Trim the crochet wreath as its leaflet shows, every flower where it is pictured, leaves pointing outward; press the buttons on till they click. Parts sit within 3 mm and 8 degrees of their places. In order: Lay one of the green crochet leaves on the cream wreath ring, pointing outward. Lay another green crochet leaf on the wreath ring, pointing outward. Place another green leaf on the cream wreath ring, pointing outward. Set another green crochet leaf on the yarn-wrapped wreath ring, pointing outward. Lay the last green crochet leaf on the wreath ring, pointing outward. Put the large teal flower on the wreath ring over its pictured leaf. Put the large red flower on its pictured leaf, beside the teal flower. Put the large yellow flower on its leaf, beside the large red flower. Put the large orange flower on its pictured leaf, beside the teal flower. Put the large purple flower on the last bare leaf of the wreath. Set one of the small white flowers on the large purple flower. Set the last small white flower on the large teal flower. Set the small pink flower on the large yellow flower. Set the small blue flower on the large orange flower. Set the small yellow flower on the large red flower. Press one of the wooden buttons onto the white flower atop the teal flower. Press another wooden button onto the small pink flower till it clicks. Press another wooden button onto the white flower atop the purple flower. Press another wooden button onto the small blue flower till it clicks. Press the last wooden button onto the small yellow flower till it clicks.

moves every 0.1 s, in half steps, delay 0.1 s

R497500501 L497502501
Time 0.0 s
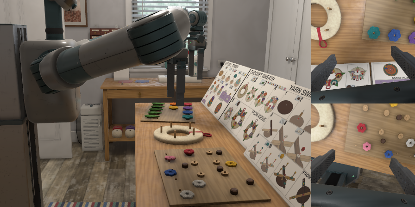C513 R517557502500600500517500402128e500505420 L547553614500600500483500598128e480499666

R499500493 L493506510500496500500
R499498482 L487512523500492500500
R502496463 L476520542500482500500
R502494448 L467528562500472500464
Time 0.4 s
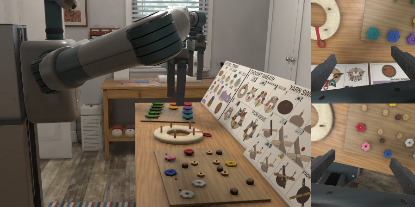C513 R517557501500600500517500402128e500505420 L546554616500600500480500598128e479499667

R502490428 L458534582500462500500
R506488412 L450538598500458500500
R505486408e444514441 L443540608500456500500e427520576
R506488412 L440540615500456500500e421520576
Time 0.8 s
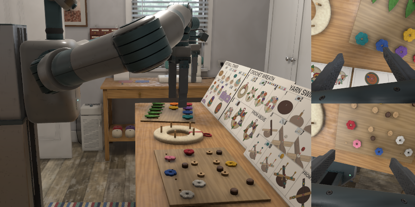C513 R518555489500600500517500402128e493508411 L539559629500600500460500592092e472502677

R502490428 L439538617500456500500e418520572
R501494445 L441534618500456500500
R501496465 L441534618500456500500
L439534617500456500500
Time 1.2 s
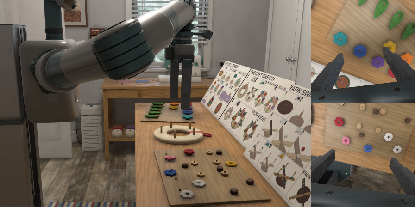C513 R519553477500600501517501402128e485511403 L529565649500600500438500579092e457506690

L439536617500456500500
L440536615500456500500
L440538615502456501500e420524540
L441540614502456501500e422524534
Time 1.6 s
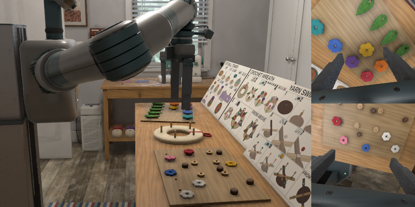C513 R519553475500600500517500402128e483511402 L520571668501600499420501560092e443512700

L441546612502456501500e424526531
L445554609500456500500e430532527
L448568602500456500500e436536523
L453582593500456500500e445536519
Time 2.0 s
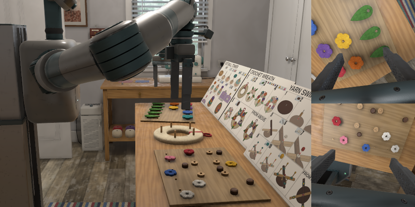C513 R519553476500600500517500402128e483511402 L510579687500600500407500538092e429517706

L461590574502458501500e458536514
R499502497 L471590553502464501500e472530509
L482582529502472501500e487524505
L492566512e495514502
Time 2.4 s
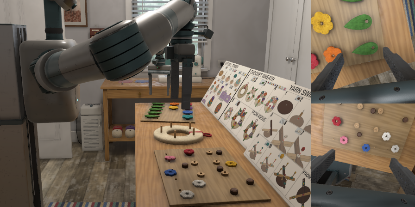C513 R519553476500600500517500402128e483511402 L504593699500600500401500515092e420524709

L497544503501492498500
hold
hold
L498502499
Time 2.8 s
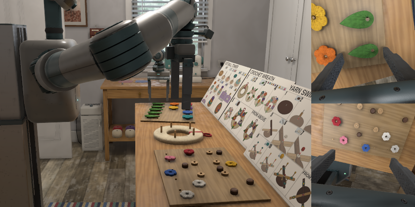C513 R519553475500600500517500402128e483511402 L504601700500600500400500510092e419526709

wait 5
R496502498
hold
hold
hold
L499508497
L499514497
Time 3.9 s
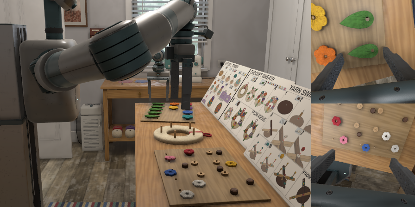C513 R519553475500600500517500402128e483511402 L504601700500600500401500510092e419526709

L499520497
L499522497
L498518499
L498514499
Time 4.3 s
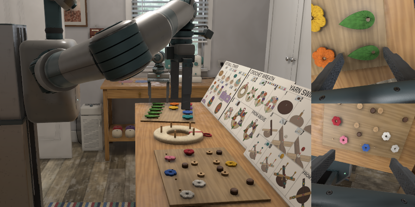C513 R519553475500600500517500402128e483511402 L504604700500600500401500510092e420527709

R498502499 L498508499
L498506499
hold
hold
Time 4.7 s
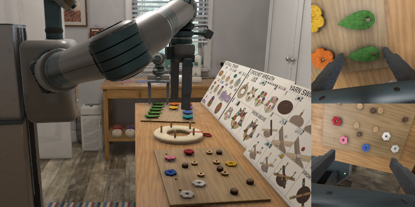C513 R519553475500600500517500402128e483511402 L504605700500600500401500510092e420528709

L498502499500500500481
hold
hold
hold
L498500499500500500494
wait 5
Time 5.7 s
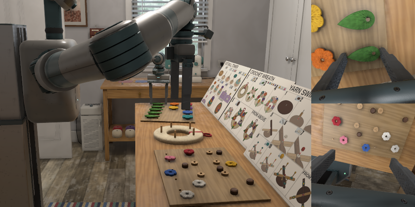C513 R519553475500600500517500402128e483511402 L504605700500600500401500510077e420528709

hold
L497486497500498500500
L499470493500494500500
L500448480500484500500
L502436468500472500500
L504434449500460500500
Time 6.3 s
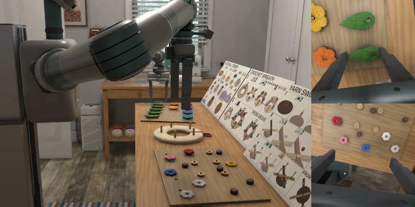C513 R519553475500600500517500402128e483511402 L504601699500600500400500507077e419527709

L505440432500454500500
L505452418499452502500e528470491
L506462412499452502500
L507468409500452500500
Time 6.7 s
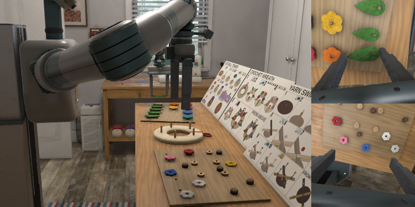C513 R519553475500600500517500402128e483511402 L505591689500600500402500482077e422523709

L508474407500452500500
L509478405500452500500
L507482404498452499500
L507486404498452499500e549474481
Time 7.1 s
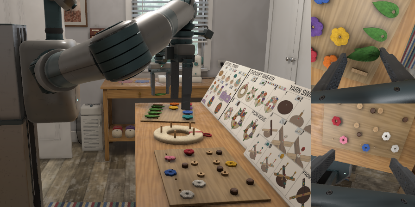C513 R519553475500600500517500402128e483511402 L506586674500600501410500456077e428520707

L507488404498452499500e552472478
L507490404500452500500e556470475
L508492402500452500500e559472472
L508494402500452500500
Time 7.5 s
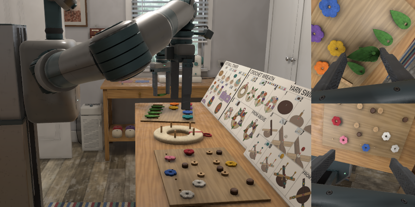C513 R519553475500600500517500402128e483511402 L508583658500600501426500433077e436516703

L508494402498452499500
L508496402498452499500
L507498404498452499500
L507500404500452500500e567470456
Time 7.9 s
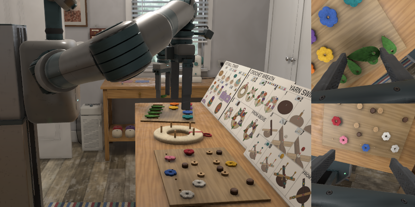C513 R519553475500600500517500402128e483511402 L510582642500600501447501415077e446512698

L507500404500452500500
L508502402498452499500
L508502402498452499500
L508504402498452499500
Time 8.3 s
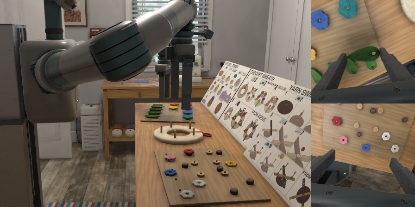C513 R519553475500600500517500402128e483511402 L511582626500600501472501404077e457508691

L507506404500452500500e566474438
L507508404500452500500e565474435
L507510404498450499500e562476432
L507514404498450499500e561480431
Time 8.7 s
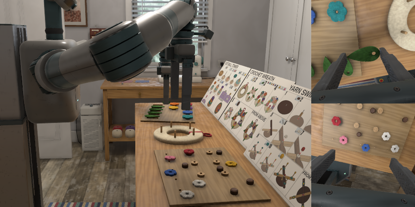C513 R519553475500600500517500402128e483511402 L513583609500600501500501400077e469504681

L507518404498452499500
L507528409500458500500
L507536415500464500500
L504546440498476499500
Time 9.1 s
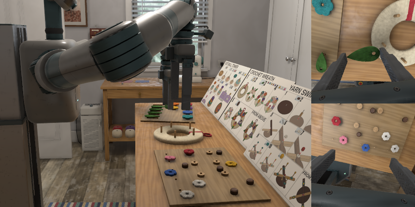C513 R519553475500600500517500402128e483511402 L514585593500600500527501404077e479502668

L500546467498486499500
L498534490
hold
hold
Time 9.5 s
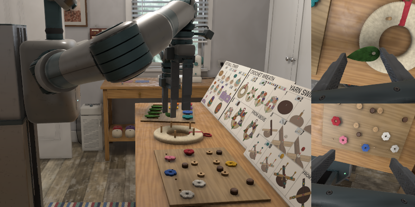C513 R519553475500600500517500402128e483511402 L515592585500600500538500408077e485505662

hold
hold
hold
hold
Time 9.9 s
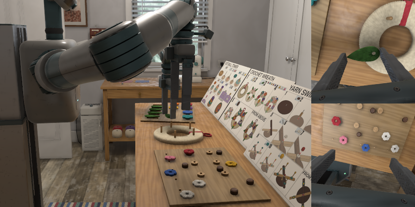C513 R519553475500600500517500402128e483511402 L515593585500600500538500408077e485505662

L497502505
hold
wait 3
L499504502
L498506504
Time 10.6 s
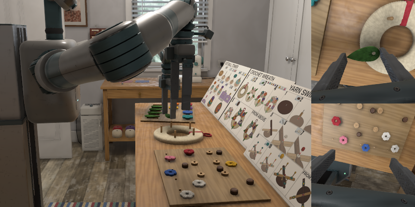C513 R519553475500600500517500402128e483511402 L515593586500600500538500408077e485505662

L498512504
L498514504
L497520501
L497522501
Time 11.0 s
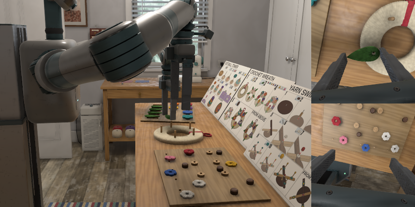C513 R519553475500600500517500402128e483511402 L515595586500600500538500408077e485506662

L497526501
L497528501
L497530501
L497530501
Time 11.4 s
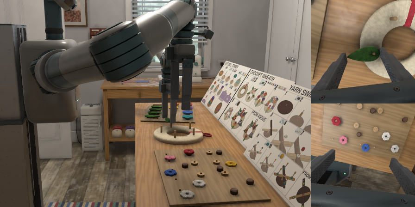C513 R519553475500600500517500402128e483511402 L515599586500600500538500408077e486509662

L497528501
L499526502
L499518502
L499512502500500500512
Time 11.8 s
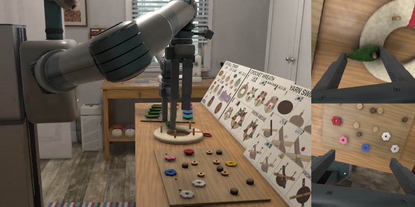C513 R519553475500600500517500402128e483511402 L515603586500600500538500407077e487512662

hold
hold
hold
hold
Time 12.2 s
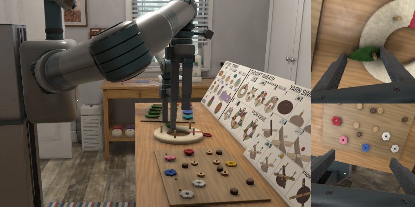C513 R519553475500600500517500402128e483511402 L515604586499600500538500407077e487512662

hold
hold
hold
L497482501e495480502
L497462503e490466502
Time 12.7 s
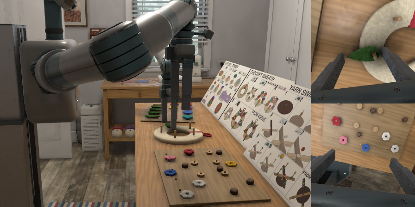C513 R519553475500600500517500402128e483511402 L515604586499600500538500407089e487512662

L495436515500498500500e478452514
L493424534500494500503
L489430572500484500500
L483448607500472500500
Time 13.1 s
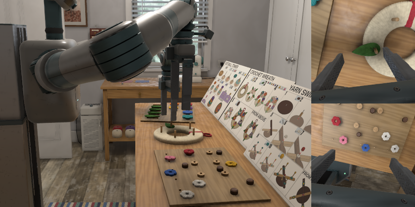C513 R519553475500600500517500402128e483511402 L515594589500600500540500408092e484506664

L481468632500462500500
L480480643500456500500e402498598
L479488645500454500500e398502592
L479494645500454500500e398506583
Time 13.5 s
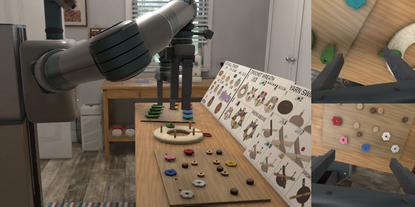C513 R519553475500600500517500402128e483511402 L512588610500600500558500419092e470504679

L477498644500452500500e396512577
L479502645502452501500
L479504645502452501500
L479508645502454501500
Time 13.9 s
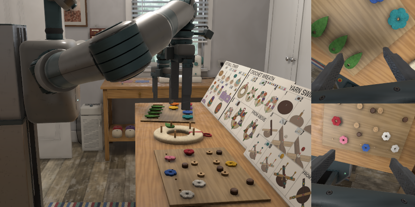C513 R519553475500600500517500402128e483511402 L509587634500600499578500438092e452506693

L479510645502454501500
L480514643503454499500e413526541
L480520643503454499500e418526535
R498502499 L480530638503454499500e425526529
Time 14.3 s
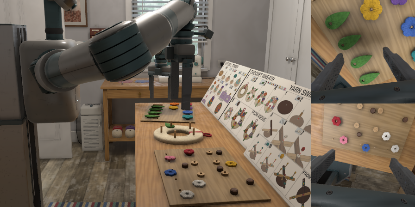C513 R519553475500600500517500402128e483511402 L506589658500600500592500461092e436512703

L480540623500456500500
L485550603500460500500
L490554568502470501500
L494550537502482501500
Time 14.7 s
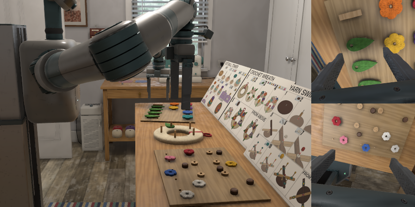C513 R519553475500600500517500402128e483511402 L503595678500600499599500485092e424518707

L496534514
hold
hold
hold
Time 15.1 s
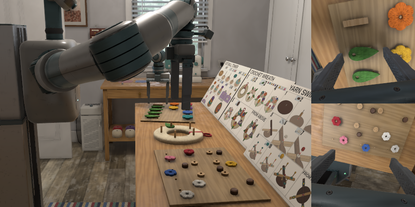C513 R519553475500600500517500402128e483511402 L503601682499600500600501490092e423520708

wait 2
L502500496
L500500496
L500500496
hold
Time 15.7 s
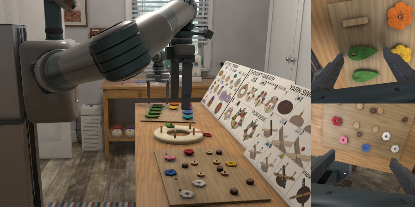C513 R519553475500600500517500402128e483511402 L503601681500600500600500490092e423520708

hold
L498508499
L498516499
L498522499
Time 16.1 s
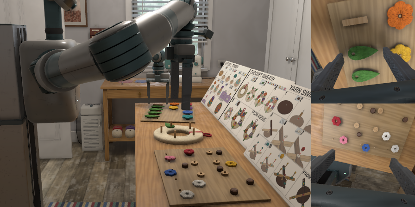C513 R519553475500600500517500402128e483511402 L503601681500600500600500490092e423520708

L498524499
L498520499
L498514499
L498508499
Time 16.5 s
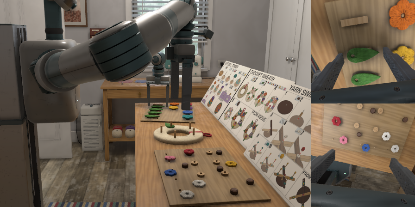C513 R519553475500600500517500402128e483511402 L503605681499600500600501490092e424521708

L498506499
hold
hold
L498502499500500500481
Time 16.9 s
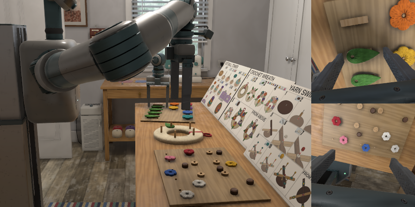C513 R519553475500600500517500402128e483511402 L503605681500600500600500490092e424522708

hold
hold
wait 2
L499500497501500498494
hold
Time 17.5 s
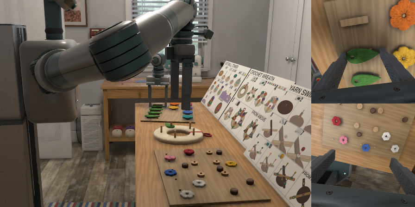C513 R519553475500600500517500402128e483511402 L503605681499600500600500490077e424522708

hold
L498502499500500500500
hold
hold
hold
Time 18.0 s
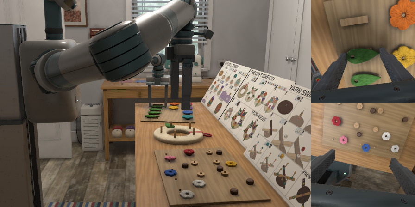C513 R519553475500600500517500402128e483511402 L503605681500600500600500490077e424522708

hold
L497502501
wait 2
L498486499500502500500
L498470495500508500500
L499452484500520500500e502474496
L498444471500532500500
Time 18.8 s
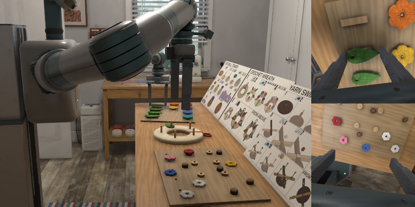C513 R519553475500600500517500402128e483511402 L503603681500600500599500488077e423522708

L498446457500542500500
L498454448500546500500
L497464441500548500500
L497472439500548500500
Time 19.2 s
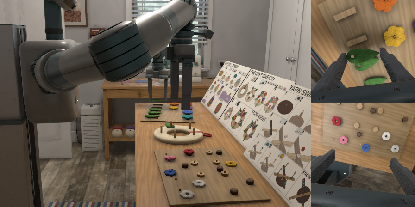C513 R519553475500600500517500402128e483511402 L503594674500600500594500465077e424518707

L497476435500550500500
L495478434500550500500
L496482432500548500500
L497484430499548502500
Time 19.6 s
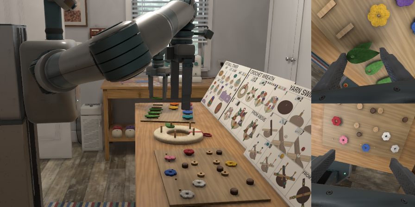C513 R519553475500600500517500402128e483511402 L502590663500600501580500440077e428515706

L497488430499548502500e542476482
L497490430500550500500e536474484
L496490432498548499500
L496490432498548499500
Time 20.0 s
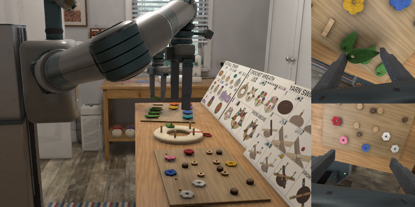C513 R519553475500600500517500402128e483511402 L502587652500600501560501420077e434512703

L497492430497548501500
L497494430500548500500
L497494430500548500500
L495496429500548500500
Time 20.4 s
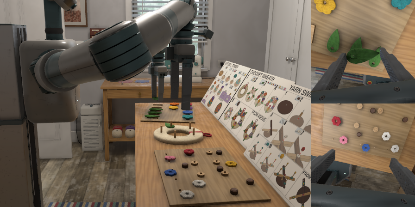C513 R519553475500600500517500402128e483511402 L502586640500600500535500406077e441509700

L497496430498550499500e547478469
L495496429498550499500
L497496430498548499500
L495498429500548500500
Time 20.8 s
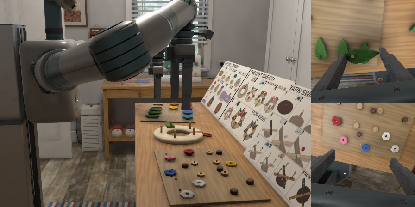C513 R519553475500600500517500402128e483511402 L502585629500600500507500400077e449507695

L497500430500548500500
L497500430500548500500
L496500432499548502500
L494500431499548502500
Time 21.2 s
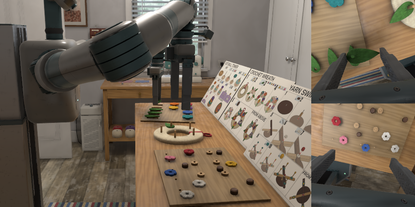C513 R519553475500600500517500402128e483511402 L501584617500600501480501402077e458505689

L497500430498550499500e549484457
L497502430498550499500
L497502430498548499500
L496504432500548500500
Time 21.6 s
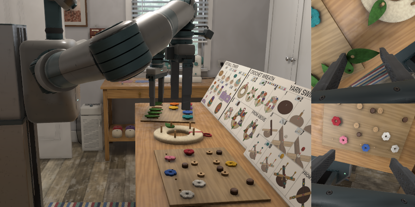C513 R519553475500600500517500402128e483511402 L501584605500600500452500412077e466503682

L496504432500548500500
L496504432500548500500
L497504430498548499500
L495506429498548499500
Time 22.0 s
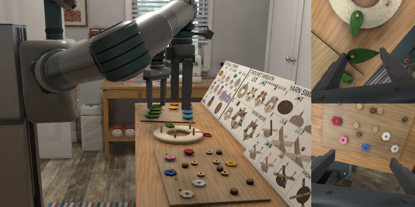C513 R519553475500600500517500402128e483511402 L501585594500600501430500429077e475502674

L495508429498548499500e543498445
L496508432500550500500e543494441
L496508432500548500500
L496510432500548500500
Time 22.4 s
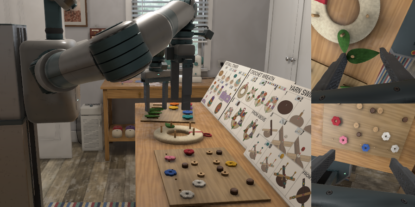C513 R519553475500600500517500402128e483511402 L501586582500600501413500451077e483503664

L496512432498548499500
L497516430498548499500
L496524428498546499500
L495534429500540500500
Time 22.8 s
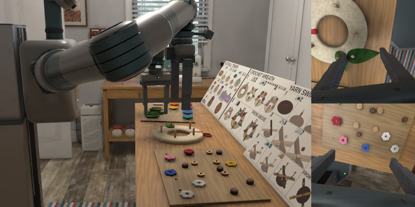C513 R519553475500600500517500402128e483511402 L500587570500600500403500477077e490504654

L496542447500528500500
L497544472498516499500e518524471
L497532492498506499500e507512490
L497518501
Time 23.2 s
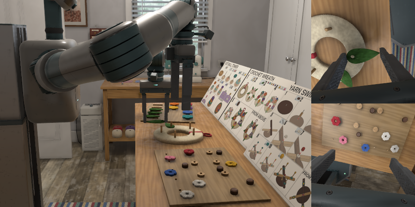C513 R519554475500600500517500402128e483511402 L500594562500600501400500493077e496508644

L497506501
hold
hold
hold
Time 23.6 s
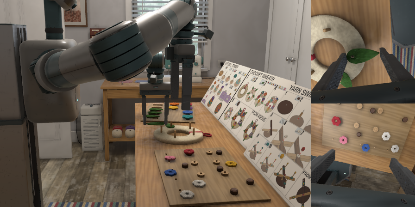C513 R519553475500600500517500402128e483511402 L500595561500600500400500493077e496509644

hold
hold
L498500504
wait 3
L497504503
L498506504
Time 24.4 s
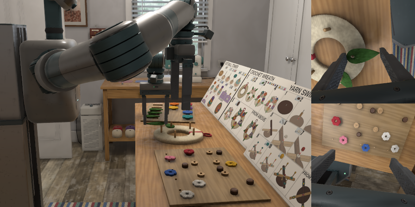C513 R519553475500600500517500402128e483511402 L500595562500600500400500493077e496509644

L498512504
L499516502
L497522501
L497526501
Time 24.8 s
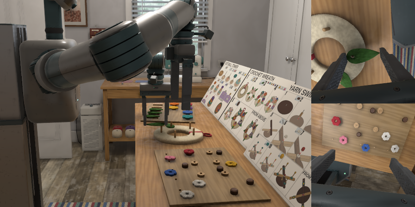C513 R519553475500600500517500402128e483511402 L500596562500600500400500493077e496510644

L497530501
L497530501
L497528501
L497524501
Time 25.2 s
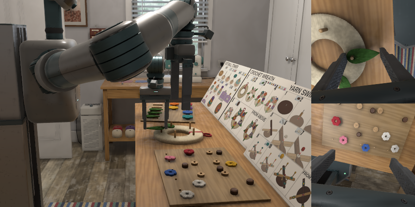C513 R519553475500600500517500402128e483511402 L500601562500600500400500493077e497513644

L497518501
L497512501500500500512
hold
hold
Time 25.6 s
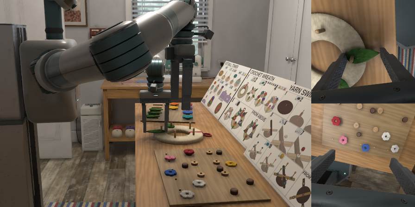C513 R519553475500600500517500402128e483511402 L500604562500600500400500493089e498516644

L499502502
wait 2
L497484501
L497462503
L497436512
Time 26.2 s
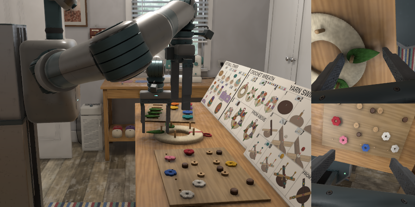C513 R519553475500600500517500402128e483511402 L500604562500600500400500493089e498516644

L496422527500502500503e472442531
L493428563500504500500e456446561
L489444599500506500500
L488464627500508500500
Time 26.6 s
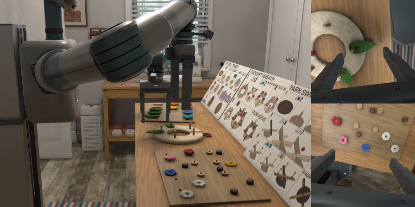C513 R519554475500600500517500402128e483511402 L500592566500600500400500494092e494508648

L489478638500508500500
L489490643500508500500e407504624
L490498641502508501500
L487506642502510501500
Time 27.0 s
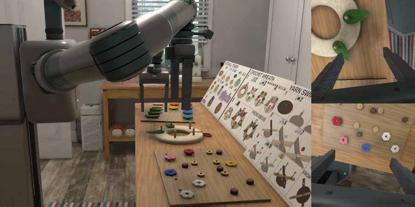C513 R519553475500600500517500402128e483511402 L499587587500600499400500499092e480507669

L488512640502510501500
L488522640500508500500e392534595
L488532635502508501500e394532585
L489546618502508501500
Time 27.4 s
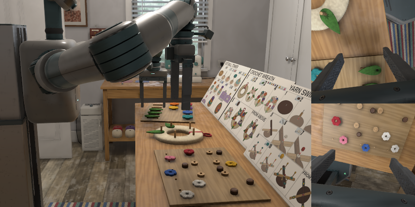C513 R519553475500600500517500402128e483511402 L497588611500600500400500504092e463512688

L489554594502508501500
L494558561
L496550531501504498500
L499534511
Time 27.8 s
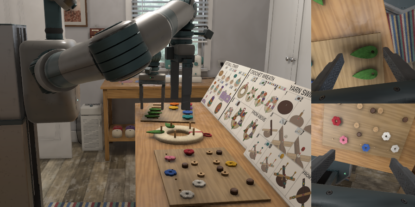C513 R519553475500600500517500402128e483511402 L495596628499600500400500509092e449518698

L499518502
hold
hold
hold
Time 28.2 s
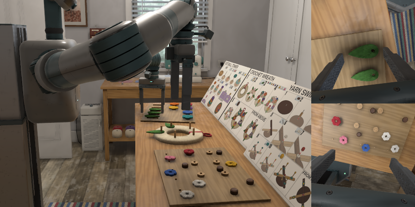C513 R519553475500600500517500402128e483511402 L496601629500600500400500509092e448521699

hold
hold
hold
L499502497
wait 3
L497500501
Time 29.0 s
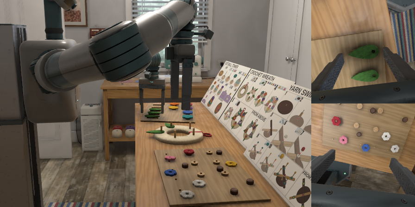C513 R519553475500600500517500402128e483511402 L496601629500600500400500509092e449521699

hold
L497502501
L497508501
L497516501
L497522501
L499522502
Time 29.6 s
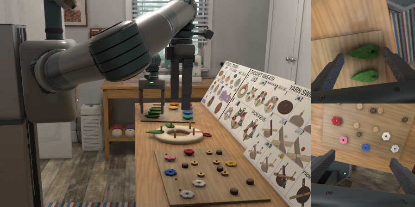C513 R519553475500600500517500402128e483511402 L495602629500600500400500509092e449521699

L499518502
L498514499
L498510499
L498508499
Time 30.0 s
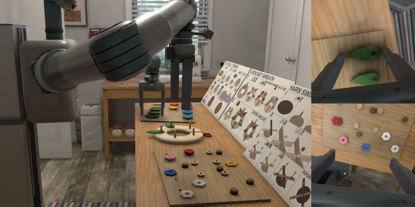C513 R519553475500600500517500402128e483511402 L495605629500600500400500509092e449523699

hold
hold
hold
L497502501500500500481
hold
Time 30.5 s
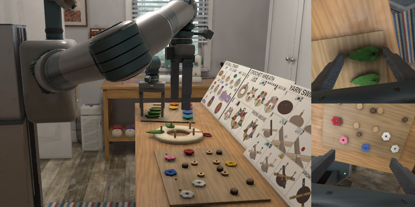C513 R519553475500600500517500402128e483511402 L496605629500600500400500509092e449523699

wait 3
L498500499500500500494
hold
hold
L500486500
L502470496500502500500e502474496
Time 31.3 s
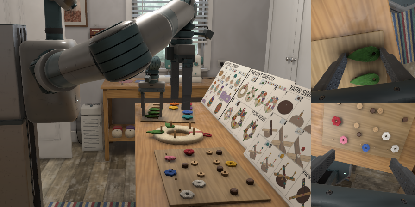C513 R519553475500600500517500402128e483511402 L495605629500600500400500509077e449523699

L509446485500506500500e516462485
L520432465500510500500e531450477
L538428438500514500500
L552434416500516500500
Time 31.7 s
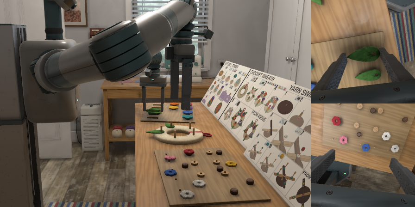C513 R519553475500600500517500402128e483511402 L498596626500600500401500513077e451519697

L561446398500518500500
L569458389500518500500
L569470384500518500500e603464402
L572480383500518500500
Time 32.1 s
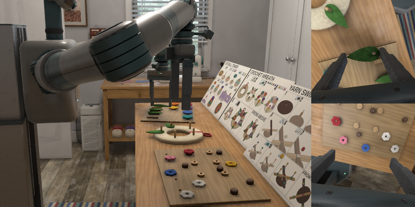C513 R519553475500600500517500402128e483511402 L508587609499600500403499523077e466512686

L573486382499520497500
L573490382499520497500
L573494382499518497500
L573498382498518499500e574496384
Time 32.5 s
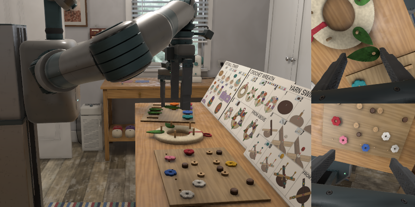C513 R519553475500600500517500402128e483511402 L521584590499600501406499534077e482509668

L573504382498518499500
L574508382499518497500
L574514384499518497500
L572520388499518497500
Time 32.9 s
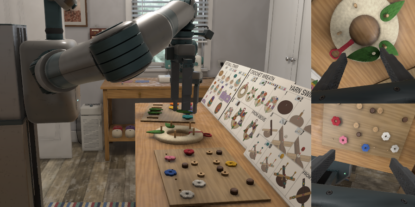C513 R519553475500600500517500402128e483511402 L533585570499600501410499543077e494509647

L562532399499516497500
L551544418499514497500
L533548447
L518548475
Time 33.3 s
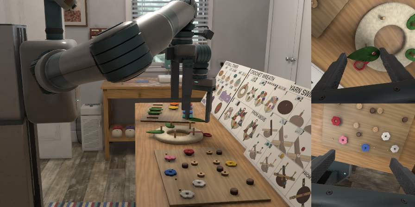C513 R519553475500600500517500402128e483511402 L544590553499600501414499551077e502514628

L505534494
hold
hold
hold
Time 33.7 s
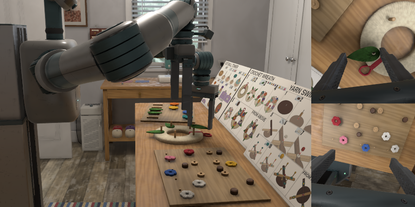C513 R519553475500600500517500402128e483511402 L545595551500600500415500552077e504518624

hold
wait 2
L496500505
hold
hold
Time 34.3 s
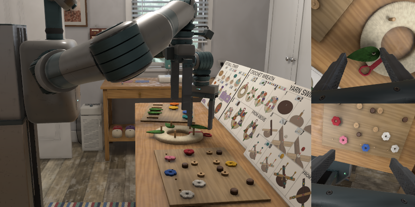C513 R519553475500600500517500402128e483511402 L545595551500600500415500552077e504518624

hold
hold
L499504502
L499506502
L499510502
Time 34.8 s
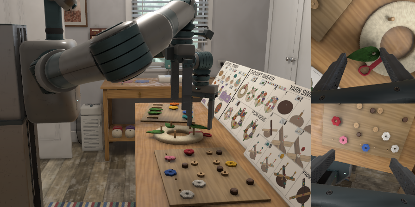C513 R519553475500600500517500402128e483511402 L545595551500600500415500552077e504518625

L497514501
L497520501
L497526501
L497530501
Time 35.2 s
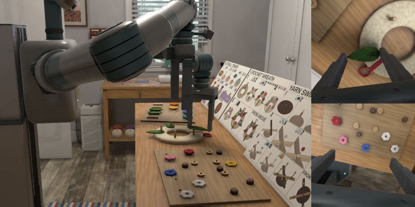C513 R519553475500600500517500402128e483511402 L545598551500600500415500552077e504519625

L499530502
L499528502
L498524504
L497518503
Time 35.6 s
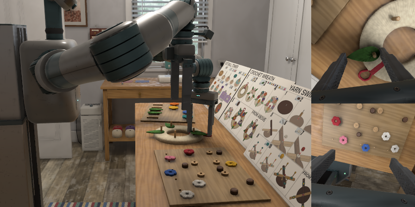C513 R519553475500600500517500402128e483511402 L545602551500600500415500552077e504522625

L497512501500500500512
L497506501
hold
hold
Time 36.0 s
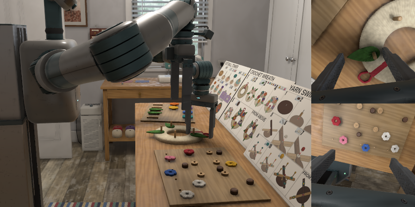C513 R519553475500600500517500402128e483511402 L545604551500600500415500552089e504524624

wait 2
L497482501e498482499
L497462503e496466500
L492436512
L485424528500498500503
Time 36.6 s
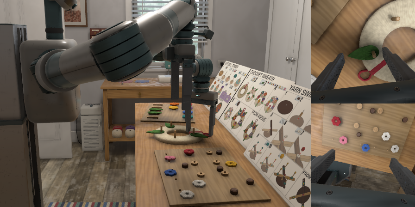C513 R519553475500600500517500402128e483511402 L545601551500600500415500552089e504522625

L469430563500494500500
L454446595500490500500
L443468619500486500500
L437478627500484500500
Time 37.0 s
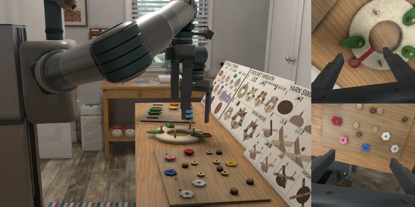C513 R519553475500600500517500402128e483511402 L540590562500600500413500549092e501514634

L435488631499484502500
L433492630499482502500e432482623
L433496630499482502500e427488618
L433498630502482501500
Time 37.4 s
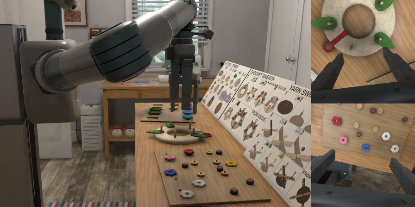C513 R519553475500600500517500402128e483511402 L530587583501600500409501540092e491511655

L435500631502482501500
L435504631502482501500
L435508631499482502500
L435510631499482502500e398512596
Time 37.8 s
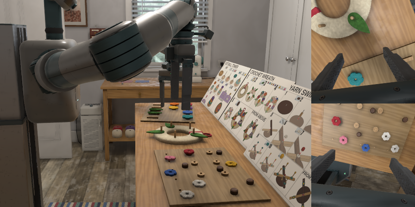C513 R519553475500600500517500402128e483511402 L519587604501600500405501531092e477511675

L435512631499482502500e392512591
L436516629502482501500e388512585
L435522626502482501500e388518576
L436530623502484501500
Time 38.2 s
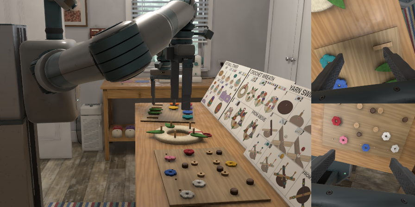C513 R519553475500600500517500402128e483511402 L509589626501600500402501521092e459514691

L442540610502484501500
L453548593500486500500
L470552561500490500500
L482548534502494501500
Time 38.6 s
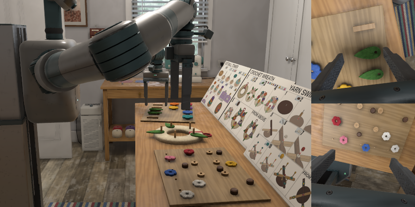C513 R519553475500600500517500402128e483511402 L500595644501600500401501512092e440519702

L492534512
hold
L498506499500500500500
hold
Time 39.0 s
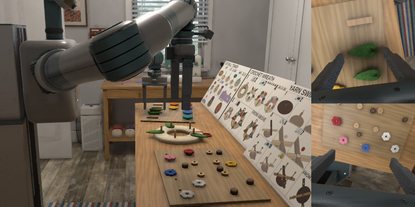C513 R519553475500600500517500402128e483511402 L499601647500600500400500510092e437523704

hold
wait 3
L499500497
hold
hold
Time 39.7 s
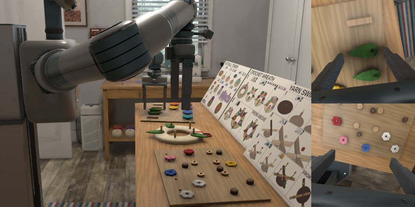C513 R519553475500600500517500402128e483511402 L499601647500600500400500510092e437523704

hold
L501510498
L501516498
L499522497
L498522499
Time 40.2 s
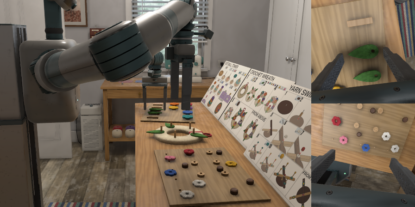C513 R519553475500600500517500402128e483511402 L499601646500600500400500510092e437523704

L498520499
L497516501
hold
L498508499
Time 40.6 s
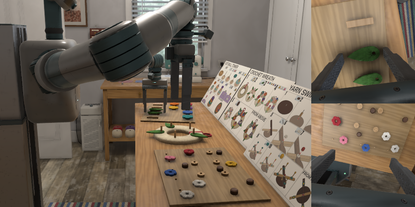C513 R519553475500600500517500402128e483511402 L499605646500600500401500510092e438525704

hold
L498504499500500500481
hold
hold
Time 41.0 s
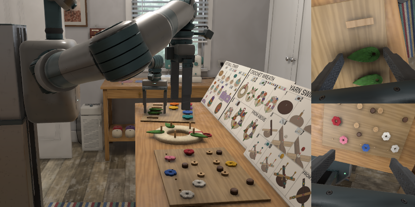C513 R519553475500600500517500402128e483511402 L499606646500600500400500510090e438525704

hold
hold
L500500500500500500494
hold
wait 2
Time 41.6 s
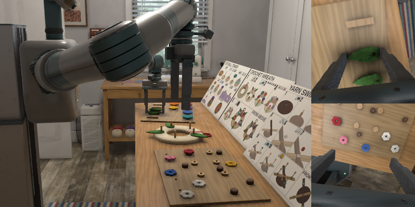C513 R519553475500600500517500402128e483511402 L499605646500600500400500510077e438525704

L498486499500498500500
L500468496500496500500e501476498
L507444485500488500500
L517430468500480500500
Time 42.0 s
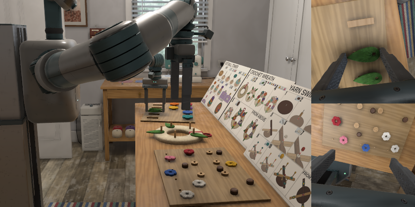C513 R519553475500600500517500402128e483511402 L499602646500600500400500509077e438524704

L536426442500472500500
L553430419500466500500
L564444400500464500500e605446436
L571456390500464500500
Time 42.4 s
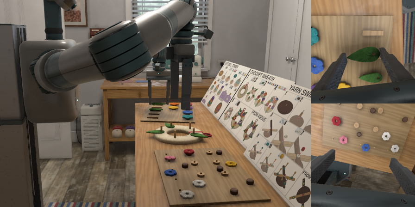C513 R519553475500600500517500402128e483511402 L505590636500600500400500492077e446518700

L573470386501464498500
L574478382501464498500
L574488382499464497500
L574494382498464499500e600478399
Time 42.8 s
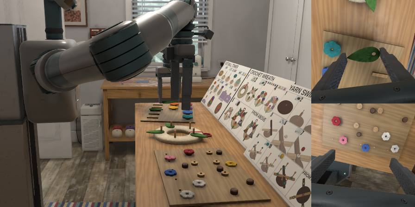C513 R519553475500600500517500402128e483511402 L518585617499600501404500472077e465511686

L576500383498464499500
L576504383499464497500
L576512383499466497500
L573520386499466497500
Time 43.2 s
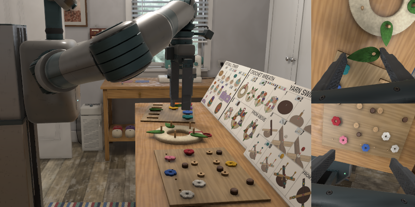C513 R519553475500600500517500402128e483511402 L531585598499600500412499452077e481508669

L564532400499468497500
L552544416499474497500
L533550449499482497500e536522442
L515548476e519516469
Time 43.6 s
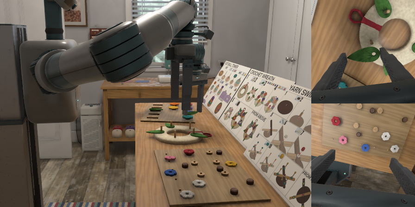C513 R519554475500600500517500402128e483511402 L542590581499600500422500437077e493510652

L504534495e508510488
hold
hold
hold
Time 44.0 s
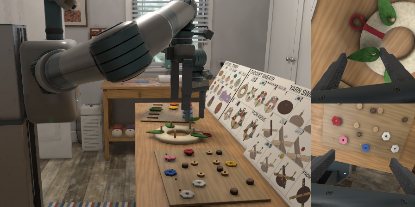C513 R519553475500600500517500402128e483511402 L543595579500600500424500435077e495513648

hold
hold
hold
L497500503
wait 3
L497504503
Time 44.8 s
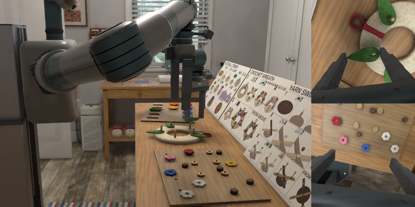C513 R519553475500600500517500402128e483511402 L543595579500600500424500436077e495513648

L497506503
L497512503
L499514502
L499520502
L499526502
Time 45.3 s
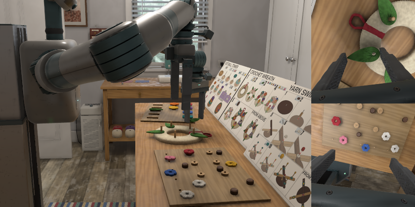C513 R519553475500600500517500402128e483511402 L543596579500600500424500436077e495514648

L497530501
L497530501
L497528501
L497524501
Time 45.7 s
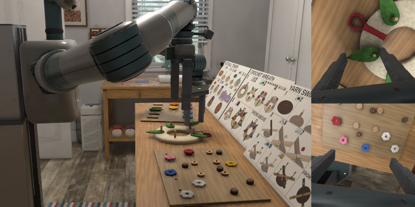C513 R519553475500600500517500402128e483511402 L543601579500600500424500436077e496516648

L497518501
L497512501500500500512
hold
hold
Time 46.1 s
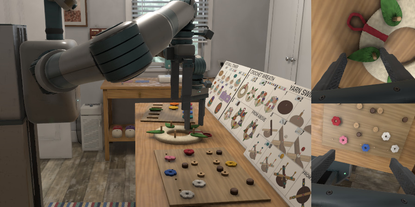C513 R519553475500600500517500402128e483511402 L543604579500600500424500436082e496518648

hold
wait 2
L499482502
L498462504
L491436514500502500500
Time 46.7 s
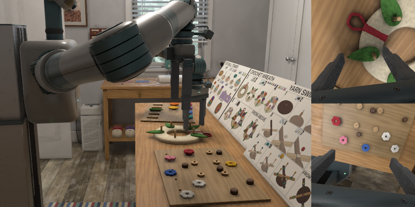C513 R519553475500600500517500402128e483511402 L543603579500600500424500436089e496518648

L482424529500504500503
L466430564500512500500
L452446594500520500500
L440466620500528500500e430476604
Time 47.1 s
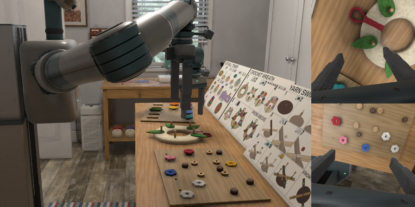C513 R519553475500600500517500402128e483511402 L540591585500600500421500439092e493512652

L434478628500532500500
L433488630500534500500
L431494629501534503500
L433498630501534503500
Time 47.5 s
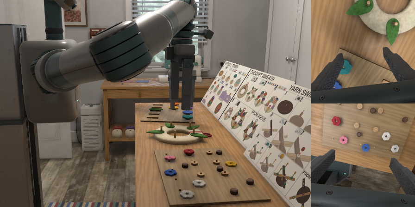C513 R519553475500600500517500402128e483511402 L530587606501600500411501454092e480510671

L433500630501534503500e402510591
L433504630500532500500e395514588
L433506630500532500500e392514580
L431512629502534501500e390522575
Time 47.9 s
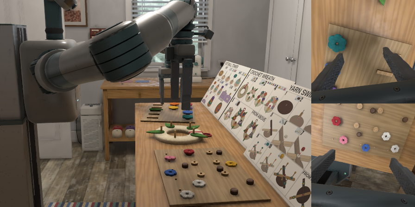C513 R519553475500600500517500402128e483511402 L519587628501600500404500472092e463512688

L434516628502534501500e389526568
L435522626502534501500e388528560
L436530624502532501500
L442540610502532501500
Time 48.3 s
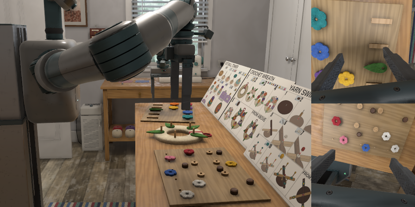C513 R519553475500600500517500402128e483511402 L508590649501600500400501491092e443517700

L451550592502530501500
L468552560500522500500
L482550534
L492534512
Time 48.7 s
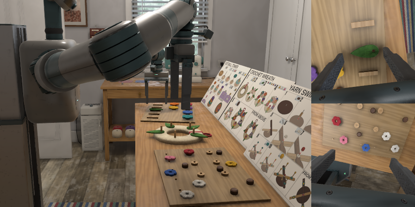C513 R519553475500600500517500402128e483511402 L501597664500600500400500507092e428523707

L497518501502502501500
hold
hold
hold
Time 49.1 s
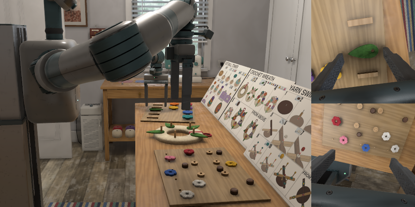C513 R519553475500600500517500402128e483511402 L500601664500600500400500509092e427525707

hold
hold
hold
L499502497
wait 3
L498508499
L500514500
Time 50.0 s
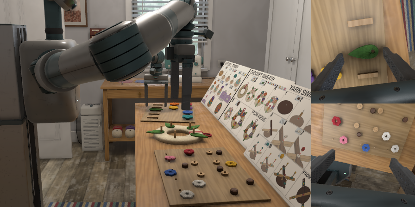C513 R519553475500600500517500402128e483511402 L500601664500600500400500509092e428525707

L500522500
L499522502
L497520501
L498514499
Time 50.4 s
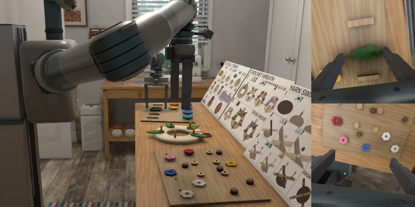C513 R519553475500600500517500402128e483511402 L501604664500600500400500509092e428526707

L498510499
hold
L498504499
hold
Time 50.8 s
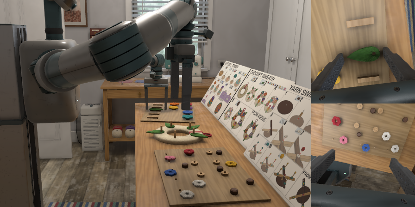C513 R519553475500600500517500402128e483511402 L501605664500600500400500509092e428526707

L498502499500500500481
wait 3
L498500499500500500494
hold
hold
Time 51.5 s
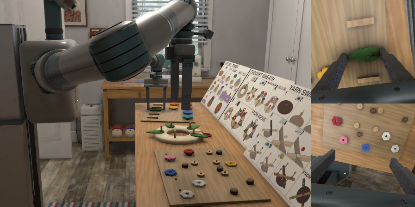C513 R519553475500600500517500402128e483511402 L500605664500600500400500509077e428526707

L499486497
L499470493500504500500e506480496
L502450477500514500500
L504438458500526500500
L508436431500536500500
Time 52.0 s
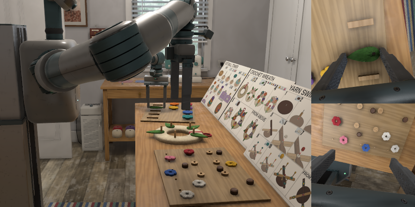C513 R519553475500600500517500402128e483511402 L501601663500600500401500511077e429524707

L512442408500542500500
L515452392500546500500e578458466
L516462384500548500500
L516472380498548499500
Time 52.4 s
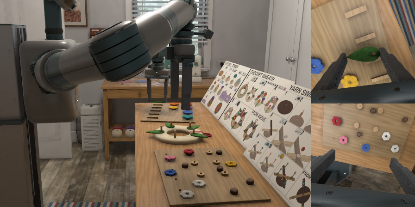C513 R519553475500600500517500402128e483511402 L503591650500600501406500533077e437519703

L514478379498548499500
L514482379497548501500
L514486379499548502500e597470435
L517488378500548500500e595468429
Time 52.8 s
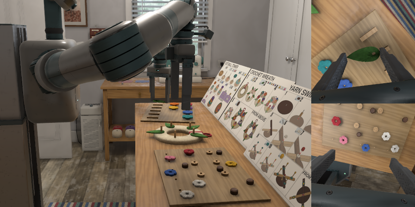C513 R519553475500600500517500402128e483511402 L505587630500600500418500558077e452514696

L515492377500548500500
L515494377498546499500
L515496377498546499500
L517498378498548499500e585488412
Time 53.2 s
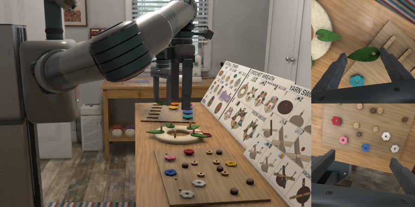C513 R519553475500600500517500402128e483511402 L509585609500600501437499578077e468510683

L515500377498548499500e581486406
L517500378498548499500
L515502377498548499500
L514504379500548500500
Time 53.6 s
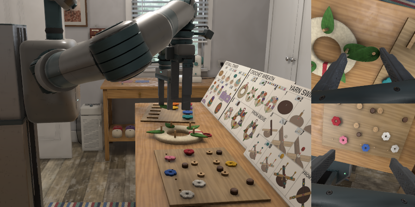C513 R519553475500600500517500402128e483511402 L512584589500600500461500592077e482508668

L514506379500548500500
L516508380498546499500e558504390
L516510380498546499500e551504391
L516514380498546499500e546506387
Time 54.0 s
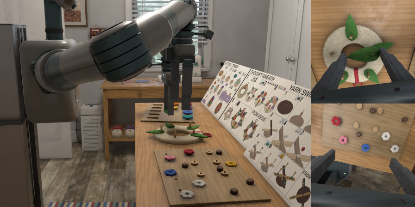C513 R519553475500600500517500402128e483511402 L515585568499600501488499599077e494509649

L514520381498546499500
L514528390498540499500
L511538406498532499500
L509544438
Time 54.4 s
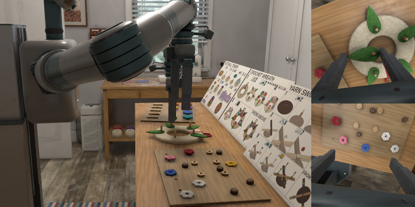C513 R519553475500600500517500402128e483511402 L517588548499600501514500599077e501512631

L504544469499510497500
L500532491
hold
hold
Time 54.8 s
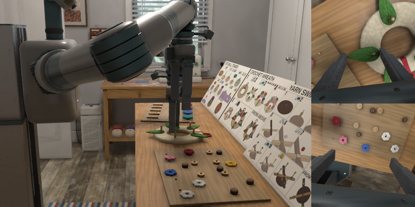C513 R519553475500600500517500402128e483511402 L519594540500600500523500597077e504517623

hold
hold
hold
hold
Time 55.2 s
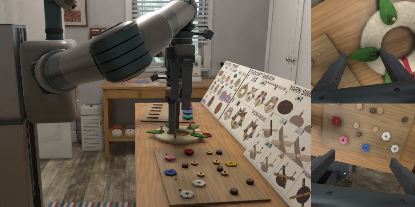C513 R519553475500600500517500402128e483511402 L519595540500600500523500597077e504517623

L497502505
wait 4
L499502502
L499506502
L499510502
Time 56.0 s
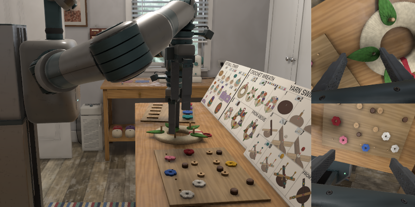C513 R519553475500600500517500402128e483511402 L519595540500600500523500597077e504517623

L497514501
L497520501
L497526501
L497530501
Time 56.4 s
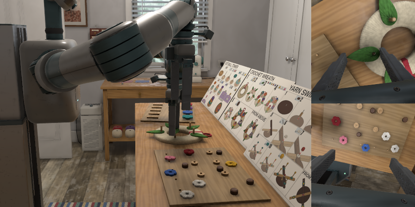C513 R519553475500600500517500402128e483511402 L519597540500600500523500597077e504518623

L499530502
L497528501
L497524501
L497518501
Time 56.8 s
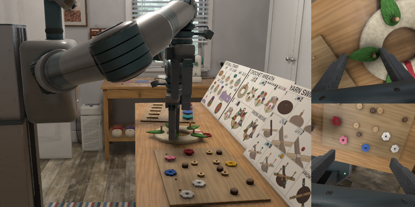C513 R519553475500600500517500402128e483511402 L519602540500600500523500597077e504522623

L499512502500500500512
hold
hold
hold
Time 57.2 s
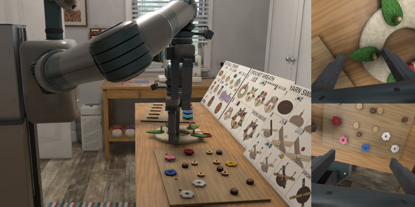C513 R519553475500600500517500402128e483511402 L519604540500600500523500597089e505523623

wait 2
L497484501
L497464501
L500438509498498499500e492454512
L504426524500496500493e488444521
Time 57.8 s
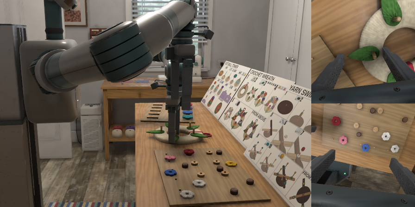C513 R519553475500600500517500402128e483511402 L519602540500600500523500597089e504522623

L512430559500490500500
L521444593500484500493
L526464620500478500500
L530476631500474500493
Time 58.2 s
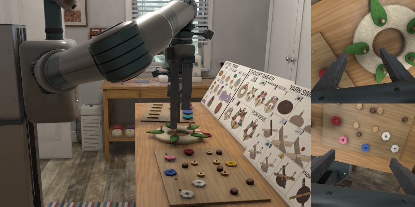C513 R519554475500600500517500402128e483511402 L521591548500600500518500598078e502514630

L531488633500472500500
L531492633500472500497
L531498633500470500500e452494594
L530500635502470501500
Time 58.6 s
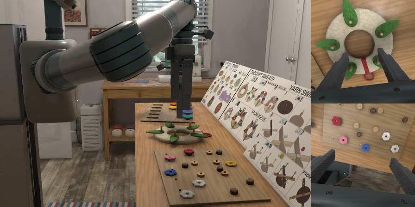C513 R519553475500600500517500402128e483511402 L526587569500600499503501600068e495513649

L530504635502470501500
L532506636500472500500
L532510634501472498500
L531516633501472498500
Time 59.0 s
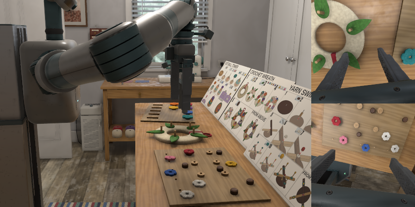C513 R519553475500600500517500402128e483512402 L532587591500600499486500599068e486514664

L529522632503470499500e455512559
L529530628502470501500e458514553
L525542613500472500500
L520552591500476500500
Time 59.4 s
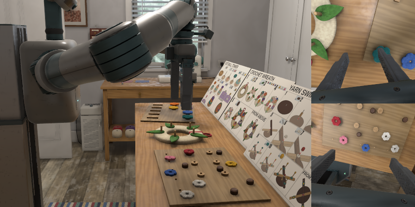C513 R519553475500600500517500402128e483511402 L537590613500600500470500595068e478517675

L512554559501484498500
L506546529501490498500
L501532512
hold
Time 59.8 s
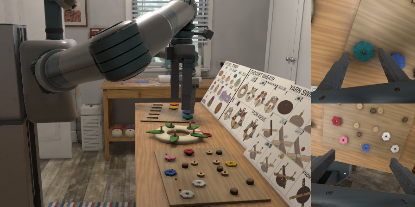C513 R519553475500600500517500402128e483511402 L540599626500600499459500591068e475522680

hold
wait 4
L498502499
hold
hold
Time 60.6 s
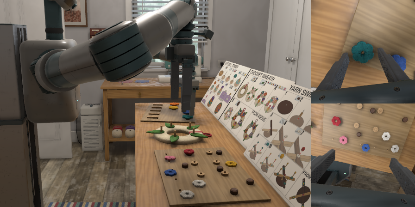C513 R519553475500600500517500402128e483511402 L540601626500600500458500591068e475523680

L498508499
L499514497
L499520497
L498522499
L497518501
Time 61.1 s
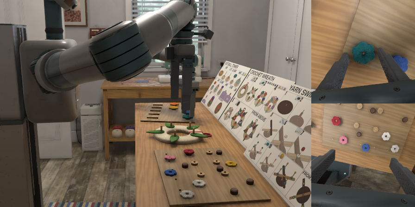C513 R519553475500600500517500402128e483511402 L540602625500600500458500591068e475524679

L497514501
hold
L497506501
hold
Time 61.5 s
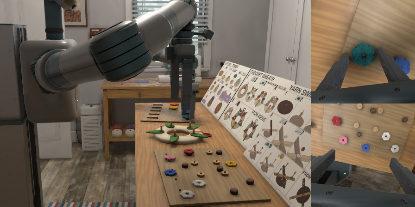C513 R519553475500600500517500402128e483511402 L540605625500600500458500591068e475525679

L497504501500500500481
hold
hold
hold
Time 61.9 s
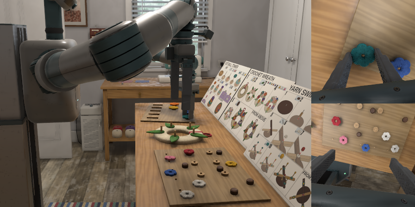C513 R519553475500600500517500402128e483511402 L540605625500600500458500591053e475525679

L497502501500500500494
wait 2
L498488499
L499470497500498500500
L499444488500496500500
L498428477500492500500e507452485
L495418449500492500500
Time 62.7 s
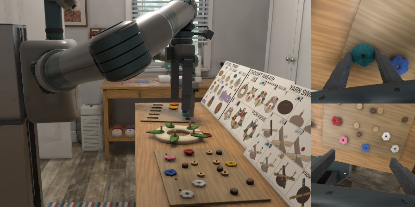C513 R519553475500600500517500402128e483511402 L540601625500600500457500591053e475523679

L494420422500490500500
L493434395500490500500
L494452380500490500500
L492472370500490500500
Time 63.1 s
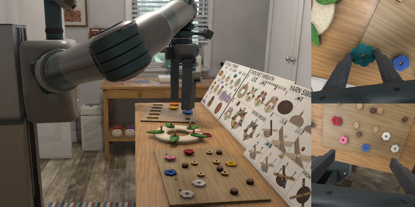C513 R519553475500600500517500402128e483511402 L540588614500600500453500588053e479515674

L494486367500492500500
L493502369500490500500e555484411
L493516373498490499500e553492410
L491534390498490499500
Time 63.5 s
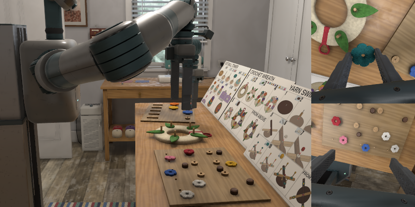C513 R519553475500600500517500402128e483511402 L539584592500600501448499585053e488512660

L493548415
L495554449498496499500
L498550477
L498534495
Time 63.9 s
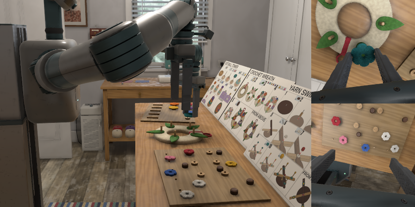C513 R519553475500600500517500402128e483511402 L538591576500600501444500583053e495514649

hold
L497506501500500500500
hold
hold
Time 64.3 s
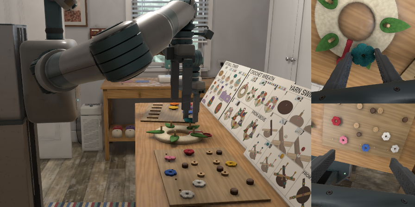C513 R519553475500600500517500402128e483511402 L538595575500600500444500583053e496517648

hold
L498506504
L497510503
L497516503
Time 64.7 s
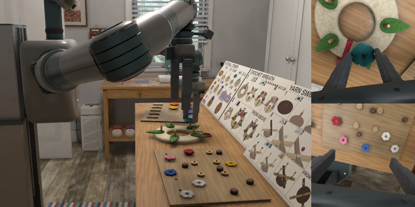C513 R519553475500600500517500402128e483511402 L538595575500600500444500583053e496517648

L497522501
L497530501
L497532501
L497530501
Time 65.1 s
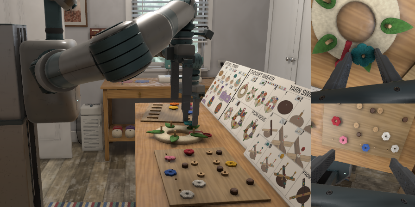C513 R519553475500600500517500402128e483511402 L538599575500600500444500583053e496519648

L499522502
L499514502500500500514
hold
hold
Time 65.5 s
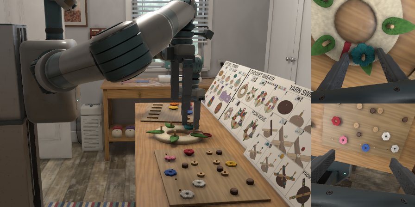C513 R519553475500600500517500402128e483511402 L538603575500600500444500583067e497521648

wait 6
L497502503
hold
hold
hold
L497482501
L498464504
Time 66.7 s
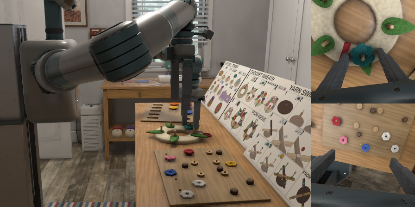C513 R519553475500600500517500402128e483511402 L538603575500600500444500583067e497521648

L500442520498498499500
L500434542498496499500
L504440581500488500500e463456556
L506454611500482500500
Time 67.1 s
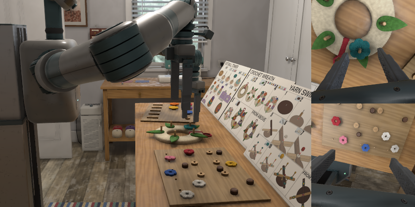C513 R519553475500600500517500402128e483511402 L538594579500600500443500582067e495517651

L508470634500474500500
L507482642500472500500
L508488645500470500500
L508492645502470501500
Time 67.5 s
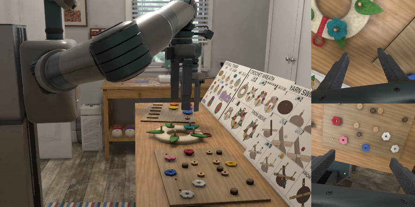C513 R519553475500600500517500402128e483511402 L540588600500600499432500573067e486513664

L509494643502468501500
L509498643502468501500e445500561
L508500645500470500500e445498556
L508502645501470498500
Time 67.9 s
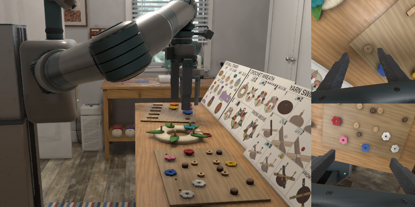C513 R519553475500600500517500402128e483511402 L542587624500600500420500559067e476515676

L506504644501470498500
L507504642503470499500
L509506643502470501500
L509510643502470501500
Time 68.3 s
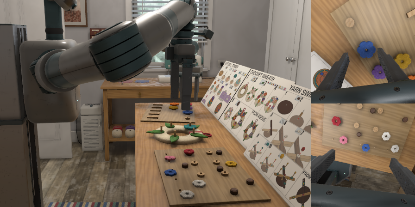C513 R519553475500600500517500402128e483511402 L543587648500600500411500545067e467516685

L509514643500468500500
L507516642501468498500e478510519
L507522642501468498500e485510513
L507526638503470499500
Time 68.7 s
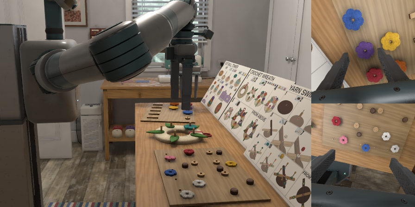C513 R519553475500600500517500402128e483511402 L545590672500600499404500528067e462519690

L506536624503472499500
L506546602503476499500
L504550568503484499500
L503546537501490498500
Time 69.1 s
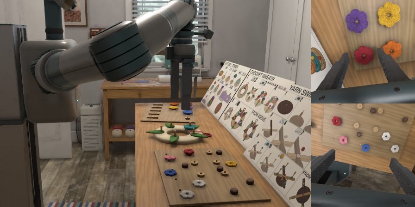C513 R519553475500600500517500402128e483511402 L546596692500600500401500512067e461522691

L500532513
hold
hold
hold
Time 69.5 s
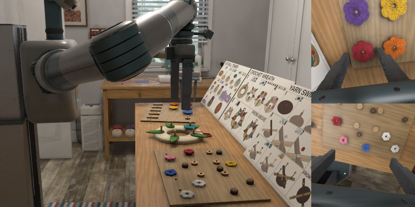C513 R519553475500600500517500402128e483511402 L547601695500600500400500509067e461525691

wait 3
L499500497
hold
hold
L499508497
L499514497
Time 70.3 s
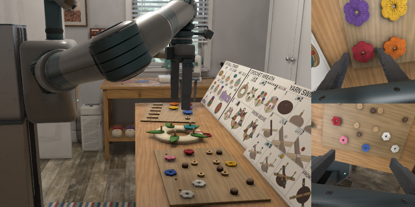C513 R519553475500600500517500402128e483511402 L547601695500600500400500509067e461525691

L497522497
L498522499
L498518499
L497512501
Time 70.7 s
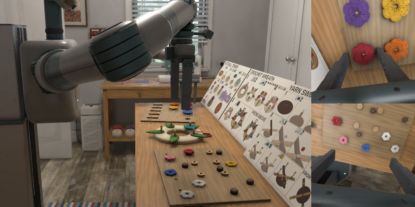C513 R519553475500600500517500402128e483511402 L547603695500600500400500509067e462527691

L498508499
L498506499
L498504499
hold
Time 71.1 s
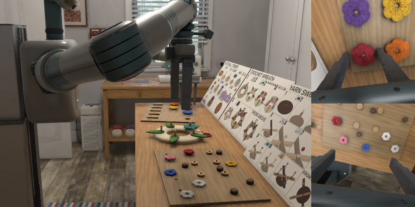C513 R519553475500600500517500402128e483511402 L547605695500600500400500509067e462527691

L498502499500500500482
hold
hold
hold
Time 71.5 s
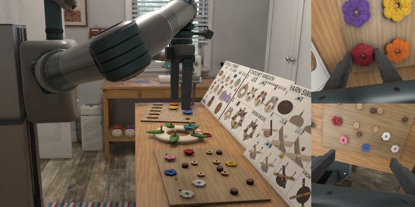C513 R519553475500600500517500402128e483511402 L547605695500600500400500509053e462528691

L498500499500500500494
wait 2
L496486498
L496468494
L492446479
L487432457500498500500
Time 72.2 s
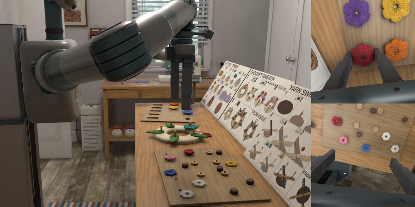C513 R519553475500600500517500402128e483511402 L547602694500600500400500509053e462527691

L478430424500496500500
L472436399500494500500e488456503
L466450378499494502500e492456498
L465460371499494502500e501464494
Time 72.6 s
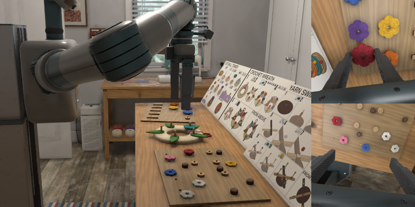C513 R519553475500600500517500402128e483511402 L544591682501600501400501507053e459521693

L464472364499494502500e507472490
L462478363499494502500e513476486
L463484361
L463488361497494501500
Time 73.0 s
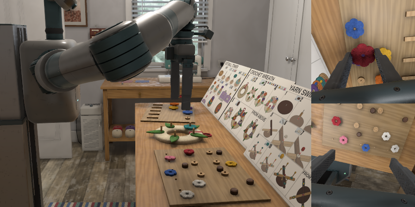C513 R519553475500600500517500402128e483511402 L538586660500600501400500503053e458516692

L463490361497494501500
L463494361497494501500
L463496361499494502500e543474460
L463500361
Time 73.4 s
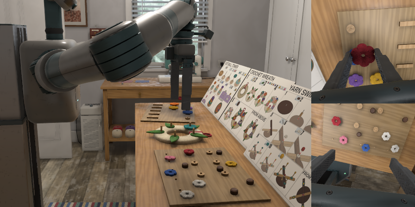C513 R519553475500600500517500402128e483511402 L532584637500600500400500500053e463513688

L463502361500494500500
L460504362498494499500
L462506363498494499500
L462510363497494501500e562482429
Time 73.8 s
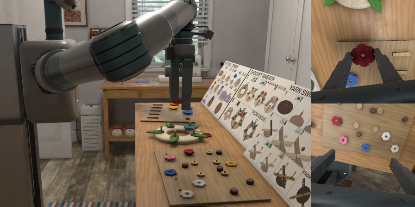C513 R519553475500600500517500402128e483511402 L526584614500600501400500497053e471509680

L464516364
L465522367497494501500
L468530379498496499500
L471538401
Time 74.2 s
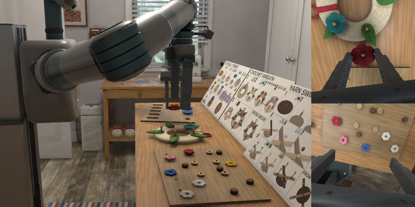C513 R519553475500600500517500402128e483511402 L521587591500600501400500494053e482507668

L479544435
L488546468
L493534490
hold
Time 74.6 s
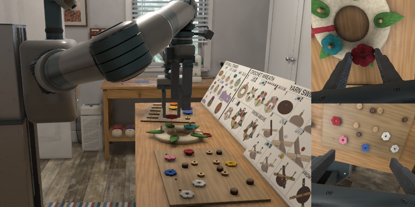C513 R519553475500600500517500402128e483511402 L518594580500600500400500493053e489510658

hold
L497502501500498500500
hold
L499502502
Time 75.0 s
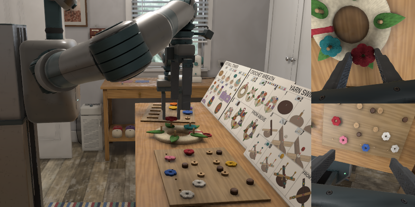C513 R519553475500600500517500402128e483511402 L518595580500600500400500492053e489512658

hold
hold
L498504504
L498508504e499494497
L498514504
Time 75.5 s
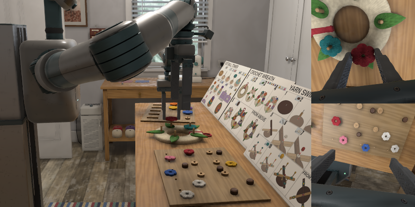C513 R519553475500600500517500402128e483511402 L518595580500600500400500492053e490512658

L497520501
L497526501
L497530501
L497532501
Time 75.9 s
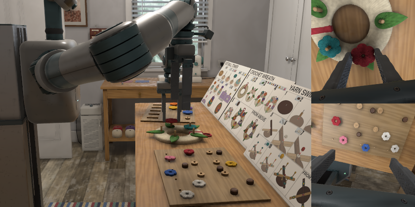C513 R519553475500600500517500402128e483511402 L518598580500600500400500492053e490512658

L497528501
hold
L497510501500500500514
hold
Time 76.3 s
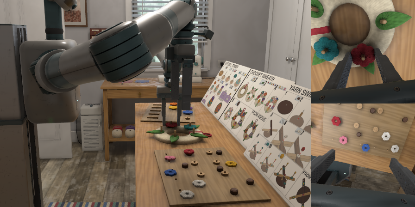C513 R519553475500600500517500402128e483511402 L518602580500600500400500492053e490515658

hold
L499502502
hold
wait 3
L497502503
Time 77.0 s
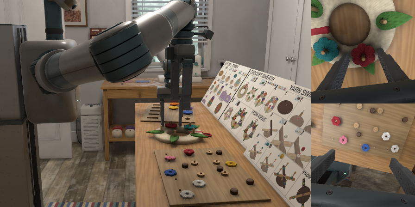C513 R519553475500600500517500402128e483511402 L518603580500600500400500492067e491516658

hold
hold
L498502504
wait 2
L497484501
L498464504
L499440517
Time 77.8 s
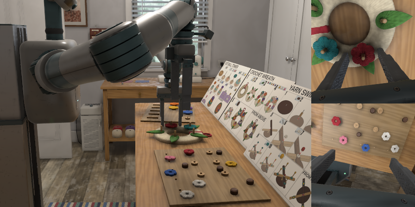C513 R519553475500600500517500402128e483511402 L518602580500600500400500492067e490515658

L500430538500502500500
L503438574500504500500e452460555
L506454606500506500500
L508470630500506500500
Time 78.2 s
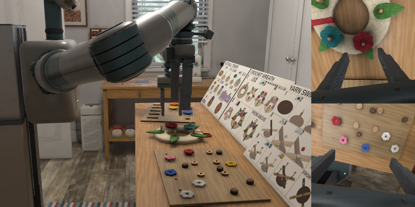C513 R519553475500600500517500402128e483511402 L518591588500600500400500493067e486510663

L508480640500506500500
L509488643500508500500
L507494642500508500500e422510578
L509498643500508500500e423510570
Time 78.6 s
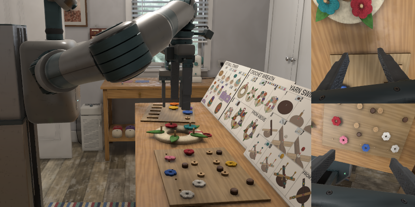C513 R519553475500600500517500402128e483511402 L520587610500600499400500498067e473510678

L509502643503506499500e427510563
L509504643503506499500e429516558
L509506641503508499500e435518549
L508512640500508500500e438518544
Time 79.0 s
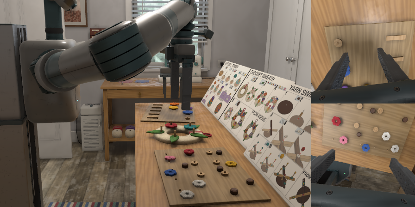C513 R519553475500600500517500402128e483511402 L522587634500600500400500502067e460512690

L508516640500508500500
L508522640500506500500
L507530636503506499500
L506540620503506499500
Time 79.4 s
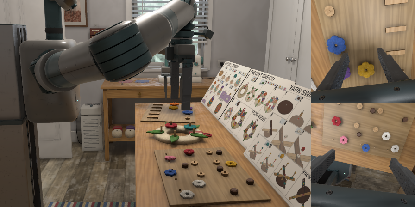C513 R519553475500600500517500402128e483511402 L524590657500600499400500506067e450516697

L505550597503506499500
L504552563
L502548534
L500534513501502498500
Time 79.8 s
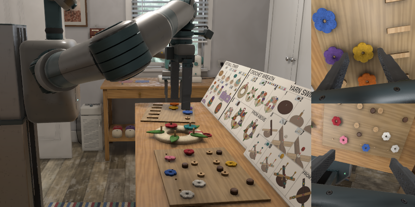C513 R519553475500600500517500402128e483511402 L525598673500600499400500509067e445521701

hold
hold
hold
hold
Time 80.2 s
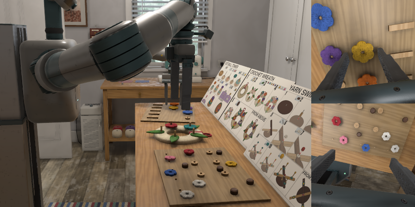C513 R519553475500600500517500402128e483511402 L525601674500600500400500510067e444523701

hold
hold
L499500497
L500500496
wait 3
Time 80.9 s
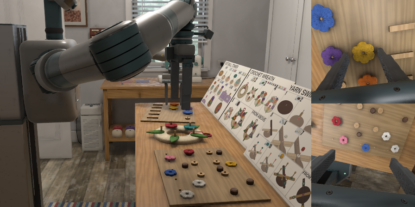C513 R519553475500600500517500402128e483511402 L525601674500600500400500510067e444523701

hold
L497508501
L497514501e506492496
L497520501e509494495
L498520499e508502497
L498518499e508504497
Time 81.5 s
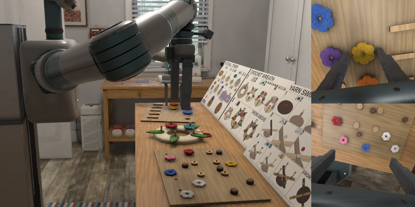C513 R519553475500600500517500402128e483511402 L525602674500600500400500510067e445523701

L498514499500500500500e505504498
L497510501
hold
L498502499500500500482
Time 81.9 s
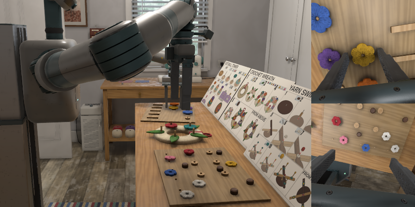C513 R519553475500600500517500402128e483511402 L525605674500600500400500510067e445524701

L498502499
hold
hold
L498502499500500500494
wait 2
L498488499
L497470497
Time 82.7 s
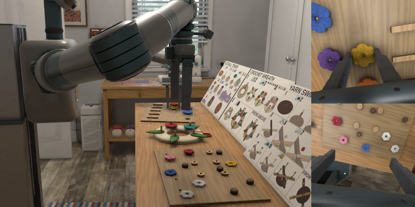C513 R519553475500600500517500402128e483511402 L525605674500600500400500510053e445524701

L496448480
L492434461500498500500
L486432430500496500500
L483436404500494500500
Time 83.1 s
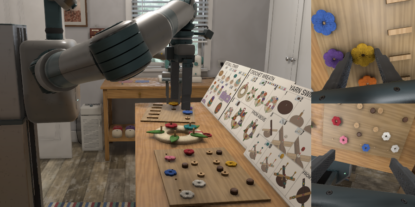C513 R519553475500600500517500402128e483511402 L524597670500600500400500509053e445522701

L480448382500494500500e532462478
L478458373500494500500e542462471
L476470367499494502500e548464467
L476476367499494502500e555468462
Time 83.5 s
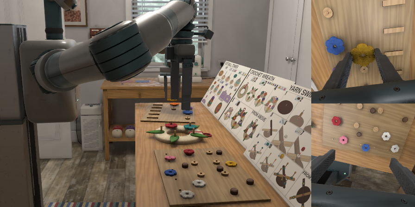C513 R519553475500600500517500402128e483511402 L521588651501600500400501506053e449516698

L476482367e560470457
L476486366500494500500e561470454
L475490365e567474445
L475494365498494499500e571474438
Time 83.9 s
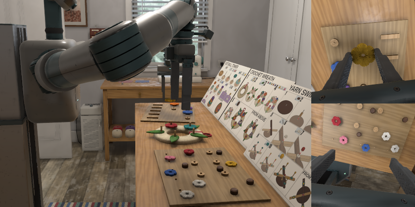C513 R519553475500600500517500402128e483511402 L518585629500600501400500502053e458511691

L475496365497494501500e573476433
L475500365497494501500e574474426
L475502365497494501500
L476506366498494499500
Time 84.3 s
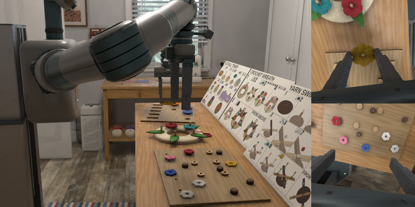C513 R519553475500600500517500402128e483511402 L514584606500600501400500499053e470507680

L476508366498494499500
L476510366e572482397
L476516367500494500500
L477520370
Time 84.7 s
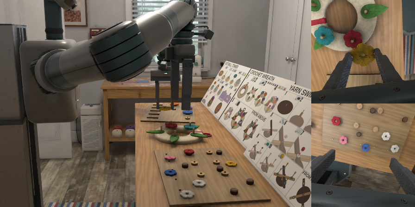C513 R519553475500600500517500402128e483511402 L510585583500600501400500496053e483504665

L479530384498494499500
L480540405
L487546439
L491544472
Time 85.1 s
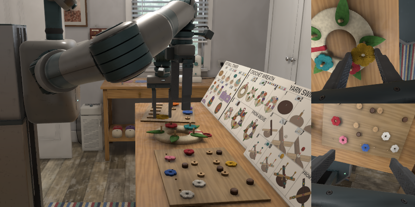C513 R519554475500600500517500402128e483511402 L507590564500600501400500493053e493504647

L497532492
hold
L497506501500500500500
L497502501
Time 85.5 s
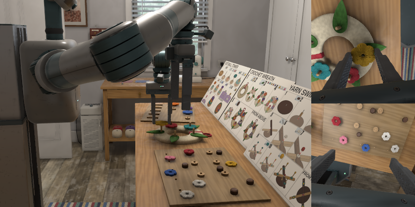C513 R519553475500600500517500402128e483511402 L507595562500600500400500493053e496508644

hold
hold
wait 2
L497502505
hold
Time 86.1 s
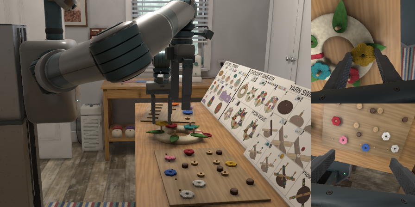C513 R519553475500600500517500402128e483511402 L507595562500600500400500493053e496508644

hold
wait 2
L497504501
L497506501
L497512501
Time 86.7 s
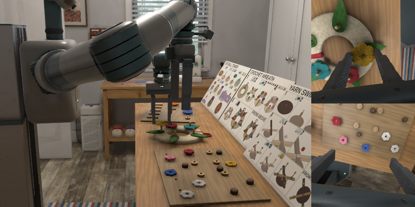C513 R519553475500600500517500402128e483511402 L506595562500600500400500493053e496508644

L497516501
L497522501e503502495
L497528501
L499532502
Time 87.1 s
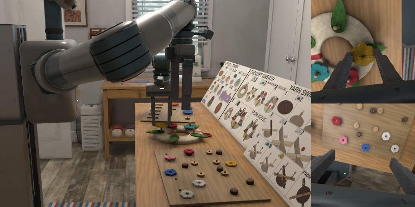C513 R519553475500600500517500402128e483511402 L506597562500600500400500493053e496509644

L499532502
L499524502
L497514501500500500514
hold
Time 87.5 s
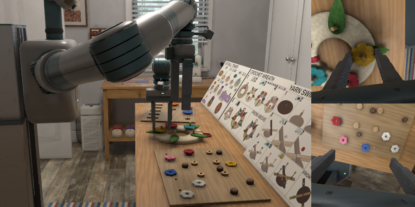C513 R519553475500600500517500402128e483511402 L507602562500600500400500493053e497512643

hold
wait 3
L499486502
L498468504
L501446518
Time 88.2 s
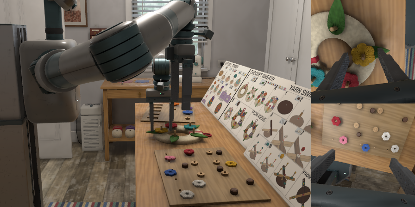C513 R519553475500600500517500402128e483511402 L506602562500600500400500493067e497512643

L503438537
L509444570500502500500
L512458603
L517472625500504500500e435488607
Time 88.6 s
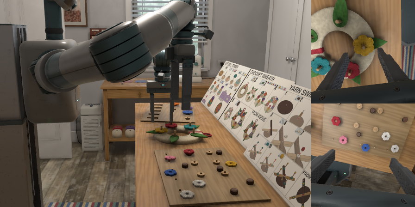C513 R519553475500600500517500402128e483511402 L507593567500600500400500493067e493507649

L517480634500504500500e429496610
L518488636500504500500e425500604
L516490636500504500500e424506597
L518494636500506500500e423510590
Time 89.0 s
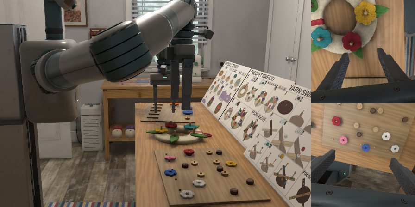C513 R519553475500600500517500402128e483511402 L511588588500600500400500495067e482506667

L518496636e422510583
L518498636502506501500
L518498636
L518500636503504499500
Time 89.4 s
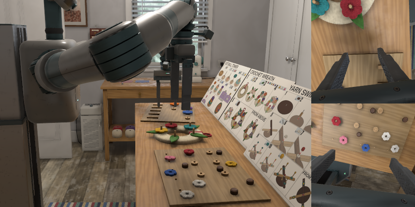C513 R519553475500600500517500402128e483511402 L514587611500600499400500498067e469509682

L518502636501504498500
L519504635501506498500e436516547
L518504636e439514542
L519506635503504499500e446512535
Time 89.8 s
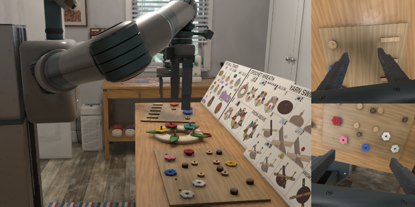C513 R519553475500600500517500402128e483511402 L517587633500600499400500501067e456513693

L519508635502504501500e451514530
L519510635502506501500e458514524
L519510635e464516521
L519512635501506498500e470514517
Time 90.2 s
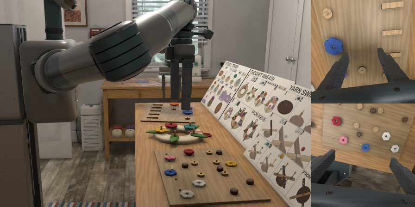C513 R519553475500600500517500402128e483511402 L521588656500600499400500504067e447515698

L519516635
L518522632503506499500
L517530629503504499500
L516538613503504499500
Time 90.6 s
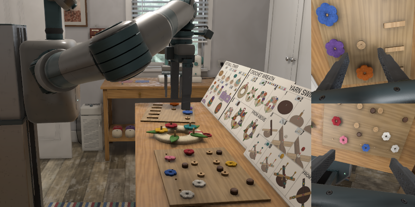C513 R519553475500600500517500402128e483511402 L524590679500600499400500507067e442519701

L513542594
L508546563503502499500
L504542535
L501530512
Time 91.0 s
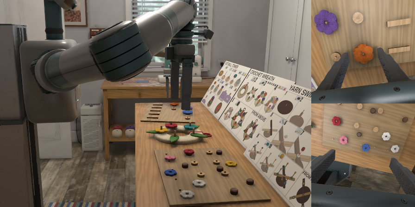C513 R519553475500600500517500402128e483511402 L527597696500600499400500509067e442523702

hold
L498506499
hold
hold
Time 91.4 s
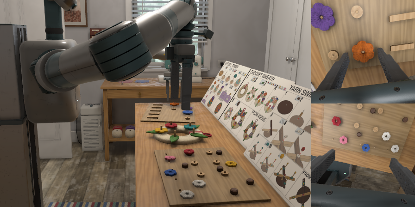C513 R519553475500600500517500402128e483511402 L527601697500600500400500509067e443524702

L498500499
hold
hold
L499498497
hold
hold
L499500497
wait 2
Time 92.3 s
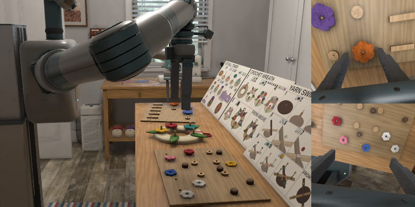C513 R519553475500600500517500402128e483511402 L527600697500600500400500509067e443524702

L496508498
L496516498
L496522498
L498522499
L500518500e506494496
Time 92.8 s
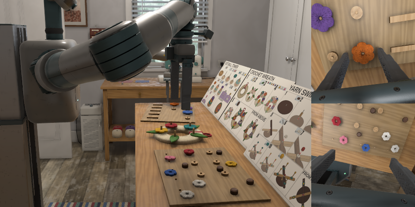C513 R519553475500600500517500402128e483511402 L527602697500600500400500509067e443525702

L500514500e506494496
L498508499
hold
L498502499
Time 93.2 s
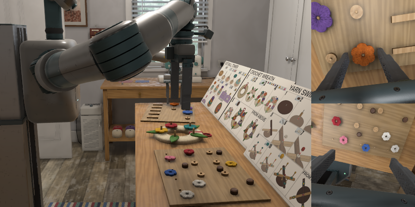C513 R519553475500600500517500402128e483511402 L527605697500600500400500509067e443525702

L498502499500500500482
hold
hold
hold
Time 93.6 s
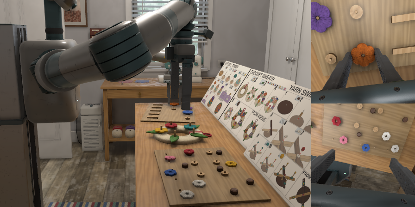C513 R519553475500600500517500402128e483511402 L527605697500600500400500509053e443525702

hold
L498500499500500500494
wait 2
L499486497
L500468491
L502448472
L501436450500498500500
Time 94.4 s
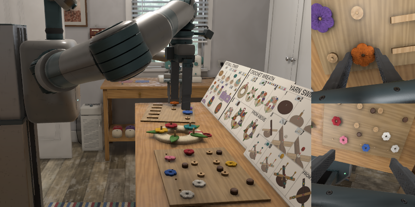C513 R519553475500600500517500402128e483511402 L528602696500600500400500509053e443524702

L506436417500496500500
L509440391
L509452372500496500500
L510462366499496502500e544468472
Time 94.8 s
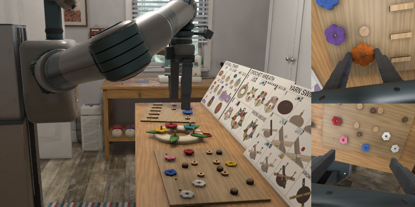C513 R519553475500600500517500402128e483511402 L529592683500600501400500507053e445520700

L509472361497494501500e550470468
L509476361e554468464
L510482359498496499500e559472459
L510486359498496499500
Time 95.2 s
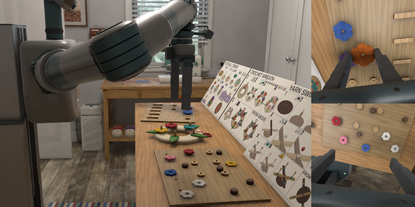C513 R519553475500600500517500402128e483511402 L531587660500600500400500504053e452515696

L510490359500494500500
L510490359
L508492358500496500500
L508494358498496499500e575476429
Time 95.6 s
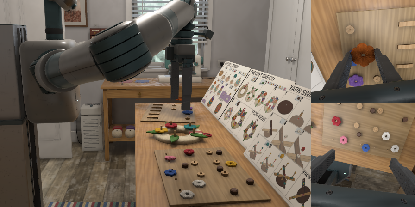C513 R519553475500600500517500402128e483511402 L533584636500600501400500502053e463512688

L508498358498494499500e572476425
L510498359e573478419
L510502359498496499500e574484413
L510502359498496499500
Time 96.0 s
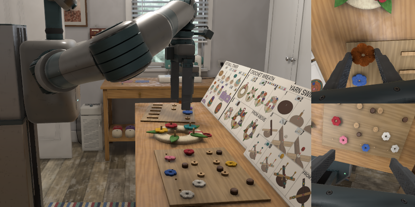C513 R519553475500600500517500402128e483511402 L535584612500600501400500499053e475508676

L510504359498494499500
L510506359
L510508359498496499500
L509512361500496500500e559496386
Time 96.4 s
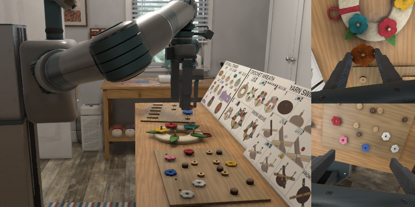C513 R519553475500600500517500402128e483511402 L537584589500600500400500496053e487507660

L511514362500496500500e554498384
L510520366498496499500e549504384
L509528376498496499500e541510393
L506536397e534518408
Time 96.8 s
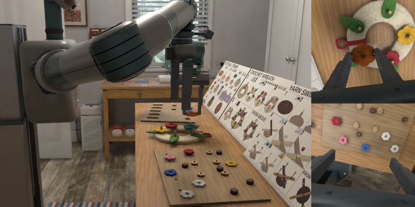C513 R519553475500600500517500402128e483511402 L539587565499600501400499494053e497507641

L503544433
L501544465
L498532490
L498518499
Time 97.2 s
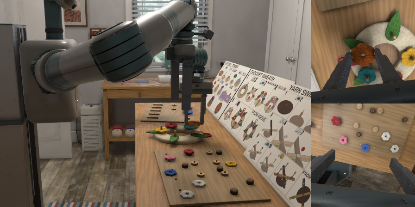C513 R519553475500600500517500402128e483511402 L540593554499600500400499493053e501511629

hold
hold
hold
hold
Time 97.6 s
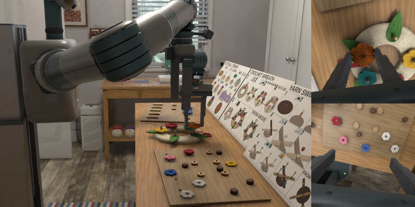C513 R519553475500600500517500402128e483511402 L540595554500600500400500493053e502512628

hold
L497502505
hold
hold
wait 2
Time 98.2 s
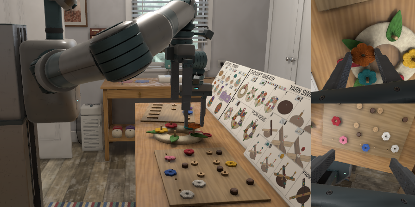C513 R519553475500600500517500402128e483511402 L540595554500600500400500493053e502512629

L497502501
L497506501
L497510501
L497514501
L499522502
L499528502
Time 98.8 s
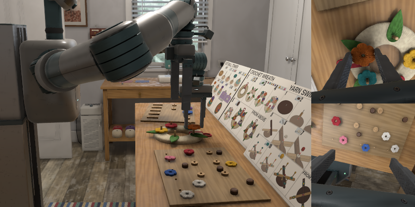C513 R519553475500600500517500402128e483511402 L540596554500600500400500493053e502513629

L498532504
L497530501
L497522501
L497514501500500500514
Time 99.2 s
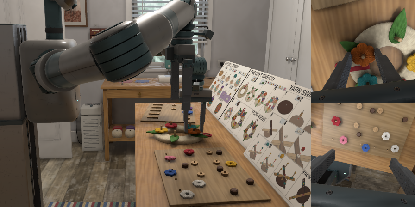C513 R519553475500600500517500402128e483511402 L540601554500600500400500493053e502516629

hold
hold
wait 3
L497484501
L498464504
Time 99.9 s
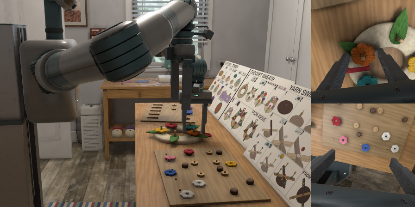C513 R519553475500600500517500402128e483511402 L540602554499600500400499493067e503517628

L498442519499498497500
L499434539499494497500
L500442577500488500500
L502456609500482500500
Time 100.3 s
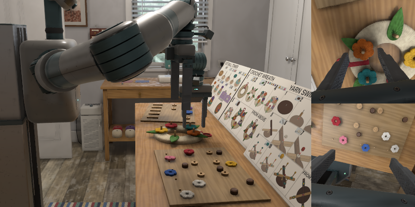C513 R519553475500600500517500402128e483511402 L540595556500600500400500492067e501512631

L503472631499476502500e456474599
L503480640500472500500e453482602
L502486642500470500500e451486596
L502492642502468501500
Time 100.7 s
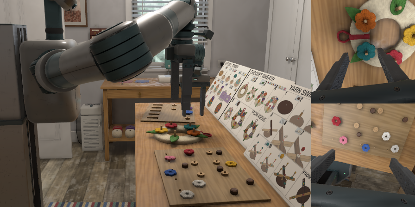C513 R519553475500600500517500402128e483511402 L541588576500600500402500480067e495508647

L504494643502468501500
L504498643502470501500
L504500643500470500500
L502502642500470500500
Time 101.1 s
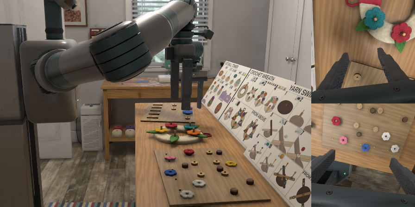C513 R519553475500600500517500402128e483511402 L542587599500600500407500462067e486508663

L502504642500468500500e444504569
L502504642500468500500e447506561
L503506640500470500500e448504555
L503510640502470501500
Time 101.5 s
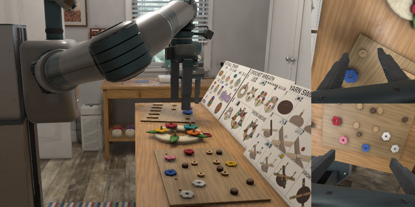C513 R519553475500600500517500402128e483511402 L543587623500600499416500446067e476509675

L503514640503470499500
L503516640503468499500
L503522640501470498500
L503528636500470500500
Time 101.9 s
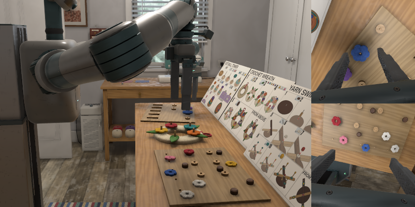C513 R519553475500600500517500402128e483511402 L543589646500600500426500432067e467512684

L503538623500472500500
L502546600502476501500e487522514
L500550566503484499500e497520507
L501546536503490499500e502514501
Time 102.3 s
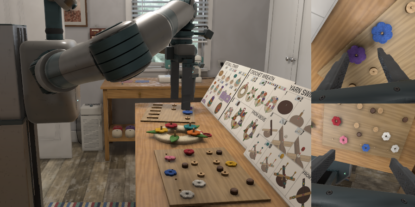C513 R519553475500600500517500402128e483511402 L544594667499600499439499421067e462517689

L500532515
hold
hold
hold
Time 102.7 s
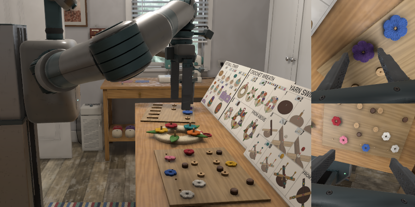C513 R519553475500600500517500402128e483511402 L545601672500600500442500418067e462519690

hold
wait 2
L497500497
hold
hold
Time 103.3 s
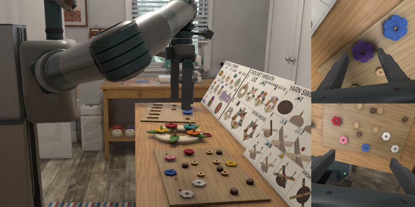C513 R519553475500600500517500402128e483511402 L544601672500600500442500418067e462519690

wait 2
L498508499
L500514500
L500522500
L500522500
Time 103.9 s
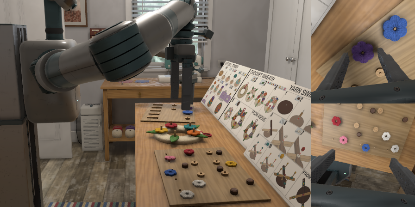C513 R519553475500600500517500402128e483511402 L544601672500600500442500418067e462519690

L498518499
L498514499
hold
L497506501
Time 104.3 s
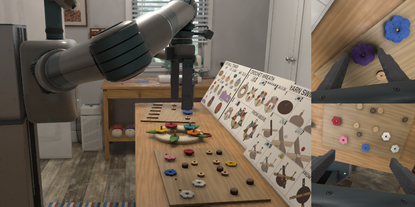C513 R519553475500600500517500402128e483511402 L545604672500600500442500418067e463521690

L497504501
L498502499500500500482
L498502499
hold
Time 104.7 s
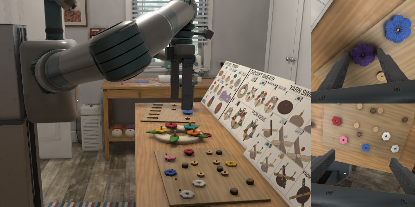C513 R519553475500600500517500402128e483511402 L545605672500600500442500418053e463521690

hold
L498500499500500500494
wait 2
L496486498
L496470494
L493448477
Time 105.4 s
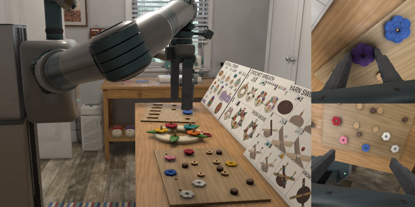C513 R519553475500600500517500402128e483511402 L545604672500600500442500418053e463521690

L490436456500498500500
L484434424500496500500
L478440400500494500500e510456483
L474450380e517456477
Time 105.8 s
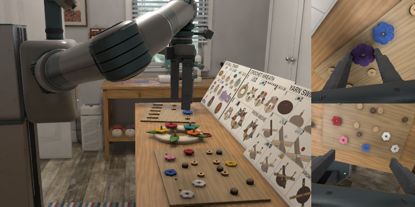C513 R519553475500600500517500402128e483511402 L543594664500600500443500418053e462516689

L472460370500494500500e524460472
L471470368e531466466
L472478366497494501500e536470461
L472482366
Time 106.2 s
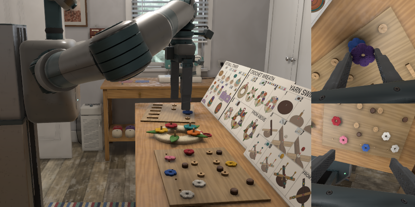C513 R519553475500600500517500402128e483511402 L539587642500600501446501416053e465510686

L471486363497494501500
L471488363
L471492363500494500500
L470494365e551472433
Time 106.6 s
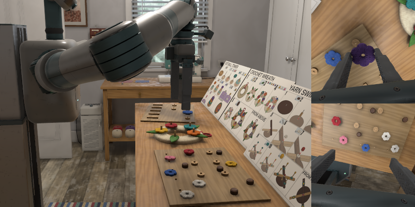C513 R519553475500600500517500402128e483511402 L534585619500600500448500414053e472506678

L470498365500494500500e555474424
L470498365e552472421
L471502363497494501500
L471502363497494501500
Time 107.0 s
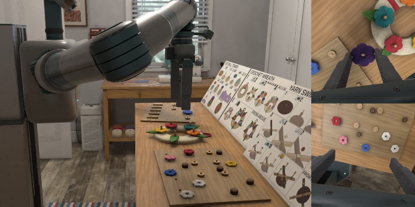C513 R519553475500600500517500402128e483511402 L530584597500600501451501413053e481502666

L473506364
L472508366498494499500
L472512366
L470514365498494499500e544490390
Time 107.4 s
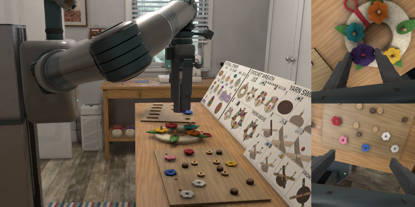C513 R519553475500600500517500402128e483511402 L526585574500600501454500411053e490500651

L470520369e541496389
L473530382500496500500e535502395
L477538401e530514412
L485544438e521520441
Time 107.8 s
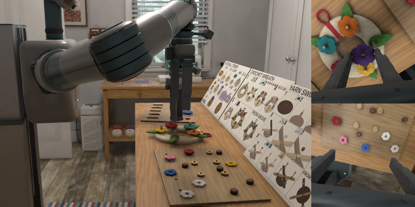C513 R519553475500600500517500402128e483511402 L521588552500600501456501410053e497499632

L492544470498498499500e514522469
L497532492
L498518499
L497506501
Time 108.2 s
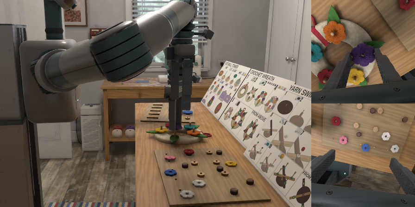C513 R519553475500600500517500402128e483511402 L520594546500600500457500410053e500503625

hold
hold
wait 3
L498502504
hold
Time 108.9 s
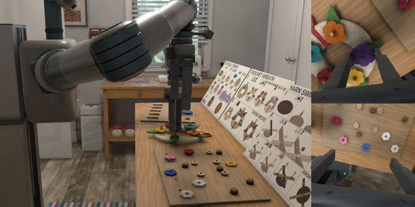C513 R519553475500600500517500402128e483511402 L520595546500600500457500410053e500503625

hold
L497504503
L497506503
L497510503
L498514504
L499522502
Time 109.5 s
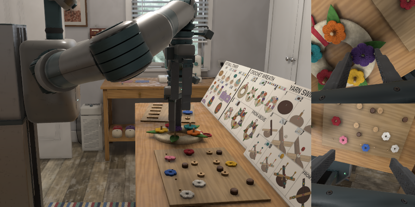C513 R519553475500600500517500402128e483511402 L520596546500600500457500410053e500503625

L497530501
L497534501
L497532501
L499522502
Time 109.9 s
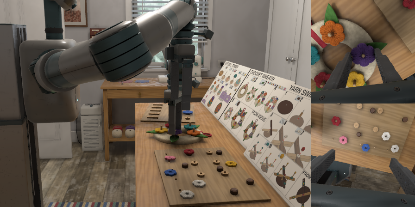C513 R519553475500600500517500402128e483511402 L520600546500600500457500410053e501506625

L499514502500500500514
hold
hold
hold
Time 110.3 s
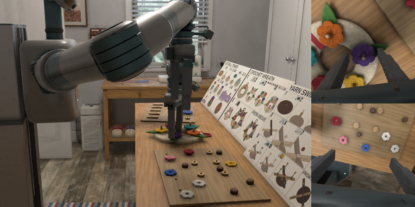C513 R519553475500600500517500402128e483511402 L520603547500600500457500410067e502508624

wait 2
R503512495500504500500 L497484501
R507528485500508500500 L497464503
R515548472500514500500 L496436505
R522562457500516500460 L494414508
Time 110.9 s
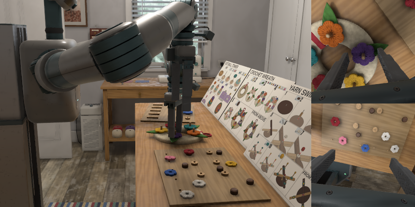C513 R520555474500600500516500401128e483512401 L520601547499600500457500410067e501507625

R531574442499518497460 L485398524
R539584430499518497460 L474392545e461428550
R542592425499518497462 L462400573e452432575
R540598428500520500500 L451414592e444440591
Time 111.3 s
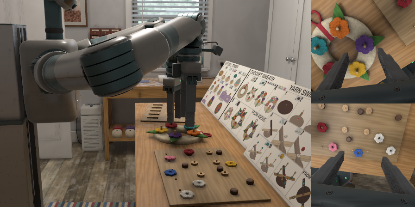C513 R525566465500600500506500400074e478519397 L519585550500600500457500410067e497497629

R532608440500520500500 L445432604500500500500e439454604
R526616455498518499500 L441446614e433464610
R516614470499518497500 L439456617
R508602484499516497500 L435462620
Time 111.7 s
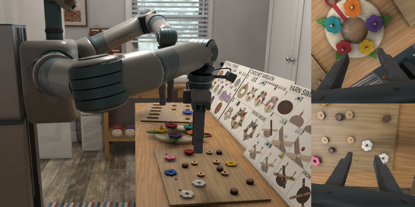C513 R531584455499600500495500400050e473526393 L510572565501600500457500410067e487488646

R501580494499514497500 L435466622
R498560499 L435470622
R499536502 L435470622e404498607
L435470622e396502604
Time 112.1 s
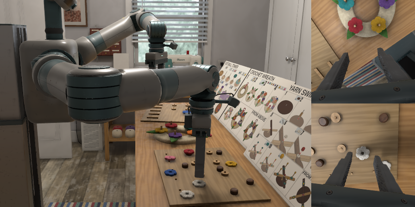C513 R532599452500600500487500401050e472530392 L500565585501600500457500410067e474487666

R499506502500500500500 L435468620e390504599
R497500501 L436466618
L440466609
L448466597
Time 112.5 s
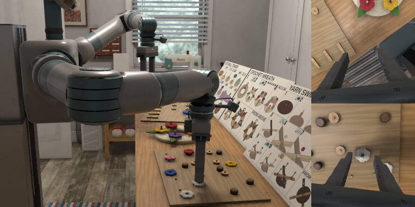C513 R532601452500600500486500401050e472531392 L490560605501600500457500410067e456488683

L459470578
L469476558
L481486535
hold
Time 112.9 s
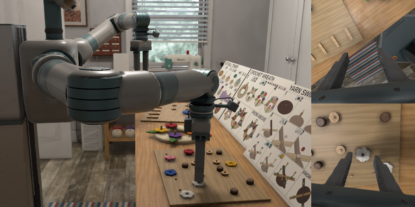C513 R532601452500600500486500401050e472531392 L482554619501600500457500410067e441492694

hold
hold
hold
hold
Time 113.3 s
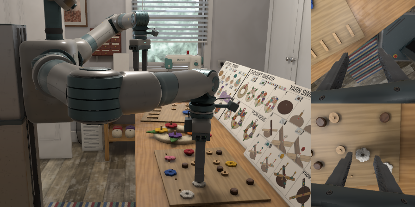C513 R532601452500600500486500401050e472531392 L482553621500600500457500410067e440492695

hold
R497500501
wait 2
R499510502
R499520502
R499528502
R499530502e505496504
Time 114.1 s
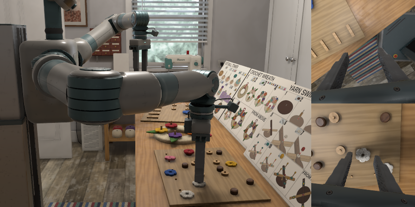C513 R532602453500600500486500401050e472531392 L482553621500600500457500410067e440492695

R499526502e505498503
R497520501 L496502500
R497512501
hold
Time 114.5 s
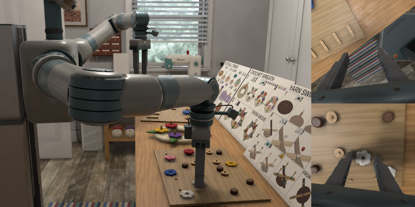C513 R532606453500600500486500401050e473532392 L482553621500600500457500410067e440492695

R498504499 L498502499
hold
R498502499500500500481
hold
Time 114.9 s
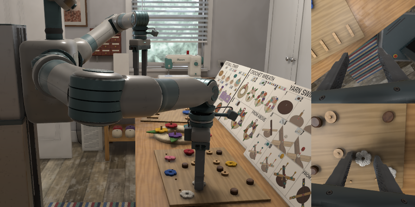C513 R532607453500600500486500401050e473532392 L481553621500600500457500410067e440492695

R497500501
hold
hold
R499500502500500500494
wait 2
R497484501
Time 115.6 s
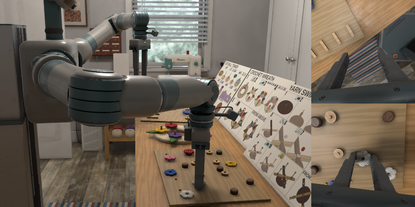C513 R532607453500600500486500401035e473532392 L481553621500600500457500410067e440492695

R498466504
R497440516500502500500
R494424537500506500500
R488420569500508500500
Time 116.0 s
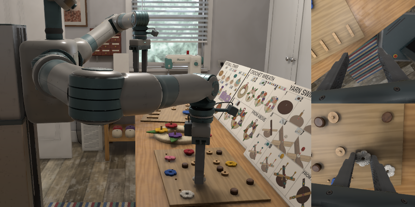C513 R532602453500600500486500401035e473531392 L481553621500600500457500410067e440492695

R485426599500512500500e562462542
R481440621500512500500e578460556
R481454635500512500500e588462567
R479468640500512500500e591466575
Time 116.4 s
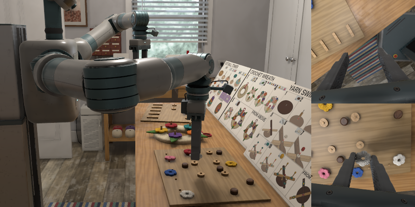C513 R530590467500600500480500402035e481526398 L481553621500600500457500410067e440492695

R478476642502512501500e595468590 L497502501
R478484642502514501500e592470596
R477488644502512501500e591472604
R477494644502512501500e586470613
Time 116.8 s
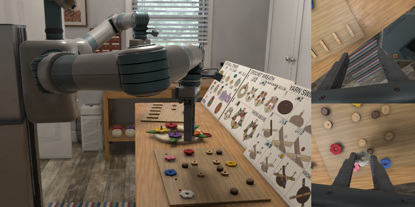C513 R527585490500600499473499404035e497521412 L482553621500600500457500410067e440492695

R479496645502512501500
R479502645500514500500
R479506645501514498500
R478514642501512498500
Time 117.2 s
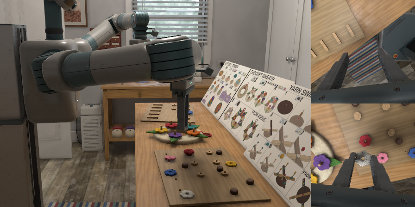C513 R524584514499600499466499406035e511516431 L481553621500600500457500410067e440492695

R480520638503512499500e554494631
R479532625502510501500e545504622
R484542605502510501500e533508604
R488548569e522518567
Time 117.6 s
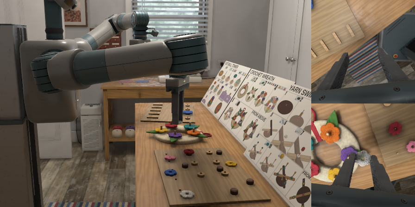C513 R521586538500600499459499409035e521516454 L481553621500600500457500410067e440492695

R495548535
R498534510
R498520499
hold
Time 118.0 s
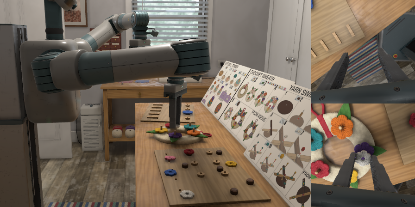C513 R520594547499600499457499410035e524519463 L481553621500600500457500410067e440492695

hold
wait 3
R499500497
R500502496
hold
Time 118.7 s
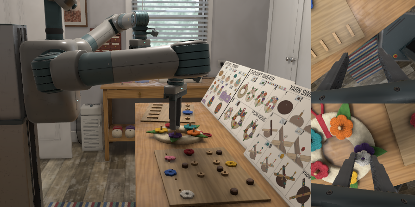C513 R520595547500600500457500410035e524520463 L481553621500600500457500410067e440492695

hold
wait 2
R499504497
R498506495
R498510495
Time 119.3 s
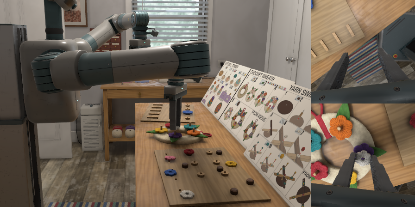C513 R520595547500600500457500410035e524520462 L481553621500600500457500410067e440492695

R500516496
R499524497
R498532499
R498528499
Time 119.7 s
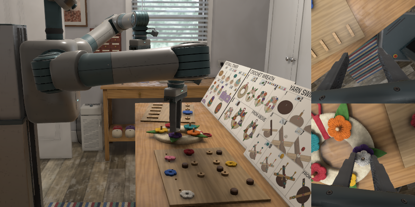C513 R520597546499600500457500410035e524521462 L481553621500600500457500410067e440492695

R498520499501500498514
hold
hold
hold
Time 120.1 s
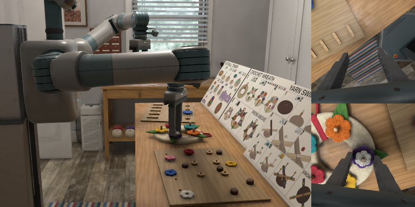C513 R520601546500600500457500410049e524524462 L481553621500600500457500410067e440492695

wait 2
R499484497
R498466495
R499448473500502500500
R498444446500506500500
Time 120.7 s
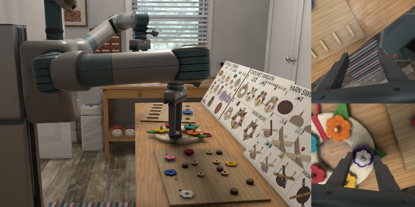C513 R520598546500600500457500410049e524523462 L481553621500600500457500410067e440492695

R500452410500512500500
R502462382500516500500e456474385
R501476364500520500500e444482368
R500484357500522500500
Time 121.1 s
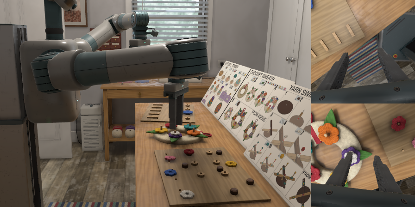C513 R520590534500600500452500412049e520518449 L481553621500600500457500410067e440492695

R499490356499522502500
R500494357499522502500
R501496355499522502500
R501500355498524499500e406508384
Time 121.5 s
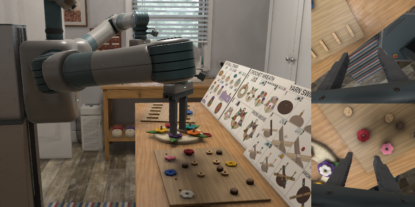C513 R521587511500600501442500419049e508518426 L481553621500600500457500410067e440492695

R501502355498524499500
R500504357498524499500
R500506357499522502500
R500510357499522502500
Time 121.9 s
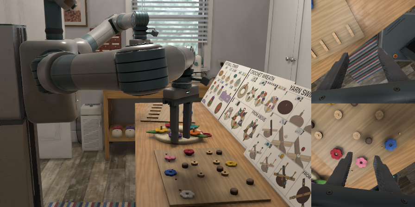C513 R521587486500600501431501428049e491521406 L481553621500600500457500410067e440492695

R502512358497522501500
R501516359498522499500
R501522359498522499500
R501528364498524499500
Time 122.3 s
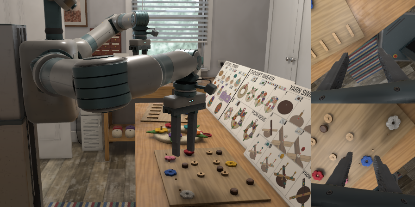C513 R522589463500600501422500437049e473526393 L481553621500600500457500410067e440492695

R500538377498522499500
R501548399498518499500
R499550431498512499500
R500548462498508499500
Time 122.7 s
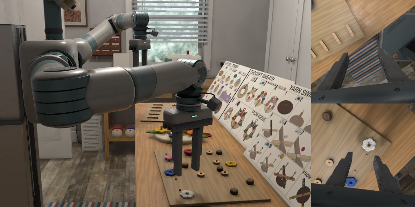C513 R522594441500600501415500447049e458531386 L481553621500600500457500410067e440492695

R500532487
hold
hold
hold
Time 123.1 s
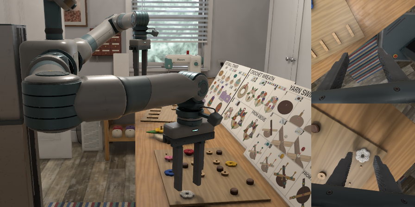C513 R522601436500600500413500450049e455532384 L482553621500600500457500410067e440492695

hold
hold
R498500504
R497500505
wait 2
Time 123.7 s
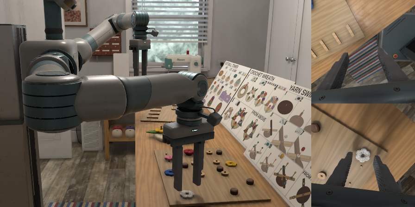C513 R522601437500600500413500450049e455532384 L481553621500600500457500410067e440492695

hold
R497510501
R497520501
R497528501
R498530499
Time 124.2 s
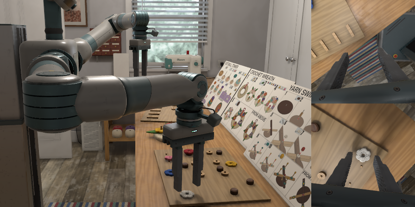C513 R522602437500600500413500450049e455533385 L481553621500600500457500410067e440492695

R500526500
R500520500
R499514502
hold
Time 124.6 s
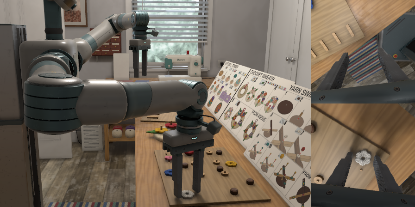C513 R522606437500600500413500450049e456533385 L481553621500600500457500410067e440492695

hold
R497502501
R497502501500500500482
hold
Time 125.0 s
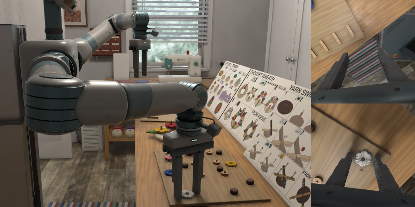C513 R522607437500600500413500450049e456533385 L481553621500600500457500410067e440492695

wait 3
R497500501500500500494
hold
hold
R499484502
R500468504
R502444519500502500500e515482505
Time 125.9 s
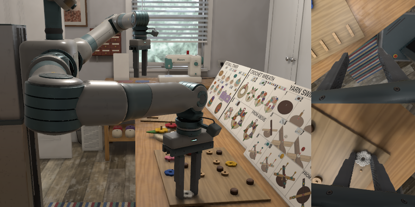C513 R522607437500600500413500450035e456533385 L481553621500600500457500410067e440492695

R502432538500504500500e530476512 Le501492498
R507428571500506500500e555470523
R508434601500510500500e577470534
R512446620500512500500e595464546
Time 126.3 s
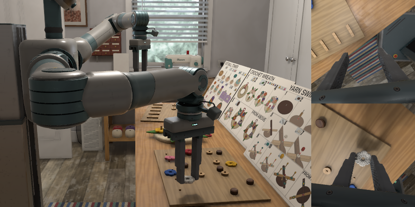C513 R523597442500600500412500452035e459530386 L481553621500600500457500410067e440492695

R512458631500512500500
R512468636500512500500
R511476637500512500500
R512480640500512500500
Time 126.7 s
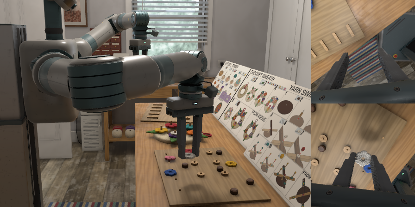C513 R525588463500600500409500458035e475525394 L482553621500600500457500410067e440492695

R514484641502514501500
R514488641502514501500e601466596
R513490638503514499500
R513492638501512498500
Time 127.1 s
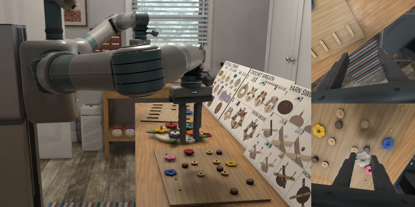C513 R528585486499600499406499465035e494520409 L482553621500600500457500410067e440492695

R513494638501512498500
R514498641500512500500e581478619
R514500641503512499500e572478624
R514500641503512499500
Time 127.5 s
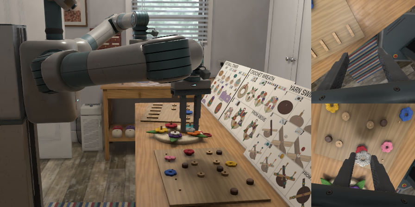C513 R531584509500600499404500472035e509516428 L481553621500600500457500410067e440492695

R513502638503512499500
R513504638501514498500
R513506638501514498500
R515508639501514498500e536494636
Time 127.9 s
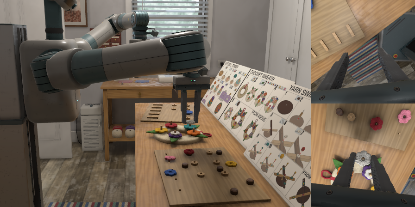C513 R533584533499600500402499480035e519514449 L481553621500600500457500410067e440492695

R515510639503512499500e528496634
R514514637503512499500e521498635
R513520634501512498500
R511528620501510498500
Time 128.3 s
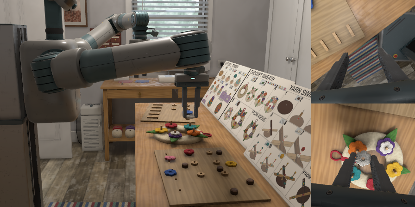C513 R536586556499600500401499487035e525514472 L481553621500600500457500410067e440492695

R510538602501508498500
R507544565
R505544533
R501532507
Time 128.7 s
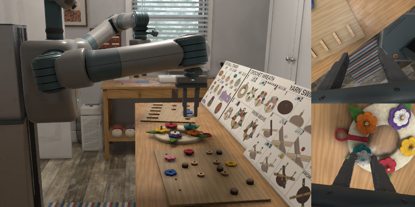C513 R538591575500600499400499492035e526517491 L481553622500600500457500410067e440492695

hold
hold
R496502498
hold
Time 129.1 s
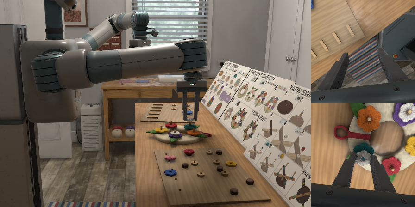C513 R538595576500600500400500492035e526520492 L481553621500600500457500410067e440492695

hold
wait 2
R498502495
R499502493
hold
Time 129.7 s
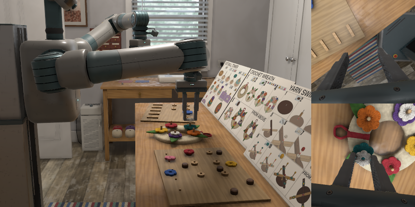C513 R538595576500600500400500492035e526520492 L481553621500600500457500410067e440492695

hold
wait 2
R499502497
R499506497
R499510497
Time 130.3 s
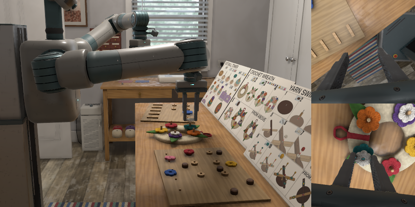C513 R538595575500600500400500492035e526520492 L481553621500600500457500410067e440492695

R499516497
R498524499
R498530499
R498528499
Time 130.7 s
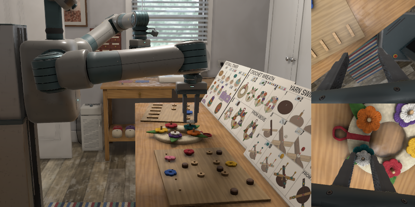C513 R538598575500600500400500492035e527521492 L481553621500600500457500410067e440492695

R499518497500500500514
hold
hold
hold
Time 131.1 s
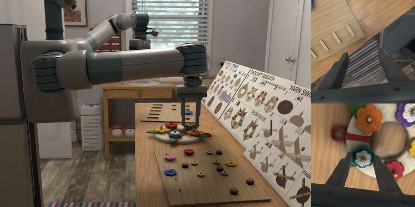C513 R538601575500600500400500492049e527523492 L481553621500600500457500410067e440492695

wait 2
R499484497
R498466495
R492446479501502498500
R485440456500504500500
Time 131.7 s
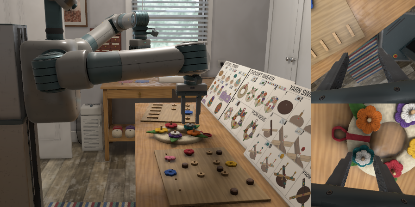C513 R538598575500600500400500492049e527522492 L481553621500600500457500410067e440492695

R475446422500508500500
R466460394500512500500
R460474373500514500500e486472374
R457484365500516500500e479476369
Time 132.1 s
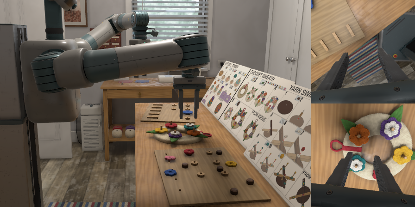C513 R534589563501600500400501497049e526516481 L481553621500600500457500410067e440492695

R455490364499516502500e473482368
R455498364499516502500e467490368
R455502364499516502500e461496371
R458506363499516502500e453498372
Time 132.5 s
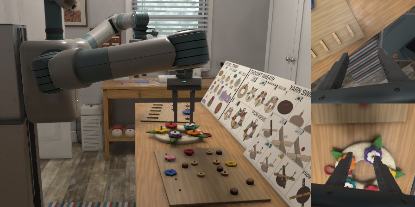C513 R527587540501600500400501506049e522513458 L481553621500600500457500410067e439492695

R455510364499516502500
R457516365499516502500
R456524367499516502500
R459532371499516502500
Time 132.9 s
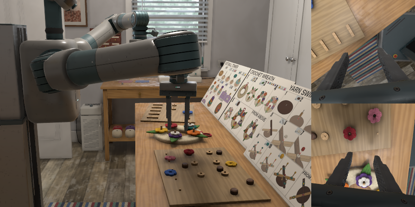C513 R520588518501600501401500515049e513514436 L481553621500600500457500410067e439492695

R462542387497516501500
R470552409497514501500
R479554442
R488550468e482518476
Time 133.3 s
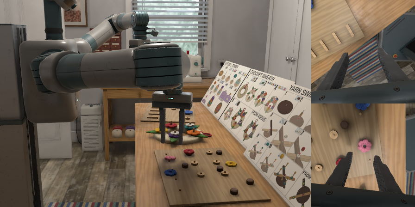C513 R514595500500600500403500524049e502520418 L481553621500600500457500410067e440492695

R494534489500502500500
hold
hold
hold
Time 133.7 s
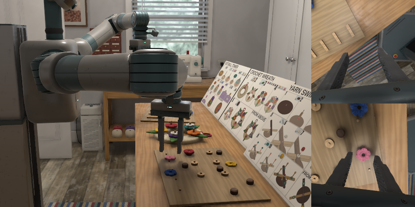C513 R513601497500600500403500525049e499523414 L481553621500600500457500410067e440492695

hold
hold
R499502502
hold
R499502502
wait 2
R497502501491500500500
R498504499483500503500
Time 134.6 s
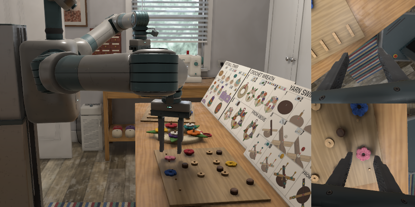C513 R514601498500600500403500525049e500523415 L481553621500600500457500410067e440492695

R498504499478500505500
R500506500478500505500
R498510499483500503500
R496516498
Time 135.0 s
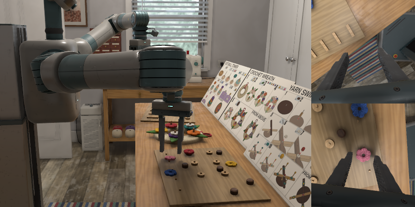C513 R514601498498599490403500525049e505522421 L482553621500600500457500410067e440492695

R495522496
R498526495
R498522495
R499518497
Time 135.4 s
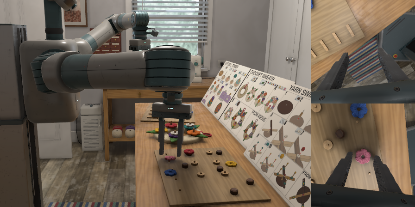C513 R513604497497599486403501525049e507523424 L481553621500600500457500410067e440492695

R498512499
R498508499
hold
hold
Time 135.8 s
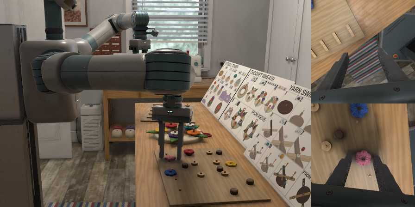C513 R513606497497599486403501525049e507524424 L481553621500600500457500410067e440492695

R498502499500500500482
hold
hold
hold
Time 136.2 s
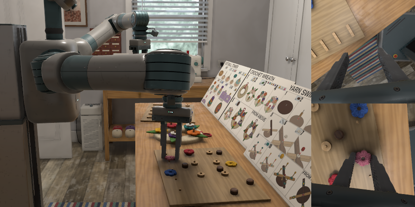C513 R513606497497599486403501525035e507524424 L481553621500600500457500410067e440492695

hold
R498502499500500500494
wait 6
R496486498
R497470501
R496444514507496499500
R496426531514492498500e490454498
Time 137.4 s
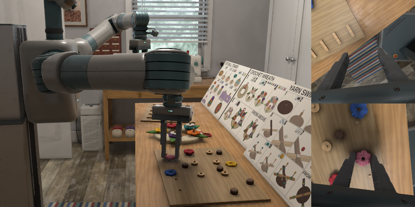C513 R513605497497599486403501525035e507523424 L482553621500600500457500410067e440492695

R494418561519486498500
R489420590519484498500
R486436615516482499500
R485450627512482499500
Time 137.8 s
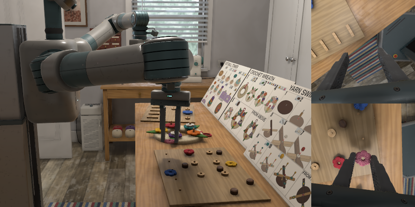C513 R513592505499600494402500519035e507517425 L481553621500600500457500410067e440492695

R484468634507482499500e556464617
R482480637504482500500e556468632
R482490639503482499500e551472636
R482498639503484499500e545484640
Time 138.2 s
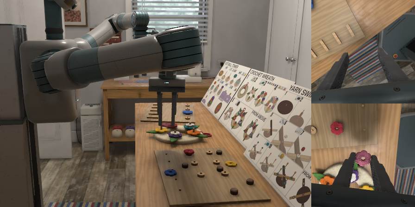C513 R510585527500600499400500509035e516511443 L482553621500600500457500410067e440492695

R482508637503484499500e538494641
R482520633503484499500e531506638
R484534616502484501500e523516621
R487546593503486499500
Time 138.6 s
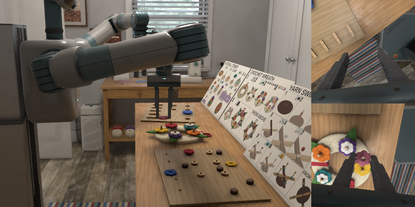C513 R508585550500600499400500499035e523510468 L481553621500600500457500410067e440492695

R493552558503490499500
R494550526
R497534505
hold
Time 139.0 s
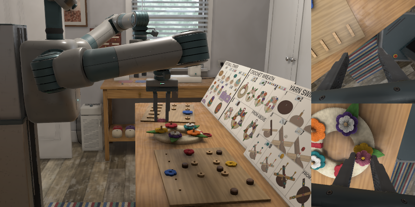C513 R506593563500600500400500493035e526514481 L481553621500600500457500410067e440492695

R499506497
hold
hold
R499504497
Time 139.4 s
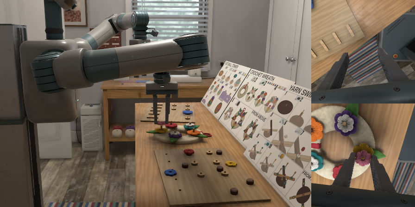C513 R506595563500600500400500492035e526516481 L481553621500600500457500410067e440492695

R499506497
R499512497
R499516497
R499524497
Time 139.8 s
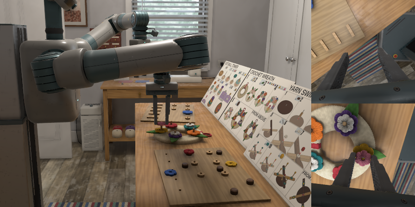C513 R506596563500600500400500493035e526516481 L481553621500600500457500410067e440492695

R499530497
R499526497
R499518497500500500514
hold
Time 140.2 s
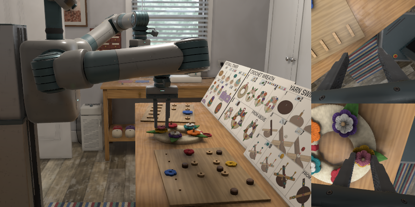C513 R506600563500600500400500493035e526519481 L481553621500600500457500410067e440492695

hold
R498502499
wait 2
R498486499
R498468495
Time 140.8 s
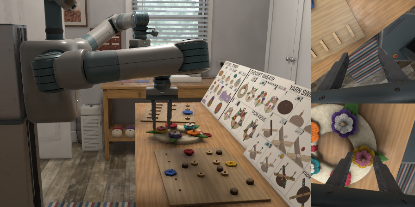C513 R506601563500600500400500493049e526520481 L481553621500600500457500410067e440492695

R499448478
R500442452
R504448416500498500500e483460413
R506460388500496500500e477468383
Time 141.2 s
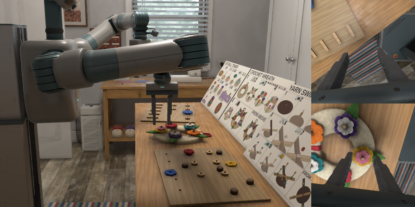C513 R507594560500600500400500493049e526516478 L481553621500600500457500410067e440492695

R508474369e469480367
R509484363500496500500e462492359
R508492360498496499500e455500355
R508496360498494499500e446506356
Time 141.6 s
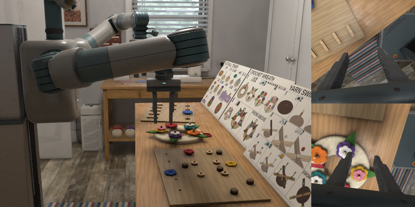C513 R508588540500600501400500491049e521512457 L481553621500600500457500410067e440492695

R508498360e437510356
R508500360499496502500e427514362
R508504360499496502500e418520363
R506508359497494501500e412524371
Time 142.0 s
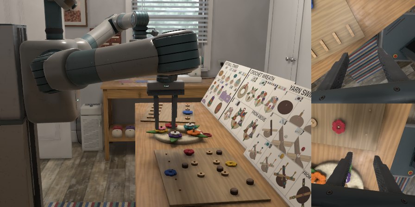C513 R510587517500600501401500488049e511514432 L481553621500600500457500410067e439492695

R508512360e405528377
R507516362498496499500e397528384
R508524365498496499500e392530390
R506530368e393534404
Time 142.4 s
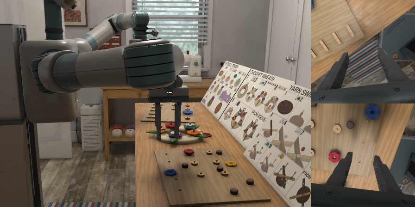C513 R511589494500600500401500485049e495519410 L481553621500600500457500410067e440492695

R506542384498496499500e407534426
R504550405498496499500
R502552439
R500548467
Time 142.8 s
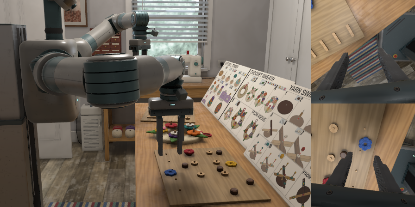C513 R512595474500600501402500483049e478525396 L481553621500600500457500410067e440492695

R501532489
hold
R497506501500500500500
R497502501
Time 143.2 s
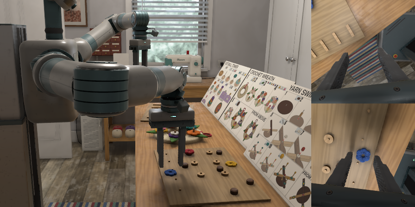C513 R513601470500600500402500482049e475528394 L482553621500600500457500410067e440492695

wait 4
R499500502
hold
hold
R497510501
R497520501
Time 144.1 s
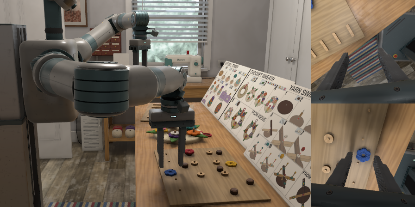C513 R513601470500600500402500482049e475528394 L481553621500600500457500410067e440492695

R497528501
R499530502
R499526502
R497520501
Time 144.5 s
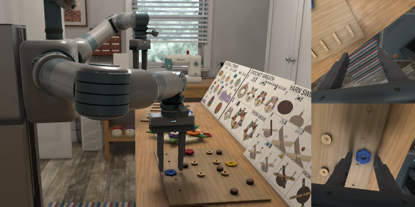C513 R513605470500600500402500482049e475529394 L481553621500600500457500410067e440492695

R498514499
hold
hold
hold
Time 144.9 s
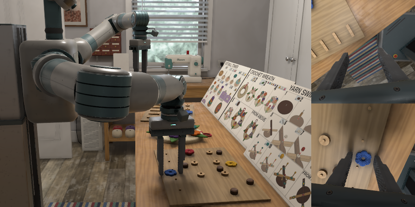C513 R513607470500600500402500482049e476530394 L481553621500600500457500410067e440492695

R497502501500500500482
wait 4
R499500502500500500494
hold
hold
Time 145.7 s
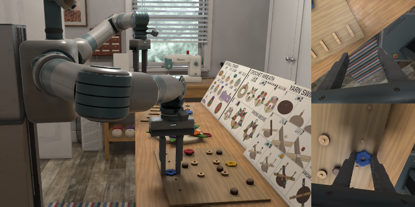C513 R513607470500600500402500482035e476530394 L481553621500600500457500410067e440492695

R498502499
R498502499
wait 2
R497486501
R498468504
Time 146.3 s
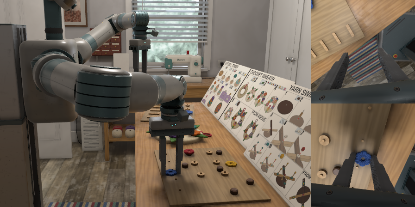C513 R513607470500600500402500482035e476530394 L481553621500600500457500410067e440492695

R503442512
R507428528e526464519
R518422557500502500500e556454541
R525426584500504500500e583448567
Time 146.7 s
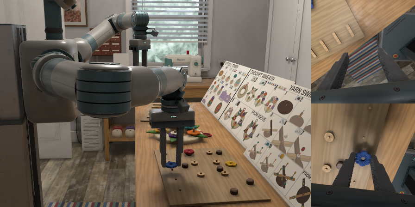C513 R513599472500600500402500482035e477528395 L481553621500600500457500410067e440492695

R534438608500506500500e600450584
R536452622e607454598
R538464628500504500500e604458608
R537474630500504500500e599464614
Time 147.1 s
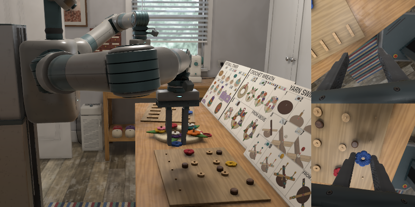C513 R519588487500600500401500484035e492520407 L482553621500600500457500410067e440492695

R539482630500504500500e591470617
R538488632501504498500e583476620
R540494633501504498500e575480623
R540498633501504498500e567482626
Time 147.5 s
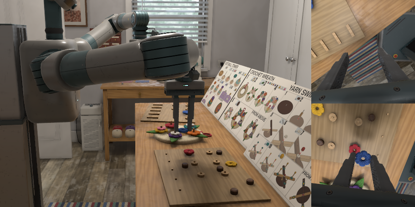C513 R525584509499600499401499487035e508515427 L481553621500600500457500410067e440492695

R540504631501506498500e559484629
R540508631
R541514629503504499500
R539520626503504499500
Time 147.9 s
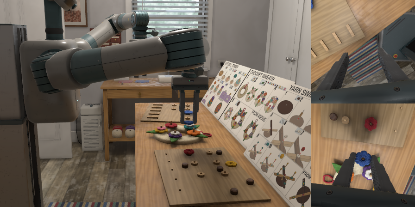C513 R532584531499600499401499490035e518513448 L481553621500600500457500410067e440492695

R534532613503504499500
R528544592501504498500
R518548557
R510548527
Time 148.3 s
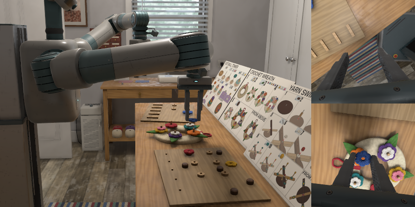C513 R538589551499600499400499492035e524515468 L481553621500600500457500410067e440492695

R502532505
hold
hold
R498502499
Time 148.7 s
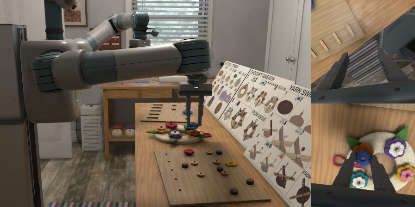C513 R540595555500600500400500492035e525519472 L481553621500600500457500410067e440492695

hold
hold
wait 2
R498502495
hold
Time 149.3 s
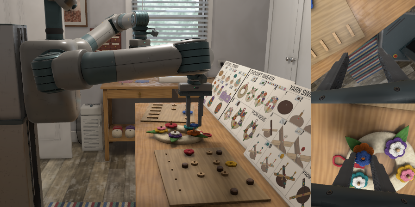C513 R540595555500600500400500492035e526519472 L481553621500600500457500410067e439492695

hold
hold
R499500497
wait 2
R499504497
R499506497
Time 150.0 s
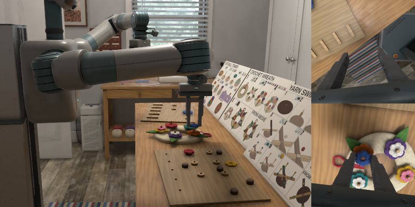C513 R540595554500600500400500492035e525519471 L481553621500600500457500410067e439492695

R499512497
R499514497
R499524497
R499530497
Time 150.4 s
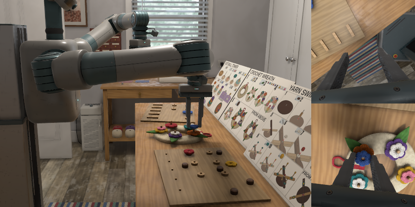C513 R540596554500600500400500492035e526520471 L481553621500600500457500410067e439492695

R499528497
R499518497501500498514
hold
hold
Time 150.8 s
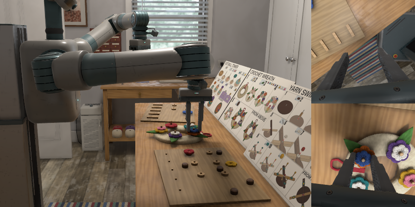C513 R540600554500600500400500492047e526523471 L481553621500600500457500410067e439492695

R498502499500500500500
hold
hold
hold
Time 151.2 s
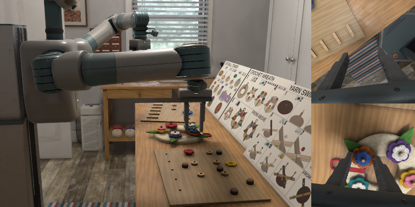C513 R540600554500600500400500492049e526523471 L481553621500600500457500410067e439492695

R497484497
R498466495
R506446478500496500500e492462479
R513440453500492500500e487458457
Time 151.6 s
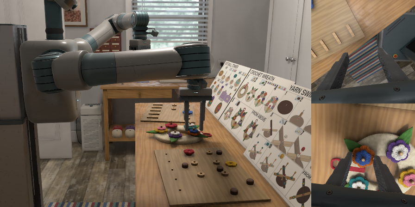C513 R540598554500600500400500492049e526522471 L481553621500600500457500410067e439492695

R526446420500486500500
R535458391500482500500
R542474372500480500500
R544484366500478500500
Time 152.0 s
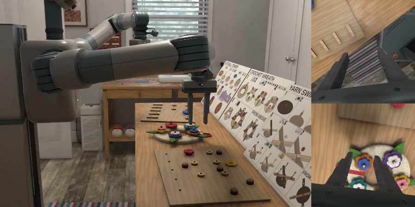C513 R543589544500600500401500486049e523516461 L481553621500600500457500410067e440492695

R545494364500478500500
R545500364500476500500e462506405
R545508364500478500500e459508408
R545512364498478499500e459508417
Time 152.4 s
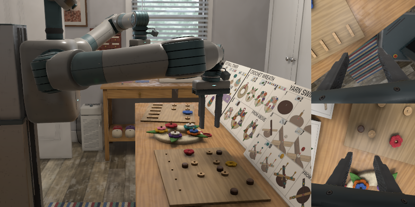C513 R551587521500600500404500473049e517518443 L481553621500600500457500410067e439492695

R544522366498478499500e460516424
R542530372498478499500
R537544387500478500500
R530554408500480500500
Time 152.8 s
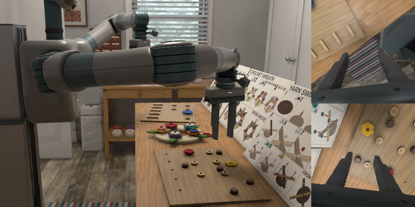C513 R559590499500600500408500461049e510520429 L481553621500600500457500410067e439492695

R519556440498484499500
R508550468498490499500
R502534490
hold
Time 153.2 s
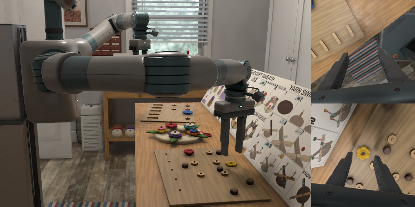C513 R563599487500600500412500452049e507526423 L481553621500600500457500410067e440492695

hold
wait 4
R497500501
hold
hold
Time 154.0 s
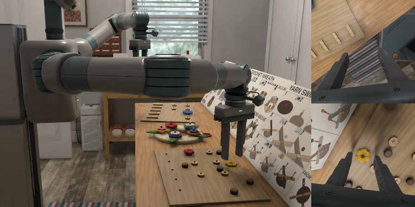C513 R563601487500600500413500451049e507527423 L481553621500600500457500410067e440492695

R499510502
R498520504
R497530501
R497532501
R498526499
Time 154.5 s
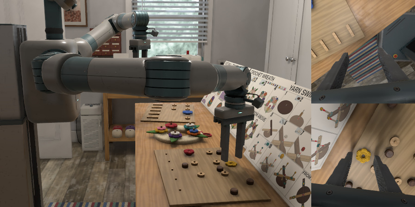C513 R563603487500600500413500451049e507528423 L481553621500600500457500410067e440492695

R498518499
R498512499
hold
hold
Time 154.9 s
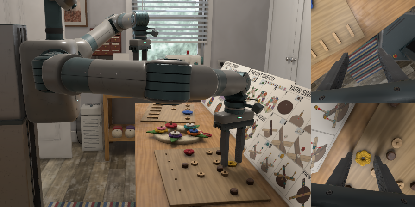C513 R563607487500600500413500451049e507529423 L481553621500600500457500410067e440492695

hold
R497502501500500500482
hold
hold
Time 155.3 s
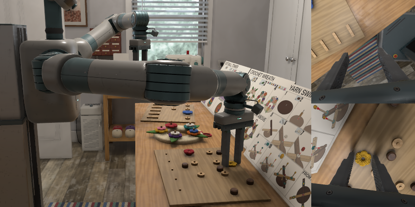C513 R563607487500600500413500451035e507530423 L481553621500600500457500410067e440492695

hold
hold
R498502499500500500494
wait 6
R498486499
R497468501
R491442514500496500500e503464508
R484426530500490500500
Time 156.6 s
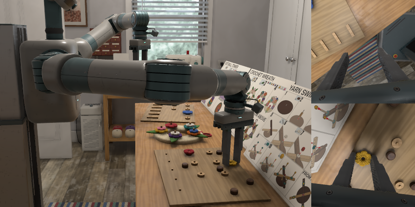C513 R563605487500600500413500451035e507529423 L482553621500600500457500410067e440492695

R470422561500484500500
R456426585500480500500
R446442607500478500500
R441454618500478500500
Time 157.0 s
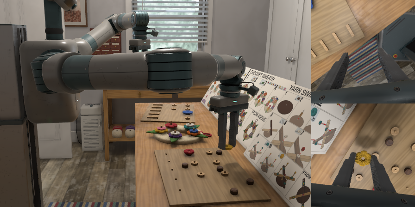C513 R559593495500600500416500445035e509522426 L481553621500600500457500410067e440492695

R438468623500478500500e538468575
R436474624500478500500
R436482624500476500500
R435488626501476503500
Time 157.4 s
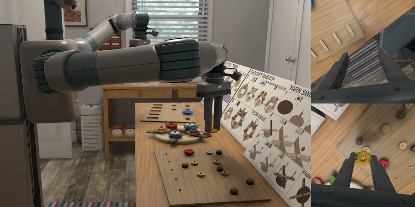C513 R550586515501600500424500435035e515517438 L481553621500600500457500410067e440492695

R435492626502476501500
R435494626502478501500e532484601
R435498626502478501500e529484608
R436500624500478500500e526484616
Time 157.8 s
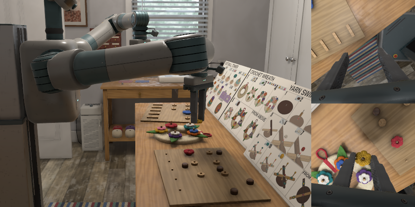C513 R539584536500600500434500425035e521515453 L481553621500600500457500410067e440492695

R435506626500476500500e522492618
R437508625500476500500e517494620
R437514625502476501500
R439520622502478501500
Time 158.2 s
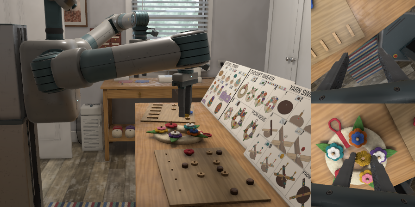C513 R529584558500600499444499417035e525514473 L481553621500600500457500410067e440492695

R443532608502480501500
R452540590503484499500
R469546558
R484546530
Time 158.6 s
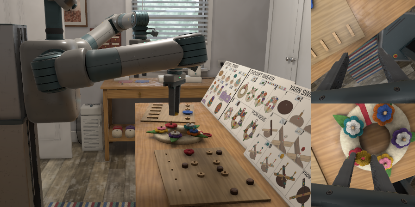C513 R519589577500600499455499411035e526516493 L481553621500600500457500410067e440492695

R495534506
hold
hold
hold
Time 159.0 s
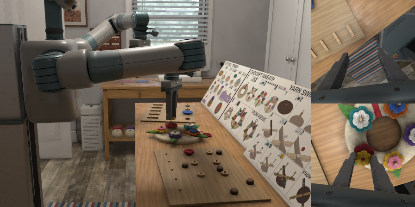C513 R518595581500600500456500410035e526520496 L481553621500600500457500410067e440492695

R498502499
hold
hold
R499504497
R499508497
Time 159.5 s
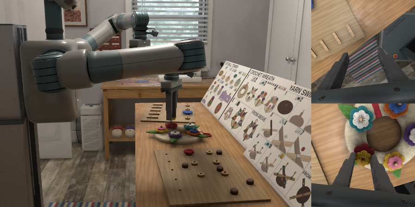C513 R518595581500600500456500410035e526520496 L481553621500600500457500410067e440492695

R499512497
R499520497
R496528498
R496530498
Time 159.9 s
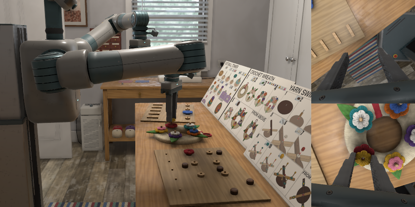C513 R518597581500600500456500410035e526521496 L481553621500600500457500410067e440492695

R498524499
R499512497500500500514
hold
hold
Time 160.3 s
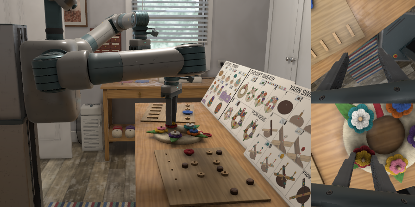C513 R518600581500600500456500410048e526523497 L481553621500600500457500410067e440492695

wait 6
R499500497
hold
hold
R499484497
R500468496
R509448480
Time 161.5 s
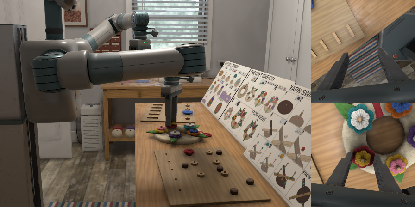C513 R518600580500600500456500410049e526523497 L481553621500600500457500410067e440492695

R520442461500502500493
R537446429500504500500e498460428
R554460404500506500493e497470406
R562474385500506500493e495482387
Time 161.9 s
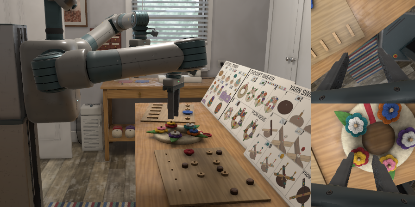C513 R521591575500600500456500410042e526518491 L481553621500600500457500410067e440492695

R566484381500508500500e491492386
R567492379500508500500e487498386
R567496379500508500500e484500393
R568500377498508499500
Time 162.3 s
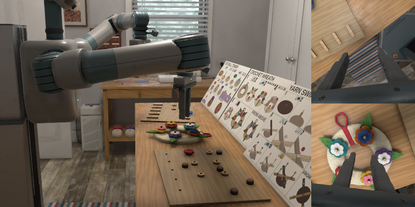C513 R532587556500600500452500412035e525516471 L481553621500600500457500410067e440492695

R568504377498508499500
R568510377498508499500
R567516379500508500500
R566522381500508500500
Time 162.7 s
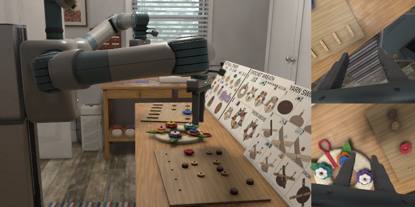C513 R543588536500600500448500415035e521518454 L481553621500600500457500410067e439492695

R563532384500508500500e472514427
R556542398e475518440
R544552419498506499500
R529554447
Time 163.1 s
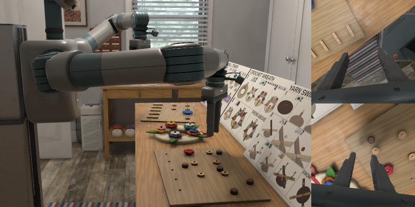C513 R554592517499600501444500417035e517521441 L481553621500600500457500410067e439492695

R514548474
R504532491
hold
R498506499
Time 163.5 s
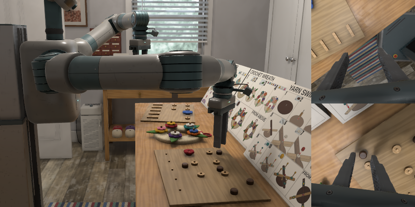C513 R558600510499600500443500418035e515526437 L482553621500600500457500410067e439492695

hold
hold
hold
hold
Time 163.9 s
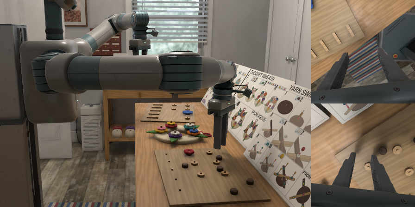C513 R558601510500600500443500418035e515526437 L481553621500600500457500410067e439492695

R497500501
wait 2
R496494498501512498500
R496486494501522498500
R494480484500534500500
R492480474500540500500
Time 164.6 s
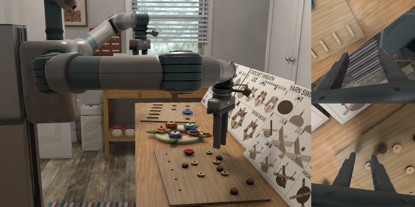C513 R558600510500600500439500421035e515525437 L481553621500600500457500410067e439492695

R491486463500544500500
R488492455500544500500
R487502452500544500500
R487510457500542500500
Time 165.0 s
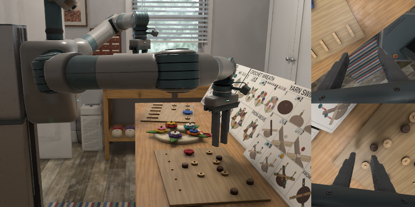C513 R557597505500600500422500438035e513524432 L481553621500600500457500410067e439492695

R491520467500534500500
R494526480500524500500
R495522491500514500500
hold
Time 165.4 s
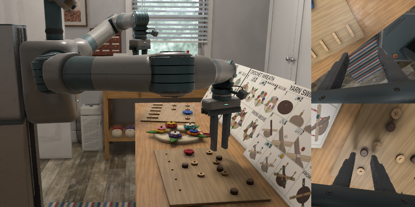C513 R555599499500600500411500455035e510526427 L481553621500600500457500410067e439492695

hold
hold
R498510499
R498518499
R498528499
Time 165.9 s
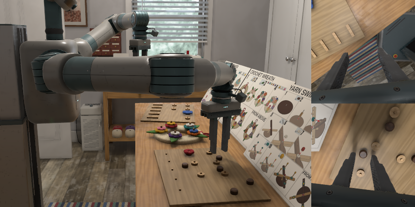C513 R555601499500600500409500458035e510526427 L481553621500600500457500410067e439492695

R498528499e503504503
R498526499e503504503
R500518500e503502503
R500512500e504500506
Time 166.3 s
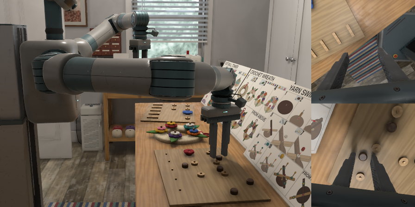C513 R555605499500600500409500458035e510528427 L482553621500600500457500410067e440492695

R500508500
hold
hold
hold
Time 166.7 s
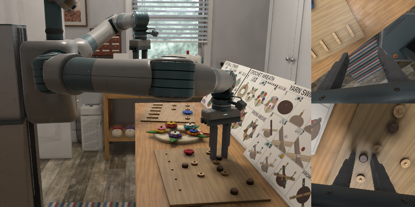C513 R555607499500600500409500458035e510528428 L481553621500600500457500410067e439492695

R497500501500500500465
hold
hold
hold
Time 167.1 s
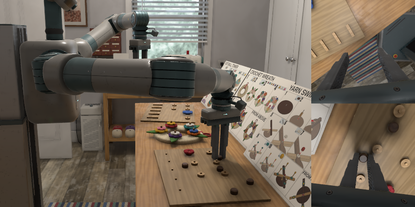C513 R555607499500600500409500458020e510528428 L481553621500600500457500410067e439492695

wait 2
R498486499
R497468501
R494442513500506500500
R491424529500512500500
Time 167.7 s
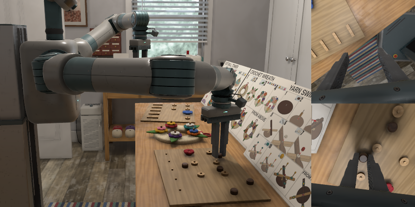C513 R555604499500600500409500458020e510527428 L482553621500600500457500410067e439492695

R485418561500518500500
R478420589500520500500
R474436613500522500500e539454582
R470450625500524500500e543460597
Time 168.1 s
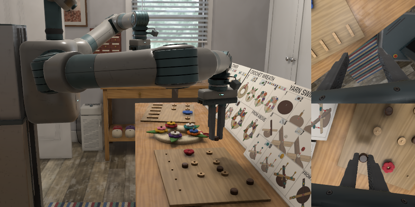C513 R553590509500600500406500467020e512521432 L481553621500600500457500410067e439492695

R470466632500524500500e541464605
R468478635500524500500e539472611
R467486637502524501500e535474615
R467492637502524501500e531482618
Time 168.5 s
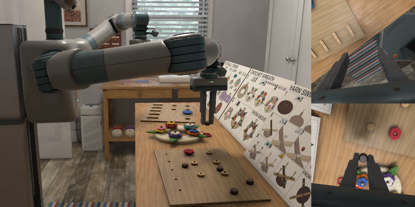C513 R548584531500600499402500481020e519515449 L481553621500600500457500410067e440492695

R467498637503524499500
R467504637501524498500
R467512637501524498500
R469520633500524500500
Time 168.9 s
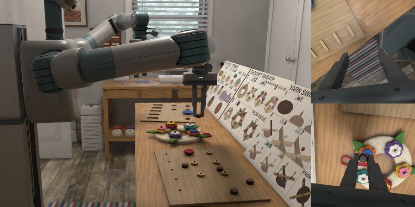C513 R543584554500600499400500495020e524513469 L481553621500600500457500410067e440492695

R471532619502522501500
R477542597503518499500
R483550560503512499500
R491548529
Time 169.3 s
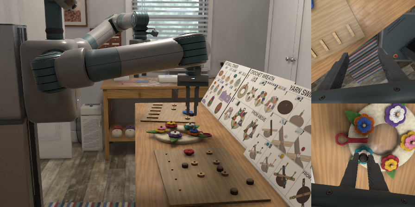C513 R539589574499600499400499507020e526515489 L481553622500600500457500410067e440492695

R497534507
R498518499
hold
hold
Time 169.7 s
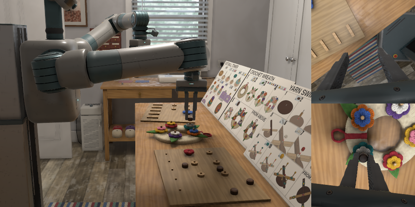C513 R538594576500600500400500509020e526519493 L481553621500600500457500410067e440492695

hold
R499504497
R499506497
R499512497
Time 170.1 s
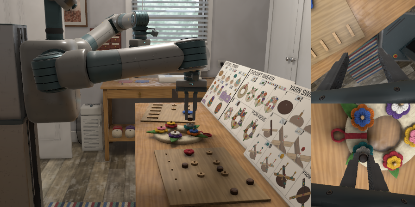C513 R538595577500600500400500509020e526519493 L481553621500600500457500410067e440492695

R499514497
R499516497
R499516497
R499520497
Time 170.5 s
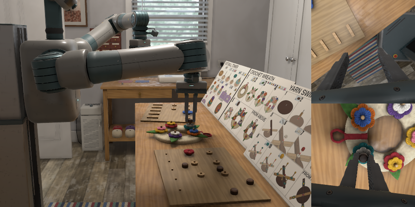C513 R538596576500600500400500509020e526520493 L481553621500600500457500410067e440492695

R498524499
R498520499
R498518499
hold
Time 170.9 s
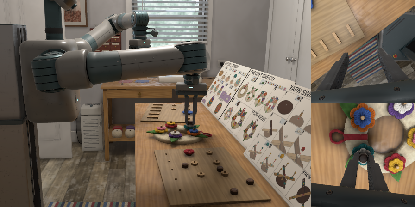C513 R538598576500600500400500509020e527522493 L481553621500600500457500410067e440492695

R498518499500500500500
hold
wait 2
R499506497
R498500499
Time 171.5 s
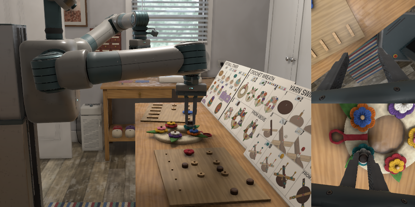C513 R538599576500600500400500509020e527522493 L481553621500600500457500410067e440492695

R498496499e498486504
R498492499
hold
hold
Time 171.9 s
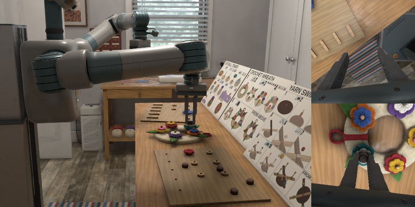C513 R538599577500600500400500509020e526521493 L482553621500600500457500410067e440492695

R497496497
hold
hold
R497502497
R497506497500500500514
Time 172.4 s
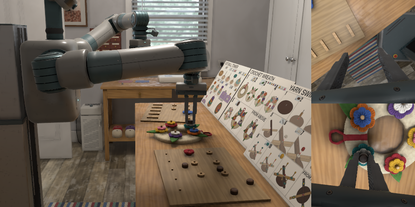C513 R538598576500600500400500509020e526520493 L481553621500600500457500410067e440492695

R497508497
hold
hold
hold
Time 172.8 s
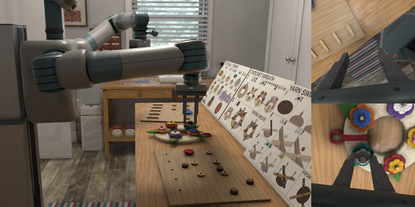C513 R538599576500600500400500509034e526521493 L481553621500600500457500410067e440492695

hold
R499484497
R499468493
R502454468
R506454435
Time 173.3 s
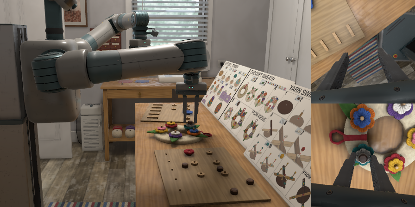C513 R538597576500600500400500509034e526520492 L481553621500600500457500410067e440492695

R512462398
R514470374
R516480362
R516484357
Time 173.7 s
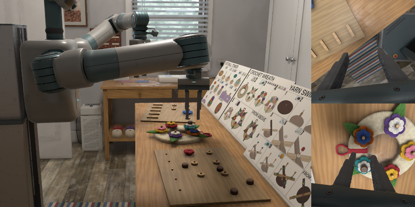C513 R540590563500600500400500509034e526516479 L481553621500600500457500410067e440492695

R515490355e473492373
R515492355e467492377
R515496355
R515498355
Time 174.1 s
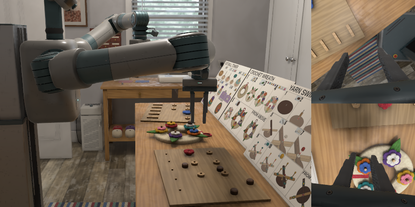C513 R543588539500600501400500509034e522515456 L481553621500600500457500410067e439492695

R515500355
R516500355
R516502355e442506396
R516502355e441508404
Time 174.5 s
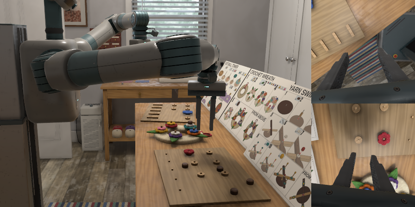C513 R546587515500600501400500509034e513517436 L481553621500600500457500410067e439492695

R516504355e438508410
R514506356e435512412
R514510356e434514419
R514512356e433512425
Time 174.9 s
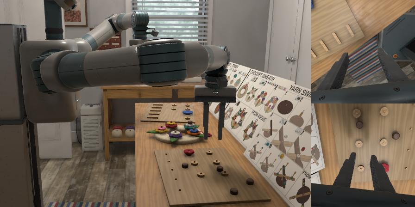C513 R549587491500600501400500509034e503519419 L481553621500600500457500410067e439492695

R516514357
R516516357
R515520359
R515526364
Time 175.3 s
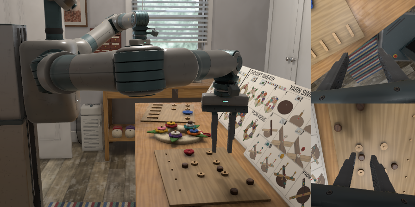C513 R551589467500600501400500509034e491522406 L481553621500600500457500410067e440492695

R513536376
R510544397
R506548430
R503546460
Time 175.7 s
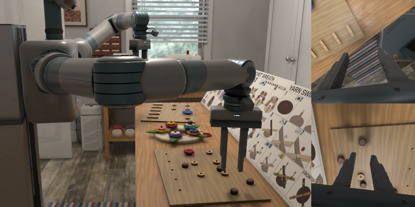C513 R554595446500600501400500509034e482526399 L481553621500600500457500410067e440492695

R500532485
hold
hold
hold
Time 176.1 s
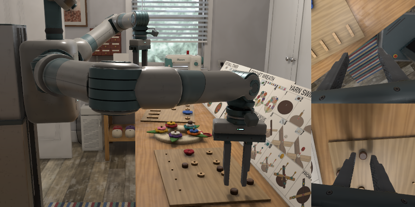C513 R554601440500600500400500509034e481528398 L482553621500600500457500410067e440492695

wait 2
R499498502
hold
R498498504
hold
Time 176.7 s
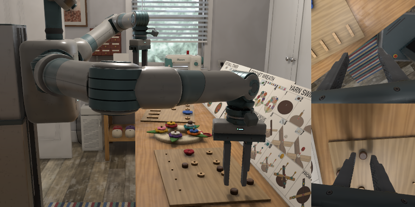C513 R555601441500600500400500509034e481528398 L481553621500600500457500410067e440492695

hold
hold
R498510499
R498520499
R498528499e508496506
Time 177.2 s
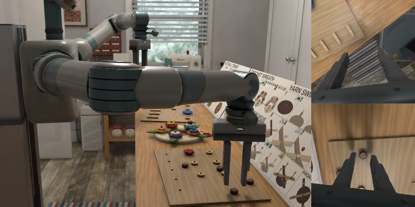C513 R554601441500600500400500509034e481528398 L481553621500600500457500410067e440492695

R497528501e508496506
R497524501e508496506
R497518501e504506502
R497512501e504506502
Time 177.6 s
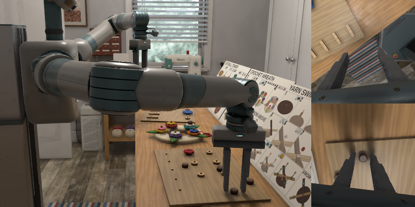C513 R554606441500600500400500509034e481528398 L481553621500600500457500410067e440492695

Re502504501
hold
R499502502
R499500502500500500466
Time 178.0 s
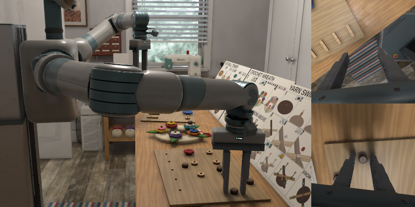C513 R554607441500600500400500509034e481529398 L481553621500600500457500410067e440492695

hold
hold
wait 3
R497484501
R496466505
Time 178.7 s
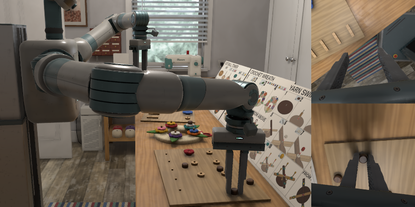C513 R555607441500600500400500509020e482529398 L481553621500600500457500410067e440492695

R492442518
R482430538
R472426569
R462432597e524468520
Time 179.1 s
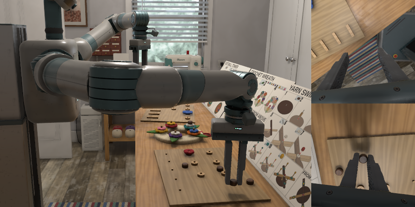C513 R554599443500600500400500509020e481527398 L481553621500600500457500410067e440492695

R452446617e535468529
R447458628e542464537
R446468629
R446474631
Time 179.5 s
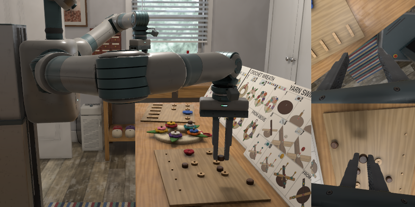C513 R547589461500600500400500509020e485523401 L481553621500600500457500410067e440492695

R445480633
R445486633
R445490633e564472572
R447492634e565468579
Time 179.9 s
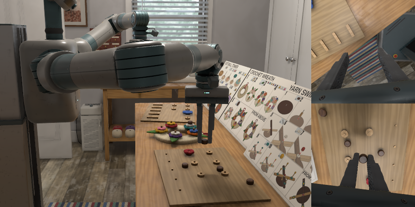C513 R538585483500600500400500509020e494519410 L481553621500600500457500410067e440492695

R447494634
R444494635
R445498633
R445500633
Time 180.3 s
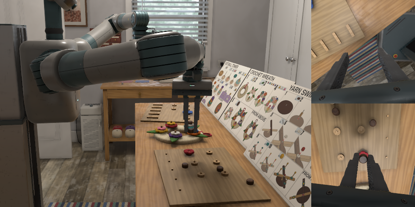C513 R530584505500600500400500509020e505514424 L481553621500600500457500410067e440492695

R447504634e560476618
R445504633e554474626
R445508633
R445510633
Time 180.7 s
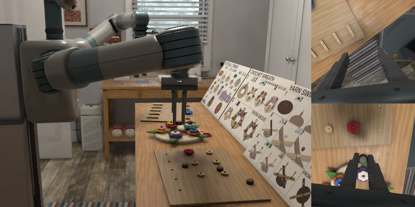C513 R521584527500600499400500509020e516511443 L481553621500600500457500410067e440492695

R446514631
R447520628
R451530616e522502627
R459538598
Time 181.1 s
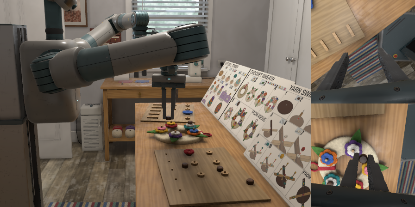C513 R512586550500600499400500509020e523510466 L481553621500600500457500410067e440492695

R472544564
R485546533
R493534510
R498518499
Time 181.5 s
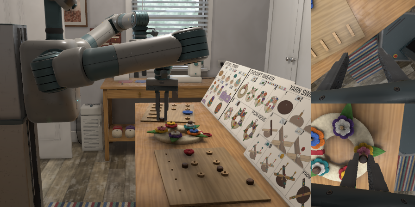C513 R507592563500600499400500509020e525512481 L481553622500600500457500410067e440492695

hold
hold
hold
hold
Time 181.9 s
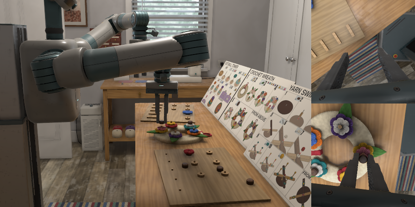C513 R507594563500600500400500509020e526514482 L481553621500600500457500410067e440492695

hold
R498502495
hold
R498502495
hold
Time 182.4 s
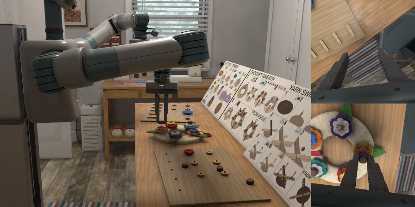C513 R507594563500600500400500509020e526514481 L481553621500600500457500410067e440492695

R499502497
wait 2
R499504497
R499508497
R499512497
R499514497
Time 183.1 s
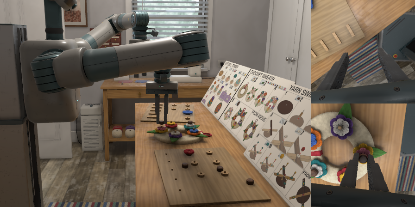C513 R507595563500600500400500509020e526514481 L481553621500600500457500410067e440492695

R499516497
R498518499
R499520497
R499520497
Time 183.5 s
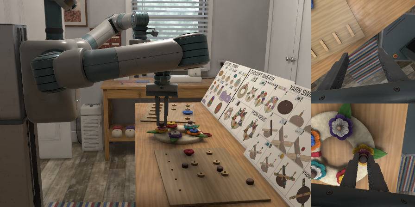C513 R507597563500600500400500509020e526516481 L481553621500600500457500410067e440492695

R499518497
R499518497
R499520497
hold
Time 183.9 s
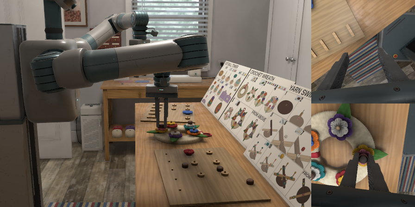C513 R507598563500600500400500509020e526517481 L481553621500600500457500410067e440492695

hold
hold
R499506497
R499500497
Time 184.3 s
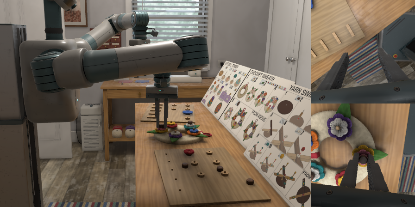C513 R507599563500600500400500509020e526517482 L481553621500600500457500410067e440492695

R499496497
R499492497
hold
hold
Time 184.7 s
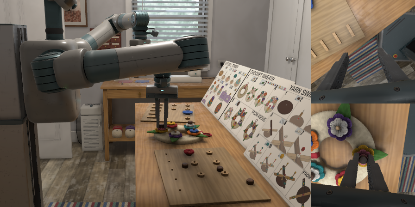C513 R507599563500600500400500509019e526517481 L482553621500600500457500410067e440492695

hold
hold
R498502499
R498506499501500498514
hold
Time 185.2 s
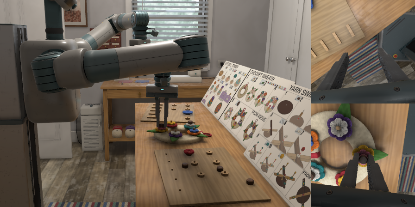C513 R507598563499600500400499509019e526517481 L481553621500600500457500410067e440492695

R499506497
hold
hold
hold
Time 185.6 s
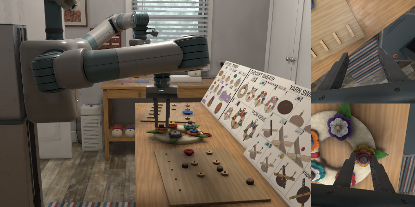C513 R507599563500600500400500509033e526517481 L481553621500600500457500410067e440492695

hold
R499486497
R499470493
R504454473500502500500
R510448445500504500500e487458443
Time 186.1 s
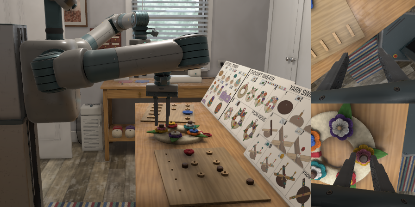C513 R507596562500600500400500509033e526516481 L481553621500600500457500410067e440492695

R517454411500508500500e481462407
R523464385500510500500e475472378
R528478369500512500500e468488364
R528486363499512502500e461496361
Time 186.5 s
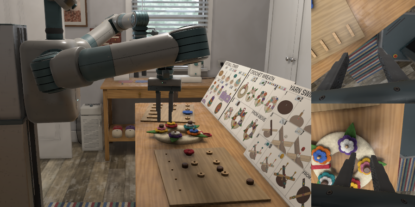C513 R510589548500600500401500513033e523511468 L481553621500600500457500410067e440492695

R528494363499512502500
R528498363497512501500
R528502363498512499500
R529506361498512499500
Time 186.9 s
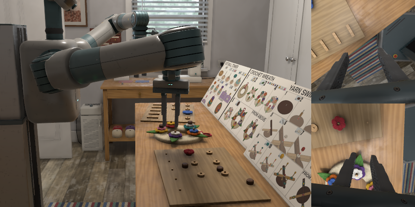C513 R515587526500600500402500520033e516512444 L481553621500600500457500410067e439492695

R528510363500512500500e426518375
R528516363500512500500e422520384
R527522365498512499500e420522392
R528530369498512499500e421528404
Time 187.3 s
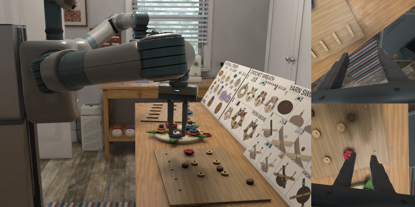C513 R520589503500600501404499527033e504515422 L481553621500600500457500410067e439492695

R524542386498512499500
R519552407498510499500
R510554441498508499500
R505550469
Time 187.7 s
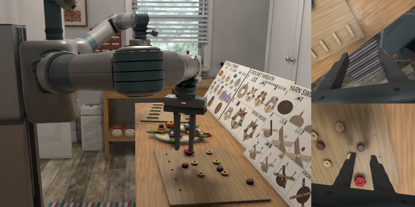C513 R524596484500600501406500533033e492521407 L481553621500600500457500410067e440492695

R501532489
R501518498
hold
hold
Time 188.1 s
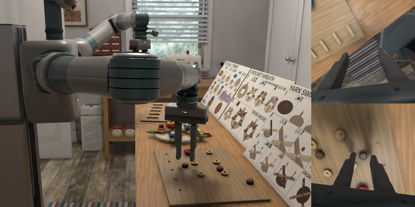C513 R525601482500600500406500534033e490525405 L482553621500600500457500410067e440492695

hold
hold
hold
R497500501
R497500503
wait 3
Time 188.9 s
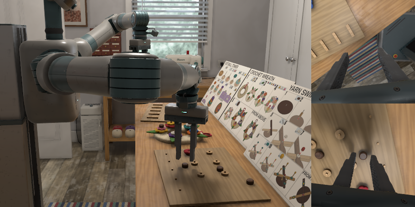C513 R525601482500600500406500534033e490525405 L481553621500600500457500410067e440492695

R499510502
R499520502
R500528500
R498530499
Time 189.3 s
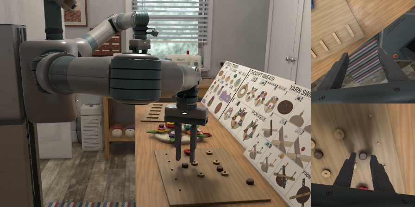C513 R525602482500600500406500534033e490525405 L481553621500600500457500410067e440492695

R498524499
R497518501
R497512501
hold
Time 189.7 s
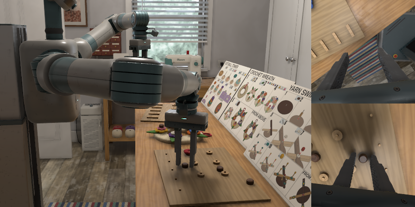C513 R525606482500600500406500534033e491527405 L481553621500600500457500410067e440492695

R498504499
hold
R500502500500500500467
hold
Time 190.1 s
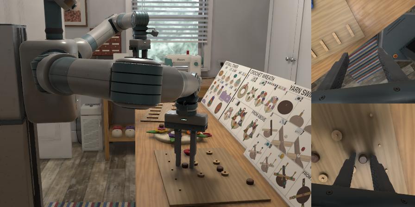C513 R525607482500600500406500534031e491527405 L481553621500600500457500410067e440492695

hold
hold
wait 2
R497486501
R497468503
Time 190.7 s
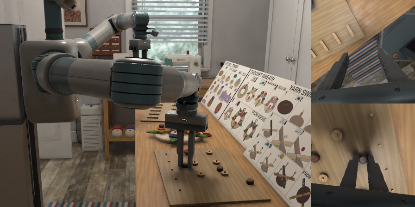C513 R525607482500600500406500534020e491527406 L481553621500600500457500410067e440492695

R497442512e504466506
R495424524e512454517
R494416555
R493418583
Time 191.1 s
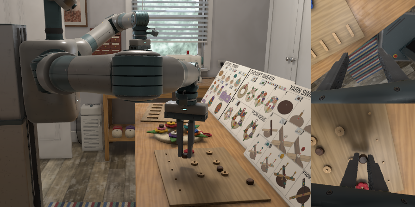C513 R525597485500600500406500534020e491523406 L481553621500600500457500410067e440492695

R491432609
R488448625
R489466634e578456611
R487478637e576460621
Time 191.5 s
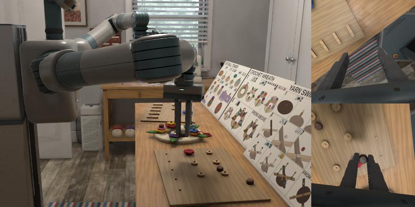C513 R524586502500600499406500534020e501516418 L482553621500600500457500410067e440492695

R489488638e570466625
R489498638e564478627
R489510638e558486631
R489520634e551494627
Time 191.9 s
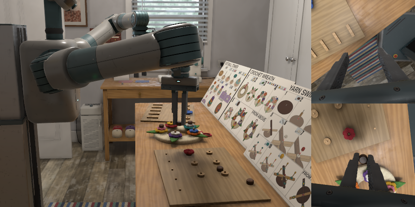C513 R522584525500600499406500534020e514510439 L481553621500600500457500410067e440492695

R487534618
R491546595
R493552558
R496548527
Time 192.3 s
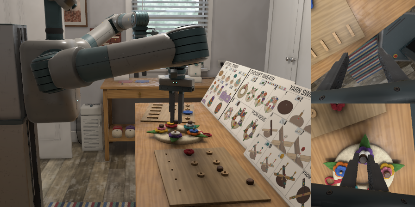C513 R521589545500600499406500534020e522511459 L481553621500600500457500410067e440492695

R498534508
R498518499
hold
hold
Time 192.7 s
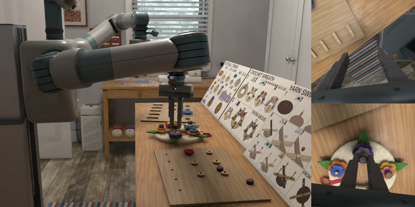C513 R520594547500600500406500534020e523515463 L481553621500600500457500410067e440492695

hold
hold
hold
R500502496
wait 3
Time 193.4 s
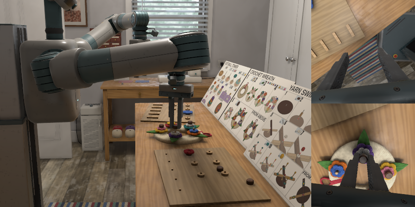C513 R520595547500600500406500534020e523515463 L481553621500600500457500410067e440492695

hold
R497504497
R497506497
R497510497
R499514497
R498518499
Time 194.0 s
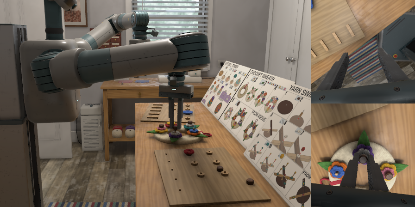C513 R520595546500600500406500534020e523515463 L481553621500600500457500410067e440492695

R498518499
R498520499
R499520497
R499518497
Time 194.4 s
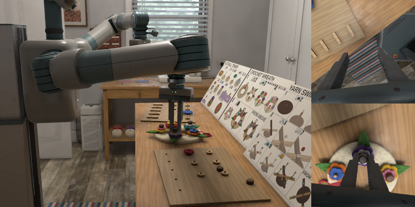C513 R520598546500600500406500534020e524517463 L481553621500600500457500410067e440492695

R499518497
hold
R499518497
hold
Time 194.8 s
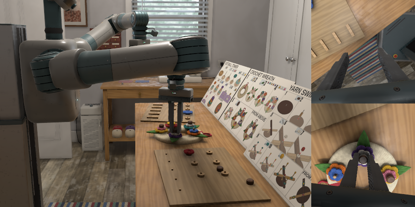C513 R520599546500600500406500534020e524518463 L481553621500600500457500410067e440492695

hold
hold
R499506497
R499500497
R499496497
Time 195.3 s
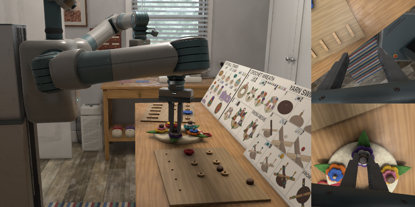C513 R520599546500600500406500534019e524518463 L481553621500600500457500410067e440492695

R499492497
hold
hold
hold
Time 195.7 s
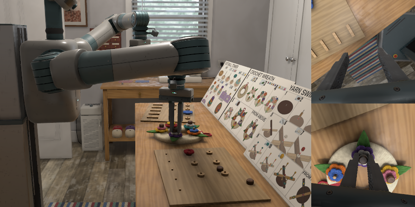C513 R520598546500600500406500534019e524518463 L482553621500600500457500410067e440492695

hold
hold
R498502499
R498506499502500501514
hold
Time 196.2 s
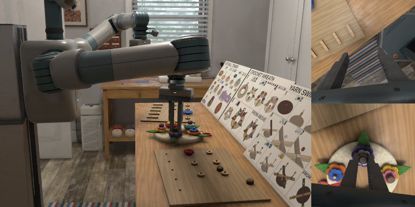C513 R520598546500600499406500534020e524517463 L481553621500600500457500410067e440492695

R499506497
hold
hold
hold
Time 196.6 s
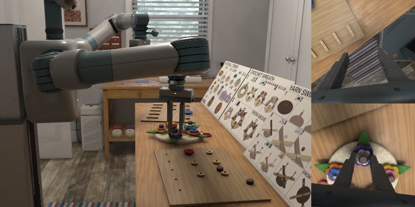C513 R520599546500600500406500534033e524518463 L481553621500600500457500410067e440492695

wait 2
R498486499
R500472496e495470497
R511456476e488462479
R523452451e481464451
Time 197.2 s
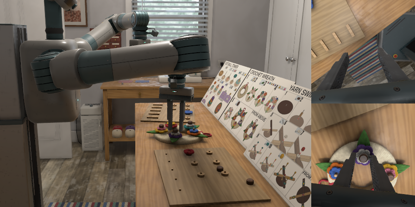C513 R521596546500600500406500534033e524517462 L481553621500600500457500410067e440492695

R539458421
R552468398
R558478384
R563486379
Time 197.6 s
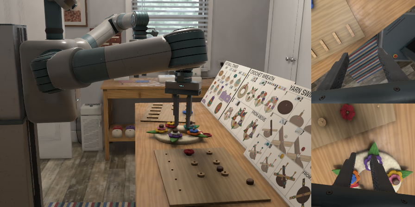C513 R527589534500600500406499534033e520513452 L481553621500600500457500410067e440492695

R561490378498500499500
R563494379e456506414
R563496379e456506420
R563498379e455506426
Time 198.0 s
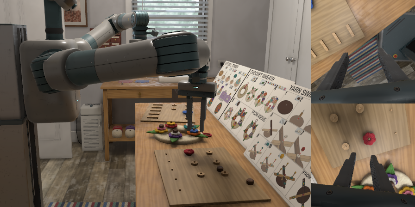C513 R538587513500600500406499534033e512515435 L481553621500600500457500410067e439492695

R563502379e458512434
R563504379e458510439
R563506379e463514447
R563510379e465512453
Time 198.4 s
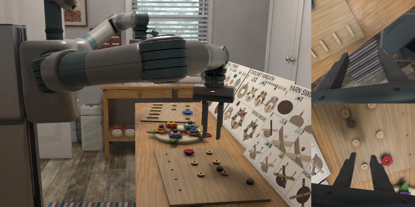C513 R549587493499600500406499534033e505517422 L481553621500600500457500410067e439492695

R563514379e471516462
R563516379e475514469
R562522381e481514476
R558530386e481514478
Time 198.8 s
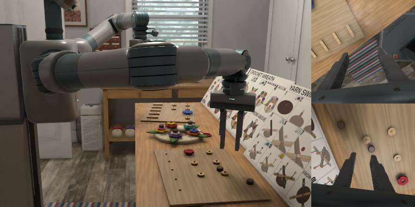C513 R560589473499600500406499534033e499520415 L481553621500600500457500410067e440492695

R551540400
R541548417
R527548446
R513546471
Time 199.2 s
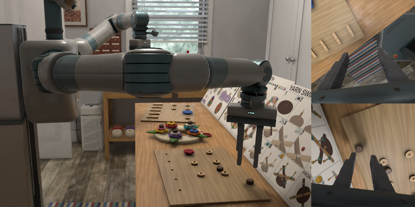C513 R568596457499600500406499534033e497523411 L481553621500600500457500410067e440492695

R504530491
hold
hold
hold
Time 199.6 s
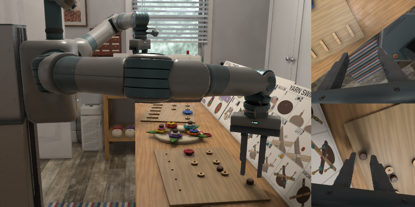C513 R569601455500600500406500534033e497525411 L481553621500600500457500410067e440492695

hold
hold
R499500502
R498500504
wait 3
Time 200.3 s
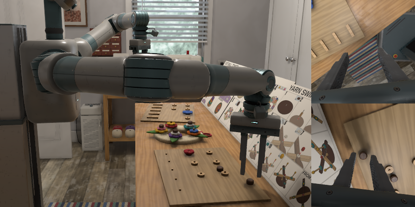C513 R569601455500600500406500534033e497525411 L481553621500600500457500410067e440492695

hold
R497510501
R497518501
R498528499
R498528499
R498524499
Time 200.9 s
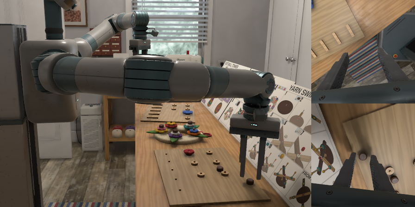C513 R569603455500600500406500534033e497526411 L481553621500600500457500410067e440492695

R497518501
R497512501
R497508501
hold
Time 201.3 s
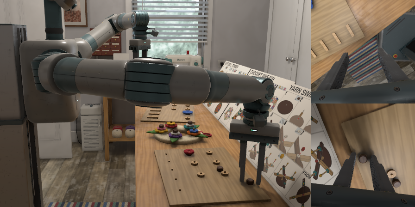C513 R569606455500600500406500534033e497528411 L481553621500600500457500410067e440492695

hold
R498500499500500500467
hold
hold
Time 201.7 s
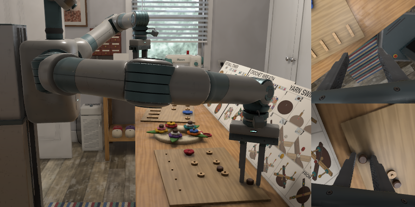C513 R569607455500600500406500534029e497528411 L481553621500600500457500410067e440492695

hold
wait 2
R499486502
R497468505
R494442517
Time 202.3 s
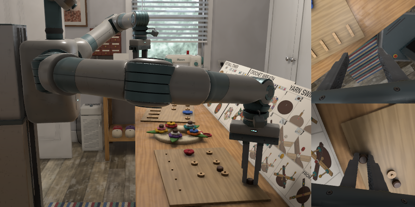C513 R569606455500600500406500534019e497528411 L482553621500600500457500410067e440492695

R487426533
R479422565e511456518
R470426592
R464440616
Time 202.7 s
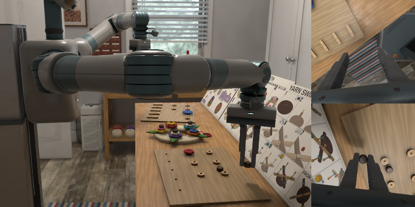C513 R567594461500600500406500534019e497524412 L481553621500600500457500410067e440492695

R460454625
R459466631
R456476632
R458480633e544474567
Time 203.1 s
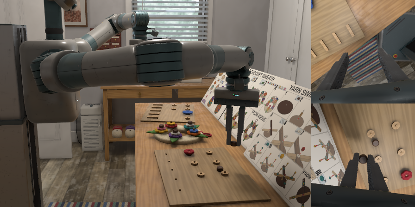C513 R561586482500600499406500534019e502518419 L481553621500600500457500410067e440492695

R457486635e544474571
R457490635e545474578
R456496636e546480585
R457498635e546482592
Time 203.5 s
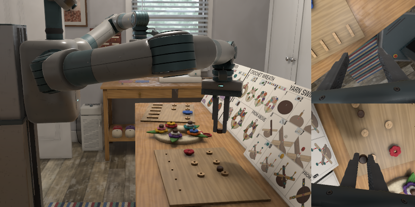C513 R555584504500600499406500534019e510514430 L481553621500600500457500410067e440492695

R457502635
R457506635
R457510635
R458514633
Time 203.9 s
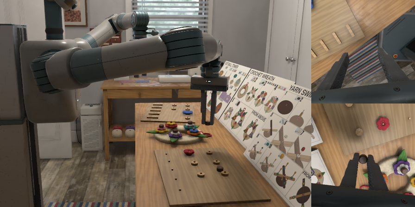C513 R548584527500600499406500534019e517512446 L481553621500600500457500410067e440492695

R459520631
R463530617e525502602
R468540598
R478546561
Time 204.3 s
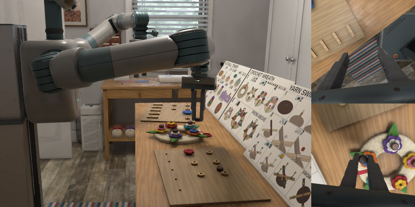C513 R542587549500600499406500534019e523513464 L481553621500600500457500410067e440492695

R488546530
R497534507
hold
hold
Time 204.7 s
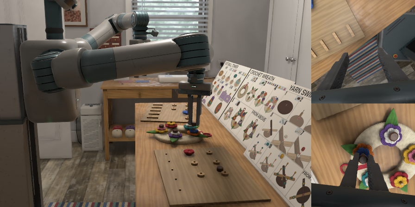C513 R540594554500600500406500534019e525516472 L481553621500600500457500410067e440492695

hold
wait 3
R498500495
hold
hold
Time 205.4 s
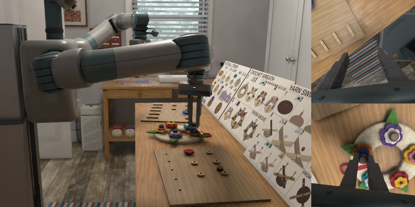C513 R540594554500600500406500534019e525516472 L481553621500600500457500410067e440492695

R499502497
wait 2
R499504497
R498506499
R498510499
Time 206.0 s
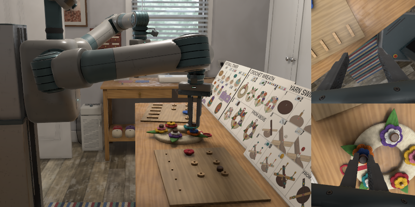C513 R540595554500600500406500534019e525516471 L481553621500600500457500410067e440492695

R498514499
R499518497
R499518497
R499520497
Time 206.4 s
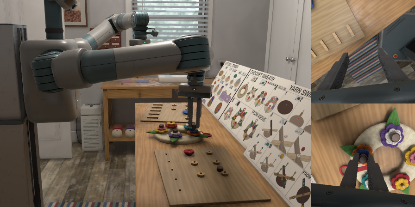C513 R540596554500600500406500534019e525517472 L481553621500600500457500410067e440492695

R499520497
R499518497
R499520497
hold
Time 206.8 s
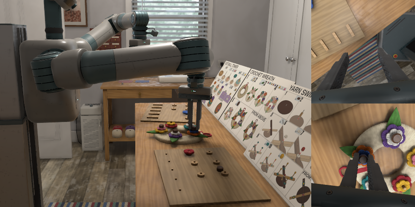C513 R540598554500600500406500534019e525518472 L481553621500600500457500410067e440492695

R499518497
hold
hold
hold
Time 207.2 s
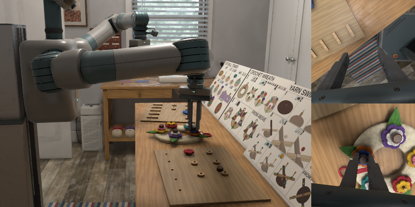C513 R540599554500600500406500534019e526519472 L481553621500600500457500410067e440492695

R499508497
R499500497
R499496497
R499492497
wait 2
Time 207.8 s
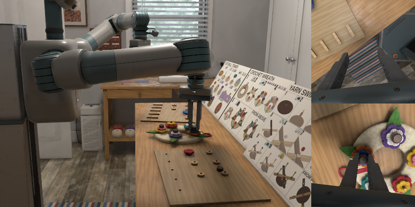C513 R540599554499600500406500534019e525519472 L482553621500600500457500410067e440492695

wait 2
R498498499
hold
R498500499
R498504499
R498508499502500501514
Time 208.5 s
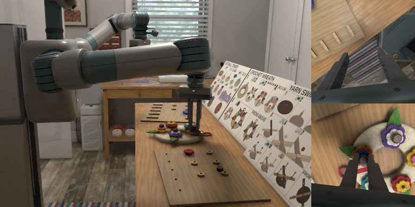C513 R540598554500600499406500534019e525518472 L481553621500600500457500410067e440492695

hold
R497504497
hold
hold
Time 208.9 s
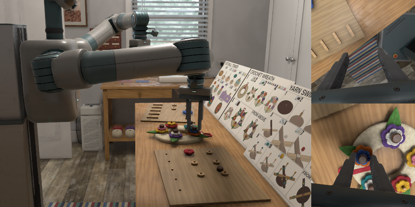C513 R540599554500600500406500534033e526519471 L481553621500600500457500410067e440492695

hold
R499486497
R499472493
R503456475500496500500
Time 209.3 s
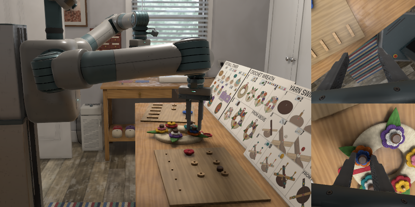C513 R540598554500600500406500534033e525519471 L481553621500600500457500410067e440492695

R506452450500490500500
R513456416500484500500
R516464390500480500500e474480404
R517478373500478500500e467488390
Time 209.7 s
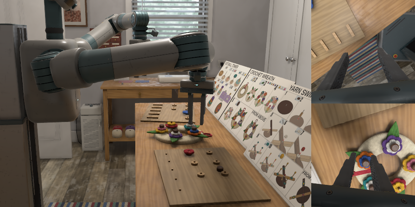C513 R541590545500600500404500528033e524515465 L481553621500600500457500410067e440492695

R518486367500476500500e462494387
R519492365500476500500e458502390
R519496365498476499500e455508393
R519502365498476499500e451508398
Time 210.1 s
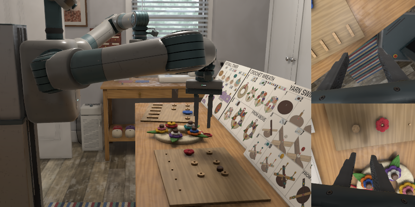C513 R545587524500600501401500515033e518514445 L481553621500600500457500410067e439492695

R519506365498476499500
R519510365500476500500
R519514365500478500500
R518522367500478500500
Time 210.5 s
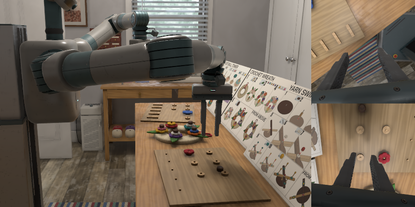C513 R548588501500600501400500501033e509517428 L481553621500600500457500410067e439492695

R517532373497476501500e447518429
R513544391497478501500
R512552413498480499500
R508554444498486499500
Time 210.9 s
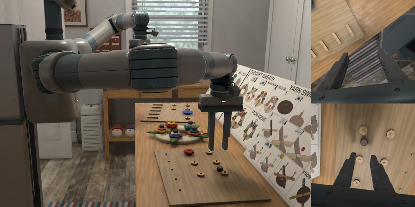C513 R551593481500600500401500488033e500521415 L481553621500600500457500410067e439492695

R503548470
R500532491498496499500
hold
R497504501
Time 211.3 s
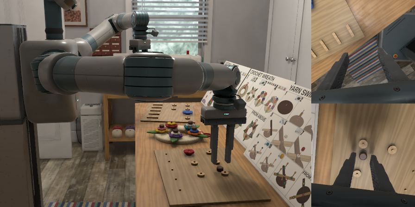C513 R552600476500600500401500483033e497525411 L482553621500600500457500410067e440492695

hold
hold
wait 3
R498500504
hold
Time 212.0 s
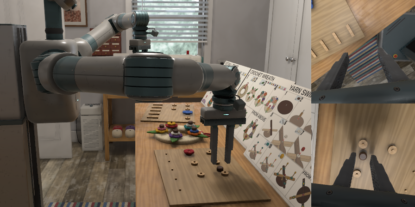C513 R552601476500600500401500483033e497525411 L481553621500600500457500410067e440492695

hold
hold
hold
R498512499
R498520499
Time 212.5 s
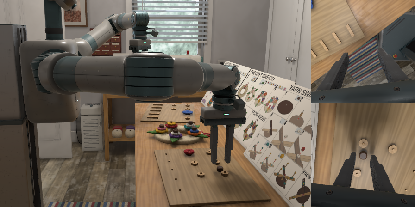C513 R552601476500600500401500483033e497525412 L481553621500600500457500410067e440492695

R498528499
R497528501
R497524501
R497520501
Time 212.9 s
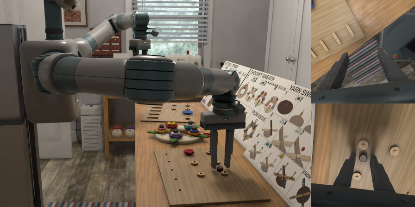C513 R552605476500600500401500483033e497526412 L481553621500600500457500410067e440492695

hold
R498508499
hold
R498502499500500500467
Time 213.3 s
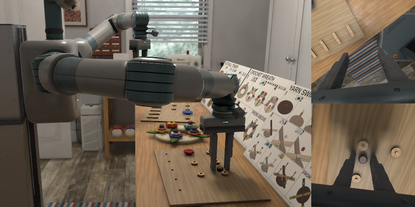C513 R552607476500600500401500483033e497528412 L481553621500600500457500410067e440492695

hold
hold
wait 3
R499486502
R498470504
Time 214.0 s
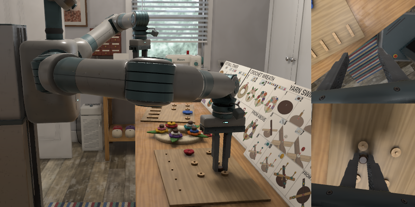C513 R552607476500600500401500483020e497528412 L481553621500600500457500410067e440492695

R495446515500504500500
R488432530500510500500
R477426558500516500500e519454526
R470430583500522500500
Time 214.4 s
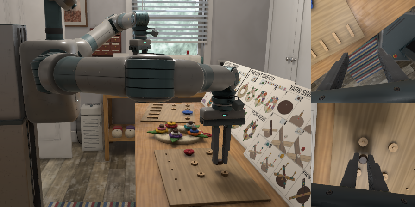C513 R551600478500600500401500485020e498525412 L481553621500600500457500410067e440492695

R462440606500524500500
R459454618500526500500
R458466624500526500500
R457474626502528501500
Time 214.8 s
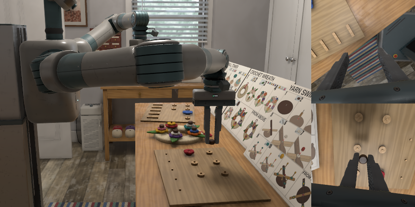C513 R546589493500600500400500498020e503518420 L481553621500600500457500410067e440492695

R456480627502528501500e551466590
R456484627502528501500
R456488627502526501500
R454492627500526500500
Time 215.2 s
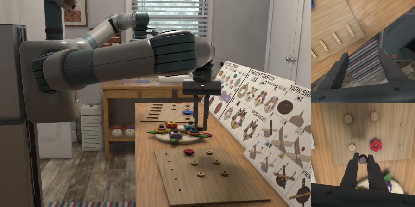C513 R539585514500600500401500514020e512513434 L481553621500600500457500410067e440492695

R455496629500526500500
R455498629500528500500e537478614
R455502629502528501500e531478618
R456504627503528499500
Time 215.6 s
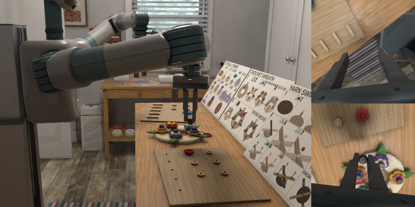C513 R532584536500600499404500529020e520510453 L481553621500600500457500410067e440492695

R455508625503526499500
R455510625503526499500
R455514625500526500500
R457520621500526500500
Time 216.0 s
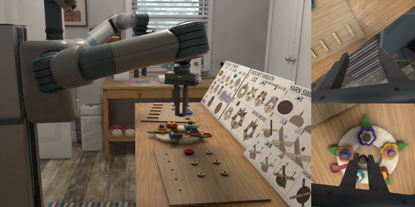C513 R525584558500600500410500544020e524508473 L481553621500600500457500410067e440492695

R463532608500522500500
R469540589503518499500
R481546555e500516557
R490544526
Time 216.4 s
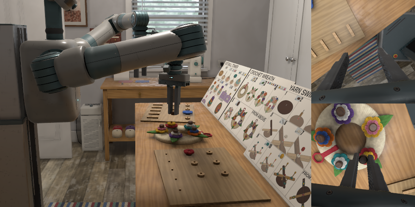C513 R519589577500600499417500556020e525510493 L481553622500600500457500410067e440492695

R495532506
hold
hold
hold
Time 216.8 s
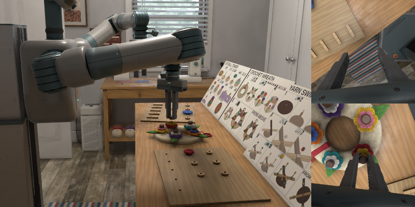C513 R518595580500600500418500557020e525512497 L481553621500600500457500410067e440492695

hold
hold
hold
R500500496
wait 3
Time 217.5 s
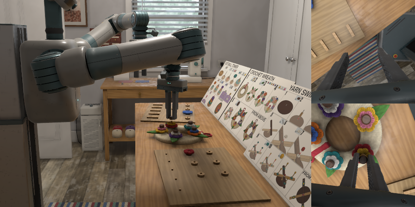C513 R518594580500600500418500557020e525512497 L481553621500600500457500410067e440492695

hold
R499504497
R497506497
R497512497
R499514497
R499516497
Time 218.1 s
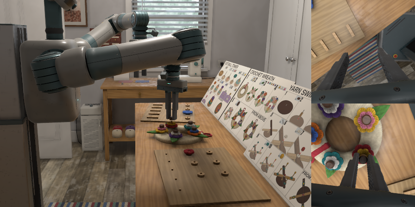C513 R518595580500600500418500557020e525512497 L481553621500600500457500410067e440492695

R499518497
R499518497
R499520497
R499518497
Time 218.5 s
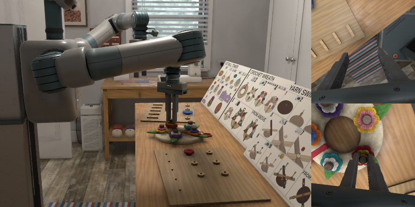C513 R518598580500600500418500557020e525514497 L481553621500600500457500410067e440492695

R499518497
hold
hold
hold
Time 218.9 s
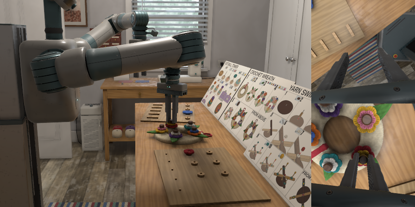C513 R518599580500600500418500557020e525515497 L481553621500600500457500410067e440492695

hold
hold
R499506497
R499500497
R499496497
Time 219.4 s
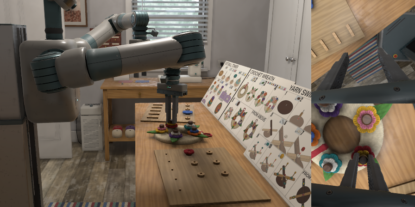C513 R518599580500600500418500557020e525515497 L481553621500600500457500410067e440492695

R499492497
hold
R497492497
hold
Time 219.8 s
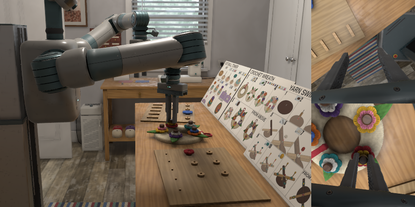C513 R518598580500600500418500557019e525515497 L482553621500600500457500410067e440492695

hold
hold
R498504499
R498506499500500500514
R498508499
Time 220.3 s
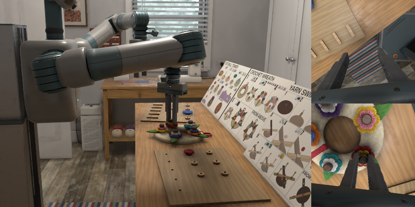C513 R518598580500600500418500557019e525514497 L481553621500600500457500410067e440492695

R499504497
hold
hold
hold
R499486497
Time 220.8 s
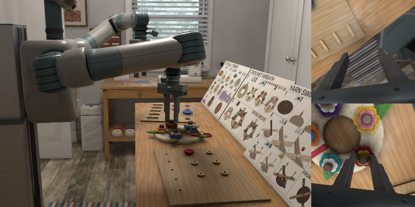C513 R518599580500600500418500557033e525515497 L481553621500600500457500410067e440492695

R499466497
R497438497
R494418495500500500540
R486396487500500500540
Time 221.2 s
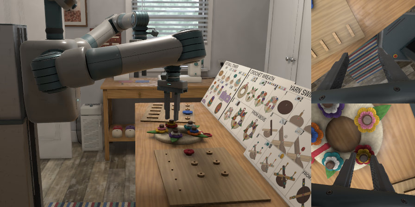C513 R518594580500600500418500557033e525512496 L481553621500600500457500410067e440492695

R477384478500500500540
R460384462500500500540
R445394448500500500540
R437410440498500499540e477430450
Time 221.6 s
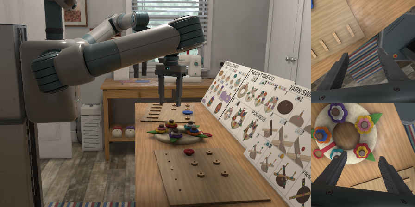C513 R515576577500600501418500557075e522501492 L481553621500600500457500410067e440492695

R441424442498500499522e476436451
R453440454
R469454468499500502500
R482472483
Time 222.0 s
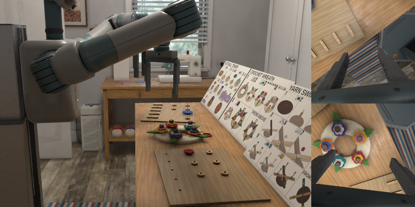C513 R506562568501600500418501557128e519491484 L481553621500600500457500410067e440492695

hold
hold
hold
hold
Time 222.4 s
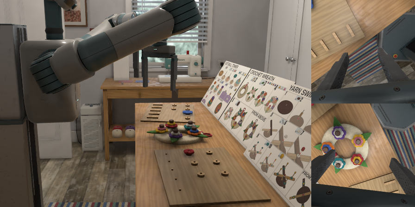C513 R503558566500600500418500557128e518489482 L481553621500600500457500410067e440492695

hold
hold
hold
hold
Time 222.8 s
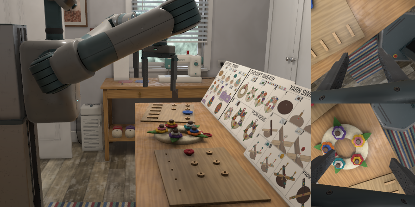C513 R503558566500600500418500557128e518489482 L481553621500600500457500410067e440492695

hold
hold
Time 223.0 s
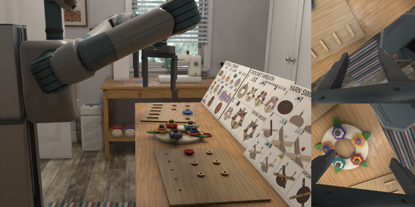C513 R504558566500600500418500557128e518489482 L481553621500600500457500410067e440492695

hold
hold
hold
hold
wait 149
done
